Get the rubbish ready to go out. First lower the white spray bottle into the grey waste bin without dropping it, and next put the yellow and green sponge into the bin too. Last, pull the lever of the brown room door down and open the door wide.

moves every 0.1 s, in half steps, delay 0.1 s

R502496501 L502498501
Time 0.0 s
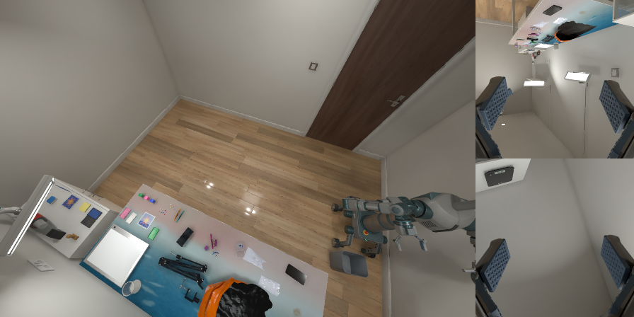C559 R731752252512535407594467500096e708805330 L809774215412547499500498400096e889822212

B499498500
B498491500
B496482499
L495496505 B494473499
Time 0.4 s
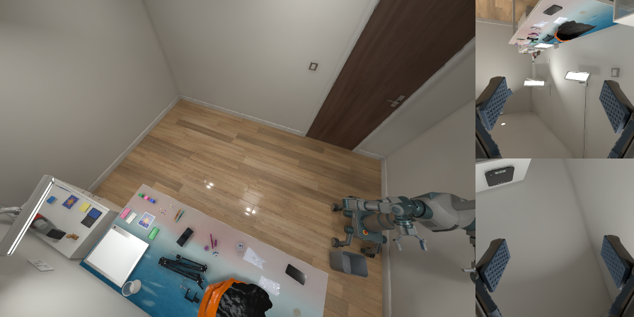C559 R730751253512535407595467499096e705805332 L808775216411546499500498400096e886822214

B492464498
B490456498
B489450498
R495500505 B487444497
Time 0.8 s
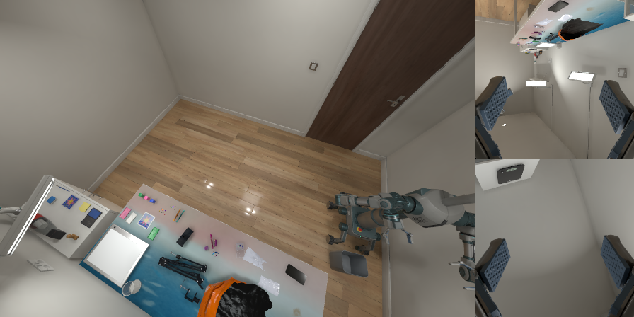C559 R712751264511535407594467499096e689806341 L790775226412547499500498400096e868821222

B486441497
B485437497
B484434497
B483431496
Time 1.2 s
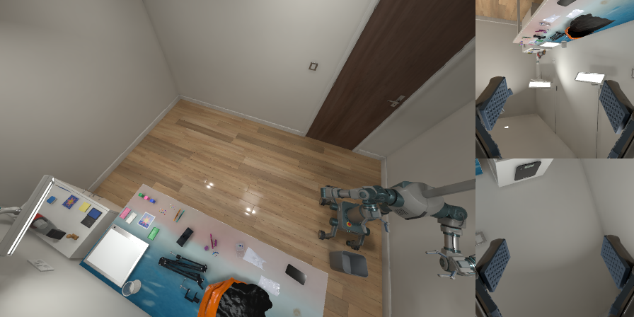C559 R687752279510535407594467498096e665805357 L765774240412547500499498400096e844821236

B484432496
B485433497
B485435497
B486438497
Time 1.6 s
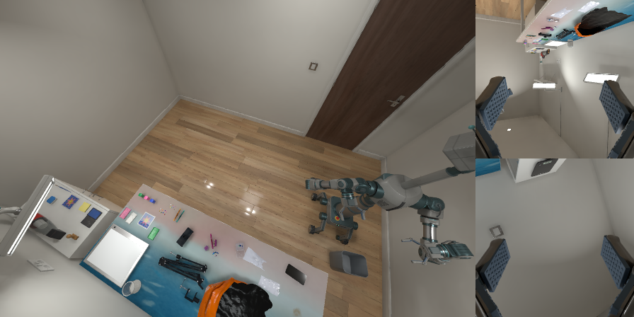C559 R659752295510535407594467497096e639805374 L736775256412547501498498400096e817821251

B487443497
B488448497
B489455498
B491462498
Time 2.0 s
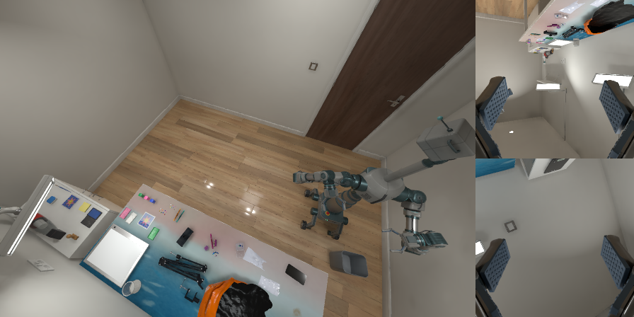C559 R639752309509535407594466497096e619804387 L715775269412547501497497400096e797822262

B493470498
B495478499
B497487500
hold
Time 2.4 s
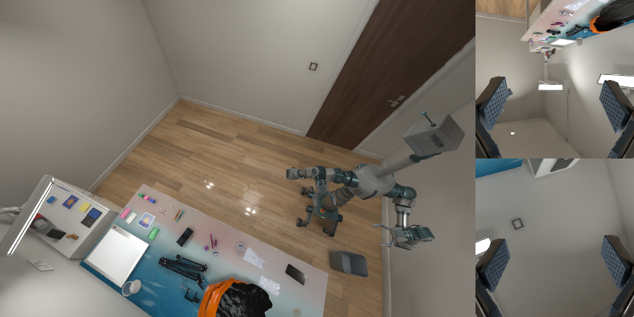C559 R630752314509535407594466496096e610803393 L706775274412547502497497400096e788822268

B501496498
B503492496
B504485495
B505478493
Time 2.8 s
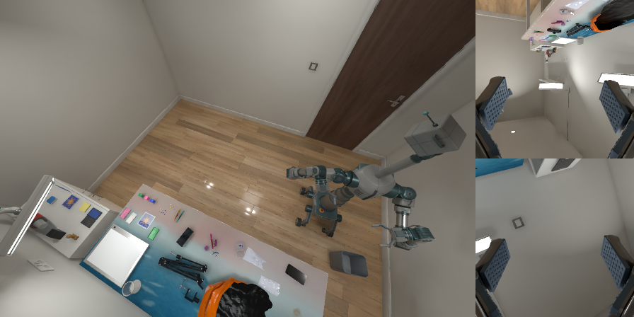C559 R629751315507535407594468495096e607804394 L705774274411546503496498400096e783822267

B507472491
B508467489
B509463487
B511459486
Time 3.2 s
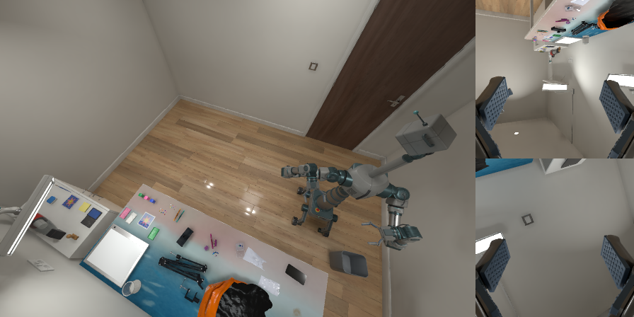C559 R611752321505535406594467492096e594805400 L686774277412547506492498400096e765821268

B512456484
B513451482
B513446481
B514441480
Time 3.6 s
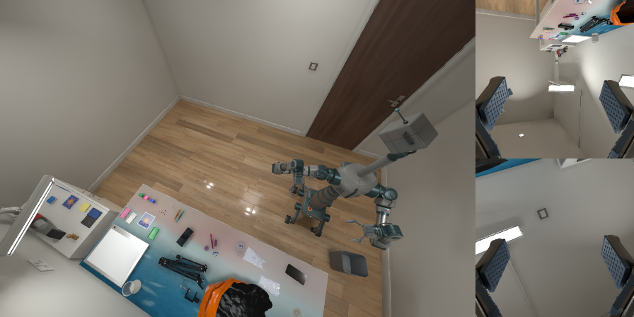C559 R588751329500535406594467487096e574805410 L660774282412547510487498401096e738821269

B515437478
B516434477
B517432476
B517431476
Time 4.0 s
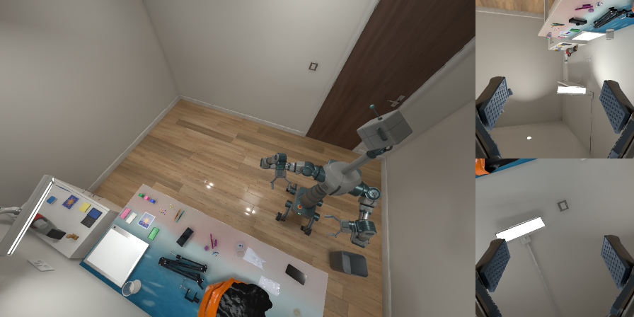C559 R556752344493535407592467481096e548805425 L625775292413547516481498402096e702821273

B517431475
B517429475
B518428474
B518427474
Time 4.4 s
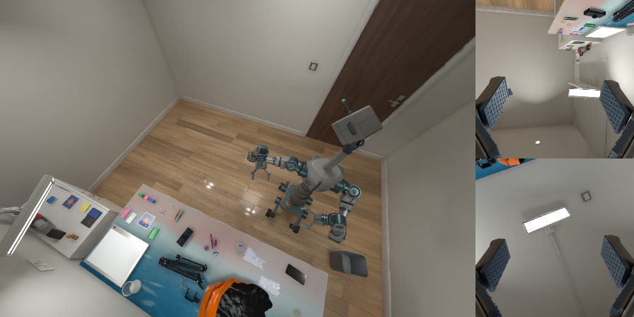C559 R523752362486535407591467474096e521805443 L588774305415547523473498404096e664821280

B518427474
B517429475
B517431476
B517431476
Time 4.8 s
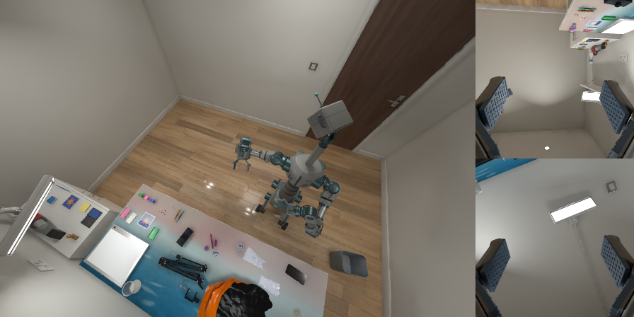C559 R490752383479535409588466467096e495805463 L550775321417547529466498406096e625821290

B517433477
B516435477
B515439478
B514443480
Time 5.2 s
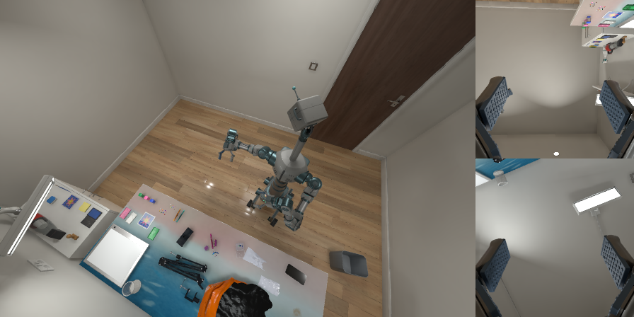C559 R462752403473535410586467461096e473805484 L518775337419547535460498409096e591822301

B513446481
B512450482
B512454484
B511459485
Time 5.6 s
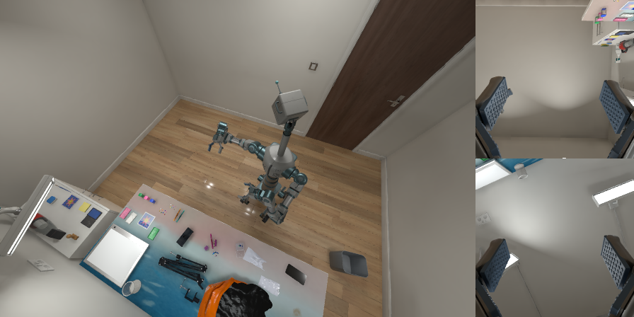C559 R442752421468535412584467457096e457804501 L495775352421547539455498411096e565822312

B509464487
B508469489
B507475491
B505480493
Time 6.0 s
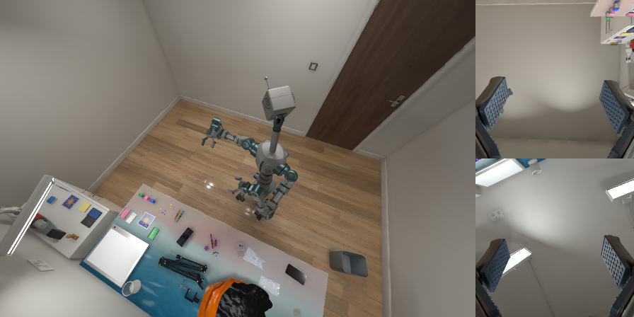C559 R430752432465535413582467454096e447804512 L480774362422547542452498412096e549822319

B503486495
L508496498 B502491497
hold
B502498500
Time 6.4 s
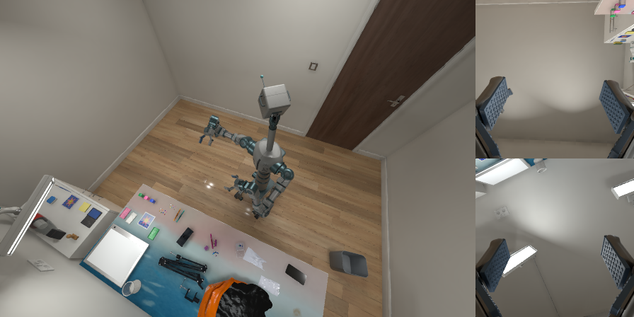C559 R426752436465535413582467453096e445804515 L476774365423547542451498413096e544822322

B504496500
B506493499
B508489498
B510486498
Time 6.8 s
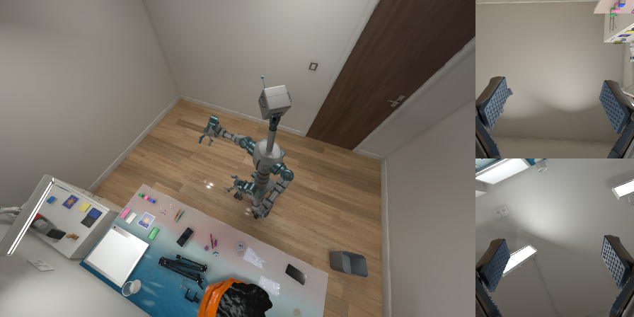C559 R424751435464535414582467453096e441805515 L473774364423547543451498413096e540822322

B513483498
B515481498
B517478497
B519476497
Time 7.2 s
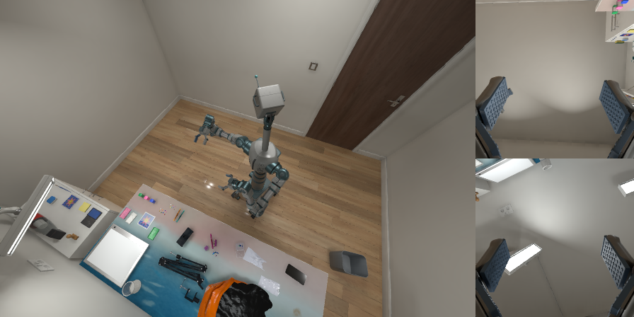C559 R413752439464535414581467452096e432805518 L462774367423547543450498413096e529821324

B522473497
B524470496
B525467495
B527465495
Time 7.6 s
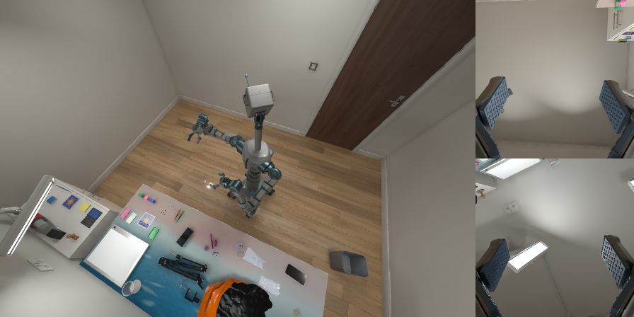C559 R397752442462535414581467451096e417805522 L445774370423547544449498414096e511821327

B529463495
B531461495
B533458495
B535456495
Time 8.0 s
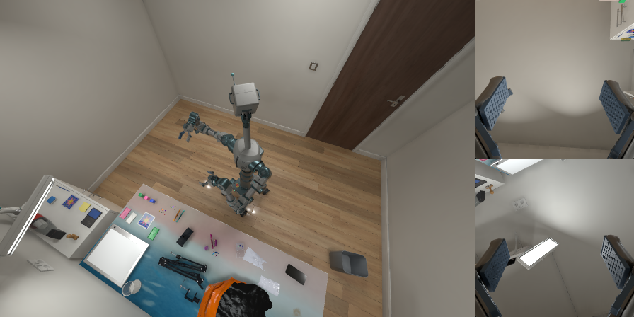C559 R376752448461535415580467450096e397805527 L423774375424547545448498415096e489821331

B536454494
B537452493
B539450493
B540448494
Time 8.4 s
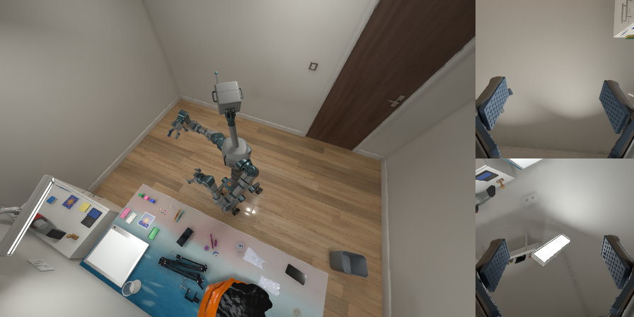C559 R351752455460535416579467448096e373805533 L396774382425547547446498416096e461821336

B541446493
B542446493
B544444493
B544443493
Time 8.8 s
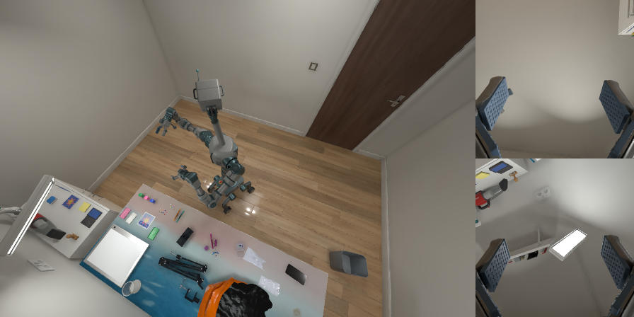C559 R322752464458535416578467447096e346805542 L366774390426547548444498417096e430821342

B545442492
B546441492
B546441492
B547440492
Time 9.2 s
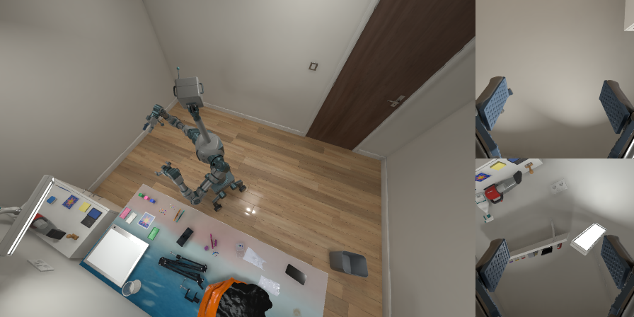C559 R291752474456535417577467445096e317805551 L333774399427547550442498418096e396821350

B548439492
B547439492
B547438492
B547439492
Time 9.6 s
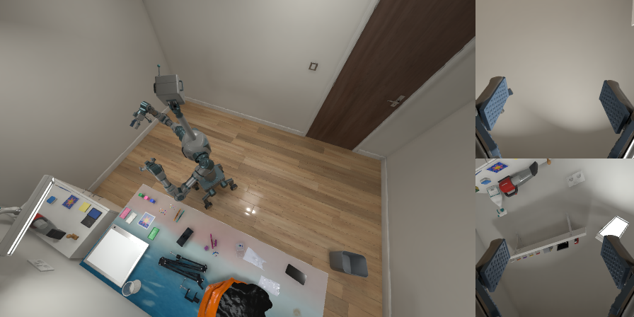C559 R259752486454535418575467443096e287805562 L299774409428547552440498420096e361821359

B547440492
B547440492
B547440492
B546441493
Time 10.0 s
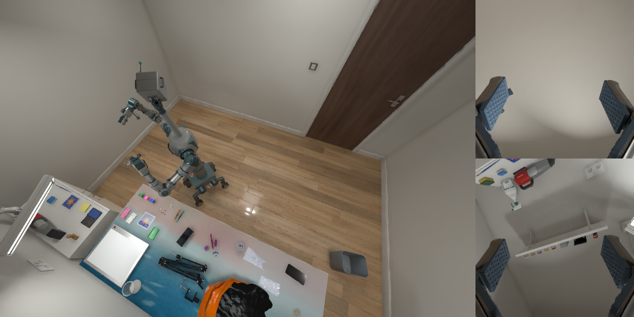C559 R227752498452535420574467441096e257805573 L266775420430547553439498421096e327821368

B546441493
B544442492
B545442492
B544444493
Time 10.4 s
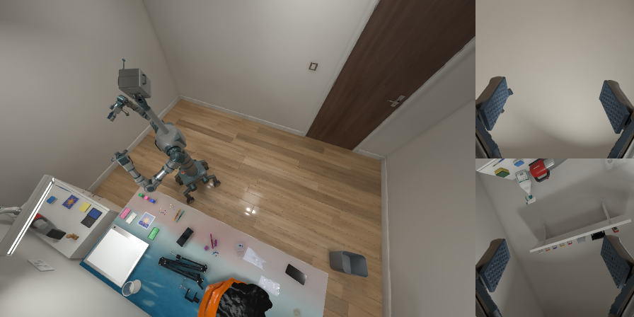C559 R198752510450535421573467440096e229805585 L234774431431547555437498423096e294821378

B543445493
B541447493
B540448493
B539450493
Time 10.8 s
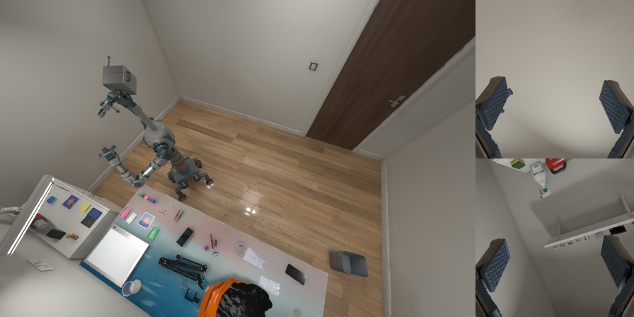C559 R170752522449535422571467438096e203805596 L205774443432547556435498424096e264821388

B538451494
B536454494
B535455494
B533458494
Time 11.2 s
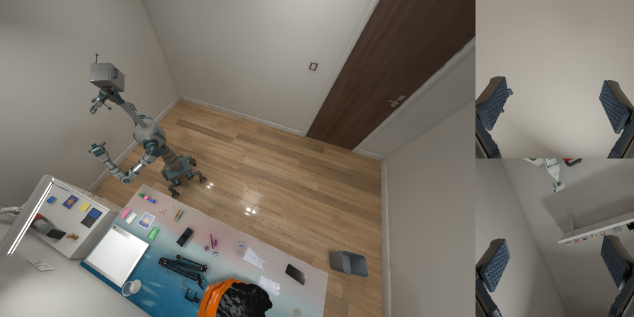C559 R147752533447535423570467437096e181805606 L180775453433547558434498425096e238822397

B531460495
B529463495
B527465496
B526467496
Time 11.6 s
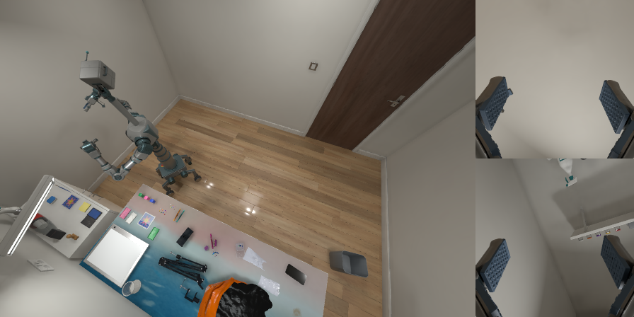C559 R128752542446535423569467436096e163804615 L160774461434547559433498426096e217822405

B523470496
B522472496
B520475497
B518478497
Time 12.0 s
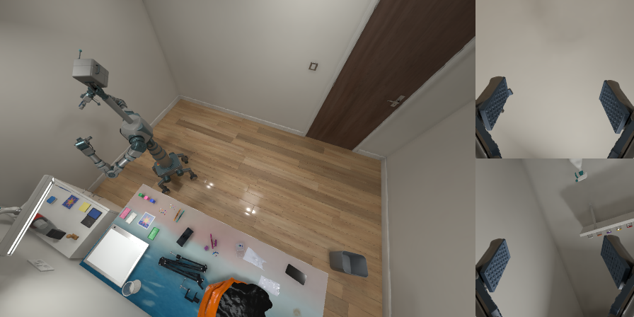C559 R113752549445535424569467435096e150804621 L145774468435547559432498427096e201822410

B515481497
B512484498
B510487498
B509489499
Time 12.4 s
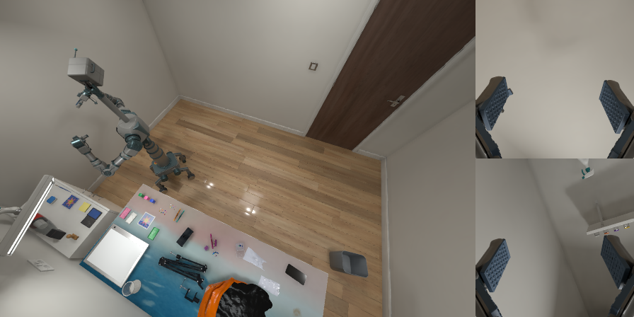C559 R105752553445535424568467435096e142804625 L136774472435547560431498427096e192822414

B507492499
B504495499
hold
hold
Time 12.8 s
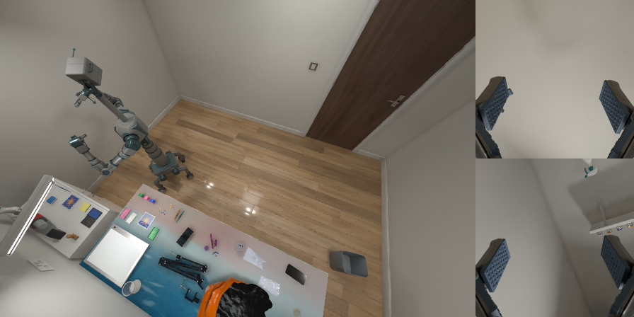C559 R102752554445535425568467435096e139804627 L133775473435547560431498428096e189822415

hold
hold
hold
hold
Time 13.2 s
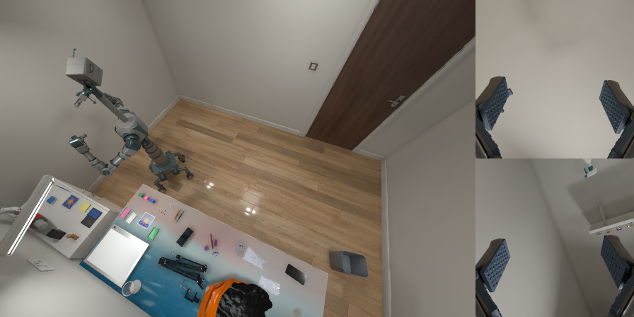C559 R103752554444535425568467435096e140804627 L133774473435547560431498428096e189822415

hold
hold
hold
hold
R504488499e500496500 L504488499e509484485
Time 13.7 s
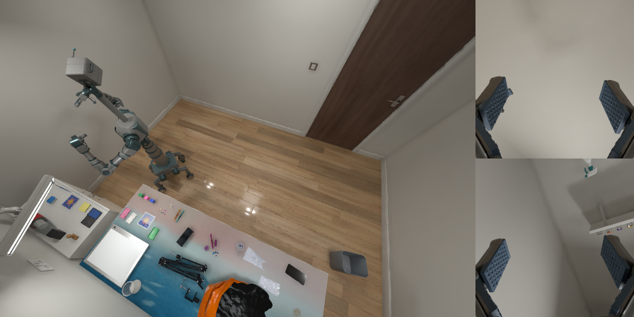C559 R102752554444535425568467435096e139805627 L133774473435547560431498428096e189822415

R506476500e502482501 L504474501e519462470
R508460500e504468501 L506460500e525444467
R508450500e505458503 L508450500e526436471
R504442501e508446506 L506442499500500502500e522428474
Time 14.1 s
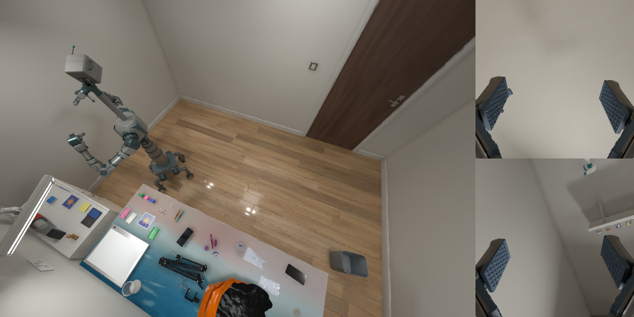C559 R103744554444535425568467435096e140797627 L134767474435547560431497427096e193810409

R502444500e508446508 L503444497e517432479
R501450498e508454506 L501450498e513440486
R503456497e505462503 L501456498e512448491
R504456499e502462501 L504458499e512450491
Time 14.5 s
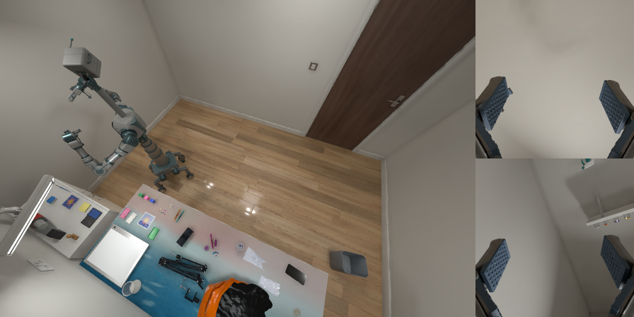C559 R103734554444535425568467435096e142786629 L133756473435547560431497427096e197796405

R502458500e502466500 L504460499e511454493
R502460500e502466500 L504460499e511452493
R504460499e502466500 L502460500e511452493
R503458497e502464501 L502458500e509452494
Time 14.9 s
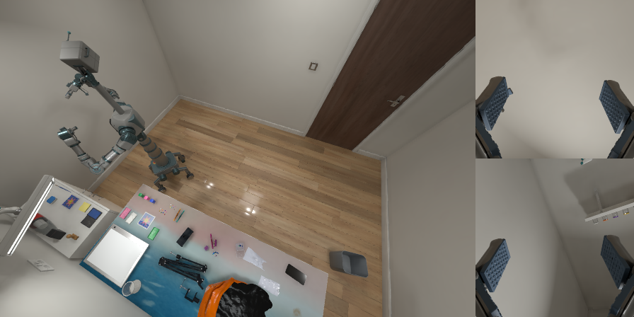C559 R103726554444535425568467435096e143777629 L133748474435547560431497427096e200786403

R503458497e502462501 L503460497e509452494
R504460499e502464501 L503462497e509454494
R504460499e502468500 L504462499e510452491
R502466500e499474494 L504466499500500500500e512454491
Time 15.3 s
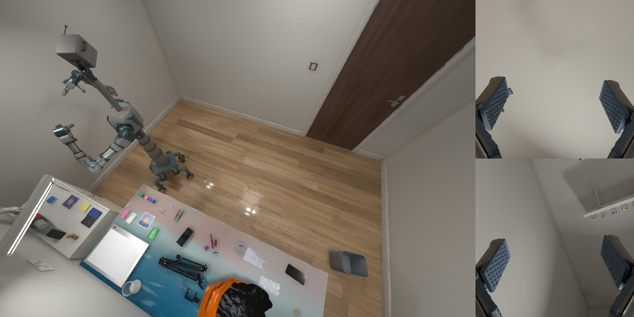C559 R103717554444535425568467435096e143769630 L133740473435547560431497427096e202776401

R502480500e496488493 L504480499e512466491
Le509486494
hold
hold
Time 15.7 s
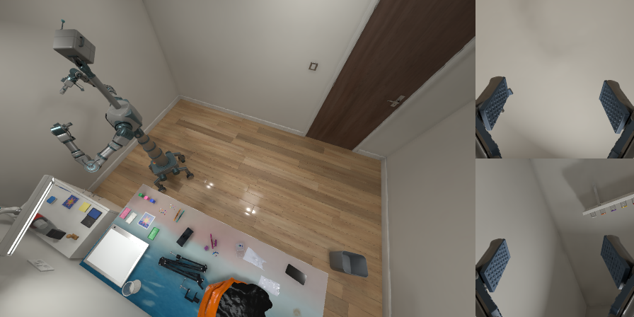C559 R102715554444535425568467435096e143767628 L133738473435547560431497427096e204771399

hold
L504494499
L506496499506502500500
L508498500520508499500
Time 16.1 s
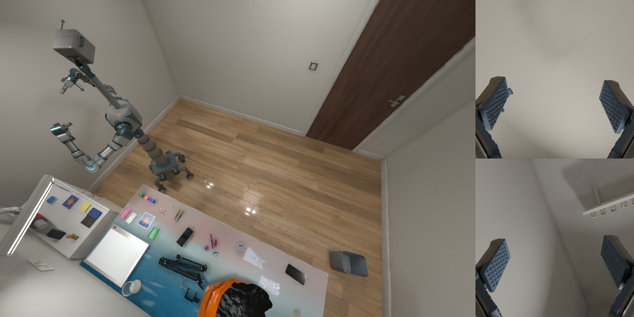C559 R102715554444535425568467435096e143767628 L133738473435546561431498428096e204772399

L512500499537516499500
L516498496553520499500
L518496489564522498500
L518494483569520497500
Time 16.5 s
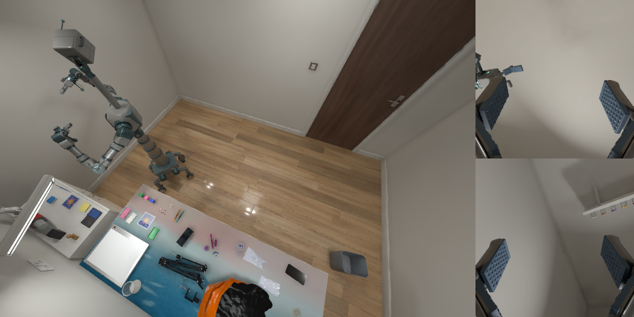C559 R102715554444535425568467435096e143767629 L136738473446521581422524442096e209788403

L517492477571516495500
R504496499 L514490472570514493500
L512490464572512490500
L508492459573508488500e521582575
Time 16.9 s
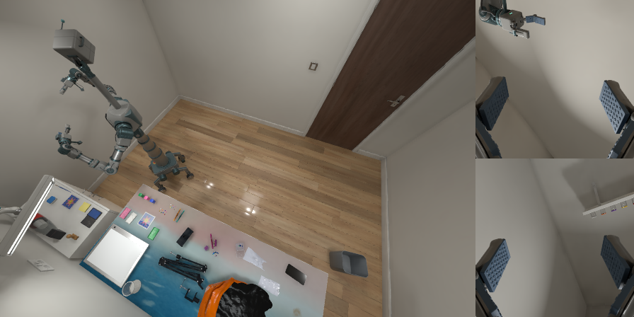C559 R102715554444535425568467434096e143767629 L138737466454479587420552471096e216808413

L504494451571506486500
L503498448570504484500
L500502442570502484500
L498508436570500482500
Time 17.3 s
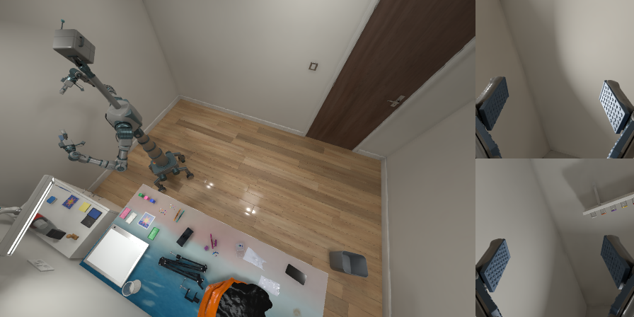C559 R102715554444535425568467434096e143767628 L138737455452443567427568505096e221822429

L496512433569498479500
L493518432568496477500
L491526430568494475500
L488532429565492473500
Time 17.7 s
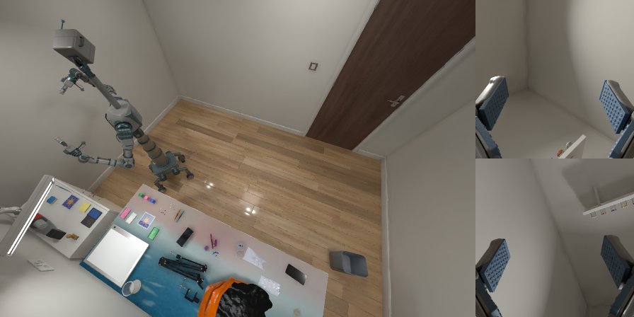C559 R102715554444535425568467435096e143767629 L136742440438428532439569539096e229830440

L488538429565490471500
L489544431564490469500
L491550432564488467500
L493558432563488465500
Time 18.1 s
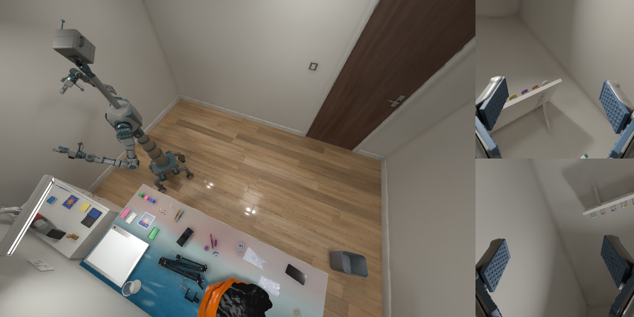C559 R102715554444535425568467435096e143767629 L132752425422438494450556566096e242829428

L495570431561486464497
L496578435560486460500
L498580445557486457500
L502582450555486455500e500468459
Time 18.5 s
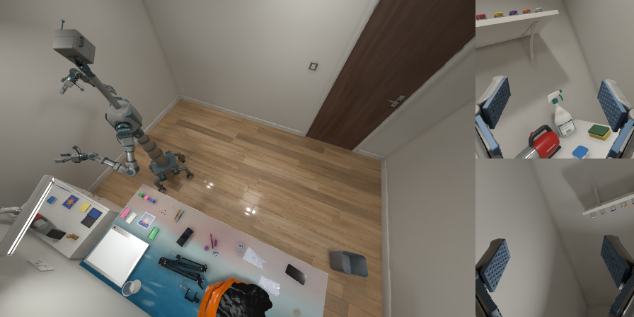C559 R103715554444535425568467435096e143767628 L131769412410472465457536583093e248821413

L507586455554486453500
L512590458554486451500
L518588467551488450500
L524588471551488448500
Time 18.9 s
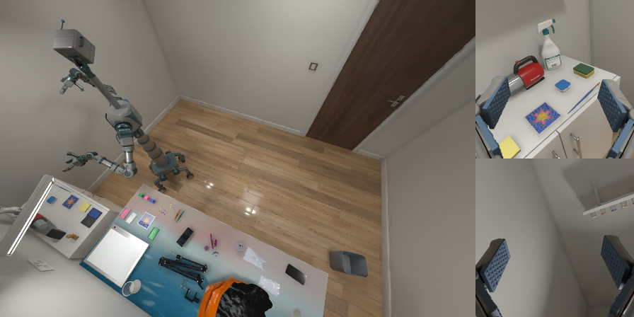C559 R102715554444535425568467434096e143767628 L133788403413520455458518589093e247816407

L529590476550488444500
L534586481547490443500
L540582486546492443500
L547580488543492440500
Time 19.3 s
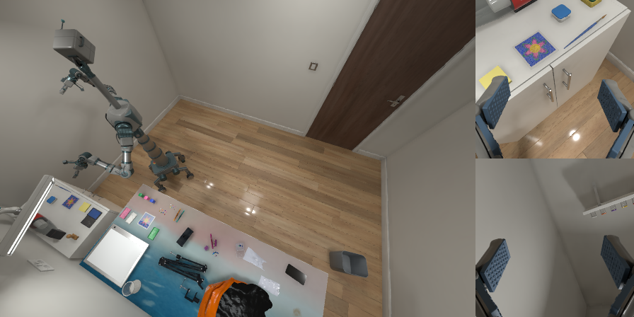C559 R102715554444535425568467434096e143767628 L139807399434566465456504590093e242813405

L546568495538494445500
L538548497530496455500
L527528499519498470500
L514510499509500485500
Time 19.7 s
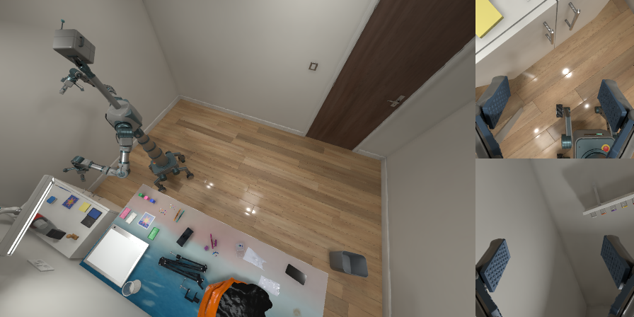C559 R102715554444535425568467434096e143767628 L147819398461590480455500589093e237810404

hold
hold
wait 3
L504496499
hold
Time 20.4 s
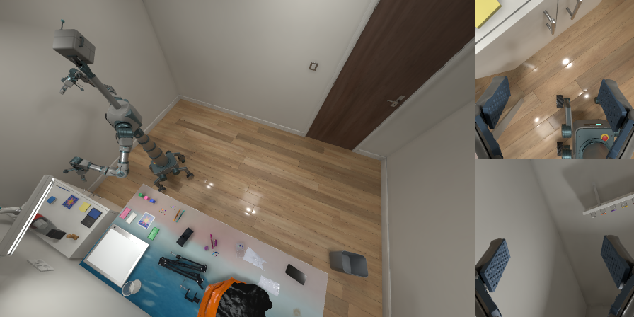C559 R102715554444535425568467434096e143767628 L147819398463591481455500589093e237810404

L504496499
L504496499
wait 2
R505496497500498500500
R510494489496494499500
R517490477491490498500
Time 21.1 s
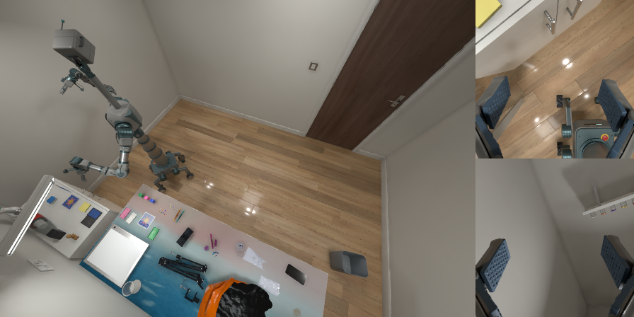C559 R103715554445535424568466435096e142767628 L147819398463591481455500589093e237810404

R527486466487482497500e500502500
R534482456483476496500e500502500 Le501496496
R543476450478472493500e497506497
R552468446471466491500e491510488
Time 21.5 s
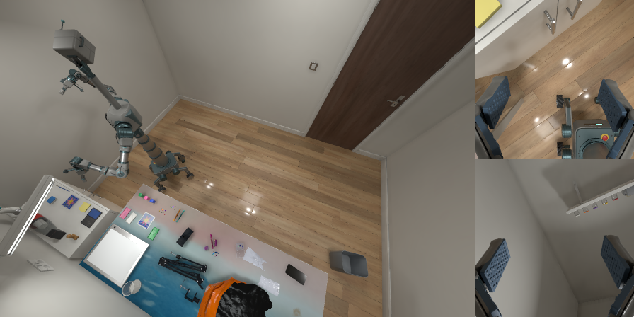C559 R108713546457527414575458449096e142768628 L147819398463591481455500589093e237809403

R561460446466460486500e491510488
R567450448460458481500e488512484
R569440456455456476500e488514484
R570430466449454470500e487518483
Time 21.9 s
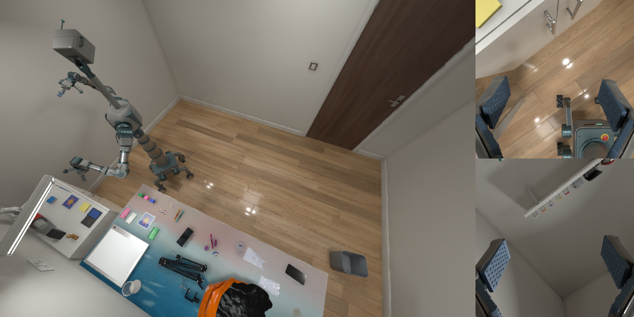C559 R120704535486506401579440485096e140769626 L147819398463591481455500589093e237809403

R561420479445456462500e487516481
R548412492443456453500e487514481
R526410504443458444500e484516477
R499410513443462436500e481518474
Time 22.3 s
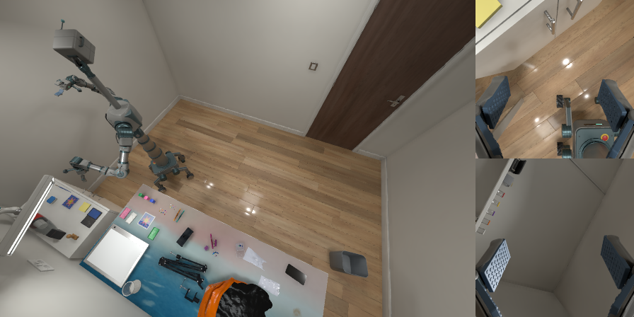C559 R130689531511472405560425529096e139771624 L147819398463591481455500589093e237809403

R471420518447466427500e483516475
R442436517451470420500e483516475
R418458508458474414500e484512477
R400486496467480409500
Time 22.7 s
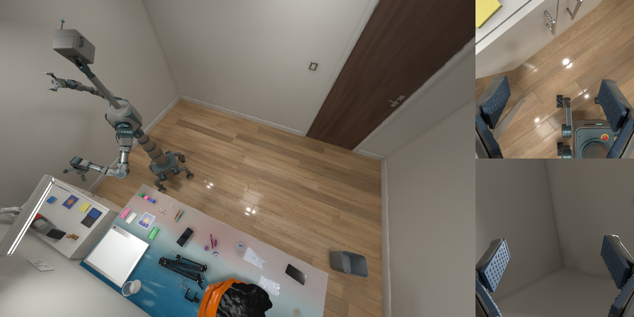C559 R121672534503429430500430571096e135773619 L147819398463591481455500589093e237809403

R388520481476484403500
R386554465484488403500e483512473
R388590448496494404500e482512471
R394628430509498405500e484514471
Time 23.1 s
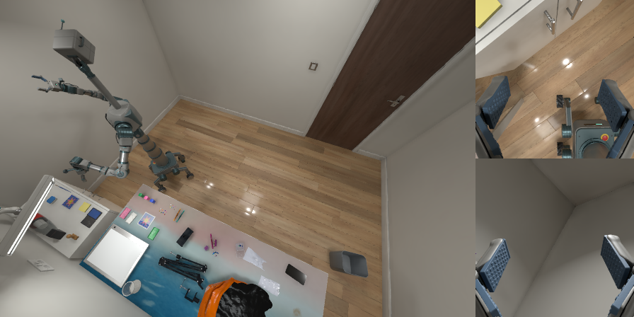C559 R097680529459431440451461578096e132775614 L147819398463591481455500589093e237810403

R406666421520500406500e485520467
R427704413529502410500e486532460
R448740410540504414500e488544452
R477764409552502419500e491558440
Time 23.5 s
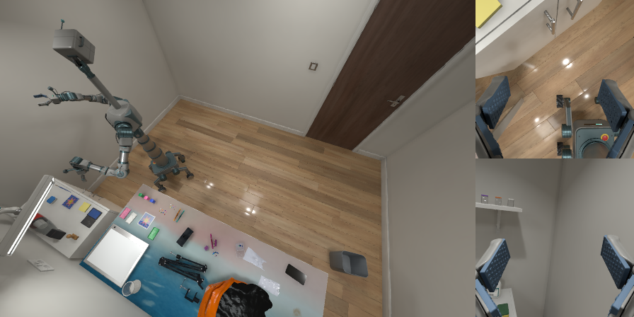C559 R077719512428480434434489575096e129782606 L147819398463591481455500589093e237809403

R512776415560496427500e498566436
R546776422564488434500e506574435
R577760437563484441500e516576432
R597728453558480450500e523572436
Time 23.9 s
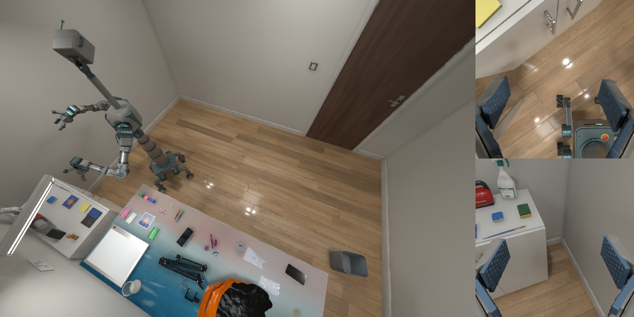C559 R081778495438546436427495568096e131798593 L147819398463591481455500589093e237809403

R609696464553476458500e529566441
R610658477545476464500e528556448
R602624487538478470500e528546456
R587592493529480476500e524538463
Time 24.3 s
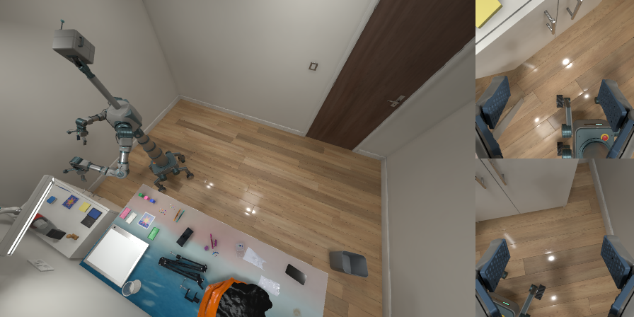C559 R104819487467581452415496552096e138811583 L147819398463591481455500589093e237809403

R567564496522484482500e519526470
R547542498516488488500e514518480
R525518502
R509504502503498497500
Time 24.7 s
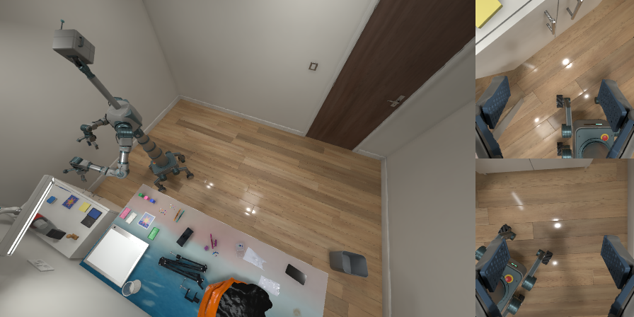C559 R117832486482590461409500542096e141815579 L147819398463591481455500589093e237809403

R500498502
hold
hold
hold
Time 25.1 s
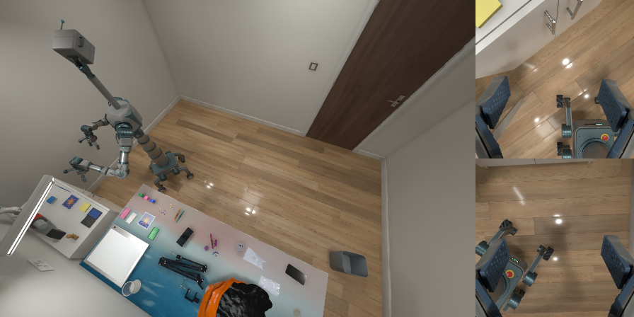C559 R117832486483591462409500542096e141815579 L147819398463591481455500589093e237809403

R502496501
R503494503
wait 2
R502496501
B503499500
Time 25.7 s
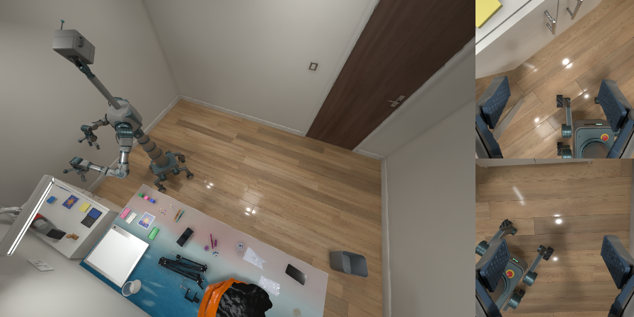C559 R117832487482591462409500542096e141815579 L147819398463591481455500589093e237809403

B510498499
B520497498
B530495497
B539493496
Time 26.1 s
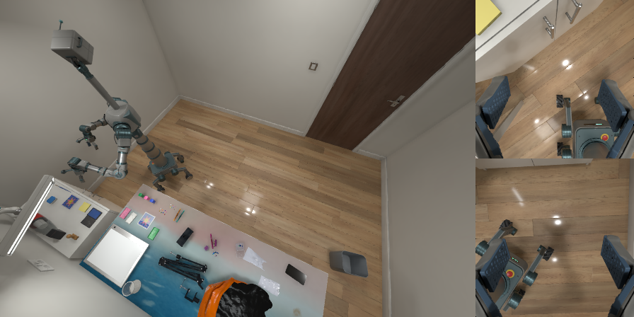C559 R111831484482591462410500543096e134815577 L140819395462591482455500589093e229809400

B547491495
B554490495
B559490495
R499498502 B563489494
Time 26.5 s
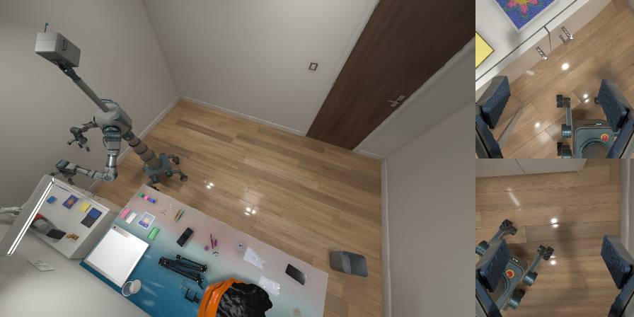C559 R088832479482591462410500544096e114815571 L116819389462591482457500590093e206809393

B567488493
B567488493
B568488494
B568488494
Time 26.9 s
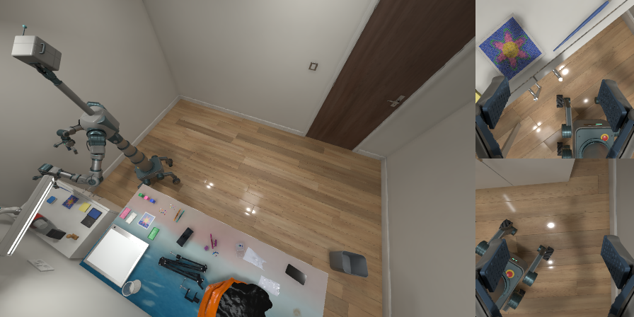C559 R063832472481591463411500546096e094815565 L090819382462591483458500591093e183809386

B564489494
B560489494
B555490494
B550491495
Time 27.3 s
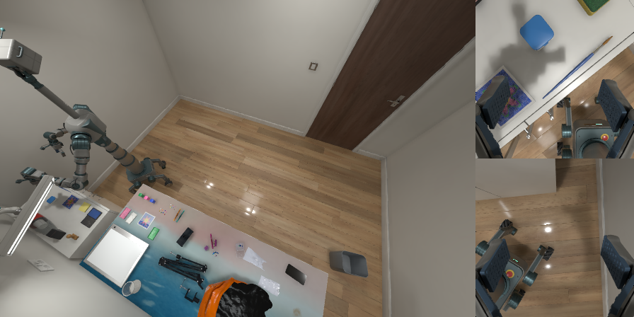C559 R033832466480591463412500547096e062815556 L058819375462591484460500592093e148809375

B541493496
B534494497
B525496498
B515497498
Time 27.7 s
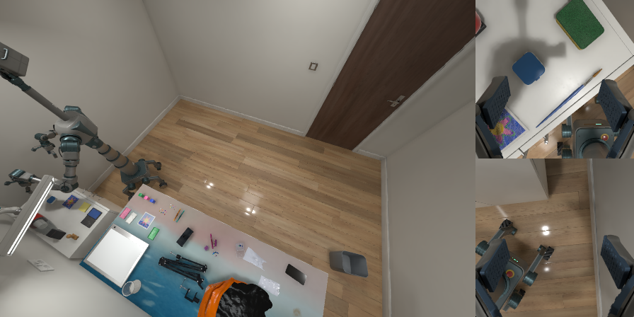C559 R018832462480591463412500548096e048815553 L042819372462591484461500592093e132809371

hold
hold
hold
hold
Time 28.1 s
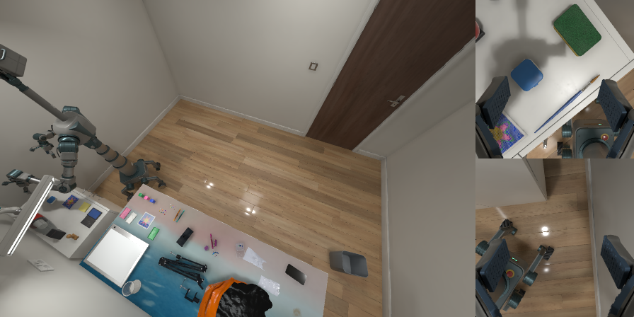C559 R017832463480591463412500548096e047815553 L041819372461591484461500592093e131809370

hold
hold
hold
hold
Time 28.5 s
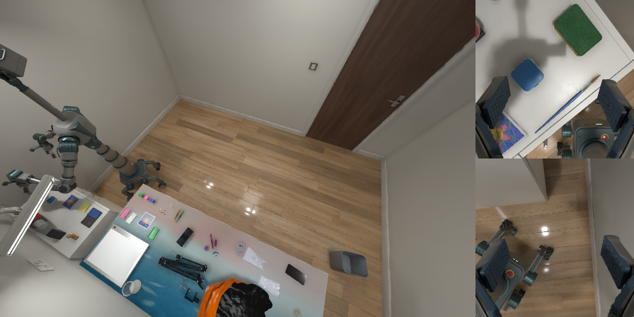C559 R017832462480591463413500548096e047815553 L041819371462591484461500592093e131809371

L493506506500492500500
L484518508500484500500
L474528511500476500500
L468534514498470500500
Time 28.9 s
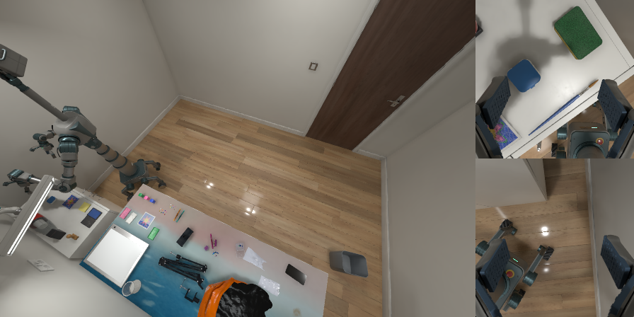C559 R017832462480591463413500548096e047815553 L038823373464591480452500587093e127811374

L467538517498468500500
L467538517498468500500
L467538515500468502500
L467538515500466502500
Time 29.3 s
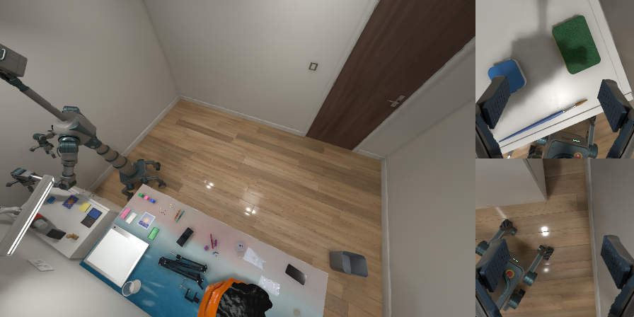C559 R017832462480591463413500548096e047815553 L030832376470591472432500573093e120814382

L467538515498468500500
L467536515498468500500
L467538515500468502500
L467538515500468502500
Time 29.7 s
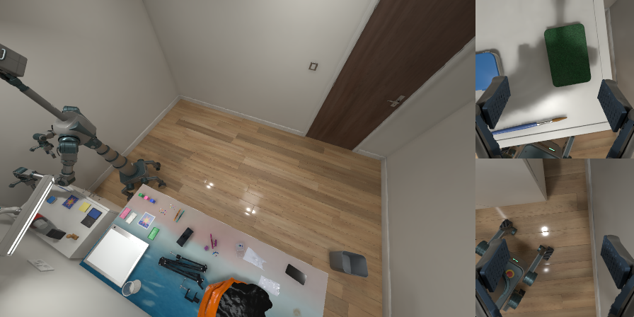C559 R017832462480591463413500548096e047815553 L022841379477591465416500554093e111815390

L474530513498474500500
L482520511498480500500
L491510506
L498500500500498502500
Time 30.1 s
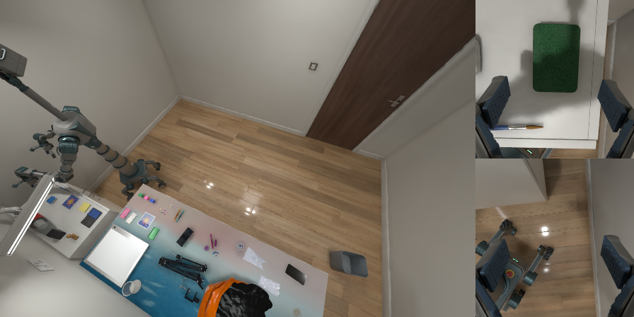C559 R017832463480591463413500548096e047815553 L017846381483591461409501541093e105814396

hold
L504496499
L501502498500500500497
L498528490
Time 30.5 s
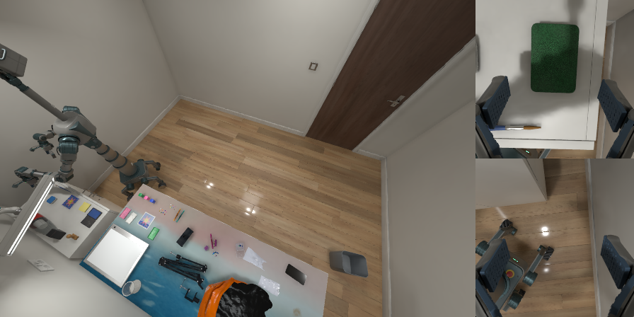C559 R017832463480591463413500548096e047815553 L017847381483591461409500541092e105814396

L496552483500500500495
L495556481
L496544483500500502497
L496534484
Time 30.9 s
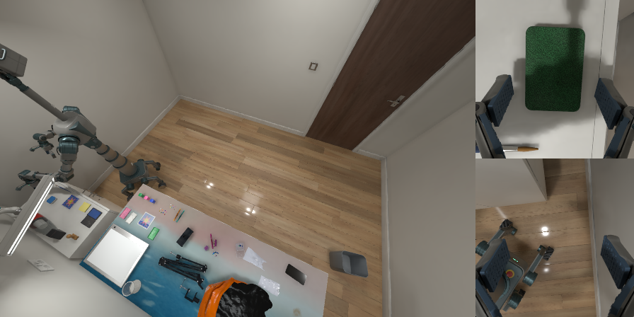C559 R017832463480591463413500548096e047815553 L015858377483591461409500541084e105815397

L499526488
L500512492
L501502498
hold
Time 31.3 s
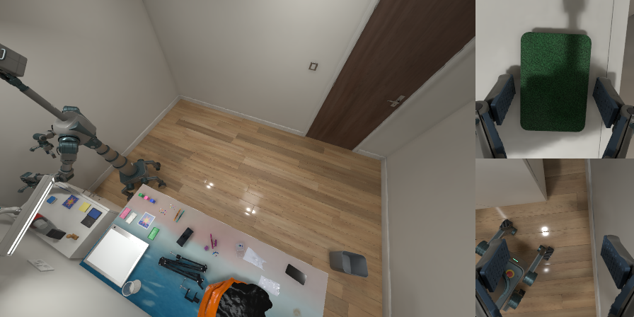C559 R017832463480591463413500548096e047815553 L015862375483591461409500541084e105814398

L502496501500500500464
hold
hold
hold
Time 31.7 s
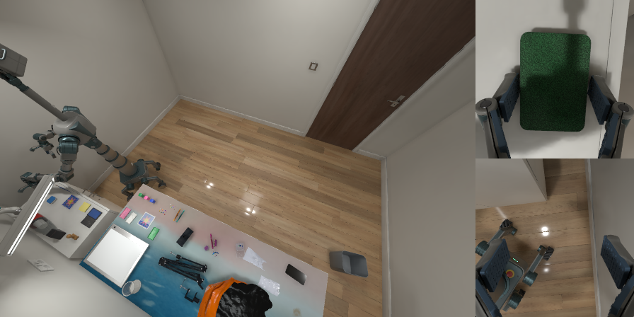C559 R017832463480591463413500548096e047815553 L015861375483591461409500541058e105814398

L504498499
hold
hold
hold
L502484500
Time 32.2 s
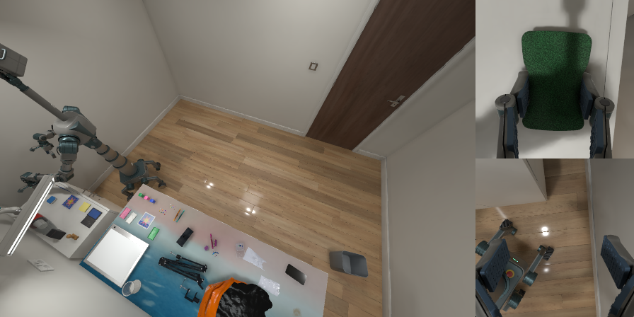C559 R017832463480591463413500548096e047815553 L015861375483591461409500541050e105814398

L504466499
L504444501
L509432502500502500500e498486482
L516430504500506500500
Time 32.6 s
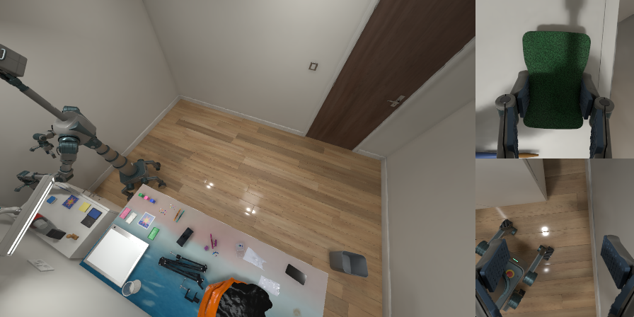C559 R017832463480591463413500548096e047815553 L015851376482591462409500542049e105813395

L523438509500512500500
L530448513500522500500
L535456516500532500500
L542460518500536498500
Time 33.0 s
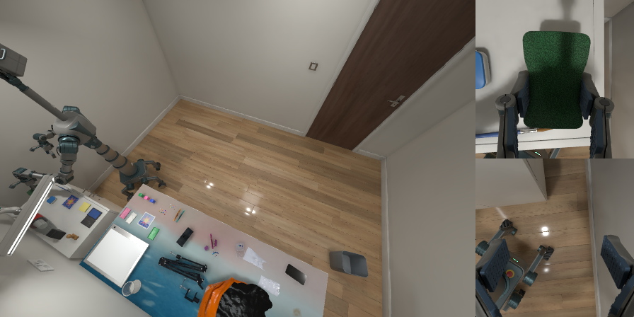C559 R017832463480591463412500548096e047815553 L021840378476590465417499555049e111814390

L544464520500536498500
L545464522500538500500
L547466521502538500500
L549466523501538498500
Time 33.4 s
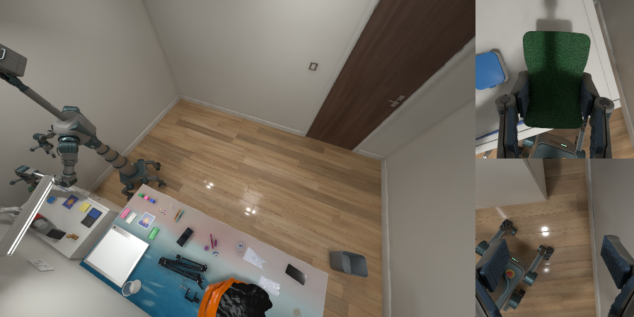C559 R017832463480591463412500548096e047815553 L030832383467590472435500576049e120816384

L547464523500536498500
L547464523500536500500
L547466523500538500500e535492468
L549466523500538498500e533488467
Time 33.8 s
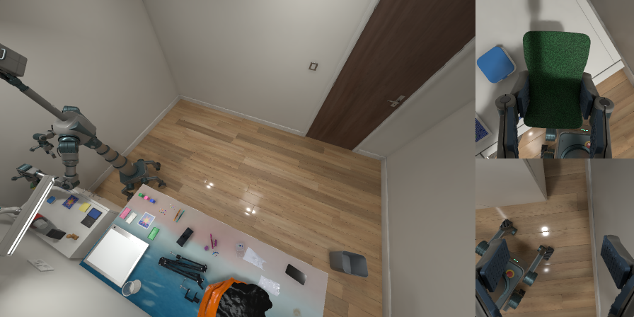C559 R017832463480591463412500548096e047815553 L040825388461590482458500591049e129816378

L547466521501536498500e530486472
L540470519502530500500e527480468
L531478515500522500500e522474464
L517488508500512498500e510480475
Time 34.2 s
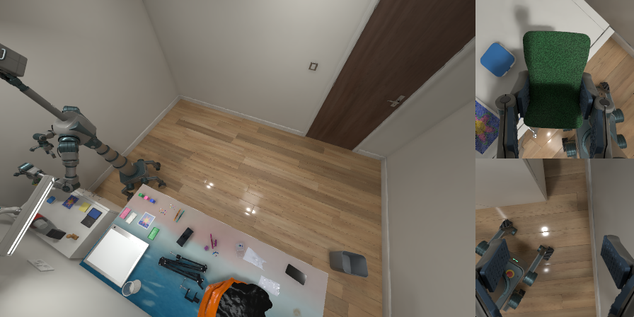C559 R017832462480591463413500548096e047815553 L049820391458590490478501598049e135812371

Le502492491
L500498502502502500500
hold
hold
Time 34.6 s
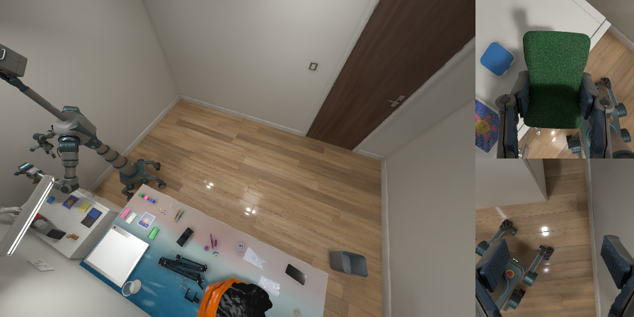C559 R017832462480591463413500548096e047815553 L049819392458591492481500598049e135811370

hold
hold
hold
L501496504
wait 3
B500500502
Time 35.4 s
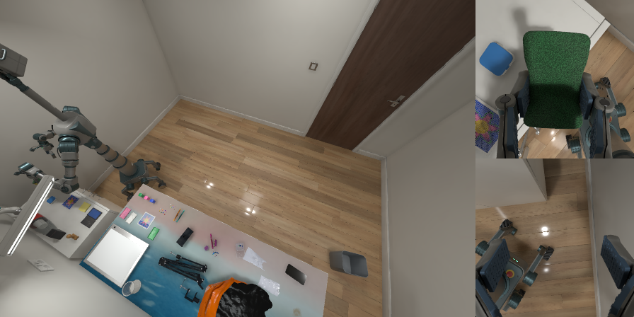C559 R017832462480591463413500548096e047815553 L049819392459591492481500598049e135811370

B501500508
B502499517
L502498500 B503498527
B505497536
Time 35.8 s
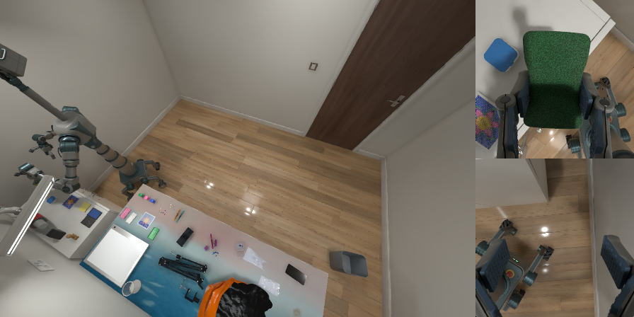C559 R017832457482591462410500544096e043815548 L053819388459591490476500597049e140811370

B506497545
B507496553
B507496559
B508496566
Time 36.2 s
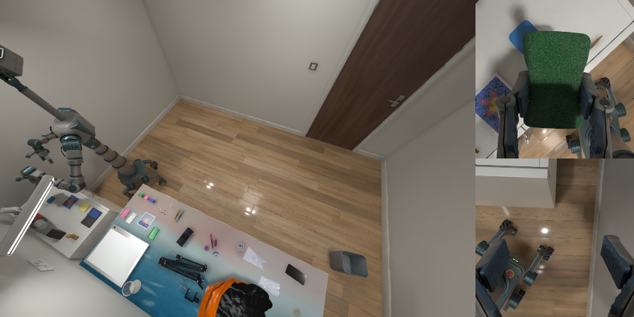C559 R020832439488591460405500530096e031815534 L065819377461591484462500592049e154811372

B509496572
B510495575
B510495580
B510495581
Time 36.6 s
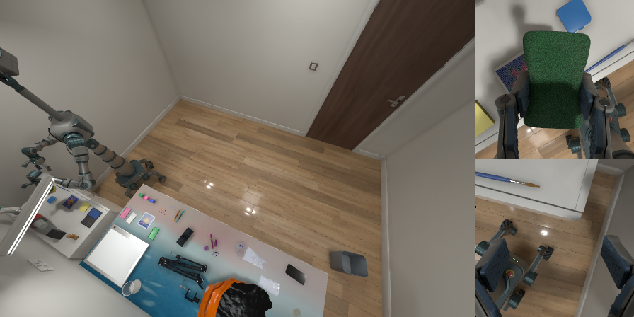C559 R028832415497591458400500508096e019815509 L087819364465591476442500582049e174811379

B511495582
B511495582
B510495581
B510495579
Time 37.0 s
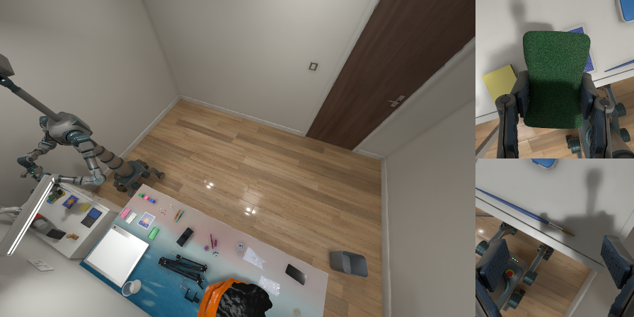C559 R044832390507591459401500484096e011815480 L113819355472591468424500565049e194811392

B510495576
B509496571
B508496565
B507496559
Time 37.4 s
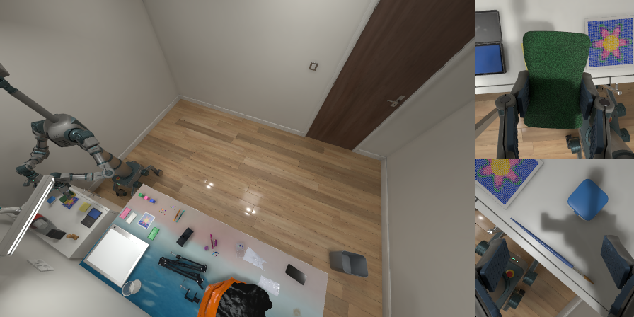C559 R062832373516591461407500463096e011815453 L137819353480591463412500547049e208811406

B507497553
B506497545
B505498537
B503498528
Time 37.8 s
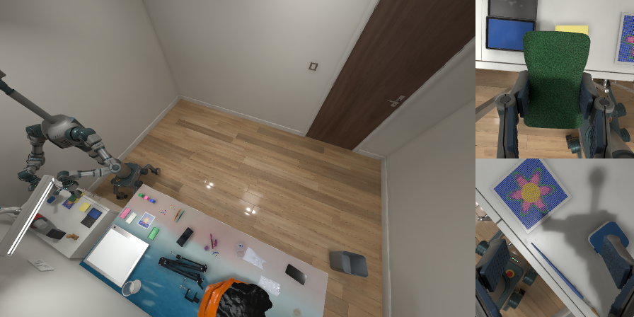C559 R075832364521591464413500450096e014815436 L152819355485591460406500534049e216811417

B502499519
B501499509
hold
hold
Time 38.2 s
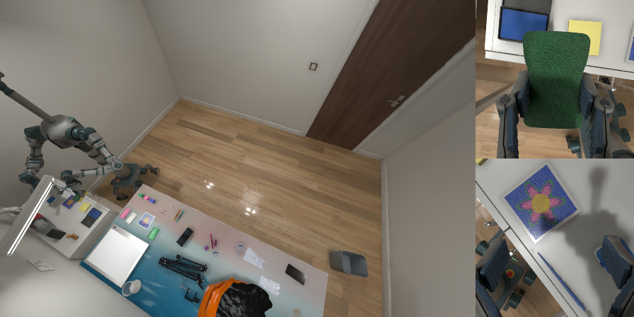C559 R079832362522591465415500447096e015815432 L156819356487591460405500531049e217811420

R484480496500498500500
R468462489500498500494
R450442482500496500500
R441434478500494500491
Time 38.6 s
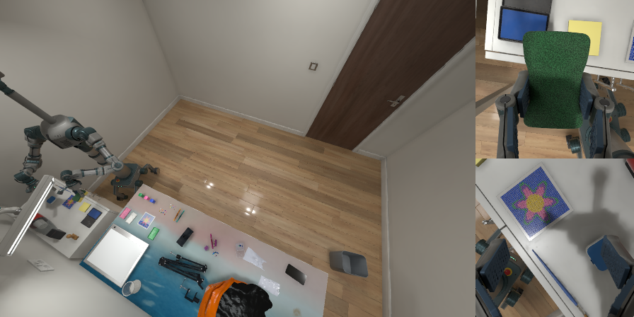C559 R073825360523591465416500446090e011811431 L156819356487591460405500531049e217811420

R436426475500494500500
R434426475500496502496
R434424475500496500500
R434428475500494500496
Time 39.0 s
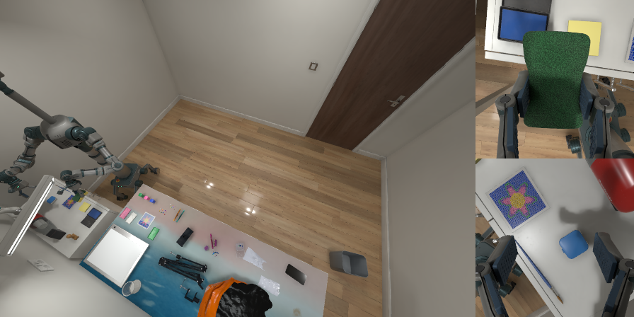C559 R059809354525591466418501443083e005801427 L156819355487591460405500531049e217811420

R432432476500494502500e462440487
R427436473499494502497e463438491
R422444470498494500500e473450492
R420452469500494500497
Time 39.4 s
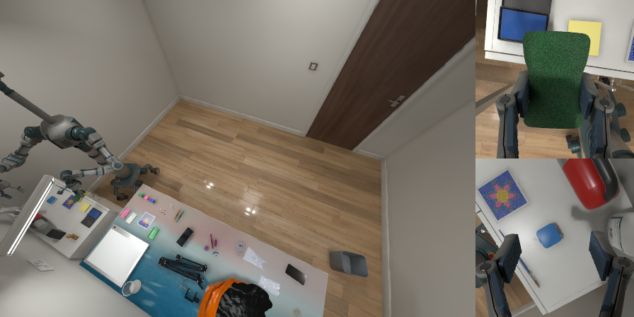C559 R043796348526591467421500438075e000790425 L156819356487591460405500531049e217811420

R415458466500496500500
R413466464498496500500
R411476467498496500500
R411482465499496502496
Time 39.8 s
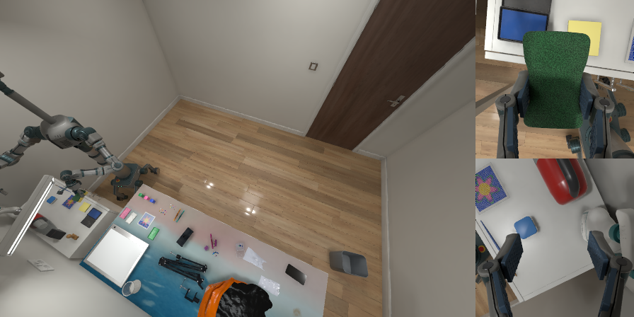C559 R024789340528590468424501435072e000782424 L156819355487591460405500531049e217811420

R409488465499496502500
R411494465500496502500
R425498471500496502500
R445498479499498502500
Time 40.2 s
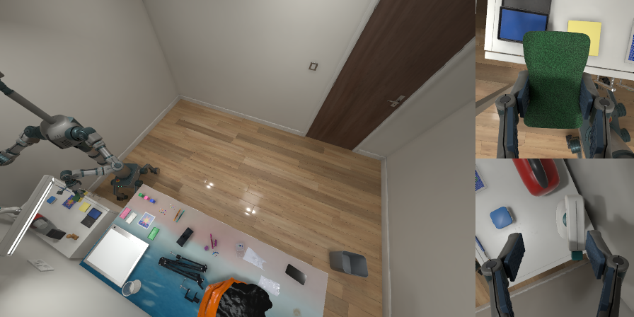C559 R005788333530591470426501432068e000776420 L156819355487591460405500531049e217811420

R473498490
R494498500499500502500
hold
R504496501
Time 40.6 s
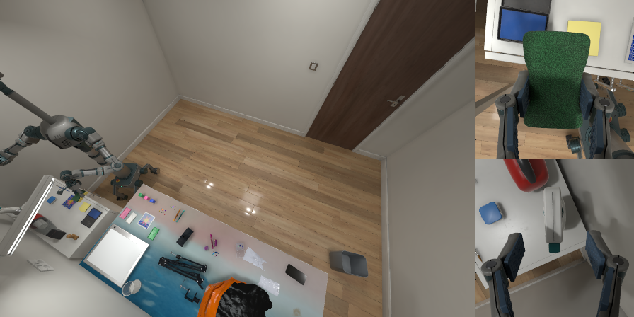C559 R001789332529591469427500432068e000774420 L156819356487591460405500531049e217811420

hold
R504500501500500500495
R511522493
R518546483500500500493
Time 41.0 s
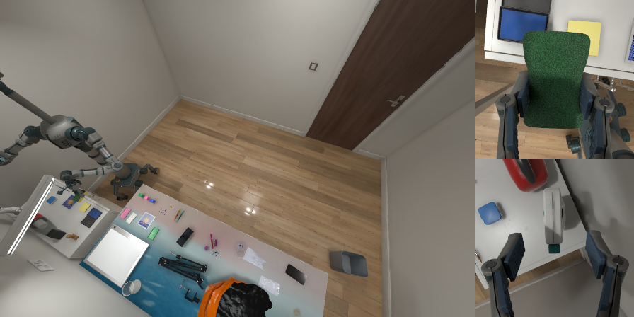C559 R002790331529591469427500432063e000775419 L156819356487591460405500531049e217811420

R523558478
R521556478498500500495
R519544485
R515530492500500500497
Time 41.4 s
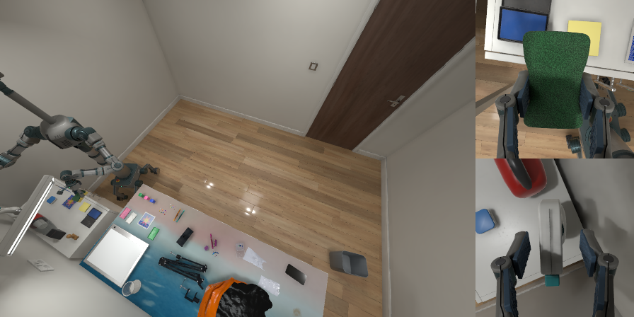C559 R006803326529591469427500432056e000780418 L156819355487591460405500531049e217811420

R511522495
R509520496
R507510496
hold
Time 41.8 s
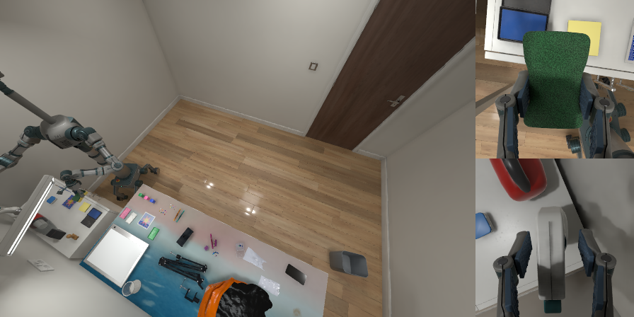C559 R008808324529591470427501432053e000782417 L156819355487591460405500531049e217811420

hold
R501496504498500500460
R501496504498500500460
R501496504500500500460
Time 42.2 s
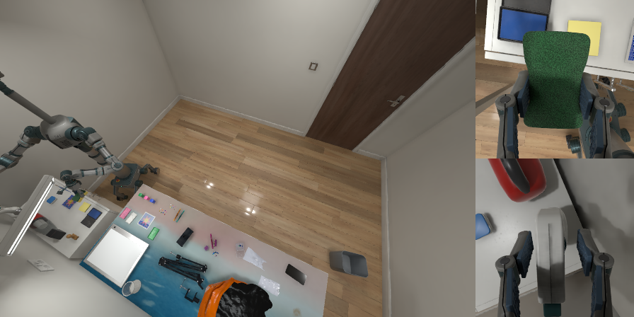C559 R007808324529590469427500432035e000782418 L156819356487591460405500531049e217811420

R502496501500500500465
hold
hold
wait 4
R507496502
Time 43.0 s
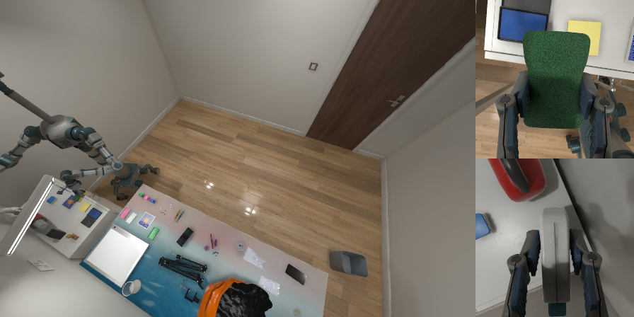C559 R007808324529590469427500432032e000782417 L156819356487591460405500531049e217811420

hold
hold
R504492501
R504480501
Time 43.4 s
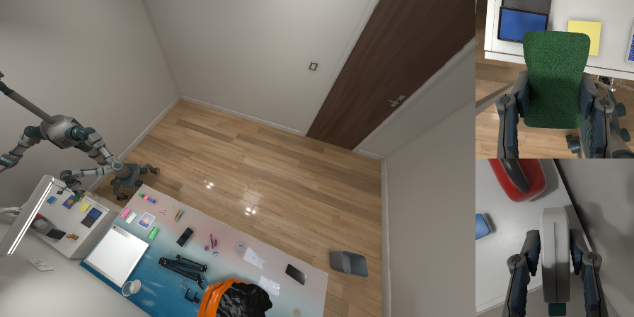C559 R008808324528591469427499432032e000782417 L156819356487591460405500531049e217811420

R505460503
R504436507
R504418517
R514422538
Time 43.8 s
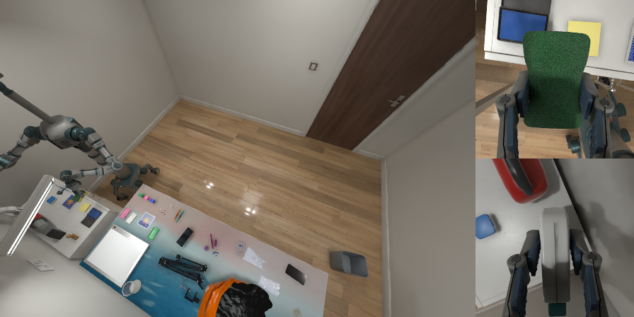C559 R008800324529591470427501432032e000779416 L156819355487591460405500531049e217811420

R524436562
R534464584500500500500
R540482595
R557494595500500500500
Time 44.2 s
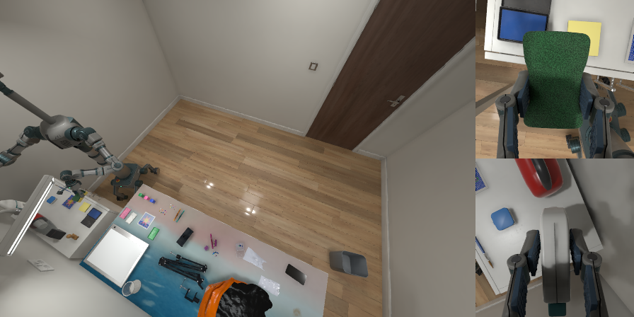C559 R014790340528591469426500432032e000781426 L156819355487591460405500531049e217811420

R573494585500502500500e473510548
R589496566502508500500e481498530
R599494547501510498500e500504502
R605494533500510498500e519516479
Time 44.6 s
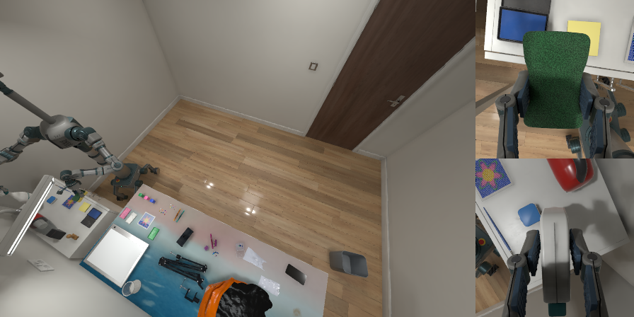C559 R032790354527591468423500436032e000783433 L156819356487591460405500531049e217811420

R605494525500512498500e531518466
R592494520500510500500e525508467
R568492516500506498500e513492476
R533492510e501488489
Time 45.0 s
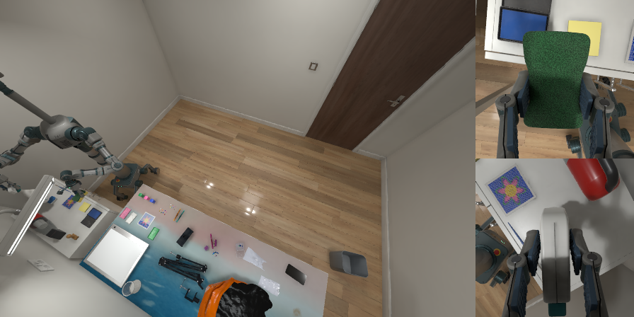C559 R050790358524591466419500442032e000784427 L156819355487591460405500531049e217811420

R510492506e499494496
Re501498498
hold
hold
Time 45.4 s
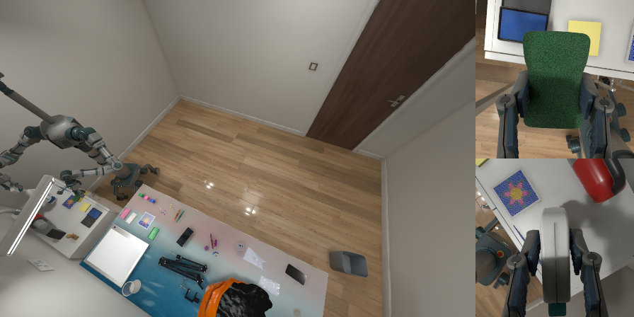C559 R051790358525591466419500442032e000783426 L156819355487591460405500531049e217811420

B499502500
R503492503 B498506499
B496511498
B494515497
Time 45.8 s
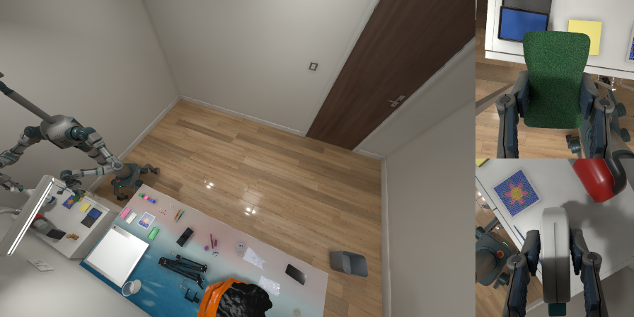C559 R053790359525591466418500442032e000783427 L157819356487591460405500531049e219811421

R510490506 B492519496
B490523495
B488527494
B487530493
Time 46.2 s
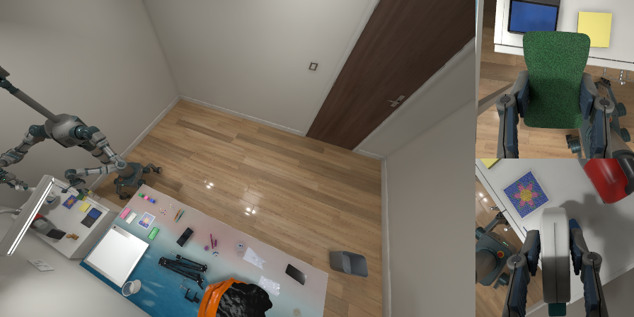C559 R062790363524591465418500443032e005783432 L166819359486591460405500533049e229811423

B486533492
R503492503500502500500 B484538491
B482542491
B481545490
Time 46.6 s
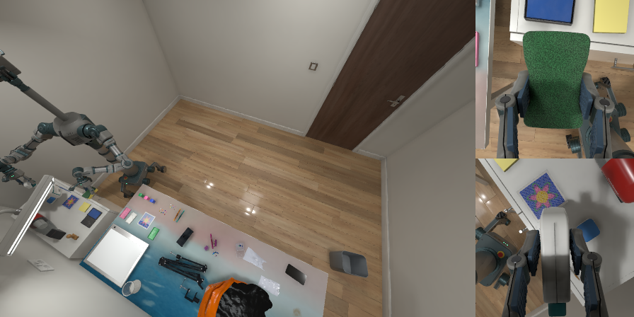C559 R075791370523591465416500446032e020783441 L179819364485591461406500535049e244811426

B480548489
B478552488
B477554488
B476557487
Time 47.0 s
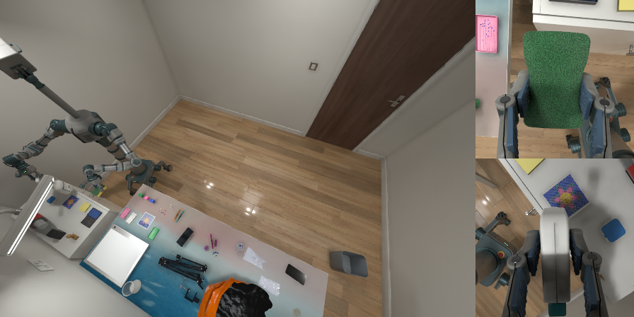C559 R094790380522591464414500449032e041783452 L197819369484591461408500538049e264811430

B475559487
B474562486
B474564486
R503490503 B473565485
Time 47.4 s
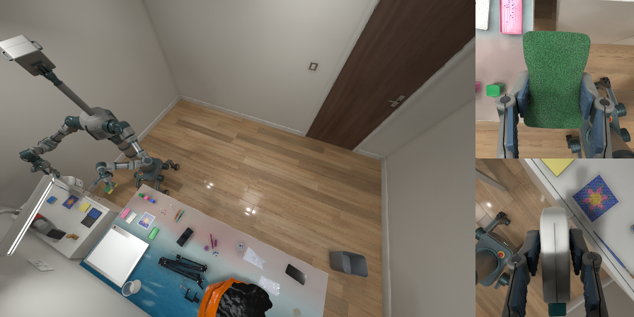C559 R117790390520591463412500453032e067783465 L220819376482591462409500542049e289811433

B472566485
B472567485
B471569484
B471570484
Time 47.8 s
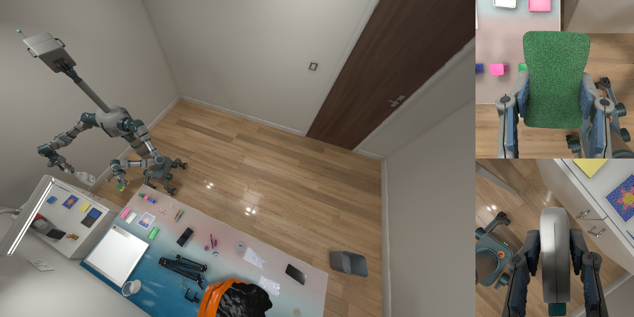C559 R143790401519591462410500457032e096783477 L245819381481591463411500546049e317811435

B471570484
B471570484
B471570484
B471571485
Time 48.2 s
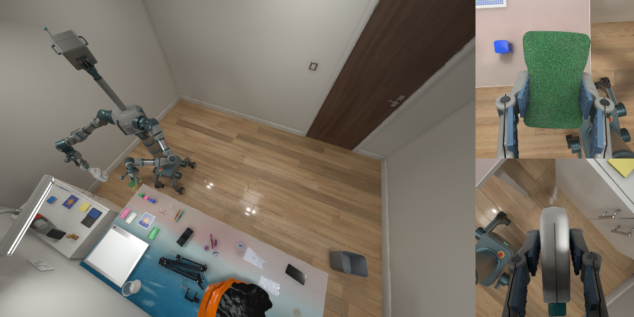C559 R170790410517591461408500461032e127783489 L271819386479591464414500550049e345811437

B471570485
B471569484
B472567484
B472566485
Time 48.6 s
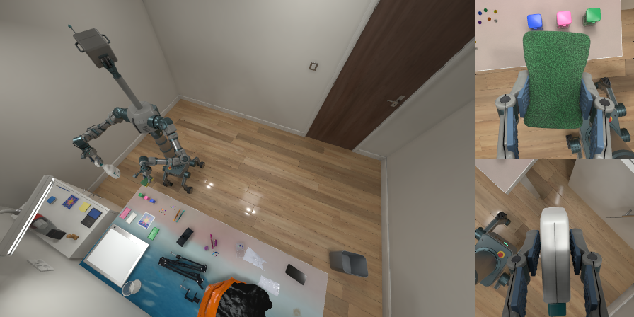C559 R194790417515591460406500465032e151783497 L295819389477591464416500554049e367811437

B472566486
B474563486
B475561486
B475559487
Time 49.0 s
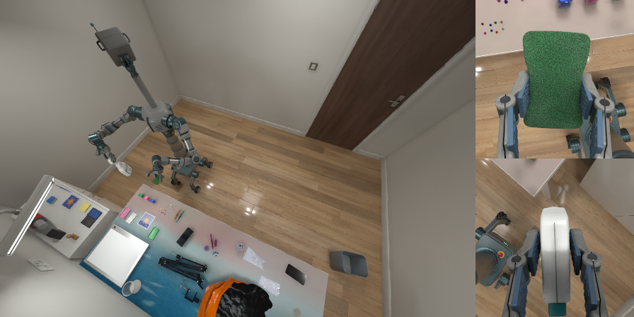C559 R223790425513591460405500470032e187783507 L322819391476591466418500558049e400811435

B476557487
B477554488
B479551488
B480547489
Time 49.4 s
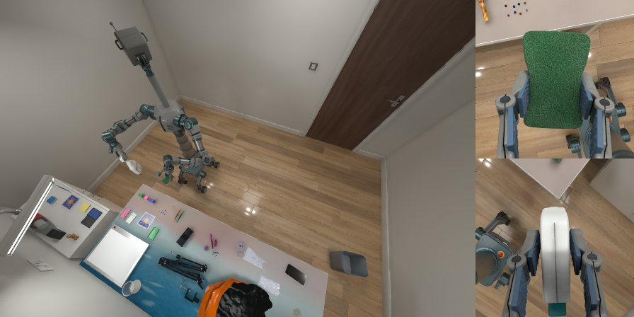C559 R246790429511591459404500473032e213783513 L343819392474591466421500561049e422811433

B481544490
B482541491
B484538491
B486534492
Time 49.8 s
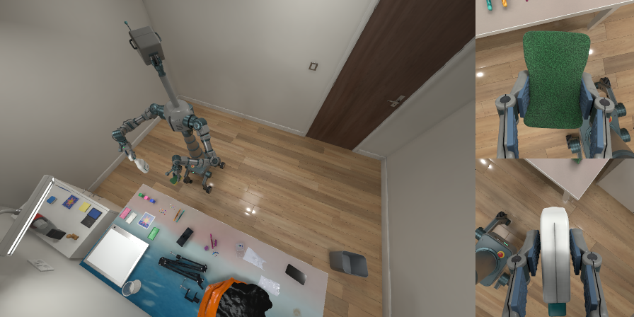C559 R263790432510591459403500476032e232783517 L359819392473591467423500563049e439811431

B487530493
B489526495
B491523495
B493518496
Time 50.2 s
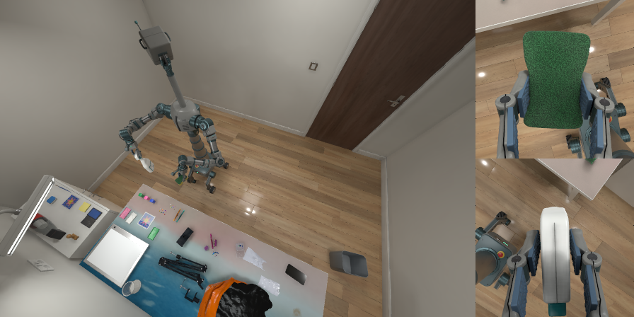C559 R274790433509591459402500478032e245783519 L370819392473591468424500565049e450811429

B494514497
B495510498
B497506498
B499503500
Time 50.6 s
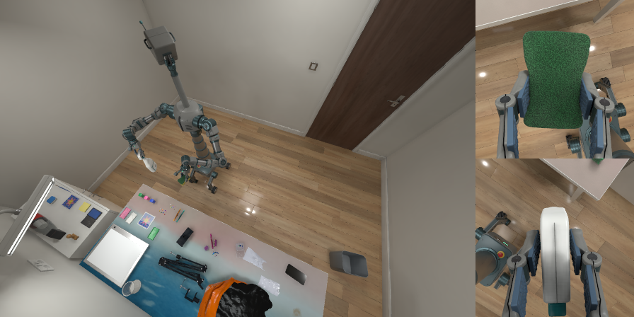C559 R278790434509591459402500479032e250783520 L374819392472591468424500565049e455811428

B501505502
B502511504
B503519507
B503526510
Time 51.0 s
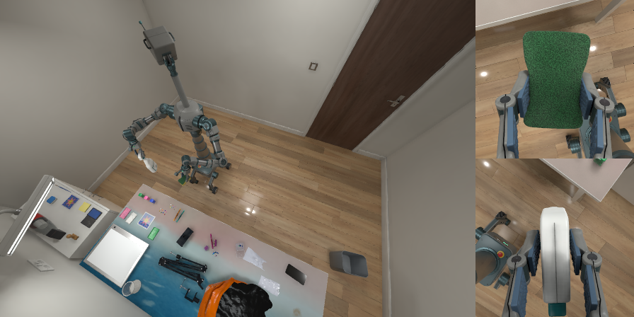C559 R280791431510591459403501477032e253783516 L376819390474591467423501564049e459811427

B504533512
B505539514
B505545516
B505549519
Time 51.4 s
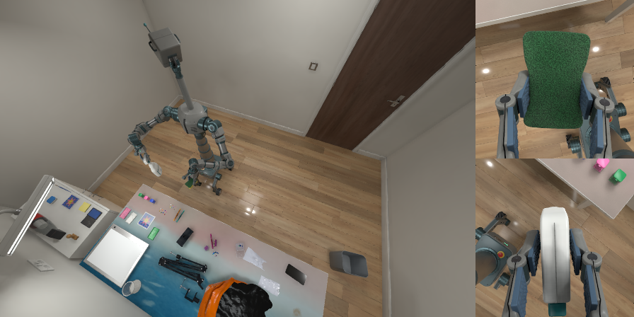C559 R300790418511591459404500473032e268783500 L397819381474591467421500561049e478811422

B506554521
B507558522
B507562523
B507565524
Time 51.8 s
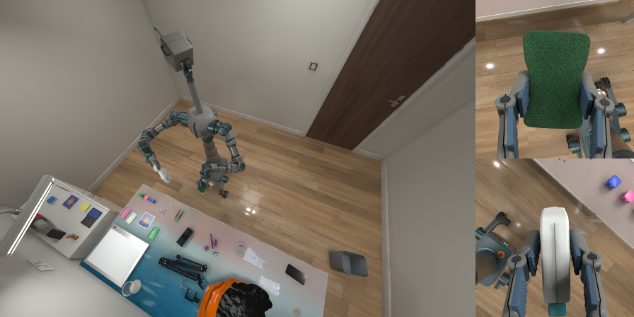C559 R328790400514591460406500467032e291783480 L428819369477591465417500556049e505811415

B507569526
B508570526
B508573527
B508573527
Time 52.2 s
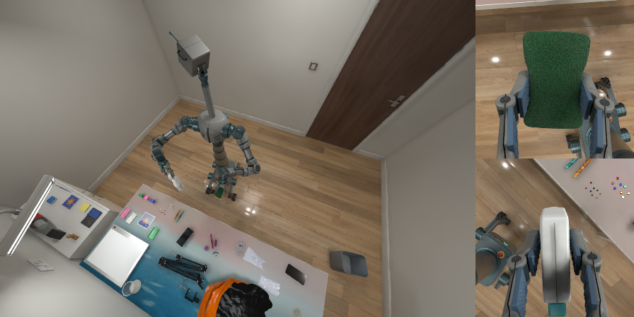C559 R364790380517591461408500460032e320783458 L465819357479591463413500549049e539811409

B508574528
B508572527
B507571527
B507568526
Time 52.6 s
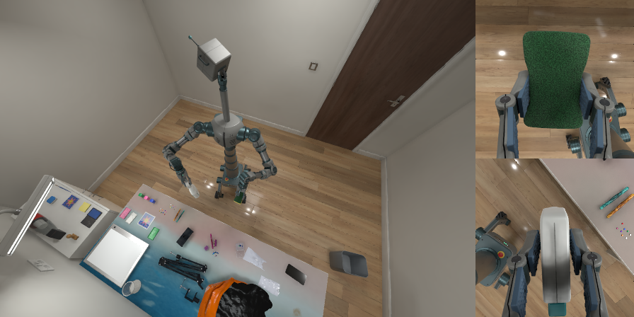C559 R403790362520591463412500452032e352783437 L506819348482591462409500542049e574811406

B507565525
B507562523
B507559522
B506554520
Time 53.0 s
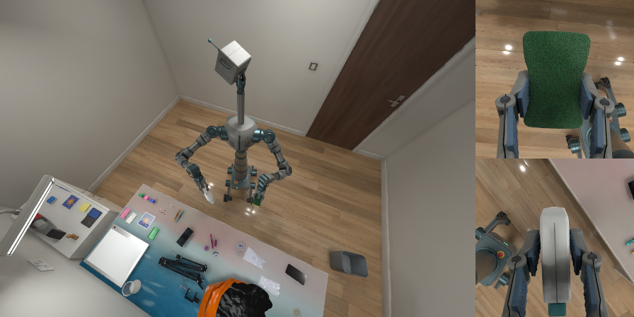C559 R437790350523591465416500446032e381783421 L541819343485591461406500535049e604811406

B506550519
B505544516
B504537514
B503531512
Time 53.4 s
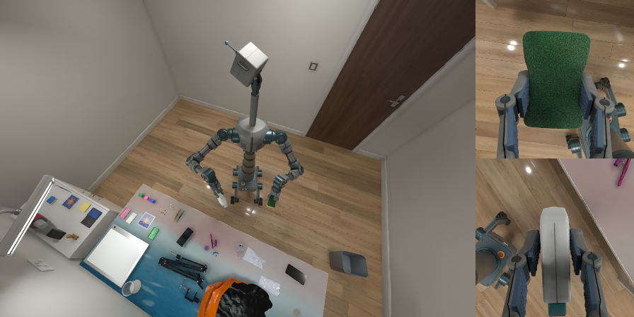C559 R463790343524591466418500442032e402783411 L567820341487591460405500530049e627811407

B503524510
B503518507
B502512504
hold
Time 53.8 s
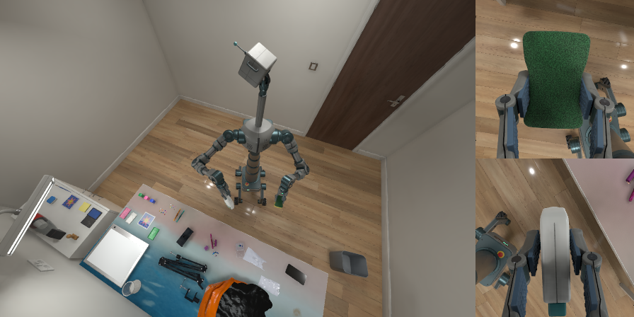C559 R473790340525591466420500440032e410783408 L577819341488591459404500528049e635811407

B501503500
B503505500
B506509501
B508514501
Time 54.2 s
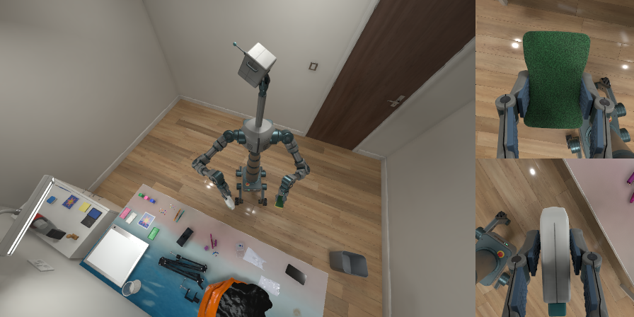C559 R474790339526591466420500440032e414783405 L578819340489591459404500528049e638811406

B510518501
B513522502
B515525503
B517529502
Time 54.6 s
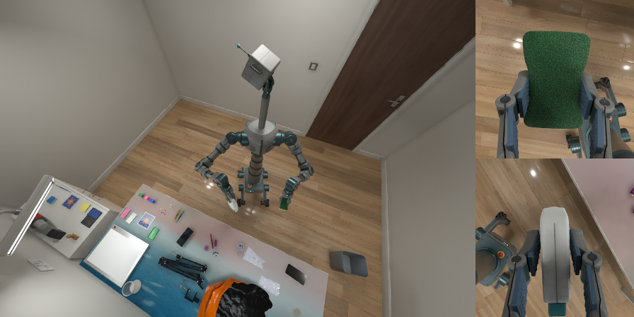C559 R484790333526591466420500440032e424783398 L589819335489591459404500527049e648811402

B519532502
B521535503
B523538504
B525542504
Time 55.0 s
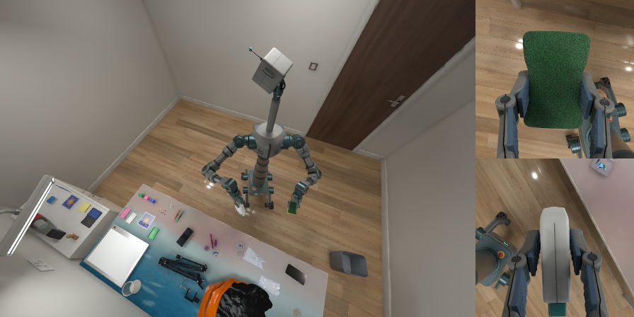C559 R498790325526591467421500439032e435783391 L602819327489591459404500527049e659811396

B528546503
B529548503
B531551504
B532554505
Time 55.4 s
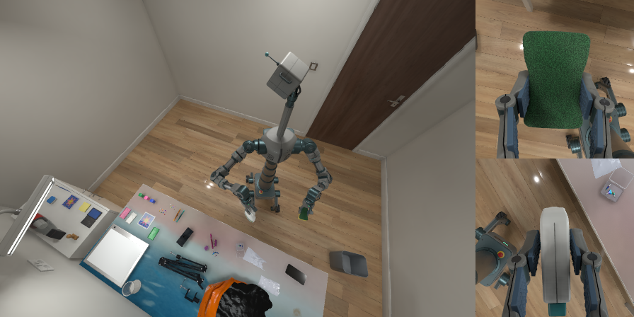C559 R522790310526591467421500438032e460783375 L626819314489591459403500526049e685811382

B533556505
B534557505
B535559505
B536561505
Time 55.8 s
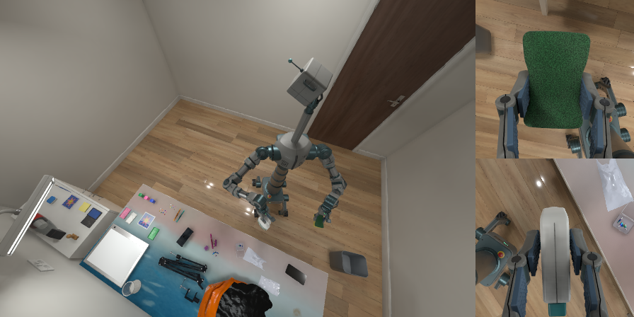C559 R549790295527591467422500437032e486783358 L653819300490591459403500524049e710811369

B537562505
B538563505
B538564505
B538565506
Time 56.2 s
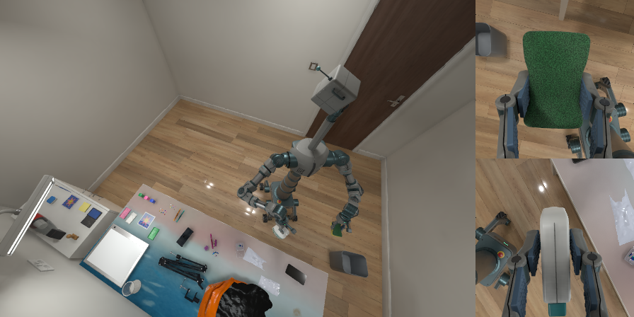C559 R578790278527591468423500436032e514783341 L682819285491591459403500523049e738811355

B539566506
B539565505
B539566505
B539565505
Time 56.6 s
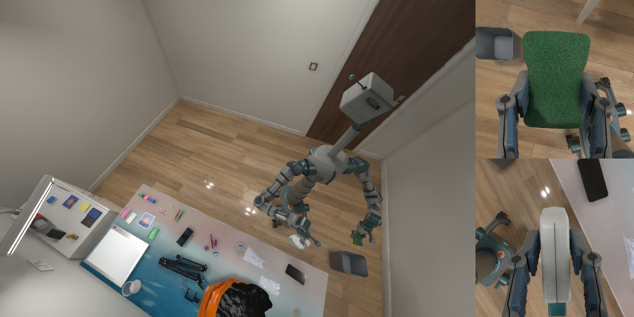C559 R609790262528591468424500435032e544783324 L713819270491591459402500521049e768811341

B538564506
B538563506
B537562505
B536561505
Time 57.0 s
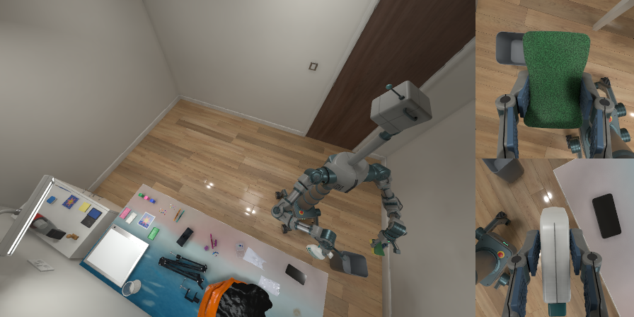C559 R640790246528591469425500433032e573783307 L743819256492591459402500519049e796811328

B535560505
B535558505
B534556505
B532554504
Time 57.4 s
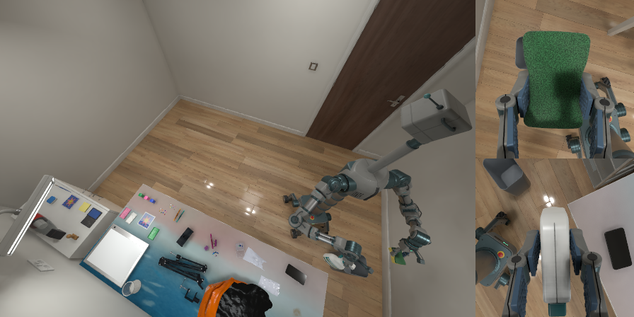C559 R668790232529591469427500432032e600783292 L771819244492591458402500518049e823811316

B530551504
B529549504
B528546504
B525542504
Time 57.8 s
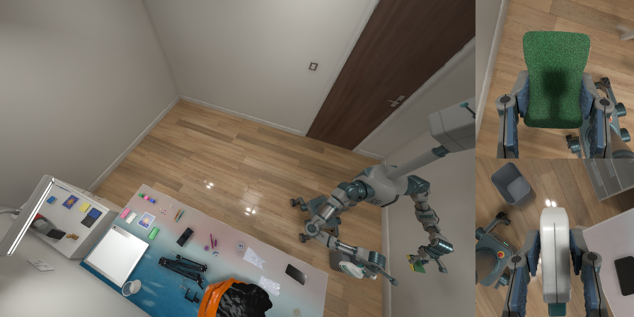C559 R692790221529591469427500431032e623783280 L795819233493591458401500517049e846811307

B523539503
B522537503
B520533503
B518530503
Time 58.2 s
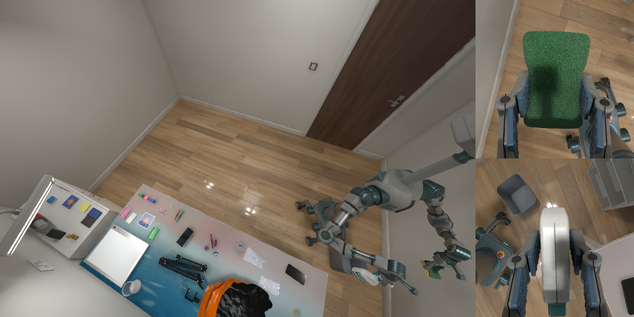C559 R710790212529591470428500431032e641783271 L813819226493591458401500516049e863811300

B515526502
B513522501
B511518501
B509514501
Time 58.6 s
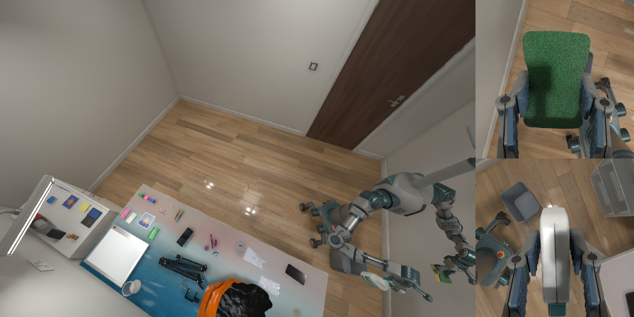C559 R721790207529591470428500430032e652783265 L824819221493591458401500515049e874811295

B506510501
B504506501
hold
hold
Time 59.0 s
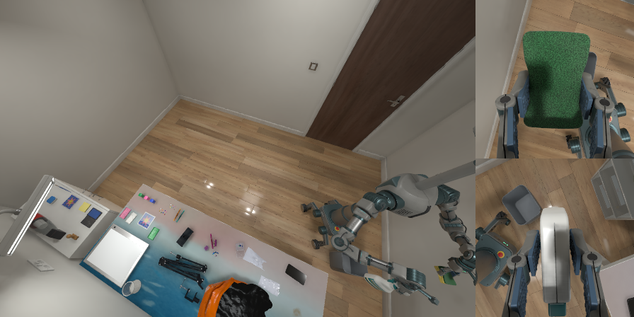C559 R725790205529591470428500430032e655783264 L828819220493591458401500515049e877811294

hold
R513508509 L499510502500502500500
R534524512 L502526500
R554542517 L504544499500504500500
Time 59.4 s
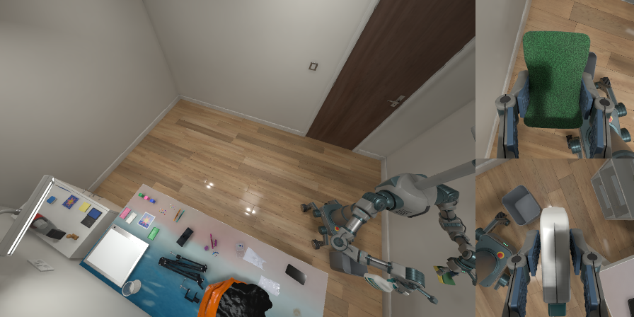C559 R727794206529591469428500430032e656785263 L827822220493591459401500516049e877811296

R567550520502498500500 L504552499498506500500
R572556523 L504556501498508500500
R572556523500498498500 L506556500500508500500
R570556524500498498500 L504556499500506500500
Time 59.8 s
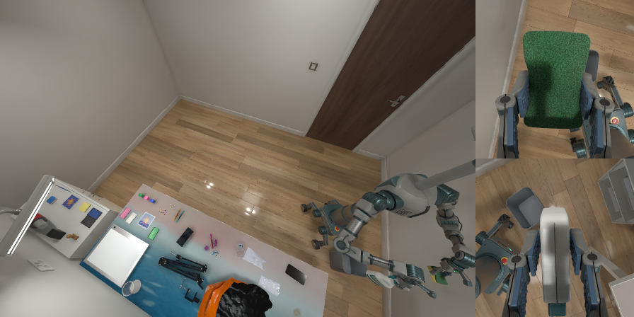C559 R741807210529591469429499430032e664793262 L827835219491591459402500521049e878814301

R570556524 L502558500500506500500
R567554522502498500500 L502554500498506500500
R567556522 L502554500498506500500
R567556522501498498500 L502556500500506500500
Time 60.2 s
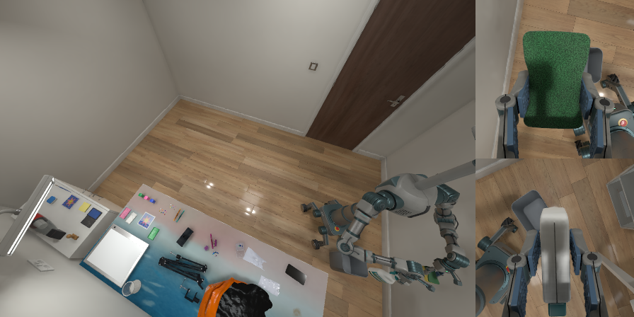C559 R756821213529591470430499429032e674802261 L828847218489591459403500525049e878816305

R567556522 L502556500500506500500
R567556520 L502556500498506500500
R565554521500498500500 L500554500498506500500
R554544519 L500544500500506498500
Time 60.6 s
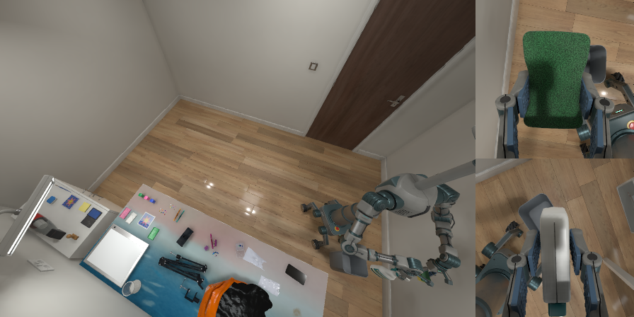C559 R771835217530591470430499428032e684809262 L828861218487591460405500530049e876819308

R539530515 L500530502500504498500
R519514510 L500514502500502500500
R503498505 L499502502
hold
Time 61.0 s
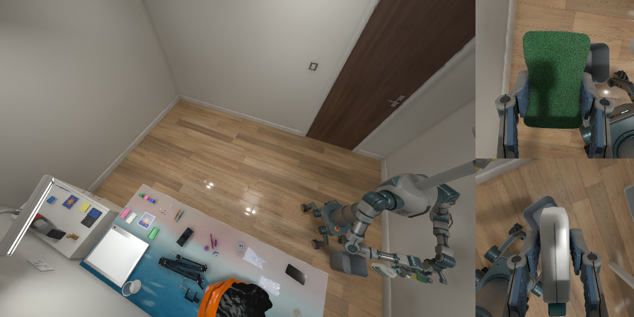C559 R777840219530591471431500428032e688812263 L828865217487591460405500532049e876819309

hold
L499496502
hold
R497492503
R492492502
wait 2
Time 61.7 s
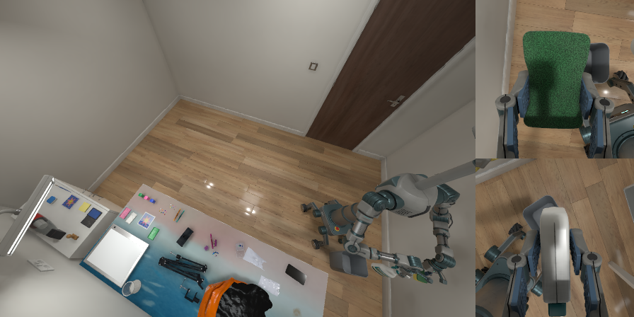C559 R776840219530591471431500428032e688812263 L828865217487591460405500532049e876819309

hold
R499494504
R499498504 L499500502
R499504502e502514501 L499508502e500512498
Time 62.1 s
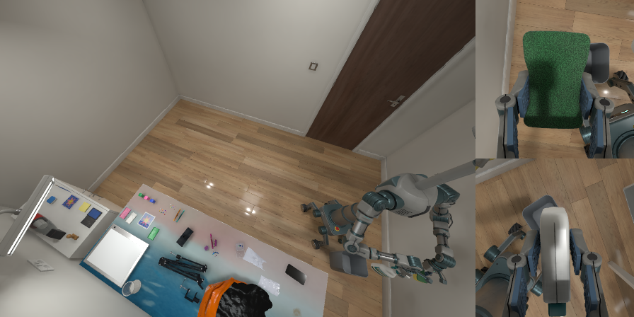C559 R776841219530591471431500428032e688812263 L828866217487591460405500532049e875819309

R497512503e502526501 L499518502e498524499
R497522503e502534500 L499526502e497532497
R499526502e502538500 L499530502e499536496
R499534502e502544501 L499536502e498542499
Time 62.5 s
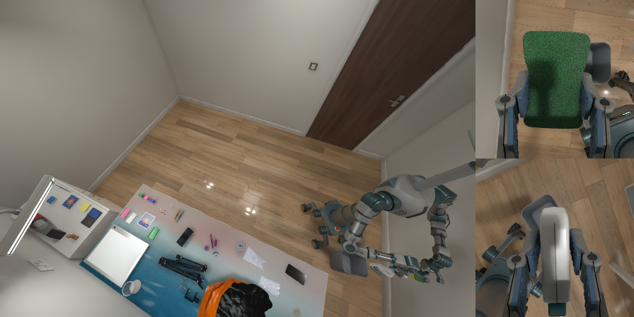C559 R776847219530591471431500428032e688819263 L828872217487591460405500532049e875826309

R499540502e503548503 L499542502e496544499
R499544502e501548504 L499548502e496546499
R497540505501500498500e500546502 L499546502e498546499
R497534503e501544498 L499540502e497544497
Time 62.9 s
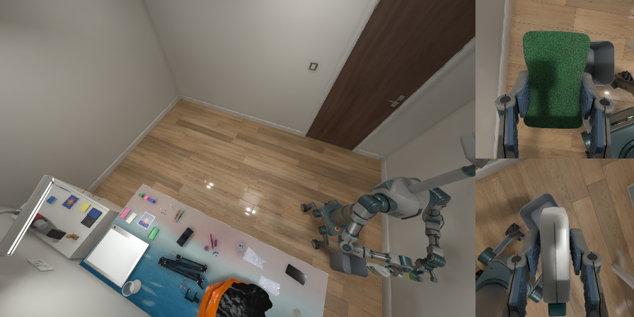C559 R776858219531591471431500428032e689830265 L828883218487591460405500532049e875835309

R499532502500500500500e503544495 L499534502e499544496
R499536502e503546497 L499540502e499546496
R499534504e503546497 L499540502e499546496
R499534502e501546498 L499538502e499544496
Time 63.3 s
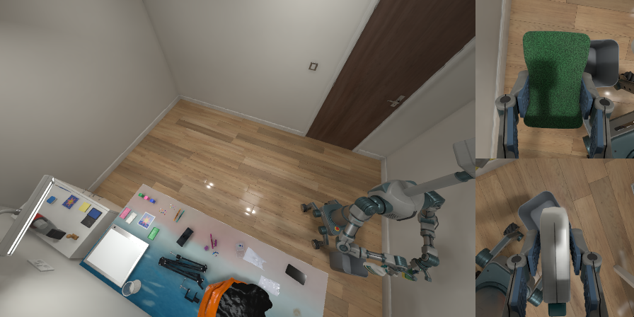C559 R776867219530591471431500428032e689840264 L828892218487591460405500532049e875845309

R499536502e501546498 L499540502e499544496
R499536502e501546498 L499540502e499544496
R499532502e503546495 L499536502e499544496
R499534504e503548497 L499538502e499546496
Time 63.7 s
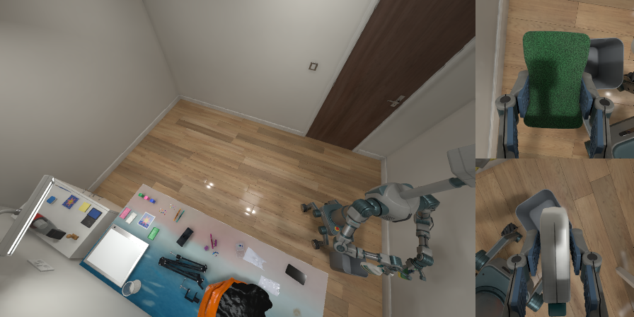C559 R776876219530591471431500428032e689850264 L828901218487591460405500532049e875854309

R497536505e501548498 L499540502502500500500e499546496
R497534503e501546496 L499538502e499544494
R499536502e503546495 L499540502e499546496
R499534502502500500500e503548495 L500538502e501544498
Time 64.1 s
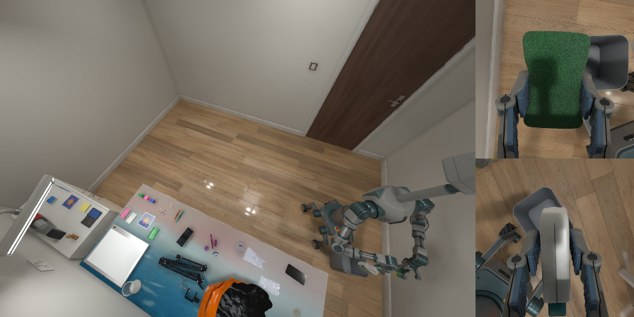C559 R776885219530591471431500428032e689861264 L828910218487591461405500532049e875864309

R499536502e503548497 L500538502e501544498
R499534502e501546496 L499538502e499544496
R499532502e501546496 L499536502e499544496
R499532502e503546495 L499536502e499544496
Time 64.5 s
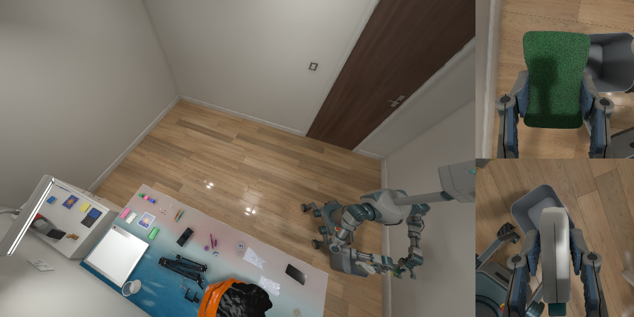C559 R776894219530591472431501428032e690871263 L828919218487591461405500532049e876874309

R499532502e503548495 L499538502e501544496
R497532503e501548496 L499538502e501544496
R499532502e501548496 L500536502e501544496
R499534502e503548495 L499536502e501546496
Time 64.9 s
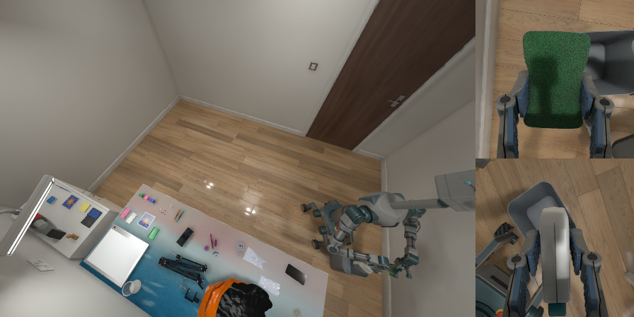C559 R776903219530591472431501428032e690881262 L828928218487591461405500532049e876883309

R499534502e503550495 L498538500e499546494
R499534502e503550495 L498538500e499546496
R499534502e503550497 L498538500e499546496
R499532502500500498500e503550497 L500536500e501546496
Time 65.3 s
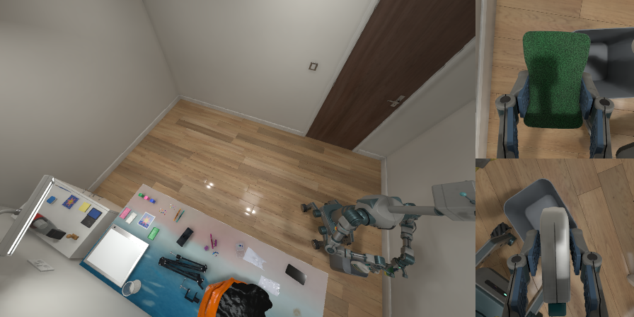C559 R776912219530591472431501428032e691892262 L828937218487591461405500532049e877893308

R498530500e503550495 L500534500e501544496
R498528500e505550495 L500532500e501544496
R499524502e506548492 L498528500e500544494
R500518502498500499500e508546490 L498520500498500500500e502542493
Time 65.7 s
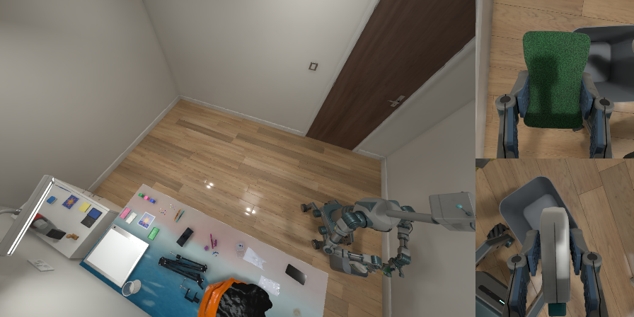C559 R776920219530591472431501428032e692903261 L828945218487591461405500532049e877902307

R500510500e507534494 L500512500e501530496
Re504518499 L500504498e499516494
hold
hold
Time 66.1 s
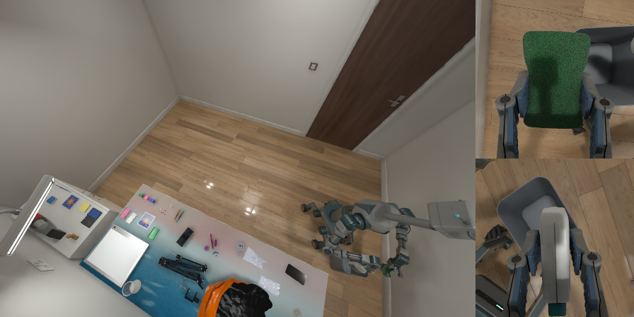C559 R776921219531591471431500428032e693908260 L828946217486591460405500532049e878906307

hold
hold
hold
R500516498
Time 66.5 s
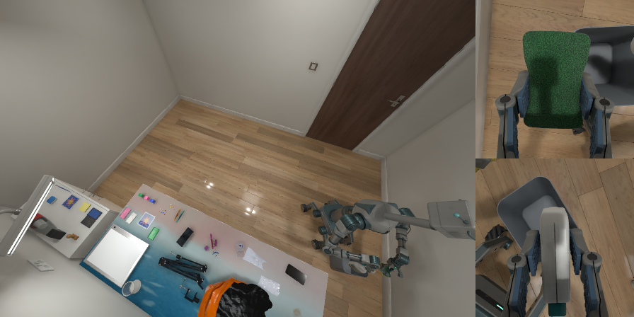C559 R776922219531591471431500428032e693908260 L828947217486591460405500532049e877906307

R502540493
R503568495
R500586498
R499598502
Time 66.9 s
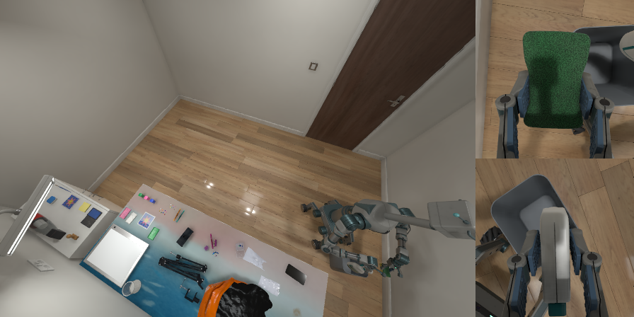C559 R777936217531591471431500428032e691910266 L828947218486591460405500532049e877906307

R499598502
R499598502
R499598502
R499598502
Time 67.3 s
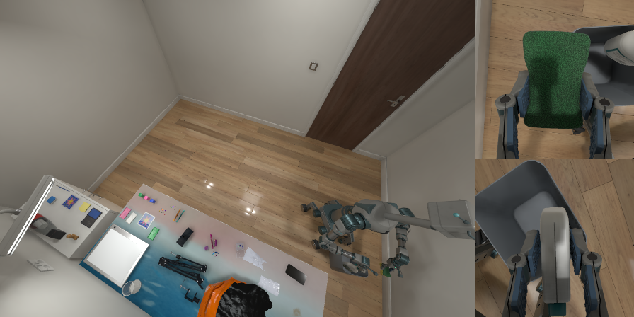C559 R777959217530591471431500428032e690913272 L828947217486591460405500532049e877906307

R500596502
R500596502
R499598502
R499598502e529508501
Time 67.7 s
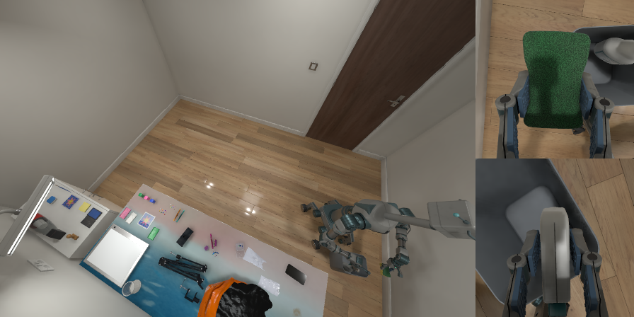C559 R776982217530591471431500428032e695916276 L828947217486591460405500532049e877906307

R500592500e534506496
R500574500
R500554502
R500536502
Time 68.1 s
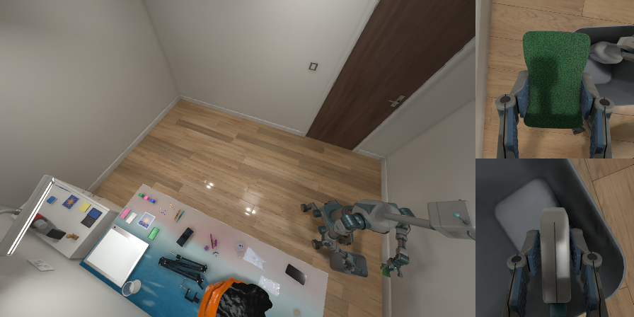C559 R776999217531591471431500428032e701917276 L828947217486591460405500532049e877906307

R500526500
R498522500
R499518502
R500508502
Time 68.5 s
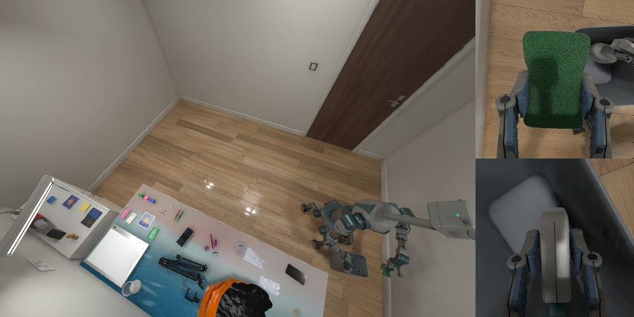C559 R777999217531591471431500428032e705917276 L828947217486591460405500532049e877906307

R497500503500500500500
hold
L498496500
R498500500
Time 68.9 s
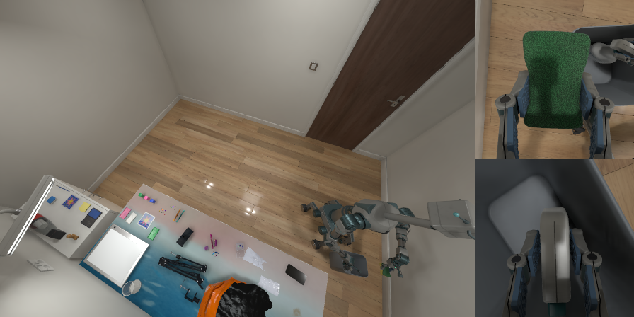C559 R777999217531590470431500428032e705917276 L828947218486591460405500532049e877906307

R498504500
R498512500500500500522
L494500501502494500500
R499504502 L489506505504484501500
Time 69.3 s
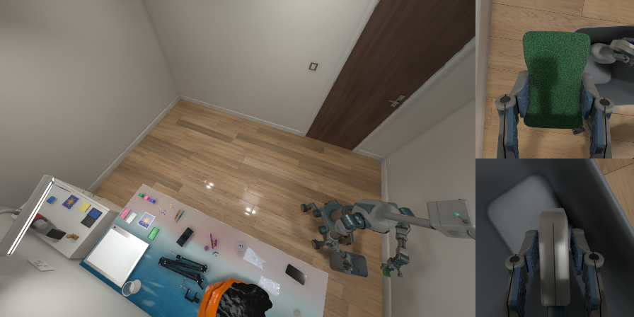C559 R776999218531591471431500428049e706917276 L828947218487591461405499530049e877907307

R497478503 L483508506507476502500
R493460506 L478512510509470504500
R492442508 L476512510509468504500
R490428511 L476514510509468504500
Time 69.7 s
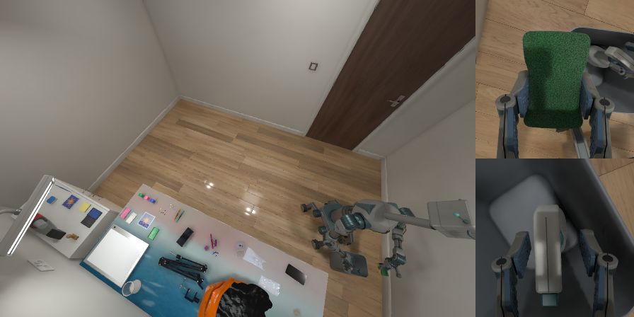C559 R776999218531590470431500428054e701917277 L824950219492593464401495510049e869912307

R486420510 L477514508509466504500
R482422509e454490497 L478514510511466503500
R474422502500502500500 L476514510511468503500
R464420497500506500500 L476512510511468503500
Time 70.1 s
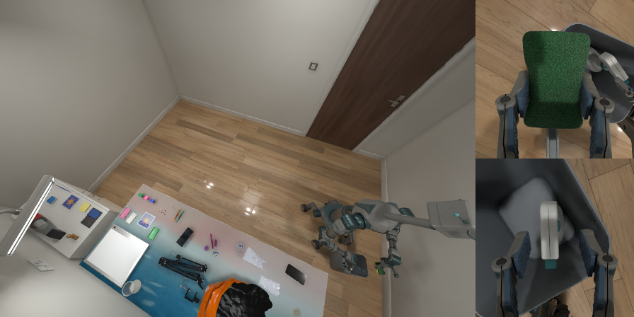C559 R772985219531590470431499428054e691915278 L819954221497596471401493485049e859916306

R450422488502510500500 L478512510509466504500
R437426481500512500503 L478514510509466504500
R432430476500514500500 L476514510511468503500
R430434476500514500504 L475514508511468503500
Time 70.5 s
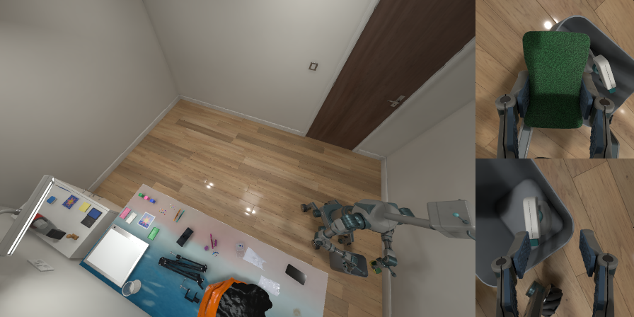C559 R759969216528590467425500434057e679911279 L814957223501598478409492460049e848919305

R430434474502514500500 L477512508509468504500
R428434475502514501500 L478512510509468504500
R428432475500514502500 L478514510509468504500
R432434476500514500500 L476514510509468504500
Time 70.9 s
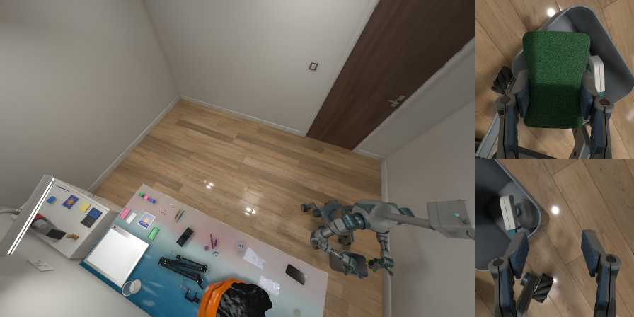C559 R744955210524591465418500443059e668905278 L809961225502599486421493439049e839921305

R443446479500510500500e460466489 L478514510509468504500
R457458484500508500500 L478514510511466503500
R478476493 L478514510511466503500
L478512510509468504500
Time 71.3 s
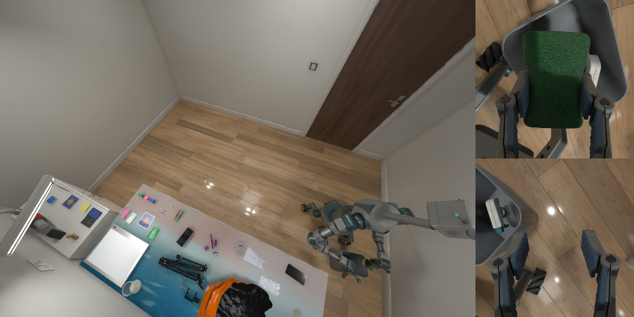C559 R735947207523590464415500448059e661899277 L804964226502600495439497421049e829921304

L482510509507474504500
L487506505505480503500
L493502504502490501500
hold
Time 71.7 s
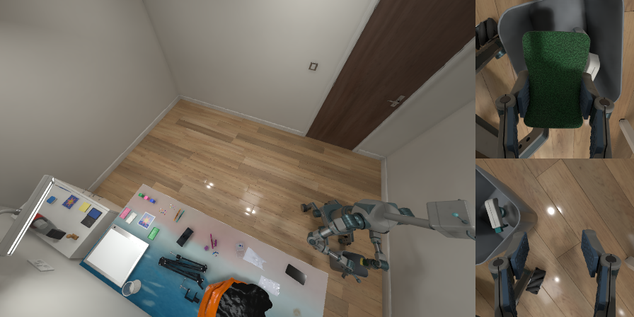C559 R735947207523590464415500448059e661899277 L800966228501600500452500412049e824921304

L500498502
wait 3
R502496500 L502496500
R504496499 L504496499
hold
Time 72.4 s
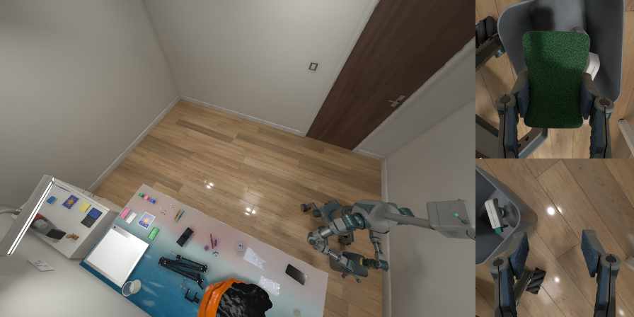C559 R735947207523590464415500448059e661899277 L801966227501600499451500413049e824921304

hold
hold
R500502502 L501504504
R499518504e507526504 L500518506502500500500e482516502
R500536506502500501500e510550506 L500536508e465536507
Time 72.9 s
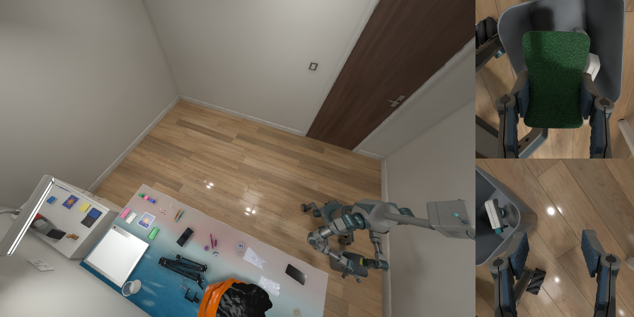C559 R735948207523590464415500448059e662901278 L801968228501600500451500413049e823922305

R501552506e510562506 L500550506502500501500e461546508
R500554502e510560508 L500554502e463542507
R501544504e508554506 L499544502e468540504
R500536502e505550503 L499538502e473540501
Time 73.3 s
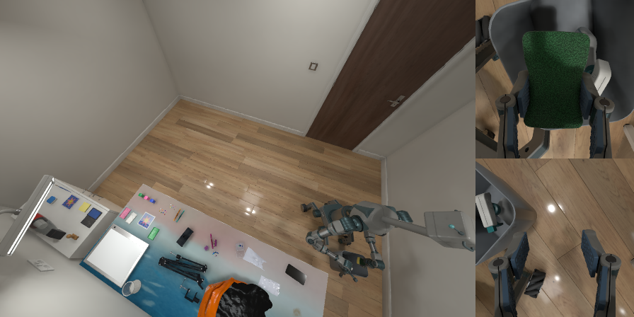C559 R735961208522591465415501448059e663914280 L800980229500600501451501413049e815931307

R501536498e506550500 L502536500e475538498
R501534498e506550500 L501534498e471536499
R501526498e506548500 L501528496e468534498
R501514498498500499500e506546499 L500516494498500499500e464532495
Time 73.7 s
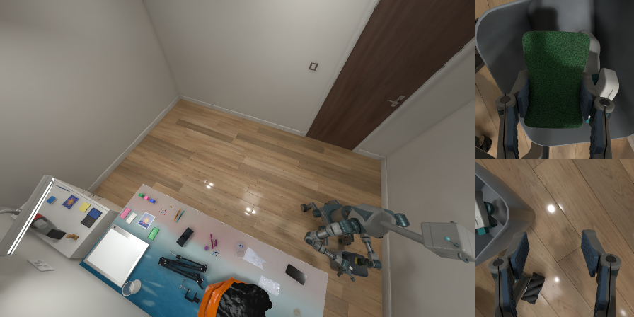C559 R735969208522591465415501447059e664924280 L801988228500600501451501413049e809939308

R500500494496502499500e506528499 L500502494e468514496
L501494498498500499500e483500496
R502492500498500500500
L501502504
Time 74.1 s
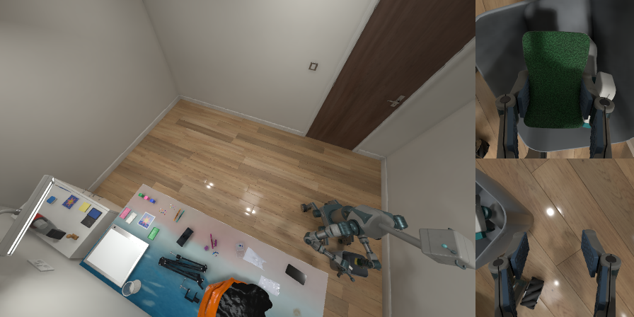C559 R735968207522590463415500448059e664927280 L801988227501600499452500413049e805941307

hold
hold
L500520502e517506496
L500546502e534510496
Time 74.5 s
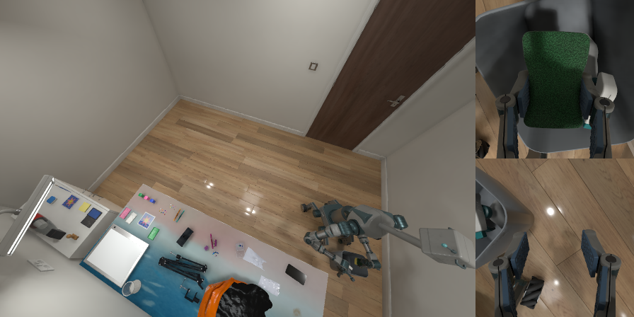C559 R735969207522590463415500448059e664927280 L801990227501600500451500413049e806941307

L500570502e546512495
L500584502e545510491
L500592502e530506486
L500594502e516502482
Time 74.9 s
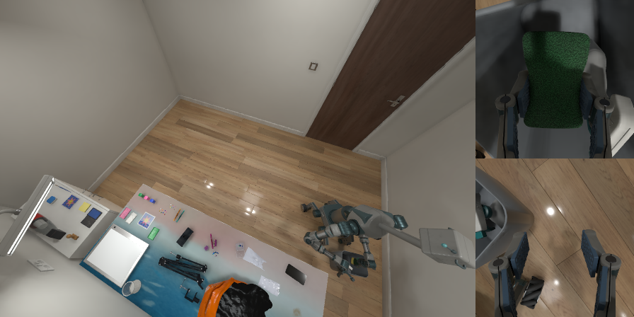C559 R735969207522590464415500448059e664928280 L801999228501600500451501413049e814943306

L500594502499498502500e509502477
L501594504
L500594502
L500594502
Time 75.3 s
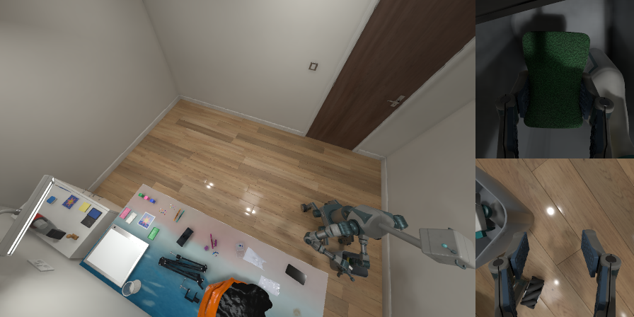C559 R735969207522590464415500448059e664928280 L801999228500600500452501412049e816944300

L498592500500500502500
L498586500
L498566500
L500546502
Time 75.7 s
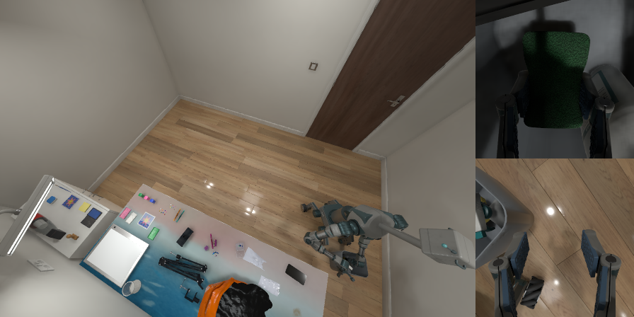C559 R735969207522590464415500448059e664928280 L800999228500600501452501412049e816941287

L500536502
L500532502
L500516502
hold
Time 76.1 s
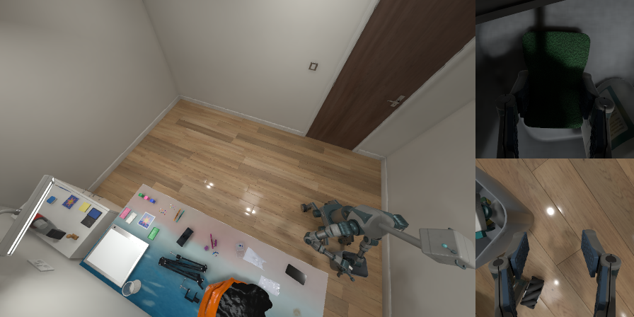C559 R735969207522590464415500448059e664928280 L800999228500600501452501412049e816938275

hold
L500496502
hold
hold
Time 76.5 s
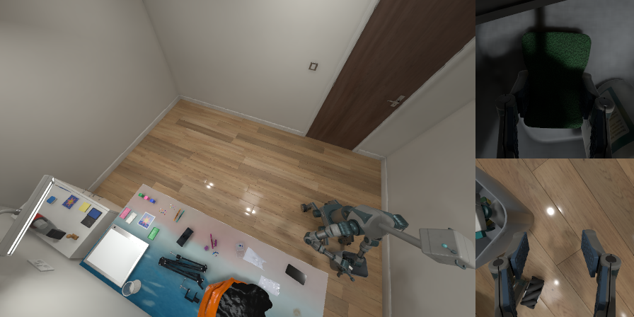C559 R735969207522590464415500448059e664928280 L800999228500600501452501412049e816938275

hold
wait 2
L500492502
hold
hold
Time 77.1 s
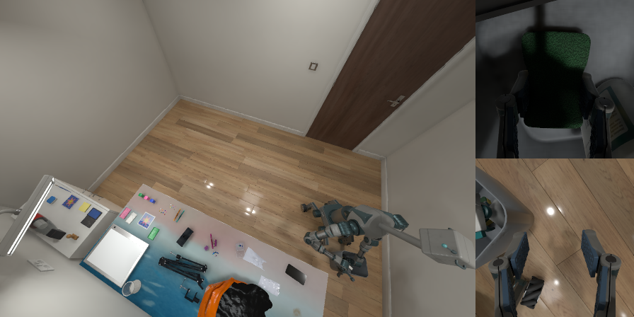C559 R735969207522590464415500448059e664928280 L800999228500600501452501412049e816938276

hold
L500496502500500500518
hold
hold
hold
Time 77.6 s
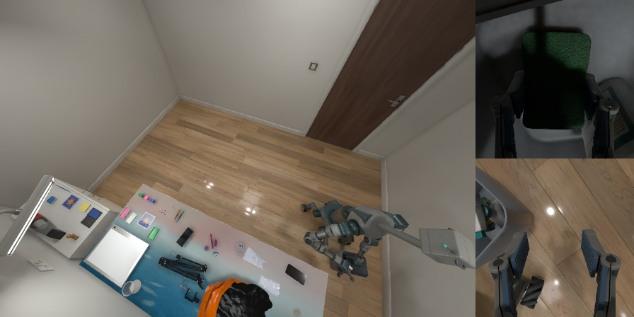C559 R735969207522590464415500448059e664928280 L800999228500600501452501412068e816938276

hold
hold
L500484500
L500462500
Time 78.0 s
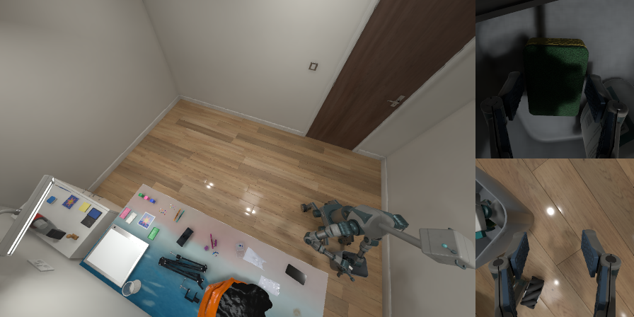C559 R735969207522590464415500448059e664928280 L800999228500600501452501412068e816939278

L500436502
L502410501
L502396501
L500390502e501508562
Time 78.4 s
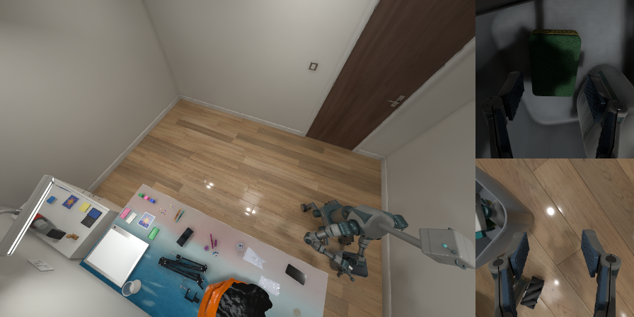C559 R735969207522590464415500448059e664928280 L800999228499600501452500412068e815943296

L500390502
L500392500
L500392500
L500392500
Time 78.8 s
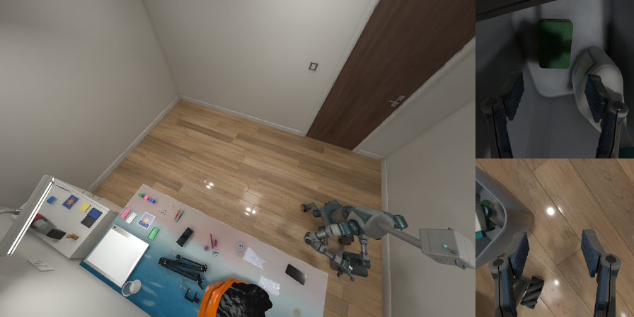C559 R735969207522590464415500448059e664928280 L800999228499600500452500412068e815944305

L500392500
L500390500
L501394498500502498500e498498490
L505398495500504498500
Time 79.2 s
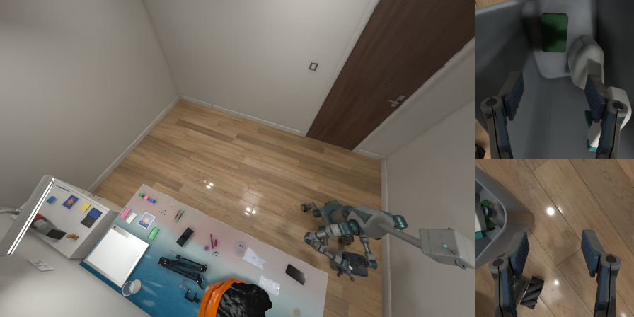C559 R735969207522590464415500448059e664928280 L800993228499600500452500412068e813943307

L508414492495516497500
L510442489488538495500
L511466487483556492500
L511474485481562490500
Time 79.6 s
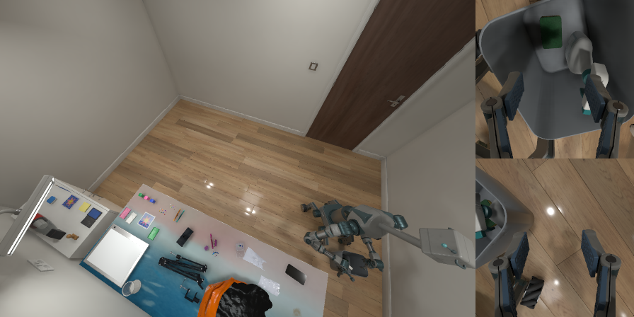C559 R735969207522590464415500448059e664927280 L802978226502600493436496423068e819944306

L513476484481562490500
L515476486481560490500
L515476484480560493500e575500496
L512476483480560493500e579496495
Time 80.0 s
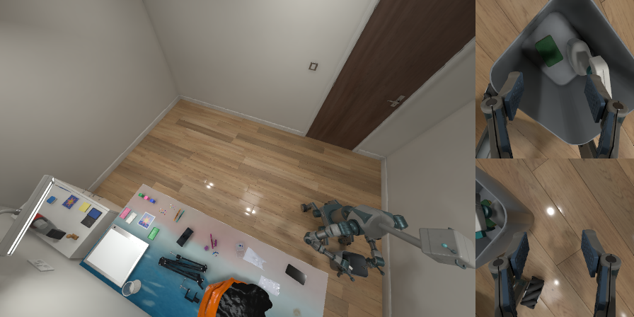C559 R735969207522590464415500448059e664928280 L805974223502597477408493461068e833945306

L513476484480560493500
L513476484480560493500
L511478487482556492500
L510482489486544493500
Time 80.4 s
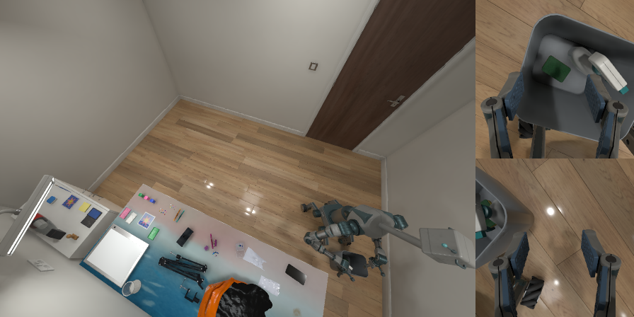C559 R735969207522590464415500448059e664927280 L807969219495593463400497505068e849942305

L506486492491530496500
hold
hold
hold
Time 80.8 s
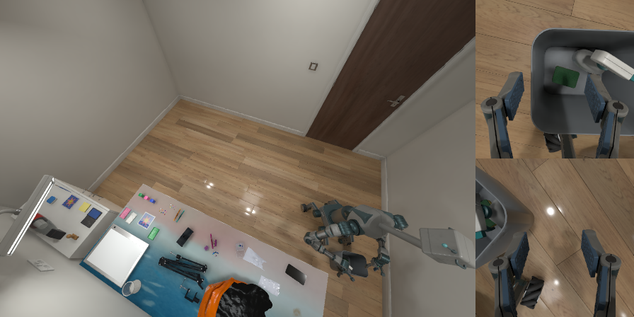C559 R735969207522590464415500448059e664927280 L808967218490591460403500524068e854941305

hold
hold
L502498501
L502500501
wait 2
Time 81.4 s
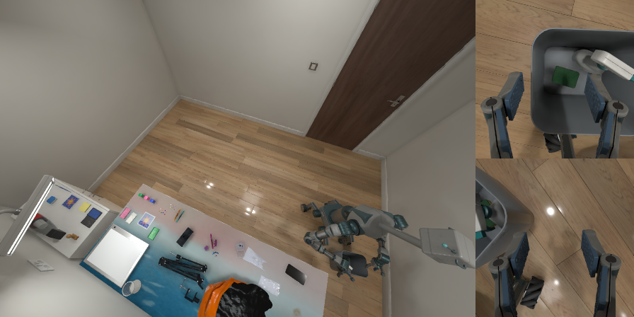C559 R735969207522590464415500448059e664927280 L808968218490591460403500523068e854941305

hold
R500494502 L500496500
R500490500 L500490500498500500500
R500482498e506490499 L500482498e500488498
R500474498498500500500e506482500 L501476498e498478499
R500468500e506472500 L502468500e496470499
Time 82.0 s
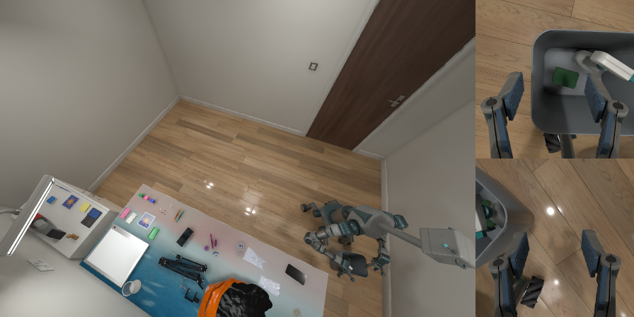C559 R735966206522590463415500448059e665925280 L808965217490591459403500523068e854939304

R500466502e506468500 L500466502500500500500e496466501
R502458500e506462500 L500458500e498460499
R500452502e506458500 L500452500e498456499
R500446500e504456499 L500448500e496454499
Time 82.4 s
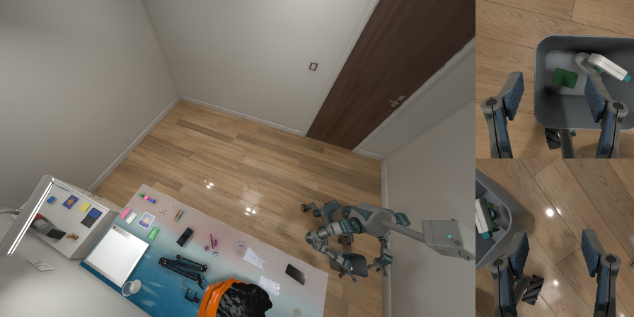C559 R735958206522590463415500448059e665917281 L808957217490590458403500523068e854930305

R500442500498500500500e503454497 L500442500498500500500e497454497
R502446501e504456499 L500446502e498456499
R500454502e504458501 L500454502e498456499
R500458502e506458500 L500460502e498456499
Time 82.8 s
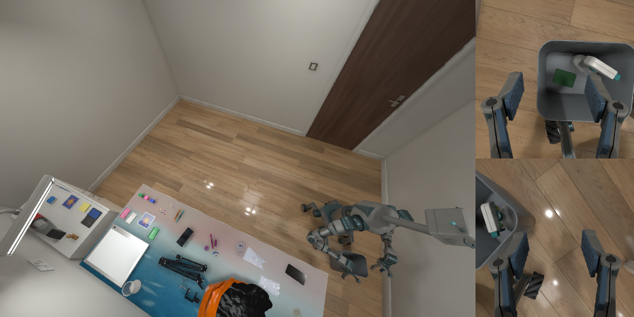C559 R735947206522590462415499448059e666907281 L808946217490590457403500523068e853921305

R502456500e506456499 L500456500e498454499
R502456501e506456500 L500456502e498454499
R500454502e504456501 L500454502e498454499
R500454502e504456501 L500454502e498454499
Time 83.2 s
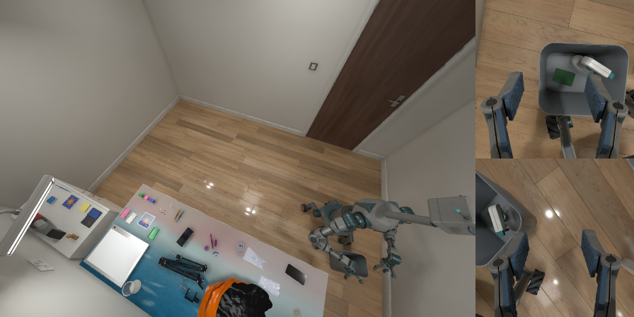C559 R735938206522590462415499448059e666898282 L808937217490590458403500523068e853911305

R500456502e504456501 L502456501e498454499
R500458502e504456501 L502460501e498454500
R500456502e504456501 L500456502e498454499
R500454502e506456500 L500454502e498454499
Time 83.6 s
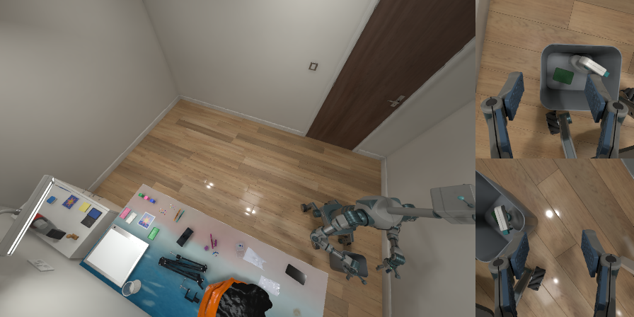C559 R735929206522590462415499448059e667888282 L808928217490590458403500523068e853901306

R500456502e506458500 L500458502e496456499
R500458500e504458501 L500458502e496456499
R500458502e504458501 L500458502e498456499
R501458504e504458501 L500458502e498456499
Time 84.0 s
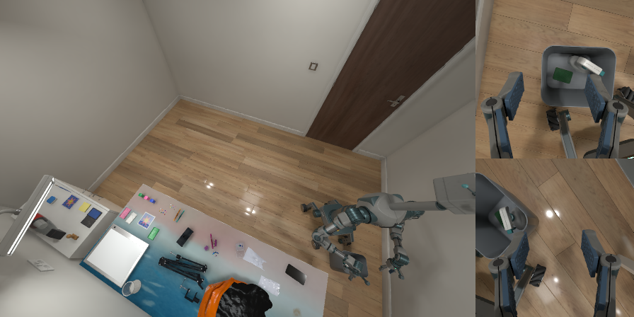C559 R735920206522590462415499448059e668879283 L808919217490590458403500523068e852892306

R500458502e504458501 L500458502e498456499
R500458502e506458500 L500458502e498456499
R500456502e506458499 L502456501e498456499
R500454502e506456499 L502454501e497454497
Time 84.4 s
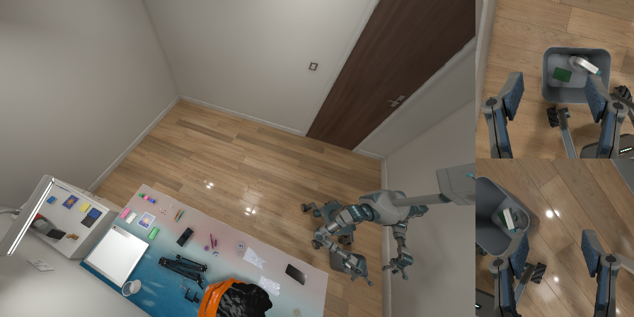C559 R735912206522590462415499448059e668870284 L808911217490590458403500523068e852882307

R500458502e506456500 L500458502502500500500e498454499
R500456502502500500500e506456500 L500456502e498454499
R500456502e506456499 L500458502e498454500
R500456502e504456499 L501456504e498456500
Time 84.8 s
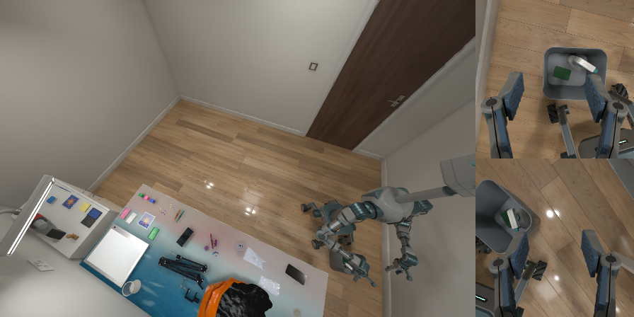C559 R735903206523590463415500448059e669860284 L808902217490590458403500523068e852872307

R501458504e504458501 L501458504e498456500
R501458504e504458501 L500458502e498456500
R500456502e504456499 L500456502e498456500
R500456502e504458499 L500458502e498456500
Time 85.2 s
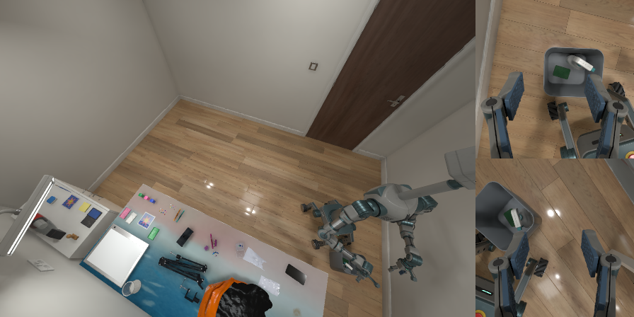C559 R735894206523590463415500448059e669851285 L808893217490590458403500523068e851863308

R500456502e506458499 L502456501e498456499
R500458502e506458499 L502458501e498456499
R501458504e504458499 L501458504e498456500
R501454504e504458499 L501456504e498456499
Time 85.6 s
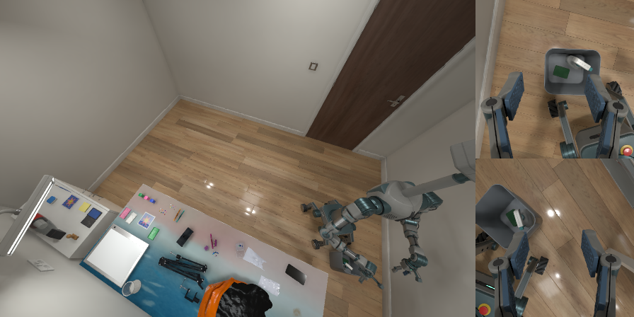C559 R735886206522590463415500448059e669841286 L808885217490590459403500524068e851853308

R500454502500500502500e506458499 L500456502e498456499
R500456502e506458499 L500456502e498456499
R500456502e504458499 L500456502e498456499
R500460502e504458499 L500460502500500502500e498458499
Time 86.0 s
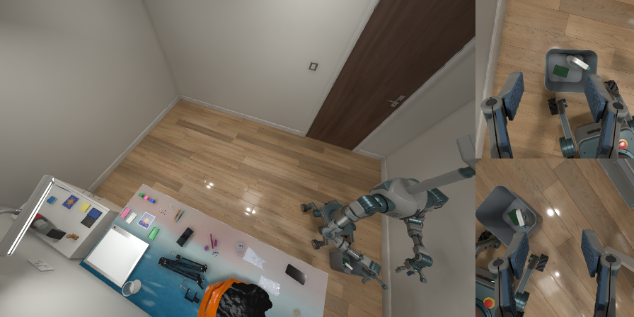C559 R735877207522590463415499448059e670832286 L808876217490590459403500523068e851844308

R502464501e504460501 L500464502e498458499
R502470501e505464503 L502470501e496460501
R500476502e505474503 L502478501e496472501
R500482502e502484501 L501484504e498482499
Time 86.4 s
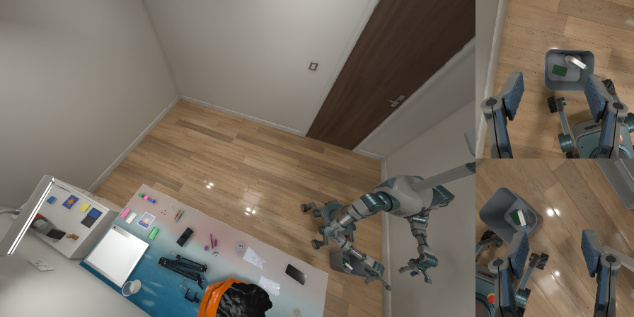C559 R735870207522590463415499448059e671825286 L808869217490591459403500523068e850836309

L501490504e497494497
hold
L500496502500500500500
R500494502
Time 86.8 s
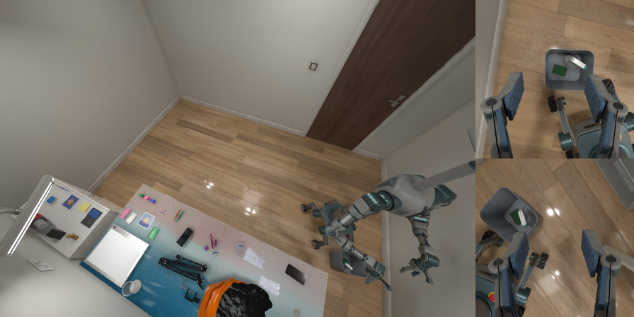C559 R735869207522590463415500448059e671824286 L808868217490591459403500523068e850836309

hold
hold
B496500505
B484499518
R501494504500500500500 B468497534
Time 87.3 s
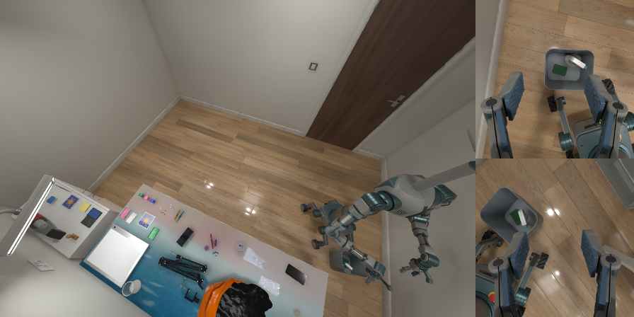C559 R736869207522591464415500447059e671824287 L809868219490591459403500522068e850836314

B454495548
B447494556
L499494504 B445493559
B448493555
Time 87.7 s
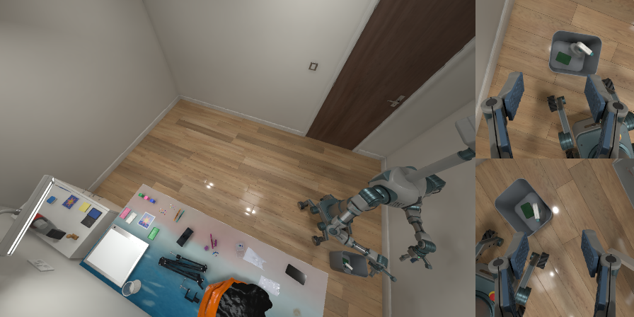C559 R750868224527591467424499435059e674824293 L821868246496591458400499508068e847836348

B458495544
B472497530
B489499514
L500502494502500500500 B498501507
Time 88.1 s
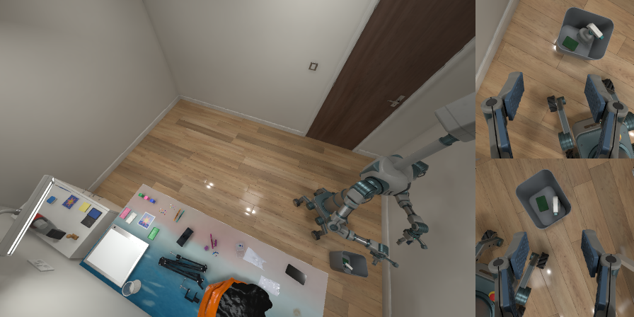C559 R759868238531590470432499427059e675824296 L826867268501590457400500496068e842836367

B501503512
B501506521
B500508531
B499510540
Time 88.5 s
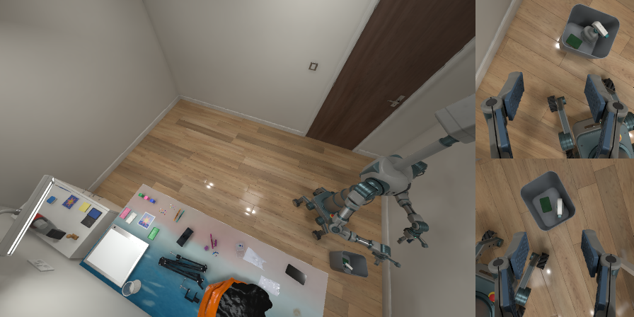C559 R764869237532591472435500424059e679824294 L830868270503591458400500493068e843835370

B498511549
B498512556
B498514562
B498515568
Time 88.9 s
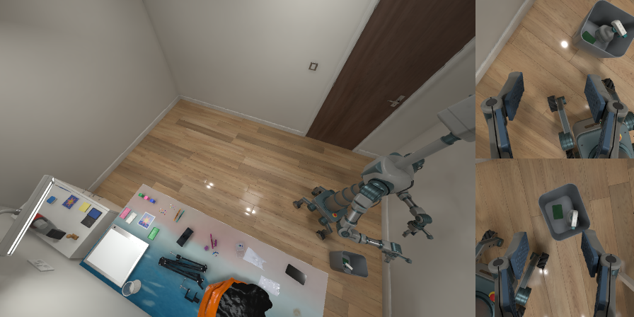C559 R790869244536591478448500415059e700824284 L851868287510591459403500477068e846835390

B498516573
R501496504 L501496504 B498517577
B497518580
B497519581
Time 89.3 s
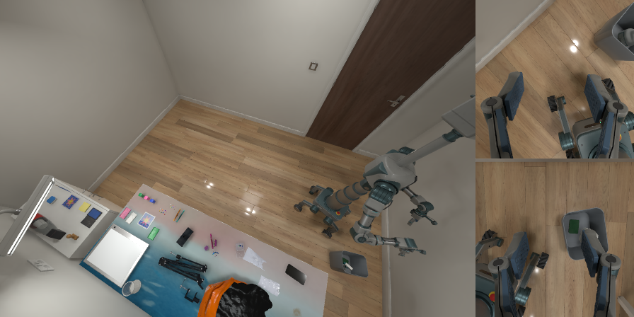C559 R823869258540591486468500405059e726824277 L872868313518591462410500456068e845835414

B497519583
B497518581
B497518581
B498518578
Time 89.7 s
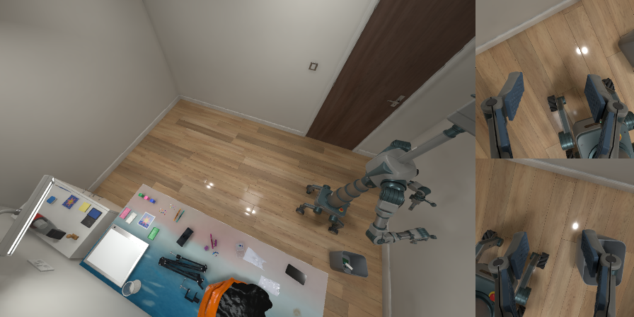C559 R855869282542591496492500400059e756824277 L889868347527591468424500435068e838835438

B498517574
B497515568
B498514564
B498513557
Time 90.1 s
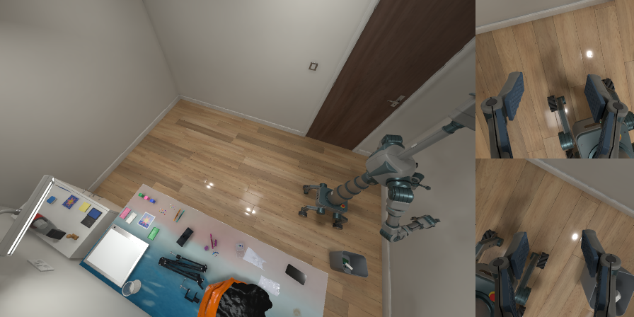C559 R877869309542591505514500401059e781824282 L896868380533591474440499420068e827836457

B499511549
B499509541
B499507533
B499506524
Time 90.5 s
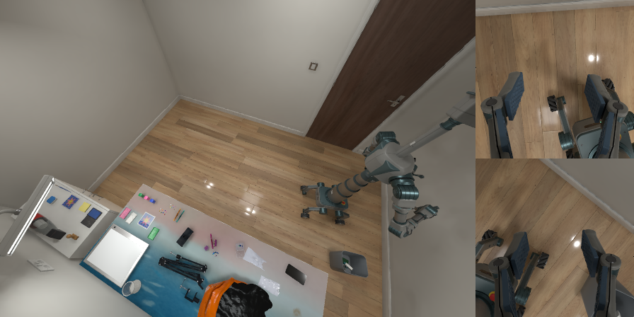C559 R888869329541591511527499404059e795824288 L897868402536591479451499413068e819835467

B500504515
B501501506
B502500506
B506502512
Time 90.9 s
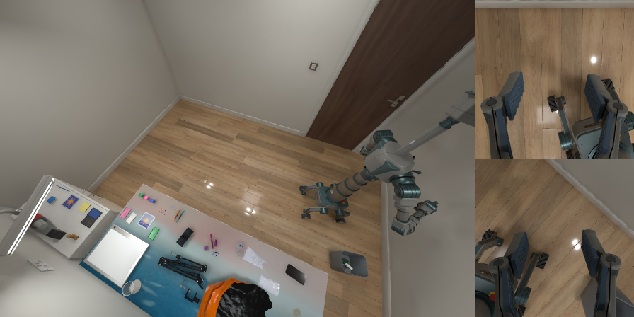C559 R891869334540591513531499405059e799824290 L897868408537591481455499411068e817835470

B511504521
B515505530
B518507539
B522508547
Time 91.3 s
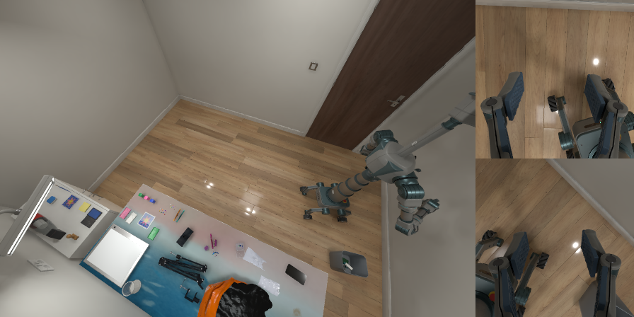C559 R900869343539590516538500408059e814824293 L901868417539591484462500408068e816835474

B526509554
B530510561
B532512567
B533513570
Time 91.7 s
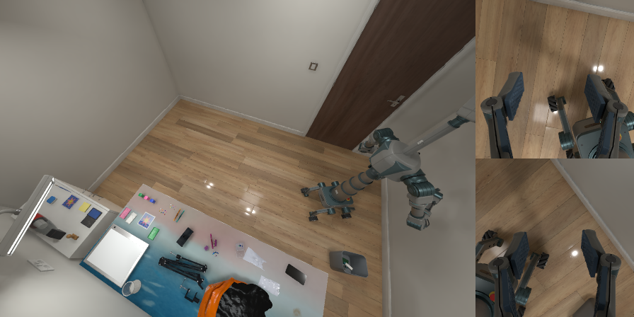C559 R919869368536591522553500415059e844824305 L907868441541591490478500403068e814835484

B536514576
B538514580
B539515582
B539515583
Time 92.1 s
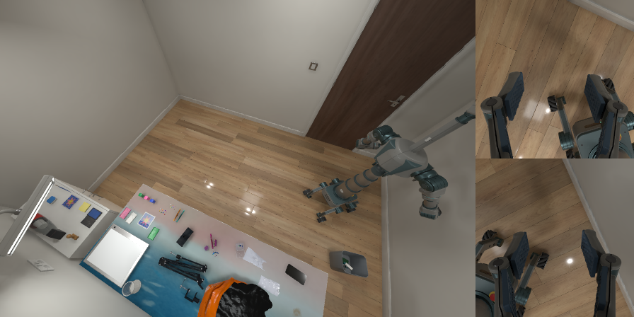C559 R937869406530591530571500430059e880824329 L909868475542591500500500400068e809835496

B539515583
B538515582
B538515580
B537514578
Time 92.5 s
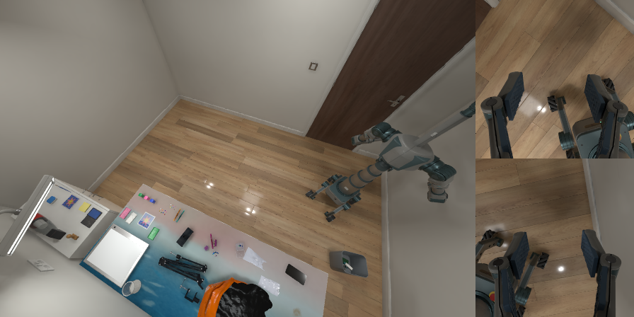C559 R947869451522591536586500449059e910824362 L902868511541591510525500403068e800835506

B535513574
B533513571
B531512565
B528510559
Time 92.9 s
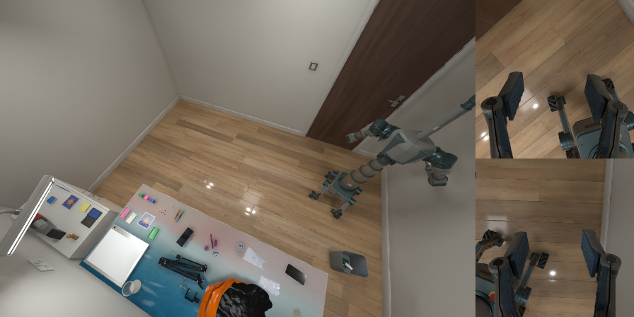C559 R945869492513591540595500469059e929824395 L889868540537591519546500411068e791835513

B525509553
B522508546
B518506537
B513504529
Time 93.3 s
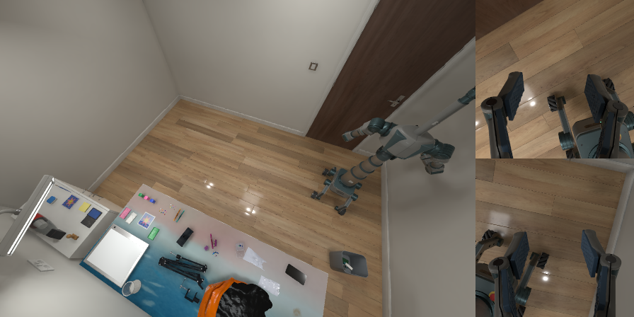C559 R939869520507591542599500484059e937824419 L877868559534591524559500419068e784836516

B509503521
B506502512
hold
hold
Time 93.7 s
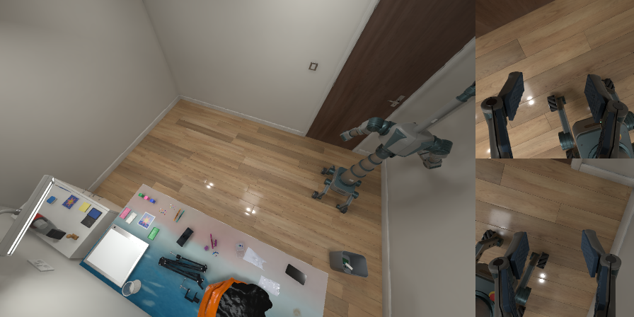C559 R936869529505591542599499490059e939824426 L871868565533591526563500422068e782836517

hold
hold
hold
hold
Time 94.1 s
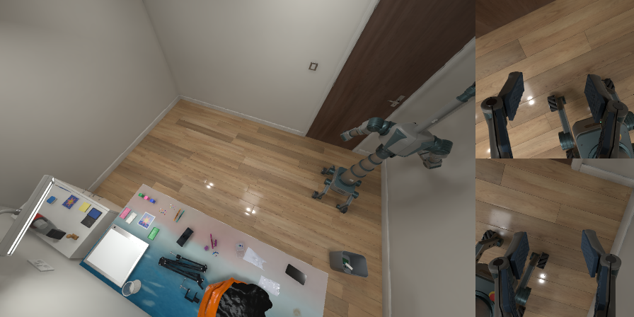C559 R936869528505591542599500490059e939824426 L872868564533591526563500422068e783835517

hold
hold
B507500493
B521499480
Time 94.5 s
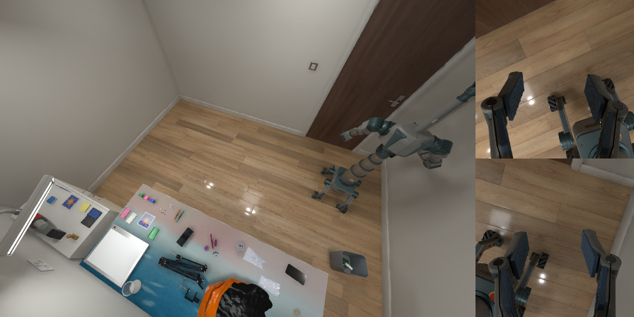C559 R937868528505590542599500489059e939824426 L873867565533591526562500422068e783836518

B535498468
B541498464
B535499468
B521500481
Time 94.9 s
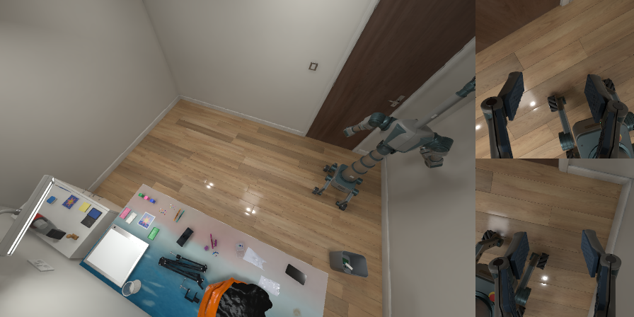C559 R954870532509591541598500479059e945824429 L893869574535591522555500416068e799835535

hold
hold
hold
hold
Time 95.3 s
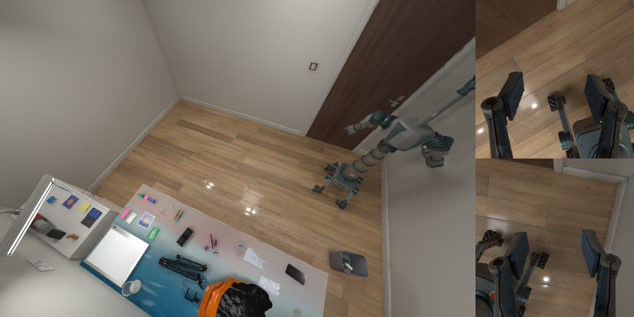C559 R954868530510590542598500478059e946824429 L894867573536591523554500416068e801836537

hold
hold
hold
R493506487 L506478507503506503500
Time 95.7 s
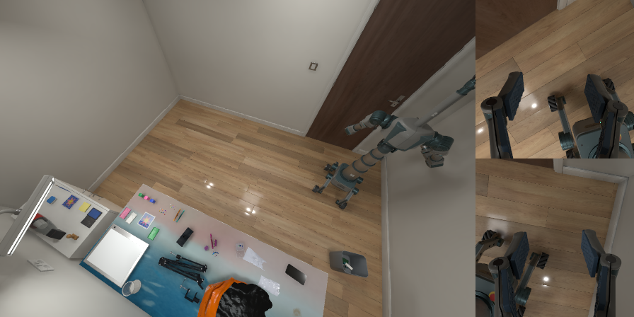C559 R955869531509591541598500478059e946824429 L894868574535591522554500416068e801835537

R487520474498502500500 L515460517508514508497
R482532461498504500500 L523440527511520512500
R478540452498506500500 L529428532514526513495
R475542449498506500500 L531420533514528515500
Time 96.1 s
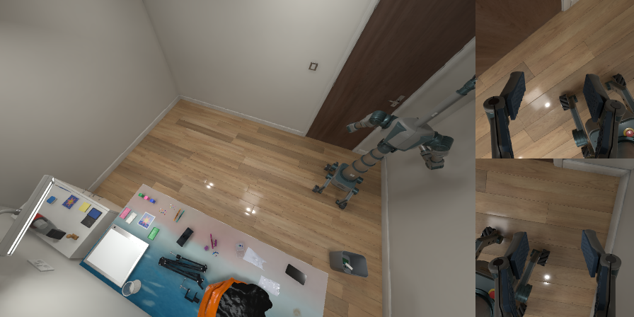C559 R951876523510591540597500476059e943825422 L899857579532592525541510409062e808831546

R475542449498506500500 L530418536515528517500
R475542449498504500500 L532420535515528517500
R475544449498504500500 L532420535516528515496
R475544449496506501500 L529420534516528515500
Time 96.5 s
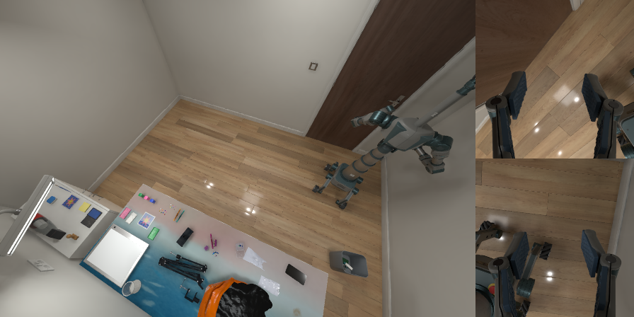C559 R946886512511592538596500472059e939826412 L907840587526592529519525405058e819821558

R475542449497506503500 L530420536516528515500
R475542449499506502500 L532420535514528515500
R477542448498504500500 L530420536514526515495
R475544449498504500500 L532418535516528515500
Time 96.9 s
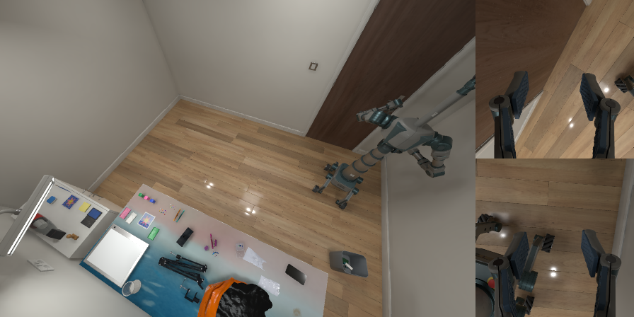C559 R941895501512593536595500468059e934826404 L914823595522591535495537407053e829807567

R475542449498506500500 L530420536516528515500
R475542449496506501500 L530422538516528515500
R475542449496504501500 L529426540514526515495
R475544449498506500500 L531432550511522512500
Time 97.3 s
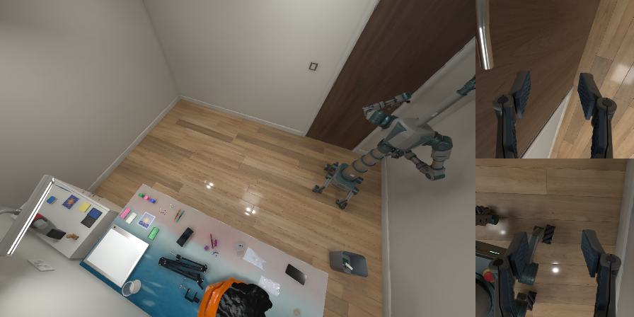C559 R936905490512593534594500465059e929826397 L921807603519589541472545415048e838793572

R477542450498506500500 L534440560508516506500
R480534460498504500500 L527454559505508503500
R484524471498502500500 L520472548
R490510484 L509486529
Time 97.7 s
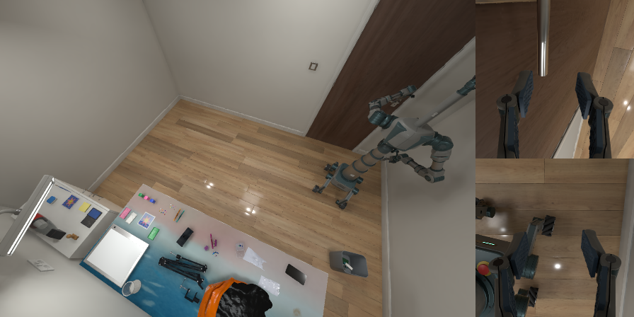C559 R932913481513594532593500462059e924826393 L928798615518589543464546419048e845780573

L500494508501500498497
R498496499 L496498501501500498497
hold
hold
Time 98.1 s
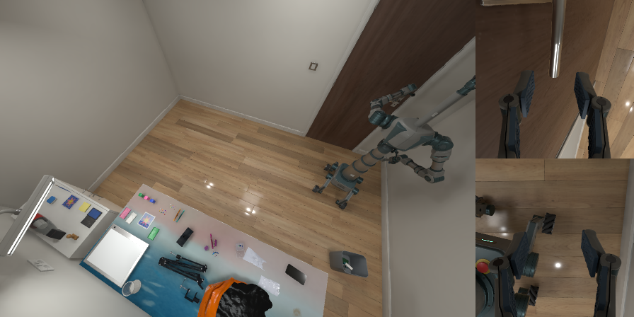C559 R932914480513594532592500462059e924826392 L928798616519588543464547420045e846779573

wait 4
L495496497
hold
hold
hold
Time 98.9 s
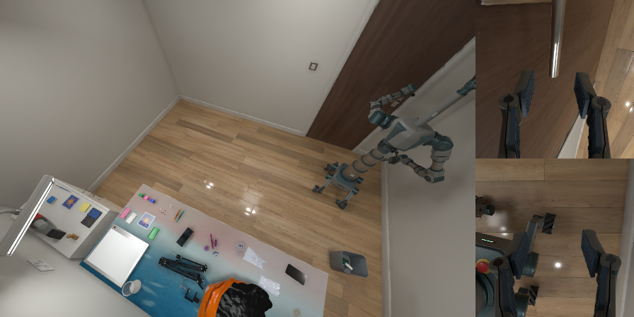C559 R932914480513594532592500462059e924826392 L928798616519588543464547419045e845780573

L503524512500500500497
L508550525500500500495
L507556527
R498498500 L505544521
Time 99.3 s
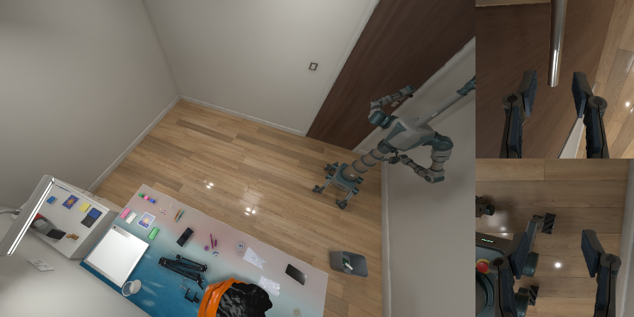C559 R932914480513594532592500462059e924826392 L930806620519588543464547419040e846781572

L504532516
L503524512
L500514506
L499504502500500500497
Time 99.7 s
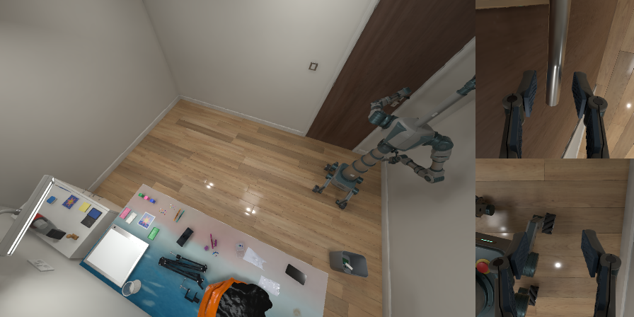C559 R932914481513594532593500462059e924826392 L931812623519588543464547419040e847782571

hold
L498494499501500498460
L496496499
L496498499500500500500
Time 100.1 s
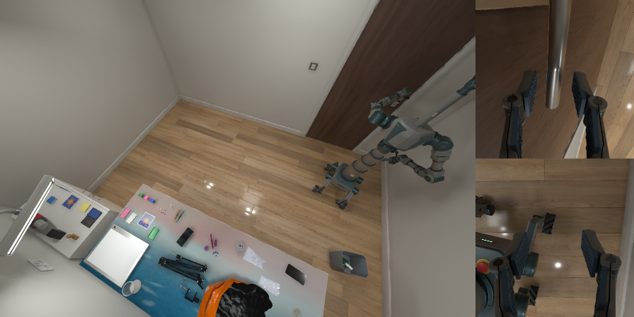C559 R932914480513594532592500462059e924826392 L931812623520588543464548420029e847783571

hold
hold
hold
L498500499497498497500
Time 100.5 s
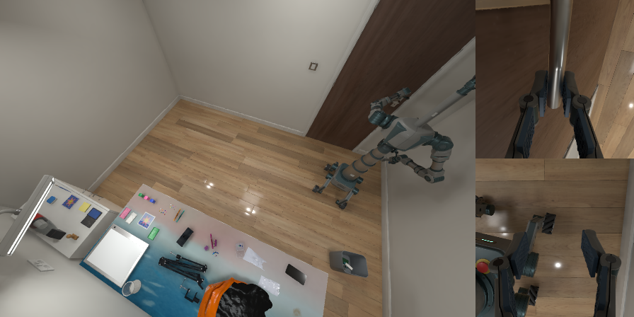C559 R932914481513594532593500462059e924826392 L931812623519588544463548420015e847782571

L498508499493496487500
L498516499488496476500
L500524498484496469500
L501526498483496465500
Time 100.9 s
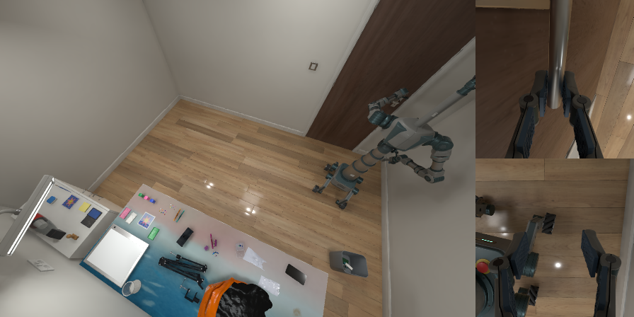C559 R932914481513594532593500462059e924826392 L931815623531587539469548418015e842788572

L503528495480496462500
L505528495480496462500
L509528494480496462500
L511528493478498462500
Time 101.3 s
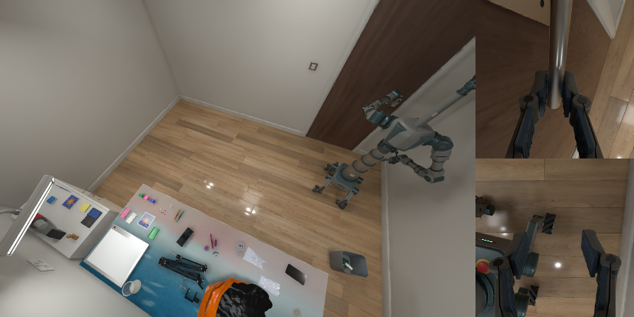C559 R932914481513594532592500462059e924826392 L933821622553579530481546413015e835798571

L513528493479498464500
L515526492479498464500
L512522491480498470500
L510518491482498476500
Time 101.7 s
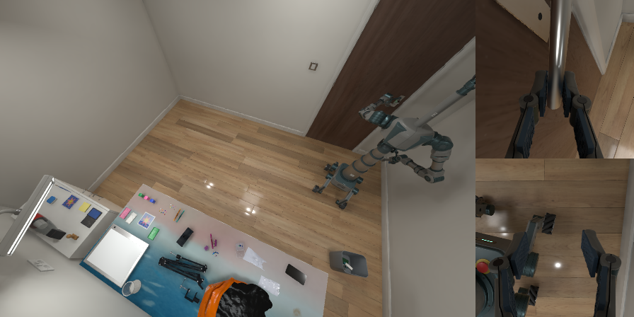C559 R932914481513594532593500462059e924826393 L935825621570568522490540409015e831805568

L509514494486498485500
L505508495
hold
hold
L499506490
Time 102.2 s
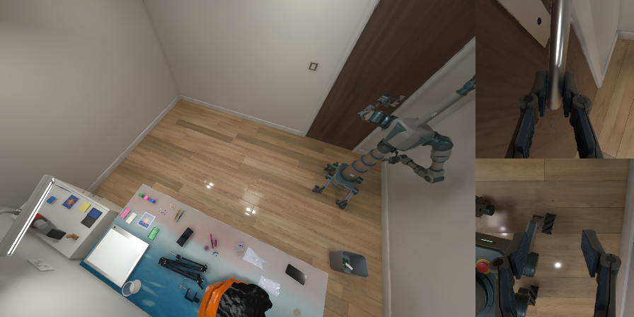C559 R932914481513594532593500462059e924826393 L936826621574564521492538408015e830807567

L496506483491500498500
L491506471491502498500
L484506463491504498500
L478506452492506500500
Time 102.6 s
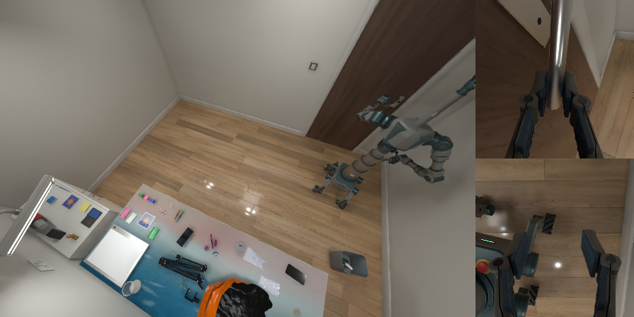C559 R932914481513594532593500462059e924826393 L933826617574564519490539408015e826810566

L472504445493508504500
L460496440498510515500
L449488438506510525500
L445484436510510531500
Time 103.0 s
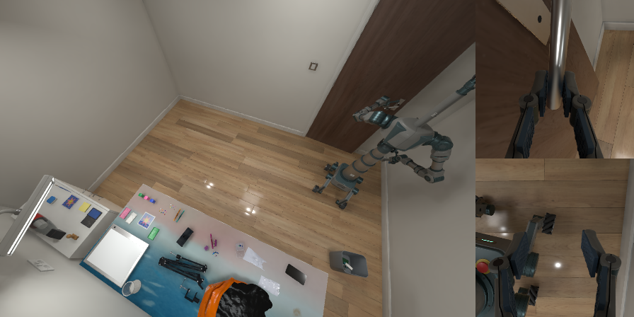C559 R932914481513594532592500462059e924826393 L924824606569571516478541412015e818812567

L445484438512510530500
L446484439514508530500
L446484441514508530500
L447482443516508529500
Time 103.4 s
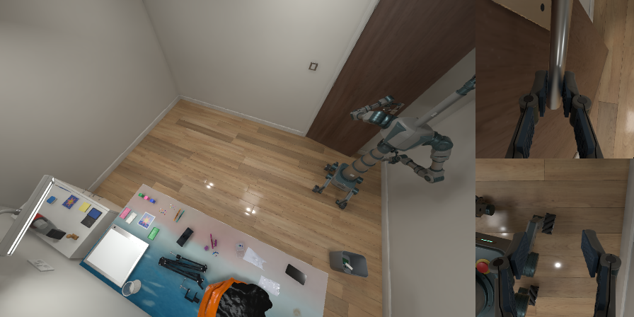C559 R932914481513594532593500462059e924826393 L911819594554582519459546421015e811810570

L445480444518508529500
L445480444519506528500
L444480442519506528500
L445480444518508522500
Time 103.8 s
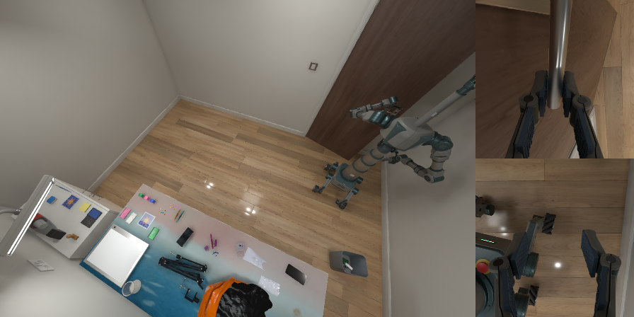C559 R932914481513594532592500462059e924826393 L901815584541587527444548432015e809807573

L445486444514508515510e474474519
L446492441508508508508e455462528
L447498443501508504500e451460525
L454498448498508500500e457468517
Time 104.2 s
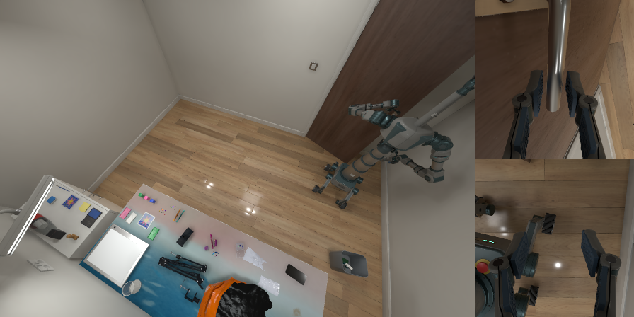C559 R932914481513594532592500462059e924826392 L887812571535588532434548442023e800799579

L464498453498508500500e471482507
L475498465498506500500e483488504
L483498475498504500500e489490505
L490498486e495492503
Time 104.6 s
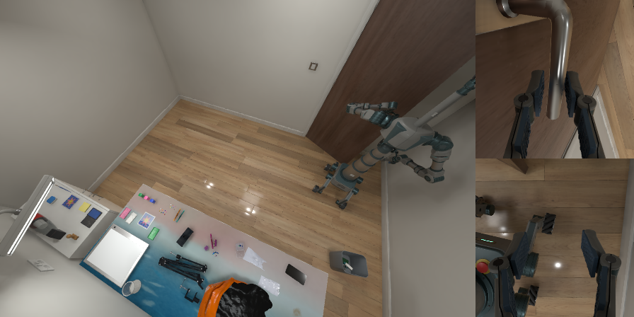C559 R932914481513594532592500462059e924826393 L882812564537588530431547445024e795795580

L497496495500502500500
hold
hold
hold
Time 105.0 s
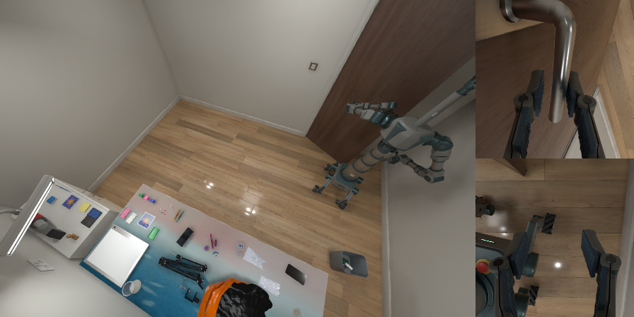C559 R932914481513594532592500462059e924826393 L881812563537588529431547446023e795795580

hold
B499501499
B497502498
B496503497
B495504496
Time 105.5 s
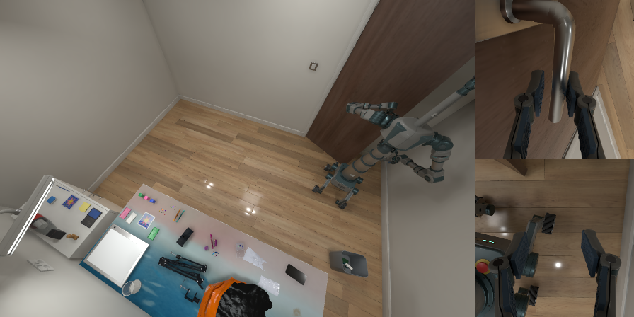C559 R931914480513594532592501462059e922826392 L881812563537588529430547446023e794795580

B495505496
B494506496
B493506495
L496498501 B493506494
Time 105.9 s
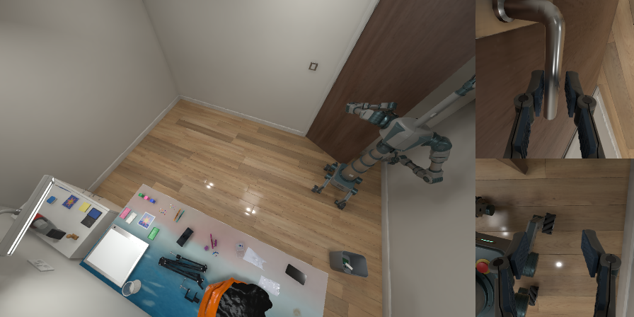C559 R928914479513594532592500461059e919826391 L880812562538588529430547447024e793795580

B493506494
B492506494
B492507494
B492507494
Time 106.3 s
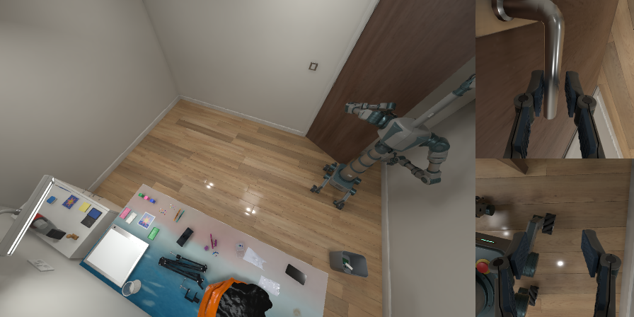C559 R924914476514594531591500459059e912826388 L877812560538588528429547448023e791795580

B492507494
B492506494
B493506494
B493506494
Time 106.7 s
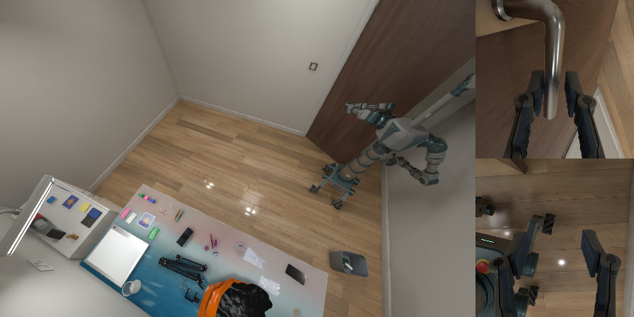C559 R920914473514594531590500457059e907826386 L874812559539588527428547449023e788795580

B494506495
B495505496
B495504496
B496503497
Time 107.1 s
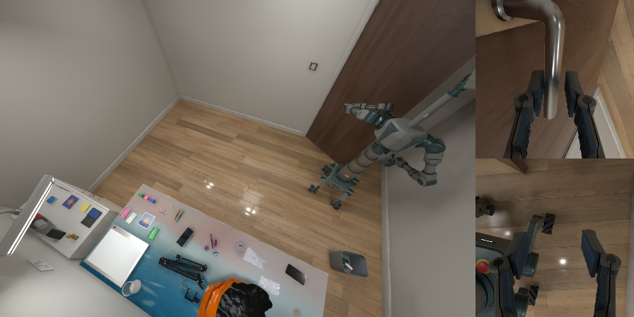C559 R917914472515594531590500456059e902826384 L872812558539588527427547450023e787795580

B497502498
B498501499
hold
B500501499
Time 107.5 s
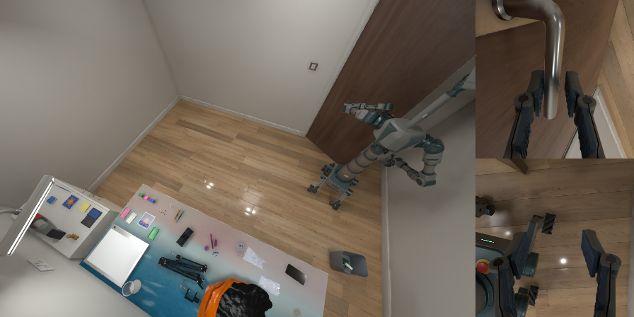C559 R915914471515594531589500455059e901826384 L871812557539588526427547451023e786795580

B499502499
B497503498
B496503497
B495504496
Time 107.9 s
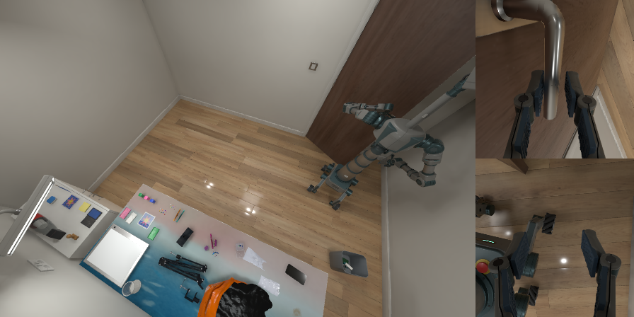C559 R914914470515594531589501455059e899826383 L871812557539588526426547451023e786795580

B494505495
B493506495
B493506495
B493506494
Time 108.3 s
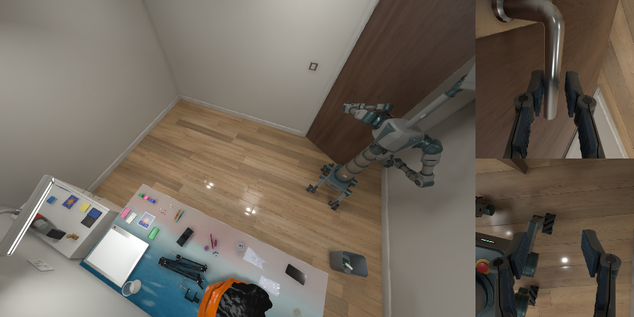C559 R911914469515594531589500454059e894826382 L869812556540588526426547452023e784795581

B492507493
B492507494
B492507494
B493506494
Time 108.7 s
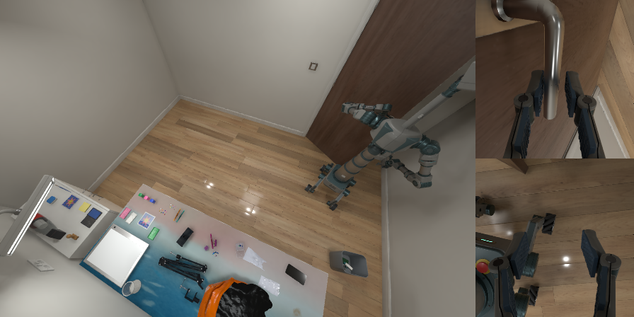C559 R907914467516594530588500452059e888826380 L866812554540588525425547454023e782795581

B493506495
B494505496
B495504496
B496503497
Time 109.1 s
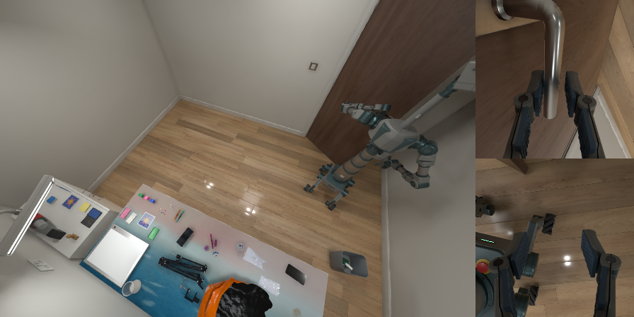C559 R903914465517594530587500451059e885826379 L864812553540588524424547455023e780795581

B497502498
hold
B500501499
hold
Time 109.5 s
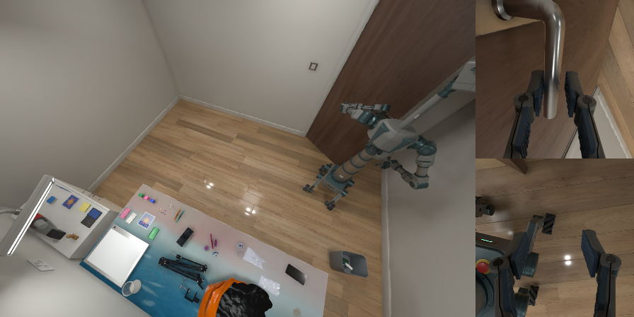C559 R902914464517594530587500450059e883826378 L863812553541588524424547455023e779795581

B498502498
B496503497
B495504497
B495505496
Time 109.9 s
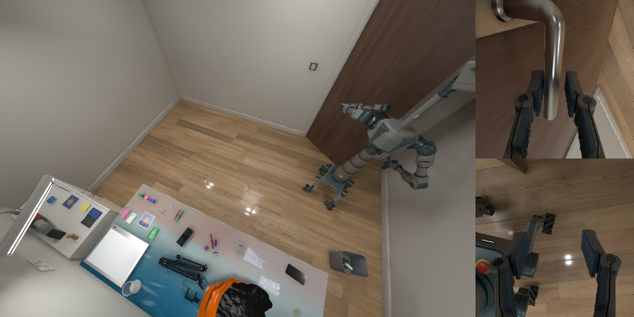C559 R901914464517594530586501450059e880826377 L863812552541588524424547456023e779795581

B494505495
B493506494
B492506494
B492507494
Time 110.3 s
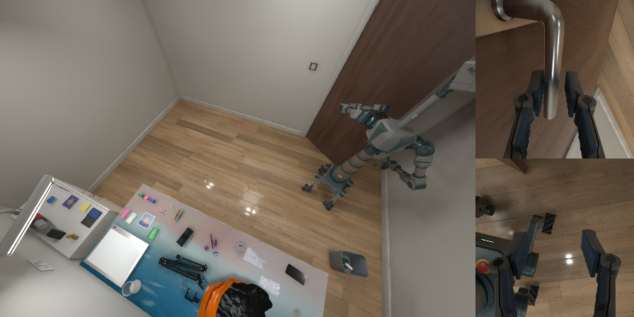C559 R897914462517594530586500448059e875826376 L860812552541588523423547457023e777795581

B492507494
B492507494
B493506494
B493506495
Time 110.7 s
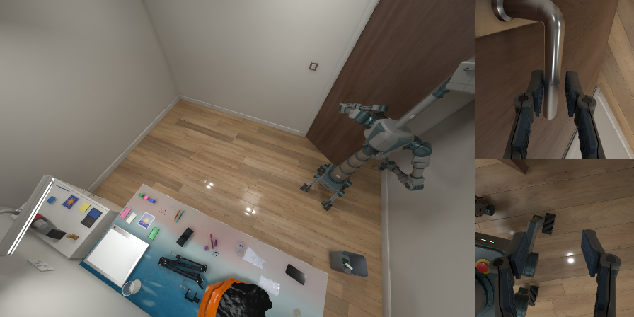C559 R892914460518594529585500447059e869826375 L857812550541588522422547458023e775795582

B494505495
B495505496
B495504496
B496503497
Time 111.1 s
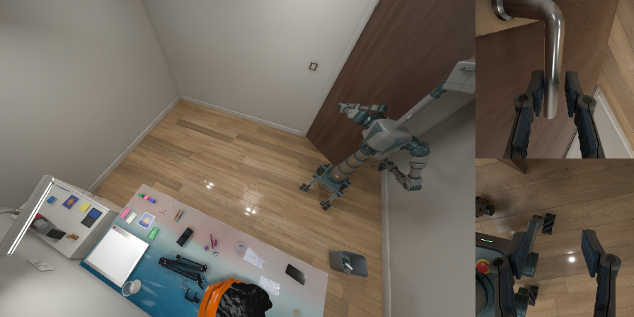C559 R889914459518594529584500446059e865826374 L855812550542588522422547459023e773795582

hold
B499501499
hold
B499501499
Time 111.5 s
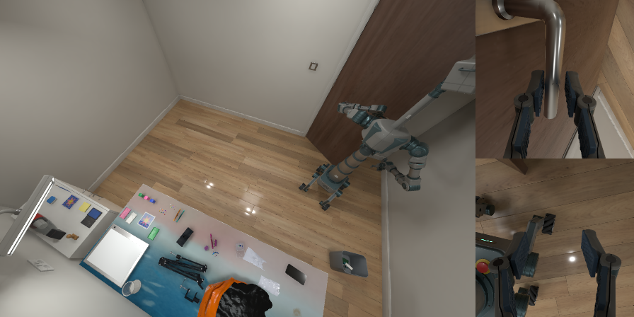C559 R888914458518594529584500445059e864826373 L854812549542588522422547460023e773795582

B498502498
B496504497
B495505496
B494505496
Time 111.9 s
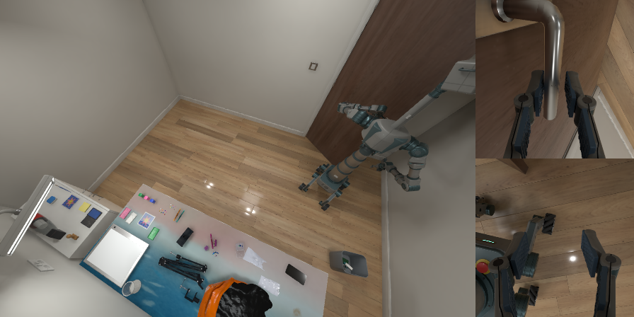C559 R887914458518594529583501445059e861826373 L854812549542588522421547460023e772795582

B493506495
B492506494
B492506494
B492506494
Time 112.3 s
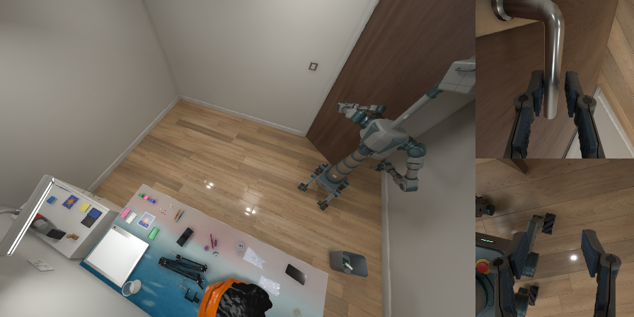C559 R882914456519594528582500443059e855826372 L851812548542588521421547462023e770795582

B493507494
B493507494
B493506494
B493506495
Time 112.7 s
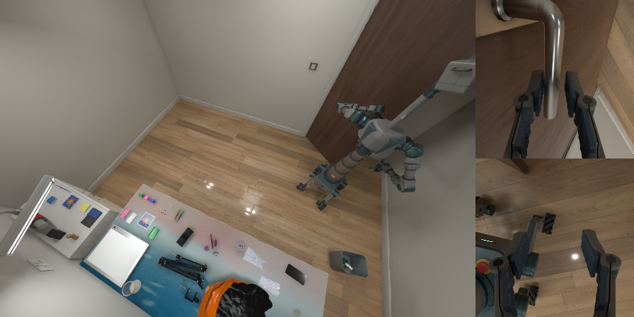C559 R878914455520594528581500442059e850826371 L848812547543588520420547463023e768795583

B494505495
B495504496
B496503497
B497503498
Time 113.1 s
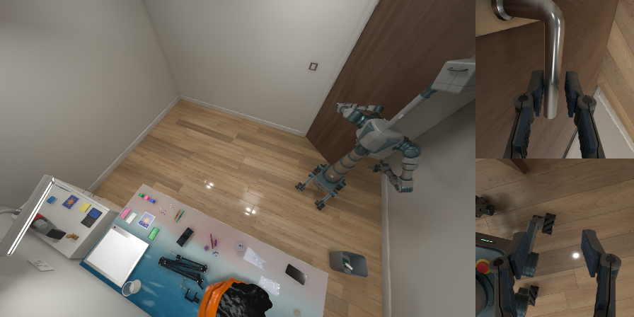C559 R875914454520594528581500441059e846826370 L846812546543588519420547464023e766795583

hold
hold
B499501499
B497502498
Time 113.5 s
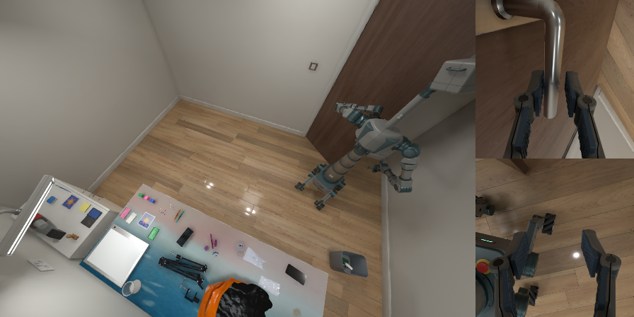C559 R874914453520594528580500441059e845826370 L846812546543588519419547464023e766795583

B496503497
B496504497
B495505496
B494505495
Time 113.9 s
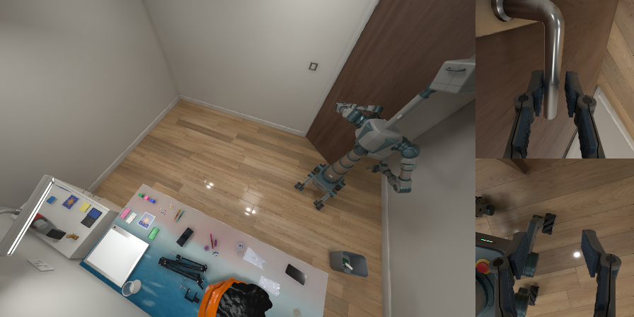C559 R872914453520594528580501440059e842826370 L844812545543588519419547465023e765795584

B493506494
B492506494
B492507494
B492506494
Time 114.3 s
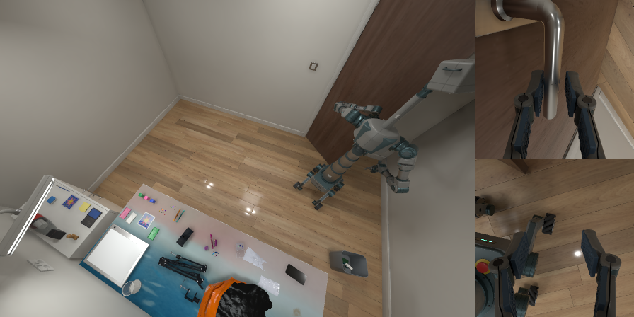C559 R868914451521594527579500439059e836826369 L842812545544588518418547466023e763795584

B492507494
B492506494
B493506495
B494505495
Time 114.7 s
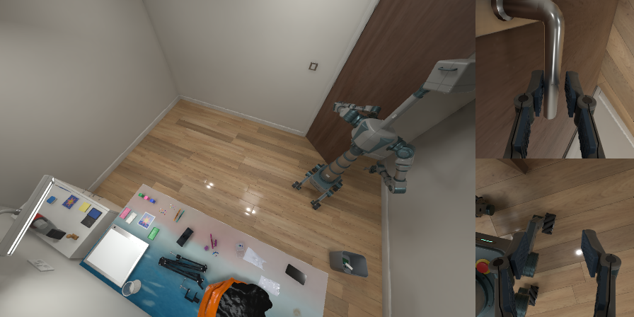C559 R863914450521594527578500437059e830826368 L839812544544588517418547468023e761795585

B495505495
B496504496
B497503498
B497502499
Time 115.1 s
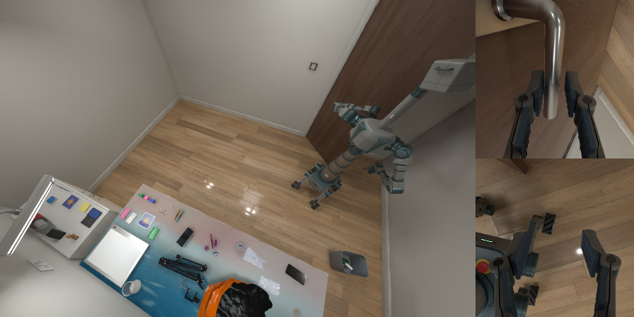C559 R860914449522594527577500436059e826826368 L837812543544588517418547469023e760795585

hold
B499501499
hold
B498502498
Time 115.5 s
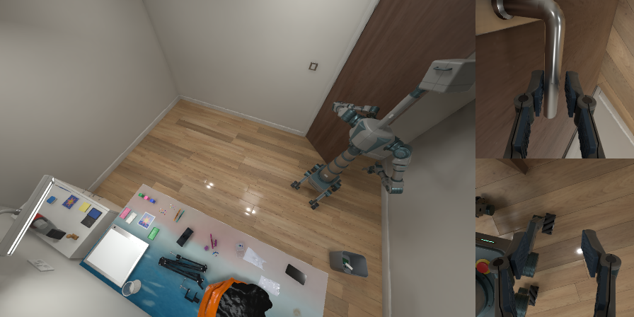C559 R859914449522594527577500436059e825826367 L836812543544588517417547469023e759795585

B496503497
B495505496
B494505495
B493506494
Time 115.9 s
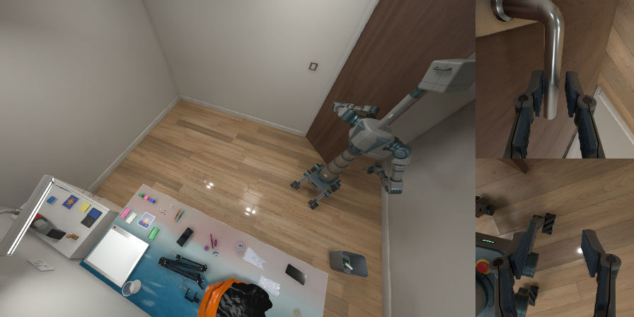C559 R857914448522594526576501435059e822826367 L835812542544588516417547470023e758795586

B493506494
B492507494
B492507494
B492507494
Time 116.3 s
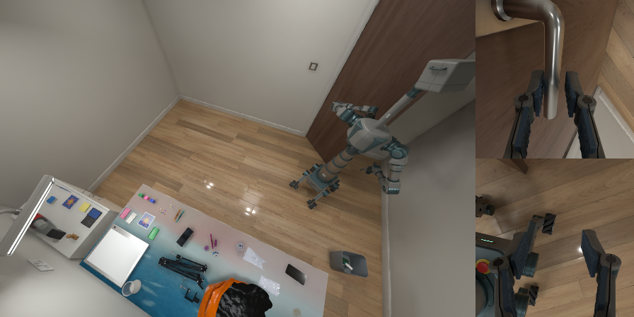C559 R853914447522594526575500434059e816826367 L833812542545588516417547471023e756795586

B493506494
B493506495
B493505495
B494505495
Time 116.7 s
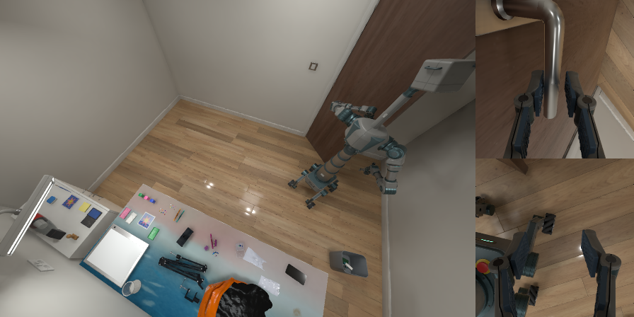C559 R848914446523594526574500433059e810826366 L830812541545588515416547473023e754795587

B495504496
B496504497
B497503498
hold
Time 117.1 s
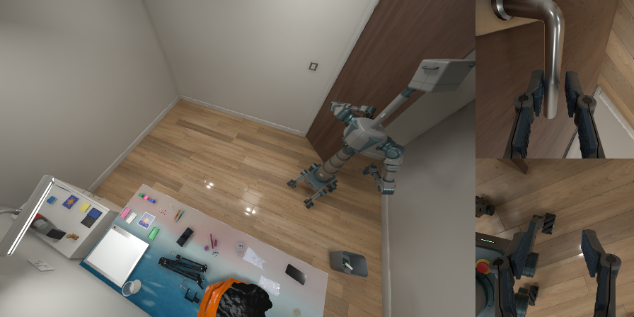C559 R845914446523594525573500432059e807826366 L828812541545588514416547474023e753795587

hold
B499501499
B498502498
B497503497
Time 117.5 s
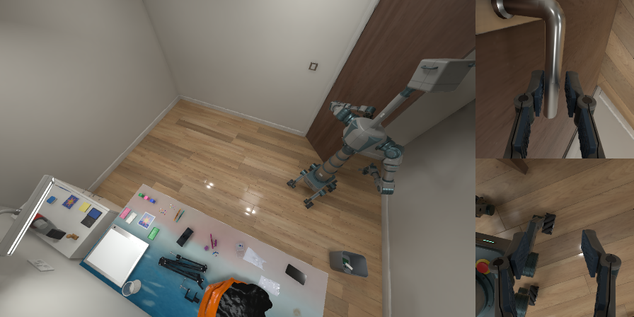C559 R845914446523594525573500432059e806826366 L828812541545588514416547474023e752795587

B495503496
B494505496
B494506495
B493506495
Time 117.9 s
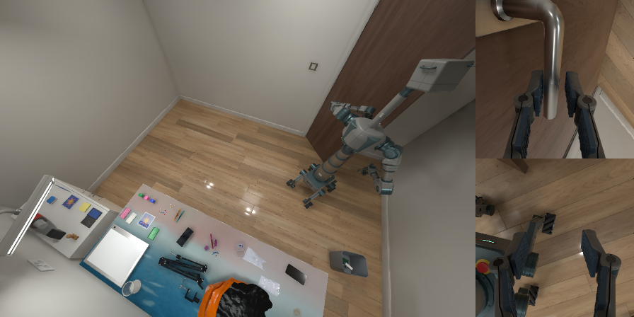C559 R842914445523594525572501431059e802826366 L826812540545588514415547475023e751795588

B492506494
B492506494
B492507494
B493507494
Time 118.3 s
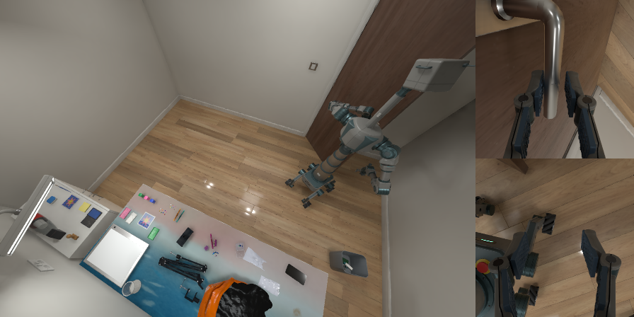C559 R838914444524594525571500430059e796826366 L823812540545588513415547476023e749795589

B493506494
B493506494
B493505495
B495505496
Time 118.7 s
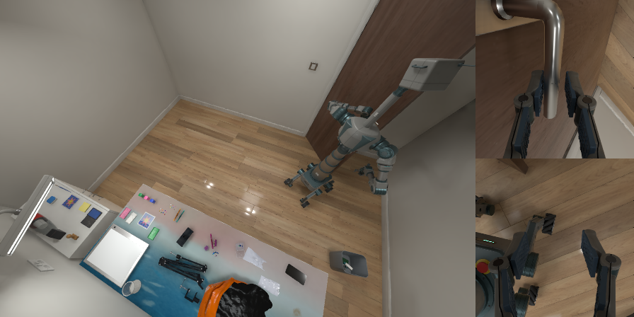C559 R834914444524594524570500428059e792826366 L821812539546588512415547478023e748795589

B496504497
B497503497
B497502498
hold
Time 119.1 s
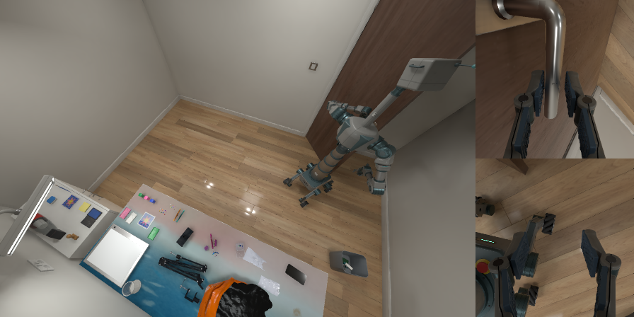C559 R831914443525594524569500428059e787826366 L819812539546588511414547479023e746795590

hold
B499501499
B497502498
B496503497
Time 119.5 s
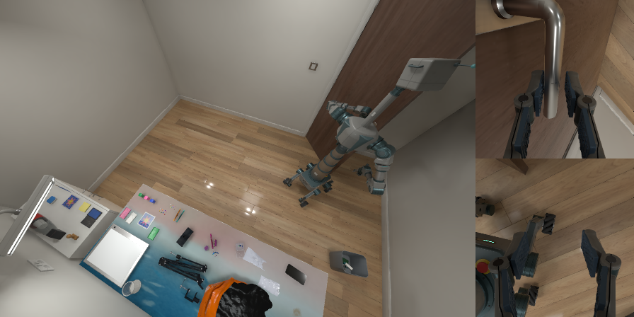C559 R830914443525594524569500427059e786826366 L818812539546588511414547479023e746795590

B495504496
B494506495
B493506495
B493506494
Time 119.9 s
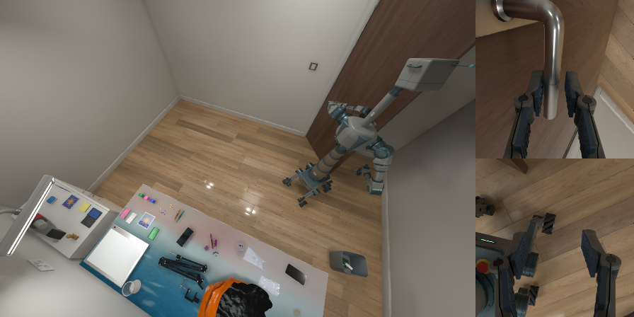C559 R827914442525594524568501427059e782826366 L816812538546588511414547480023e744795591

B493506494
B492507494
B492507494
B492507494
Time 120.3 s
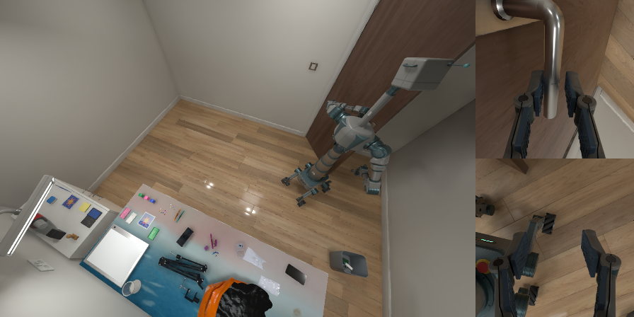C559 R822914442525594523567500425059e776826366 L813812538546588510414547482023e743795591

B493506494
B493505495
B494505495
B495505496
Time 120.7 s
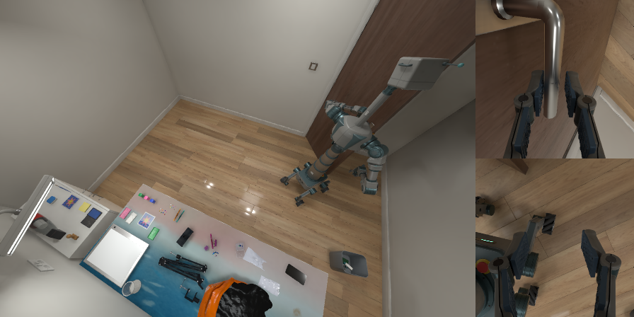C559 R818914441526594523565500424059e770826367 L810812538546588509414547483023e741795592

B496504497
B497502498
hold
hold
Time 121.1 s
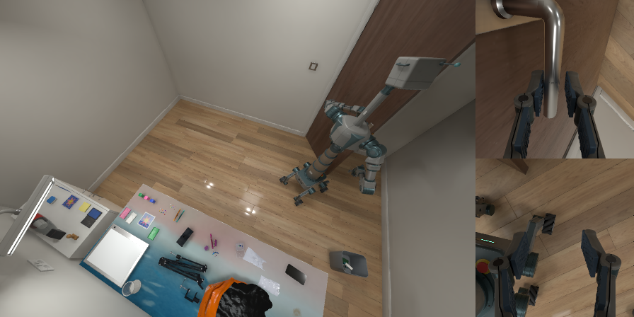C559 R816914441526594522565500424059e768826367 L809812538546588509413547484023e740795593

B500500500
B499501499
hold
B499501499
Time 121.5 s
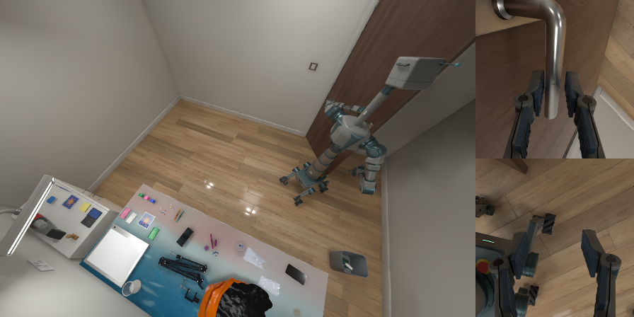C559 R815914441526594522565500424059e768826367 L809812538546588509413547484023e740795593

B498502499
B498502498
B498502498
B497502498
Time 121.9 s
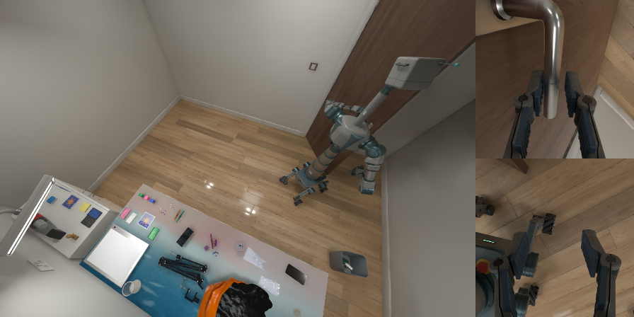C559 R814914441526594522564500423059e766826367 L809812538546588509413547484023e740795593

B496503497
B496503497
B496503497
B496504497
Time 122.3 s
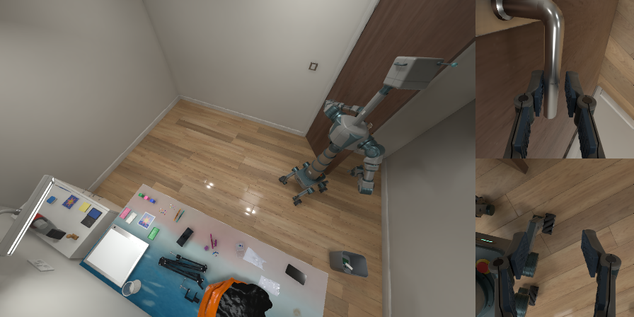C559 R812914441526594522564500423059e763826367 L807812538546588508413547485023e739795593

B496504496
B495504496
B495504496
B494505496
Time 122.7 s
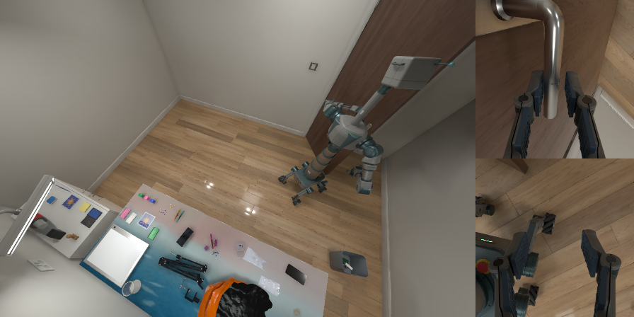C559 R809914441526594522563500422059e760826367 L806812537547588508413547486023e738795594

B494505495
B494506495
B494506495
B493506495
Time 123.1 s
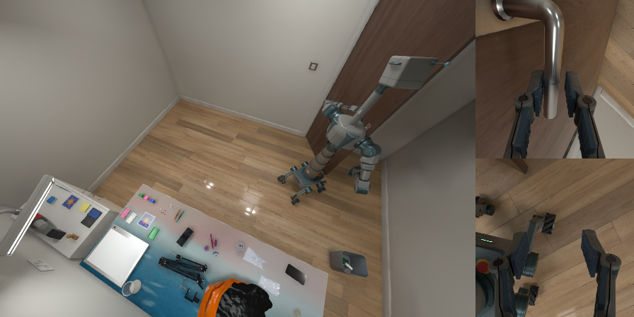C559 R806914441527594522562500421059e755826368 L803812537547588507413547487023e736795595

B492506494
B492506494
B492507494
B492507494
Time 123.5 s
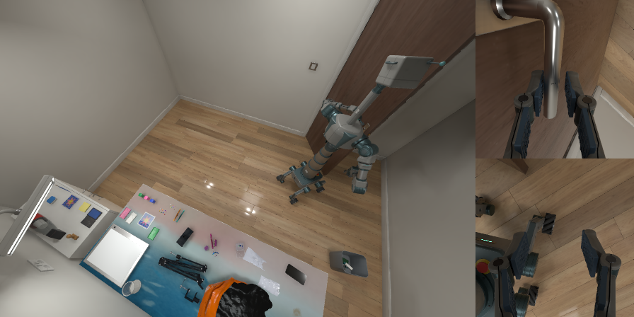C559 R801914440527594521560500420059e749826369 L800812537547588506413547489023e734795596

B492507493
B492507493
B491508493
B491508493
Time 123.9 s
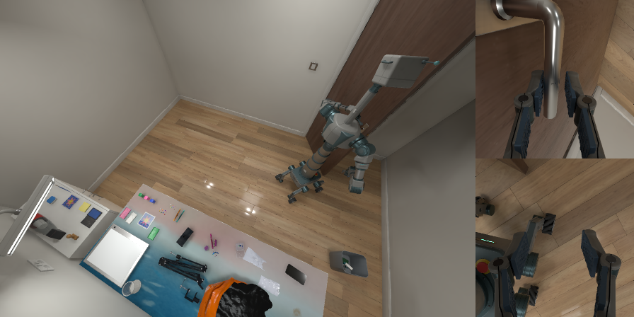C559 R796914440528594520559500419059e742826370 L797812537547588505412547490023e732795597

B490508493
B490509492
B490509492
B490509492
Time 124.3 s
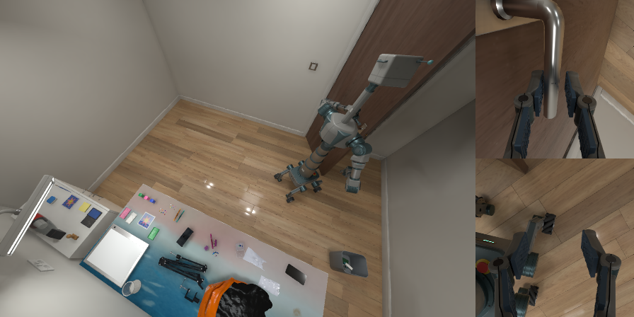C559 R790914440528594520557501418059e735826371 L793812537547588504412547492023e730795599

B489509492
B489509492
B489509491
B489510491
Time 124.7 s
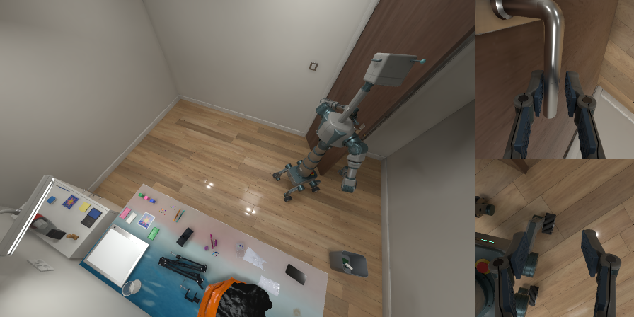C559 R784914440528594519555500416059e726826373 L789812537547588503412547495023e727795600

B489510491
B489510491
B488510491
B488510491
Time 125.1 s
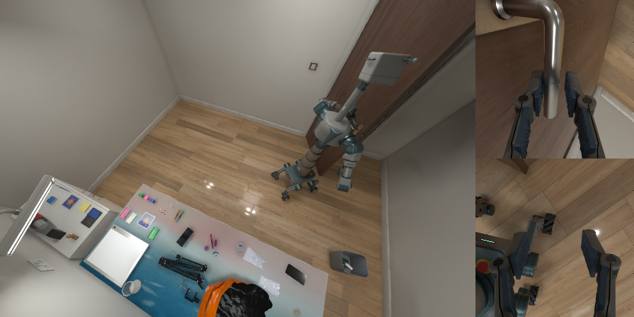C559 R777914441529594518552500415059e717826375 L785812537547588502412547497023e724795602

B488510491
B488511490
B487511490
B487511490
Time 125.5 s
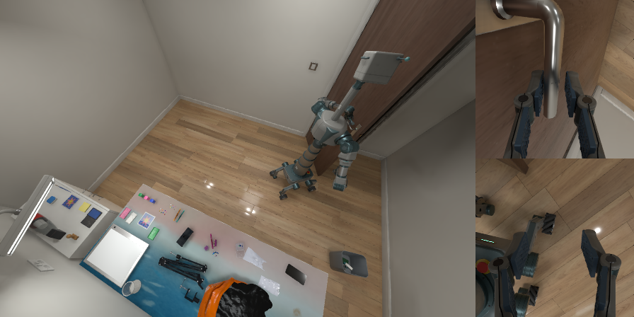C559 R769914441529594518550501413059e708826377 L780812537547588501412547500023e722795604

B487511490
B487511490
B487511490
B487512490
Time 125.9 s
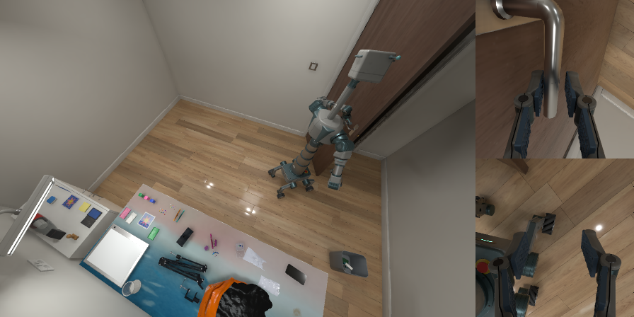C559 R761914442530594517547500412059e698826380 L775812538547588499412547502023e719795606

B487512489
B487512489
B487511489
B487511490
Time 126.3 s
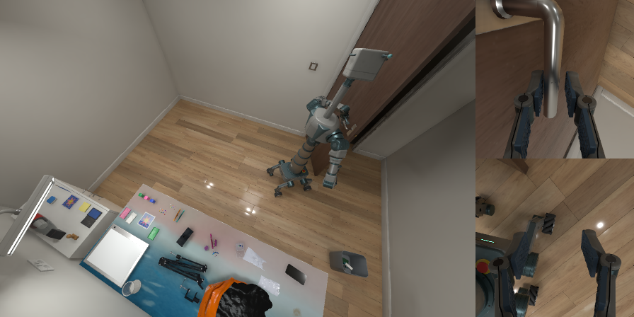C559 R753914443531594516544500410059e688826383 L770812539547588498412547505023e716795609

B486511490
B486512489
B486512489
B486512489
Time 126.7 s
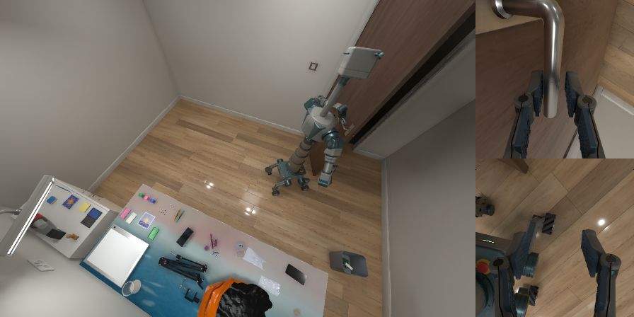C559 R745914445531594515542500409059e678826386 L765812539547588496412547508023e713795611

B486512489
B487512489
B487512489
B486512489
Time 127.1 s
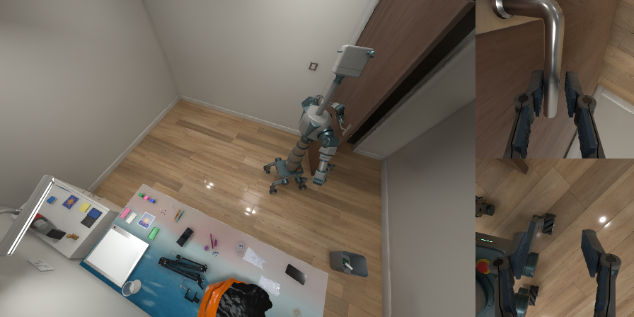C559 R737914446532594514539500408059e668826390 L760812540547588495412547511023e710795614

B486512489
B486512490
B486512490
B486512489
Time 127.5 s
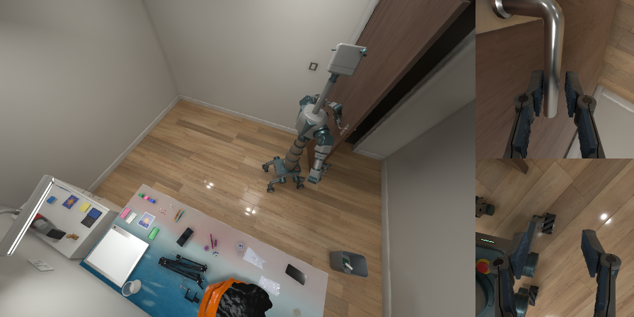C559 R729914448532594513536500407059e658826395 L755812542547588493413547514023e707795617

B487512489
B487512489
B487511489
B487511490
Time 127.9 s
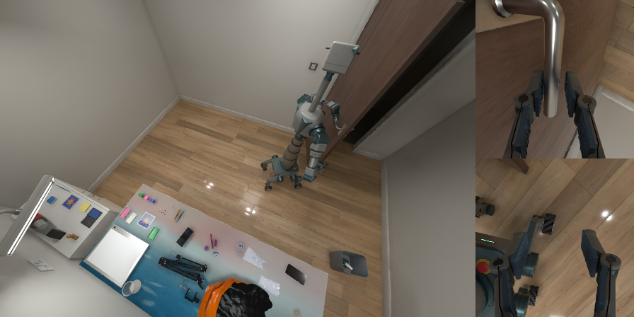C559 R721914451532594512532500405059e648826399 L750812543546588491413547516023e705795619

B487512490
B486512490
B486511489
B487511490
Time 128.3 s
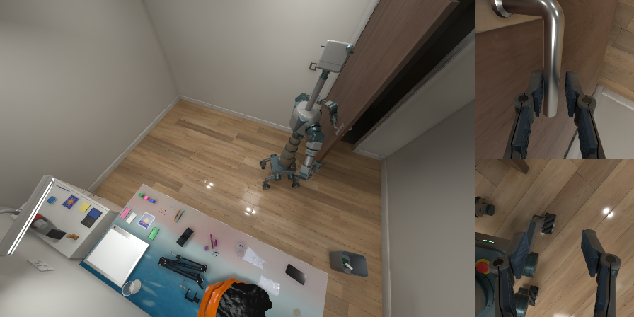C559 R713914453533594511530500404059e639826404 L745812544546588490414547519023e702795622

B488511490
B487511490
B487511490
B488511490
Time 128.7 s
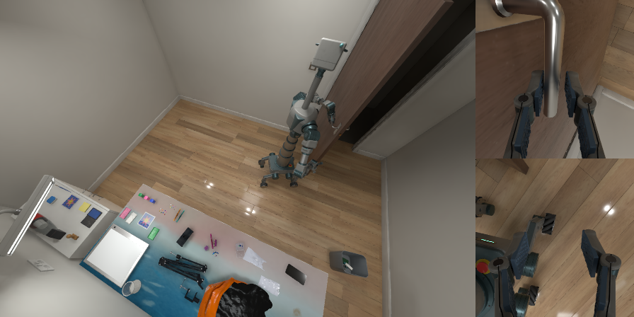C559 R705914456533594510527500404059e630826408 L740812546546588489414547522023e700795625

B488511490
B488511490
B488510491
B488510491
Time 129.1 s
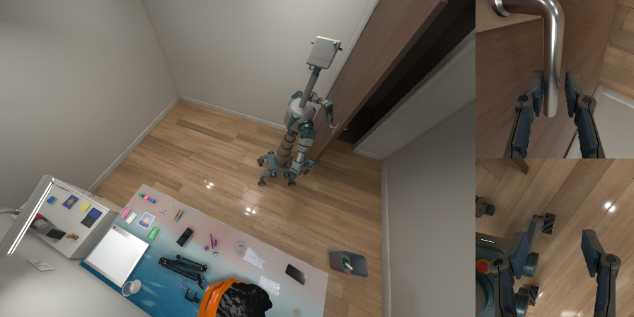C559 R698914458533594509524500403059e622826413 L736812547545588487415547524023e698795628

B488510491
B488510491
B489509491
B489509491
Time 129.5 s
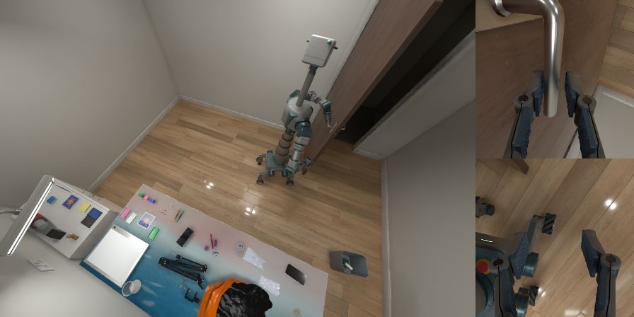C559 R692914461533594508521500402059e614826418 L732812549545588486416547526023e696795630

B490509492
B490509492
B490509492
B490509492
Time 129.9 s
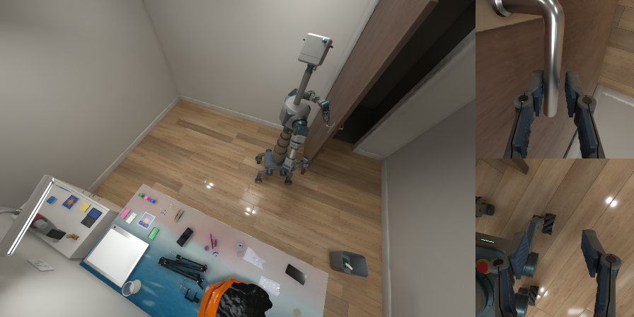C559 R686914463534594507519500402059e607826423 L728812551545588485417547529023e695795633

B490509492
B490508493
B490508493
B491508493
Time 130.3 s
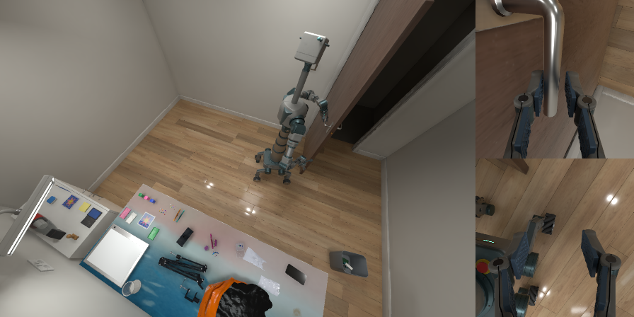C559 R680914466534594506516500401059e601826427 L724812552544588484417547530023e693795635

B492508493
B492507493
B492507494
B492507494
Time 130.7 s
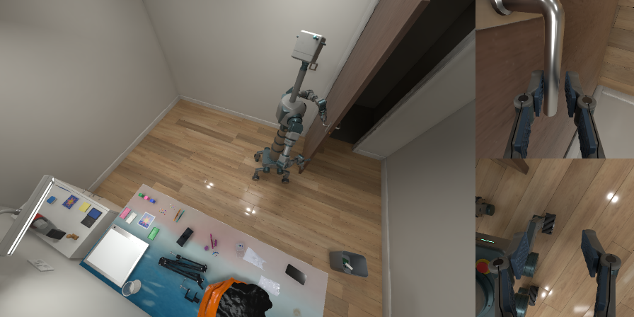C559 R676914468534594505514500401059e595826431 L722812554544588483418547532023e692795637

B492506494
B493506494
B493506495
B493506495
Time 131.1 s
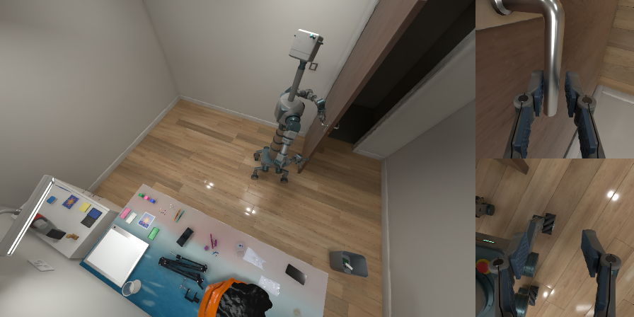C559 R672914471534594505513500401059e591826434 L719812555544588482419547534023e691795639

B494505495
B495505495
B495505496
B494504496
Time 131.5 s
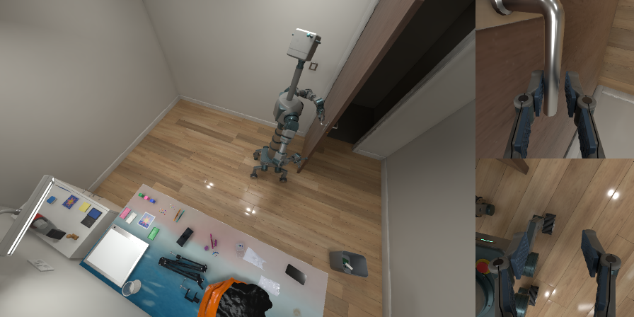C559 R669914472534594504511500401059e587826437 L717812556543588482419547535023e690795640

B495504496
B495504496
B496504497
B496503497
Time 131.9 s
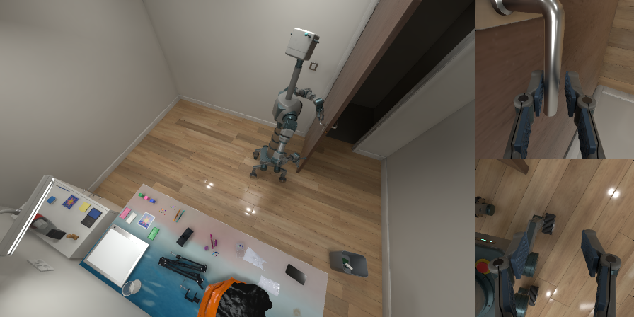C559 R666914474534594504510500401059e584826439 L715812557543588481419547536023e689795641

B497503497
B497503497
B497502498
B497502499
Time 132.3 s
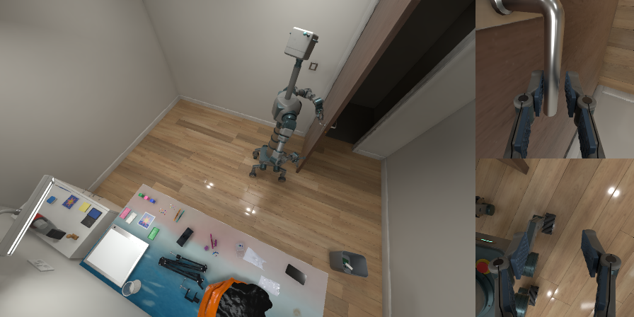C559 R664914475534594504509500400059e582826441 L714812558543588481420547536023e689795642

B498502499
B499502498
B499501499
hold
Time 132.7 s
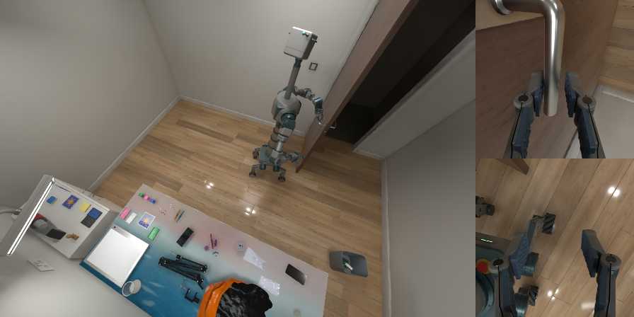C559 R663914475534594503509500400059e581826442 L714812558543588481420547537023e689795643

B499500500
hold
hold
hold
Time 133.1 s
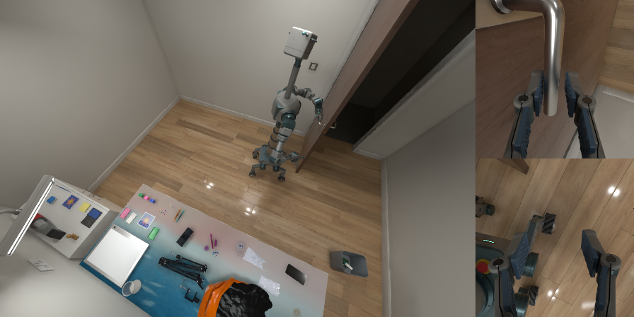C559 R663914476534594503509500400059e581826442 L713812558543588481420547537023e688795643

hold
L498498500500500500521
hold
hold
hold
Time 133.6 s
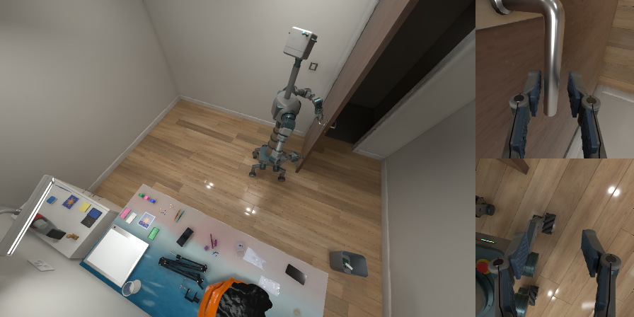C559 R663914476534594503509500400059e581826442 L713812558543588481420547537037e688795643

hold
hold
L494490501e505490503
L488478503500500502500e514472505
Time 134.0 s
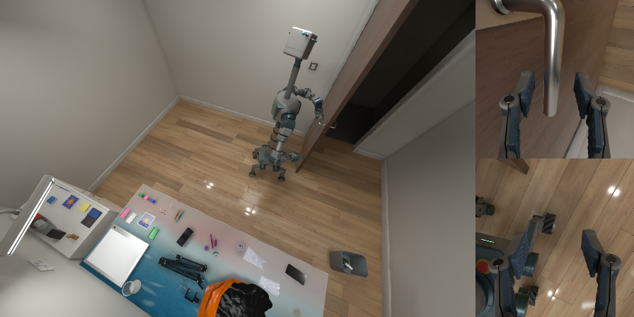C559 R663914476534594503509500400059e581826442 L713812558543588481420547537044e689794643

L483466504e520454507
L477454506501500504500e524438506
L468448504501500506500e526430506
L457446501503500505500e530426495
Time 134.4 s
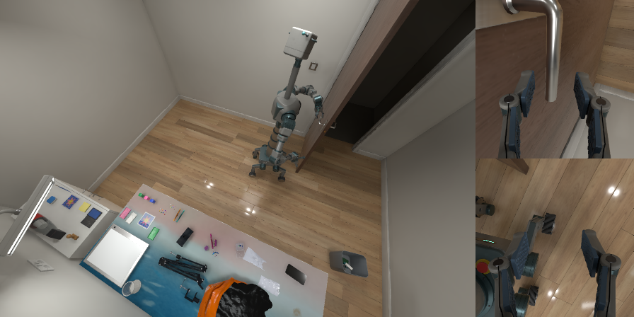C559 R663914475534594503509500400059e581826442 L708803559541589481419545537044e694782644

L454454497503500505500e528432487
L457464492501500506500e522442482
L467476494501500506500e516460488
L483488496e507482496
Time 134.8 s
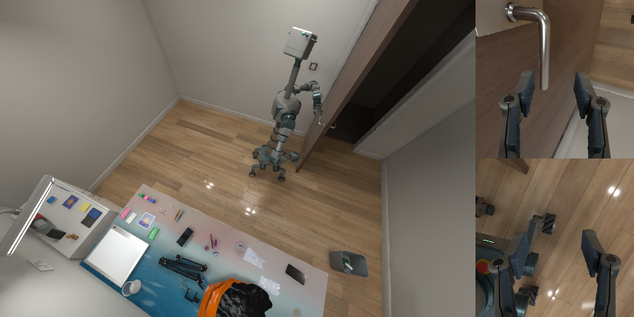C559 R663914476534594503509500400059e581826442 L700796558538591483417541538044e699769641

hold
hold
hold
hold
hold
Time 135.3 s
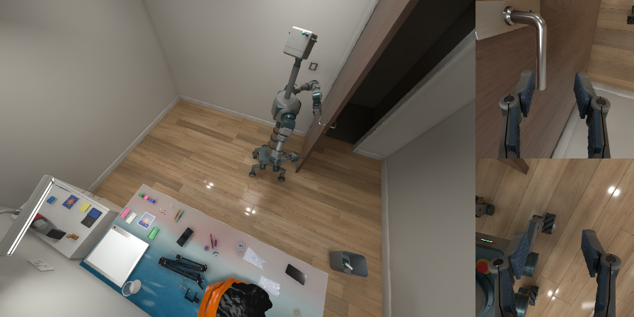C559 R663914476534594503509500400059e581826442 L700796558537591483417541538044e699769641

L498498500
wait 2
L498496500 B499500500
B492502500
B479506500
L493496504 B465509500
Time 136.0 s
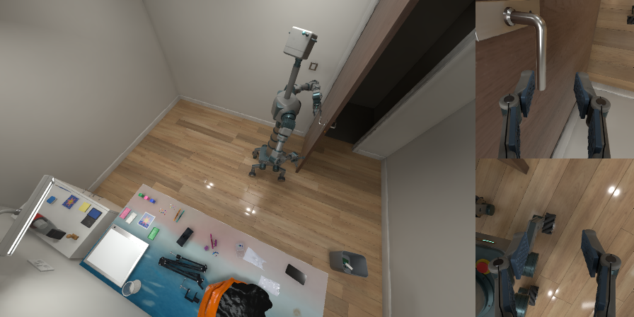C559 R662914476534594504509501400059e580826443 L699796558537591484417540538044e698769641

B453512500
B446514500
B444515500
B447514500
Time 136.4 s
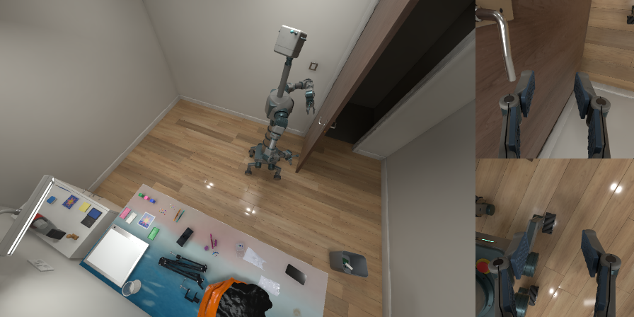C559 R641914485534594503509500400059e557826453 L678796567537591483417541538044e675769652

B454512500
B466508500
B481504500
hold
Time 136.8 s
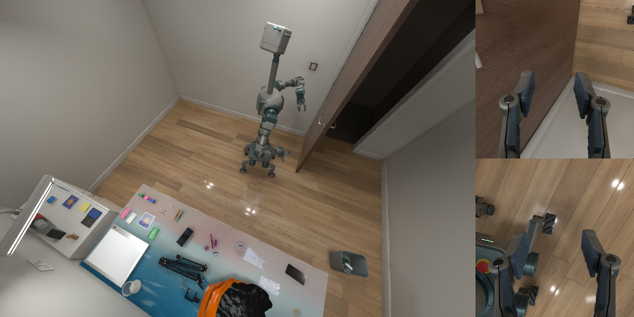C559 R625913494534594503509500400059e543826460 L661795576538591483417541538044e661769658

hold
hold
hold
hold
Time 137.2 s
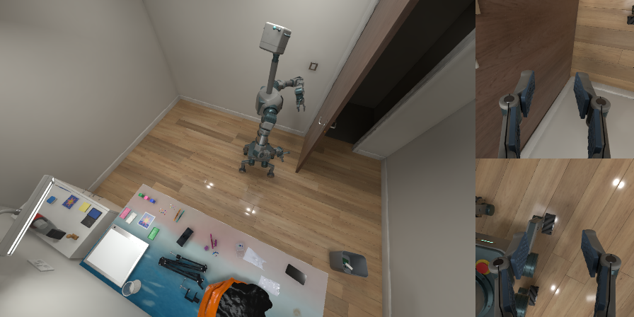C559 R625914493534594503509500400059e543826460 L662796575537591484417540538044e661769658

hold
hold
hold
hold
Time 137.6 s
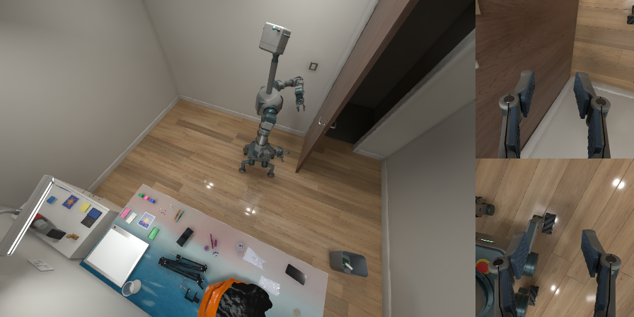C559 R625914493534594503509500400059e543826460 L661796575537591483417541538044e661769658

hold
hold
hold
hold
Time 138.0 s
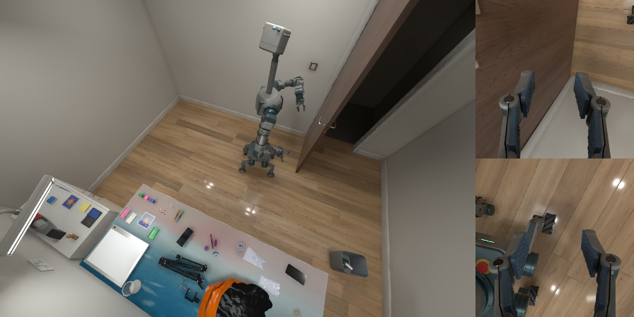C559 R625914493534594503509500400059e543826460 L661796575537591483417541538044e661769658

hold
hold
hold
hold
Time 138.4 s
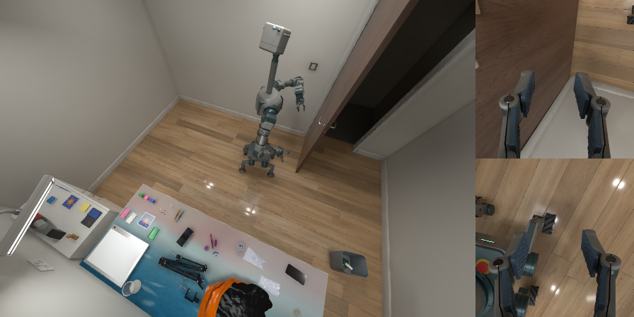C559 R625914493534594503509500400059e543826460 L661796575537591483417541538044e661769658

hold
hold
hold
hold
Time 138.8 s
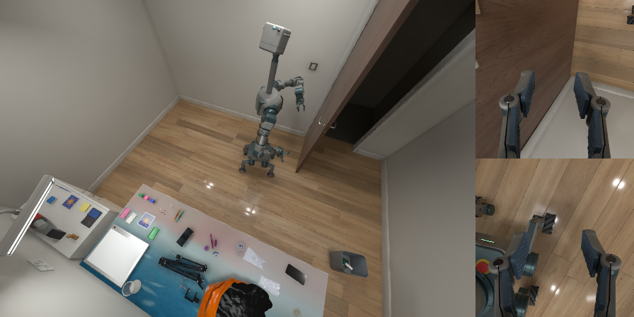C559 R625914493534594503509500400059e543826460 L661796575537591483417541538044e661769658

done
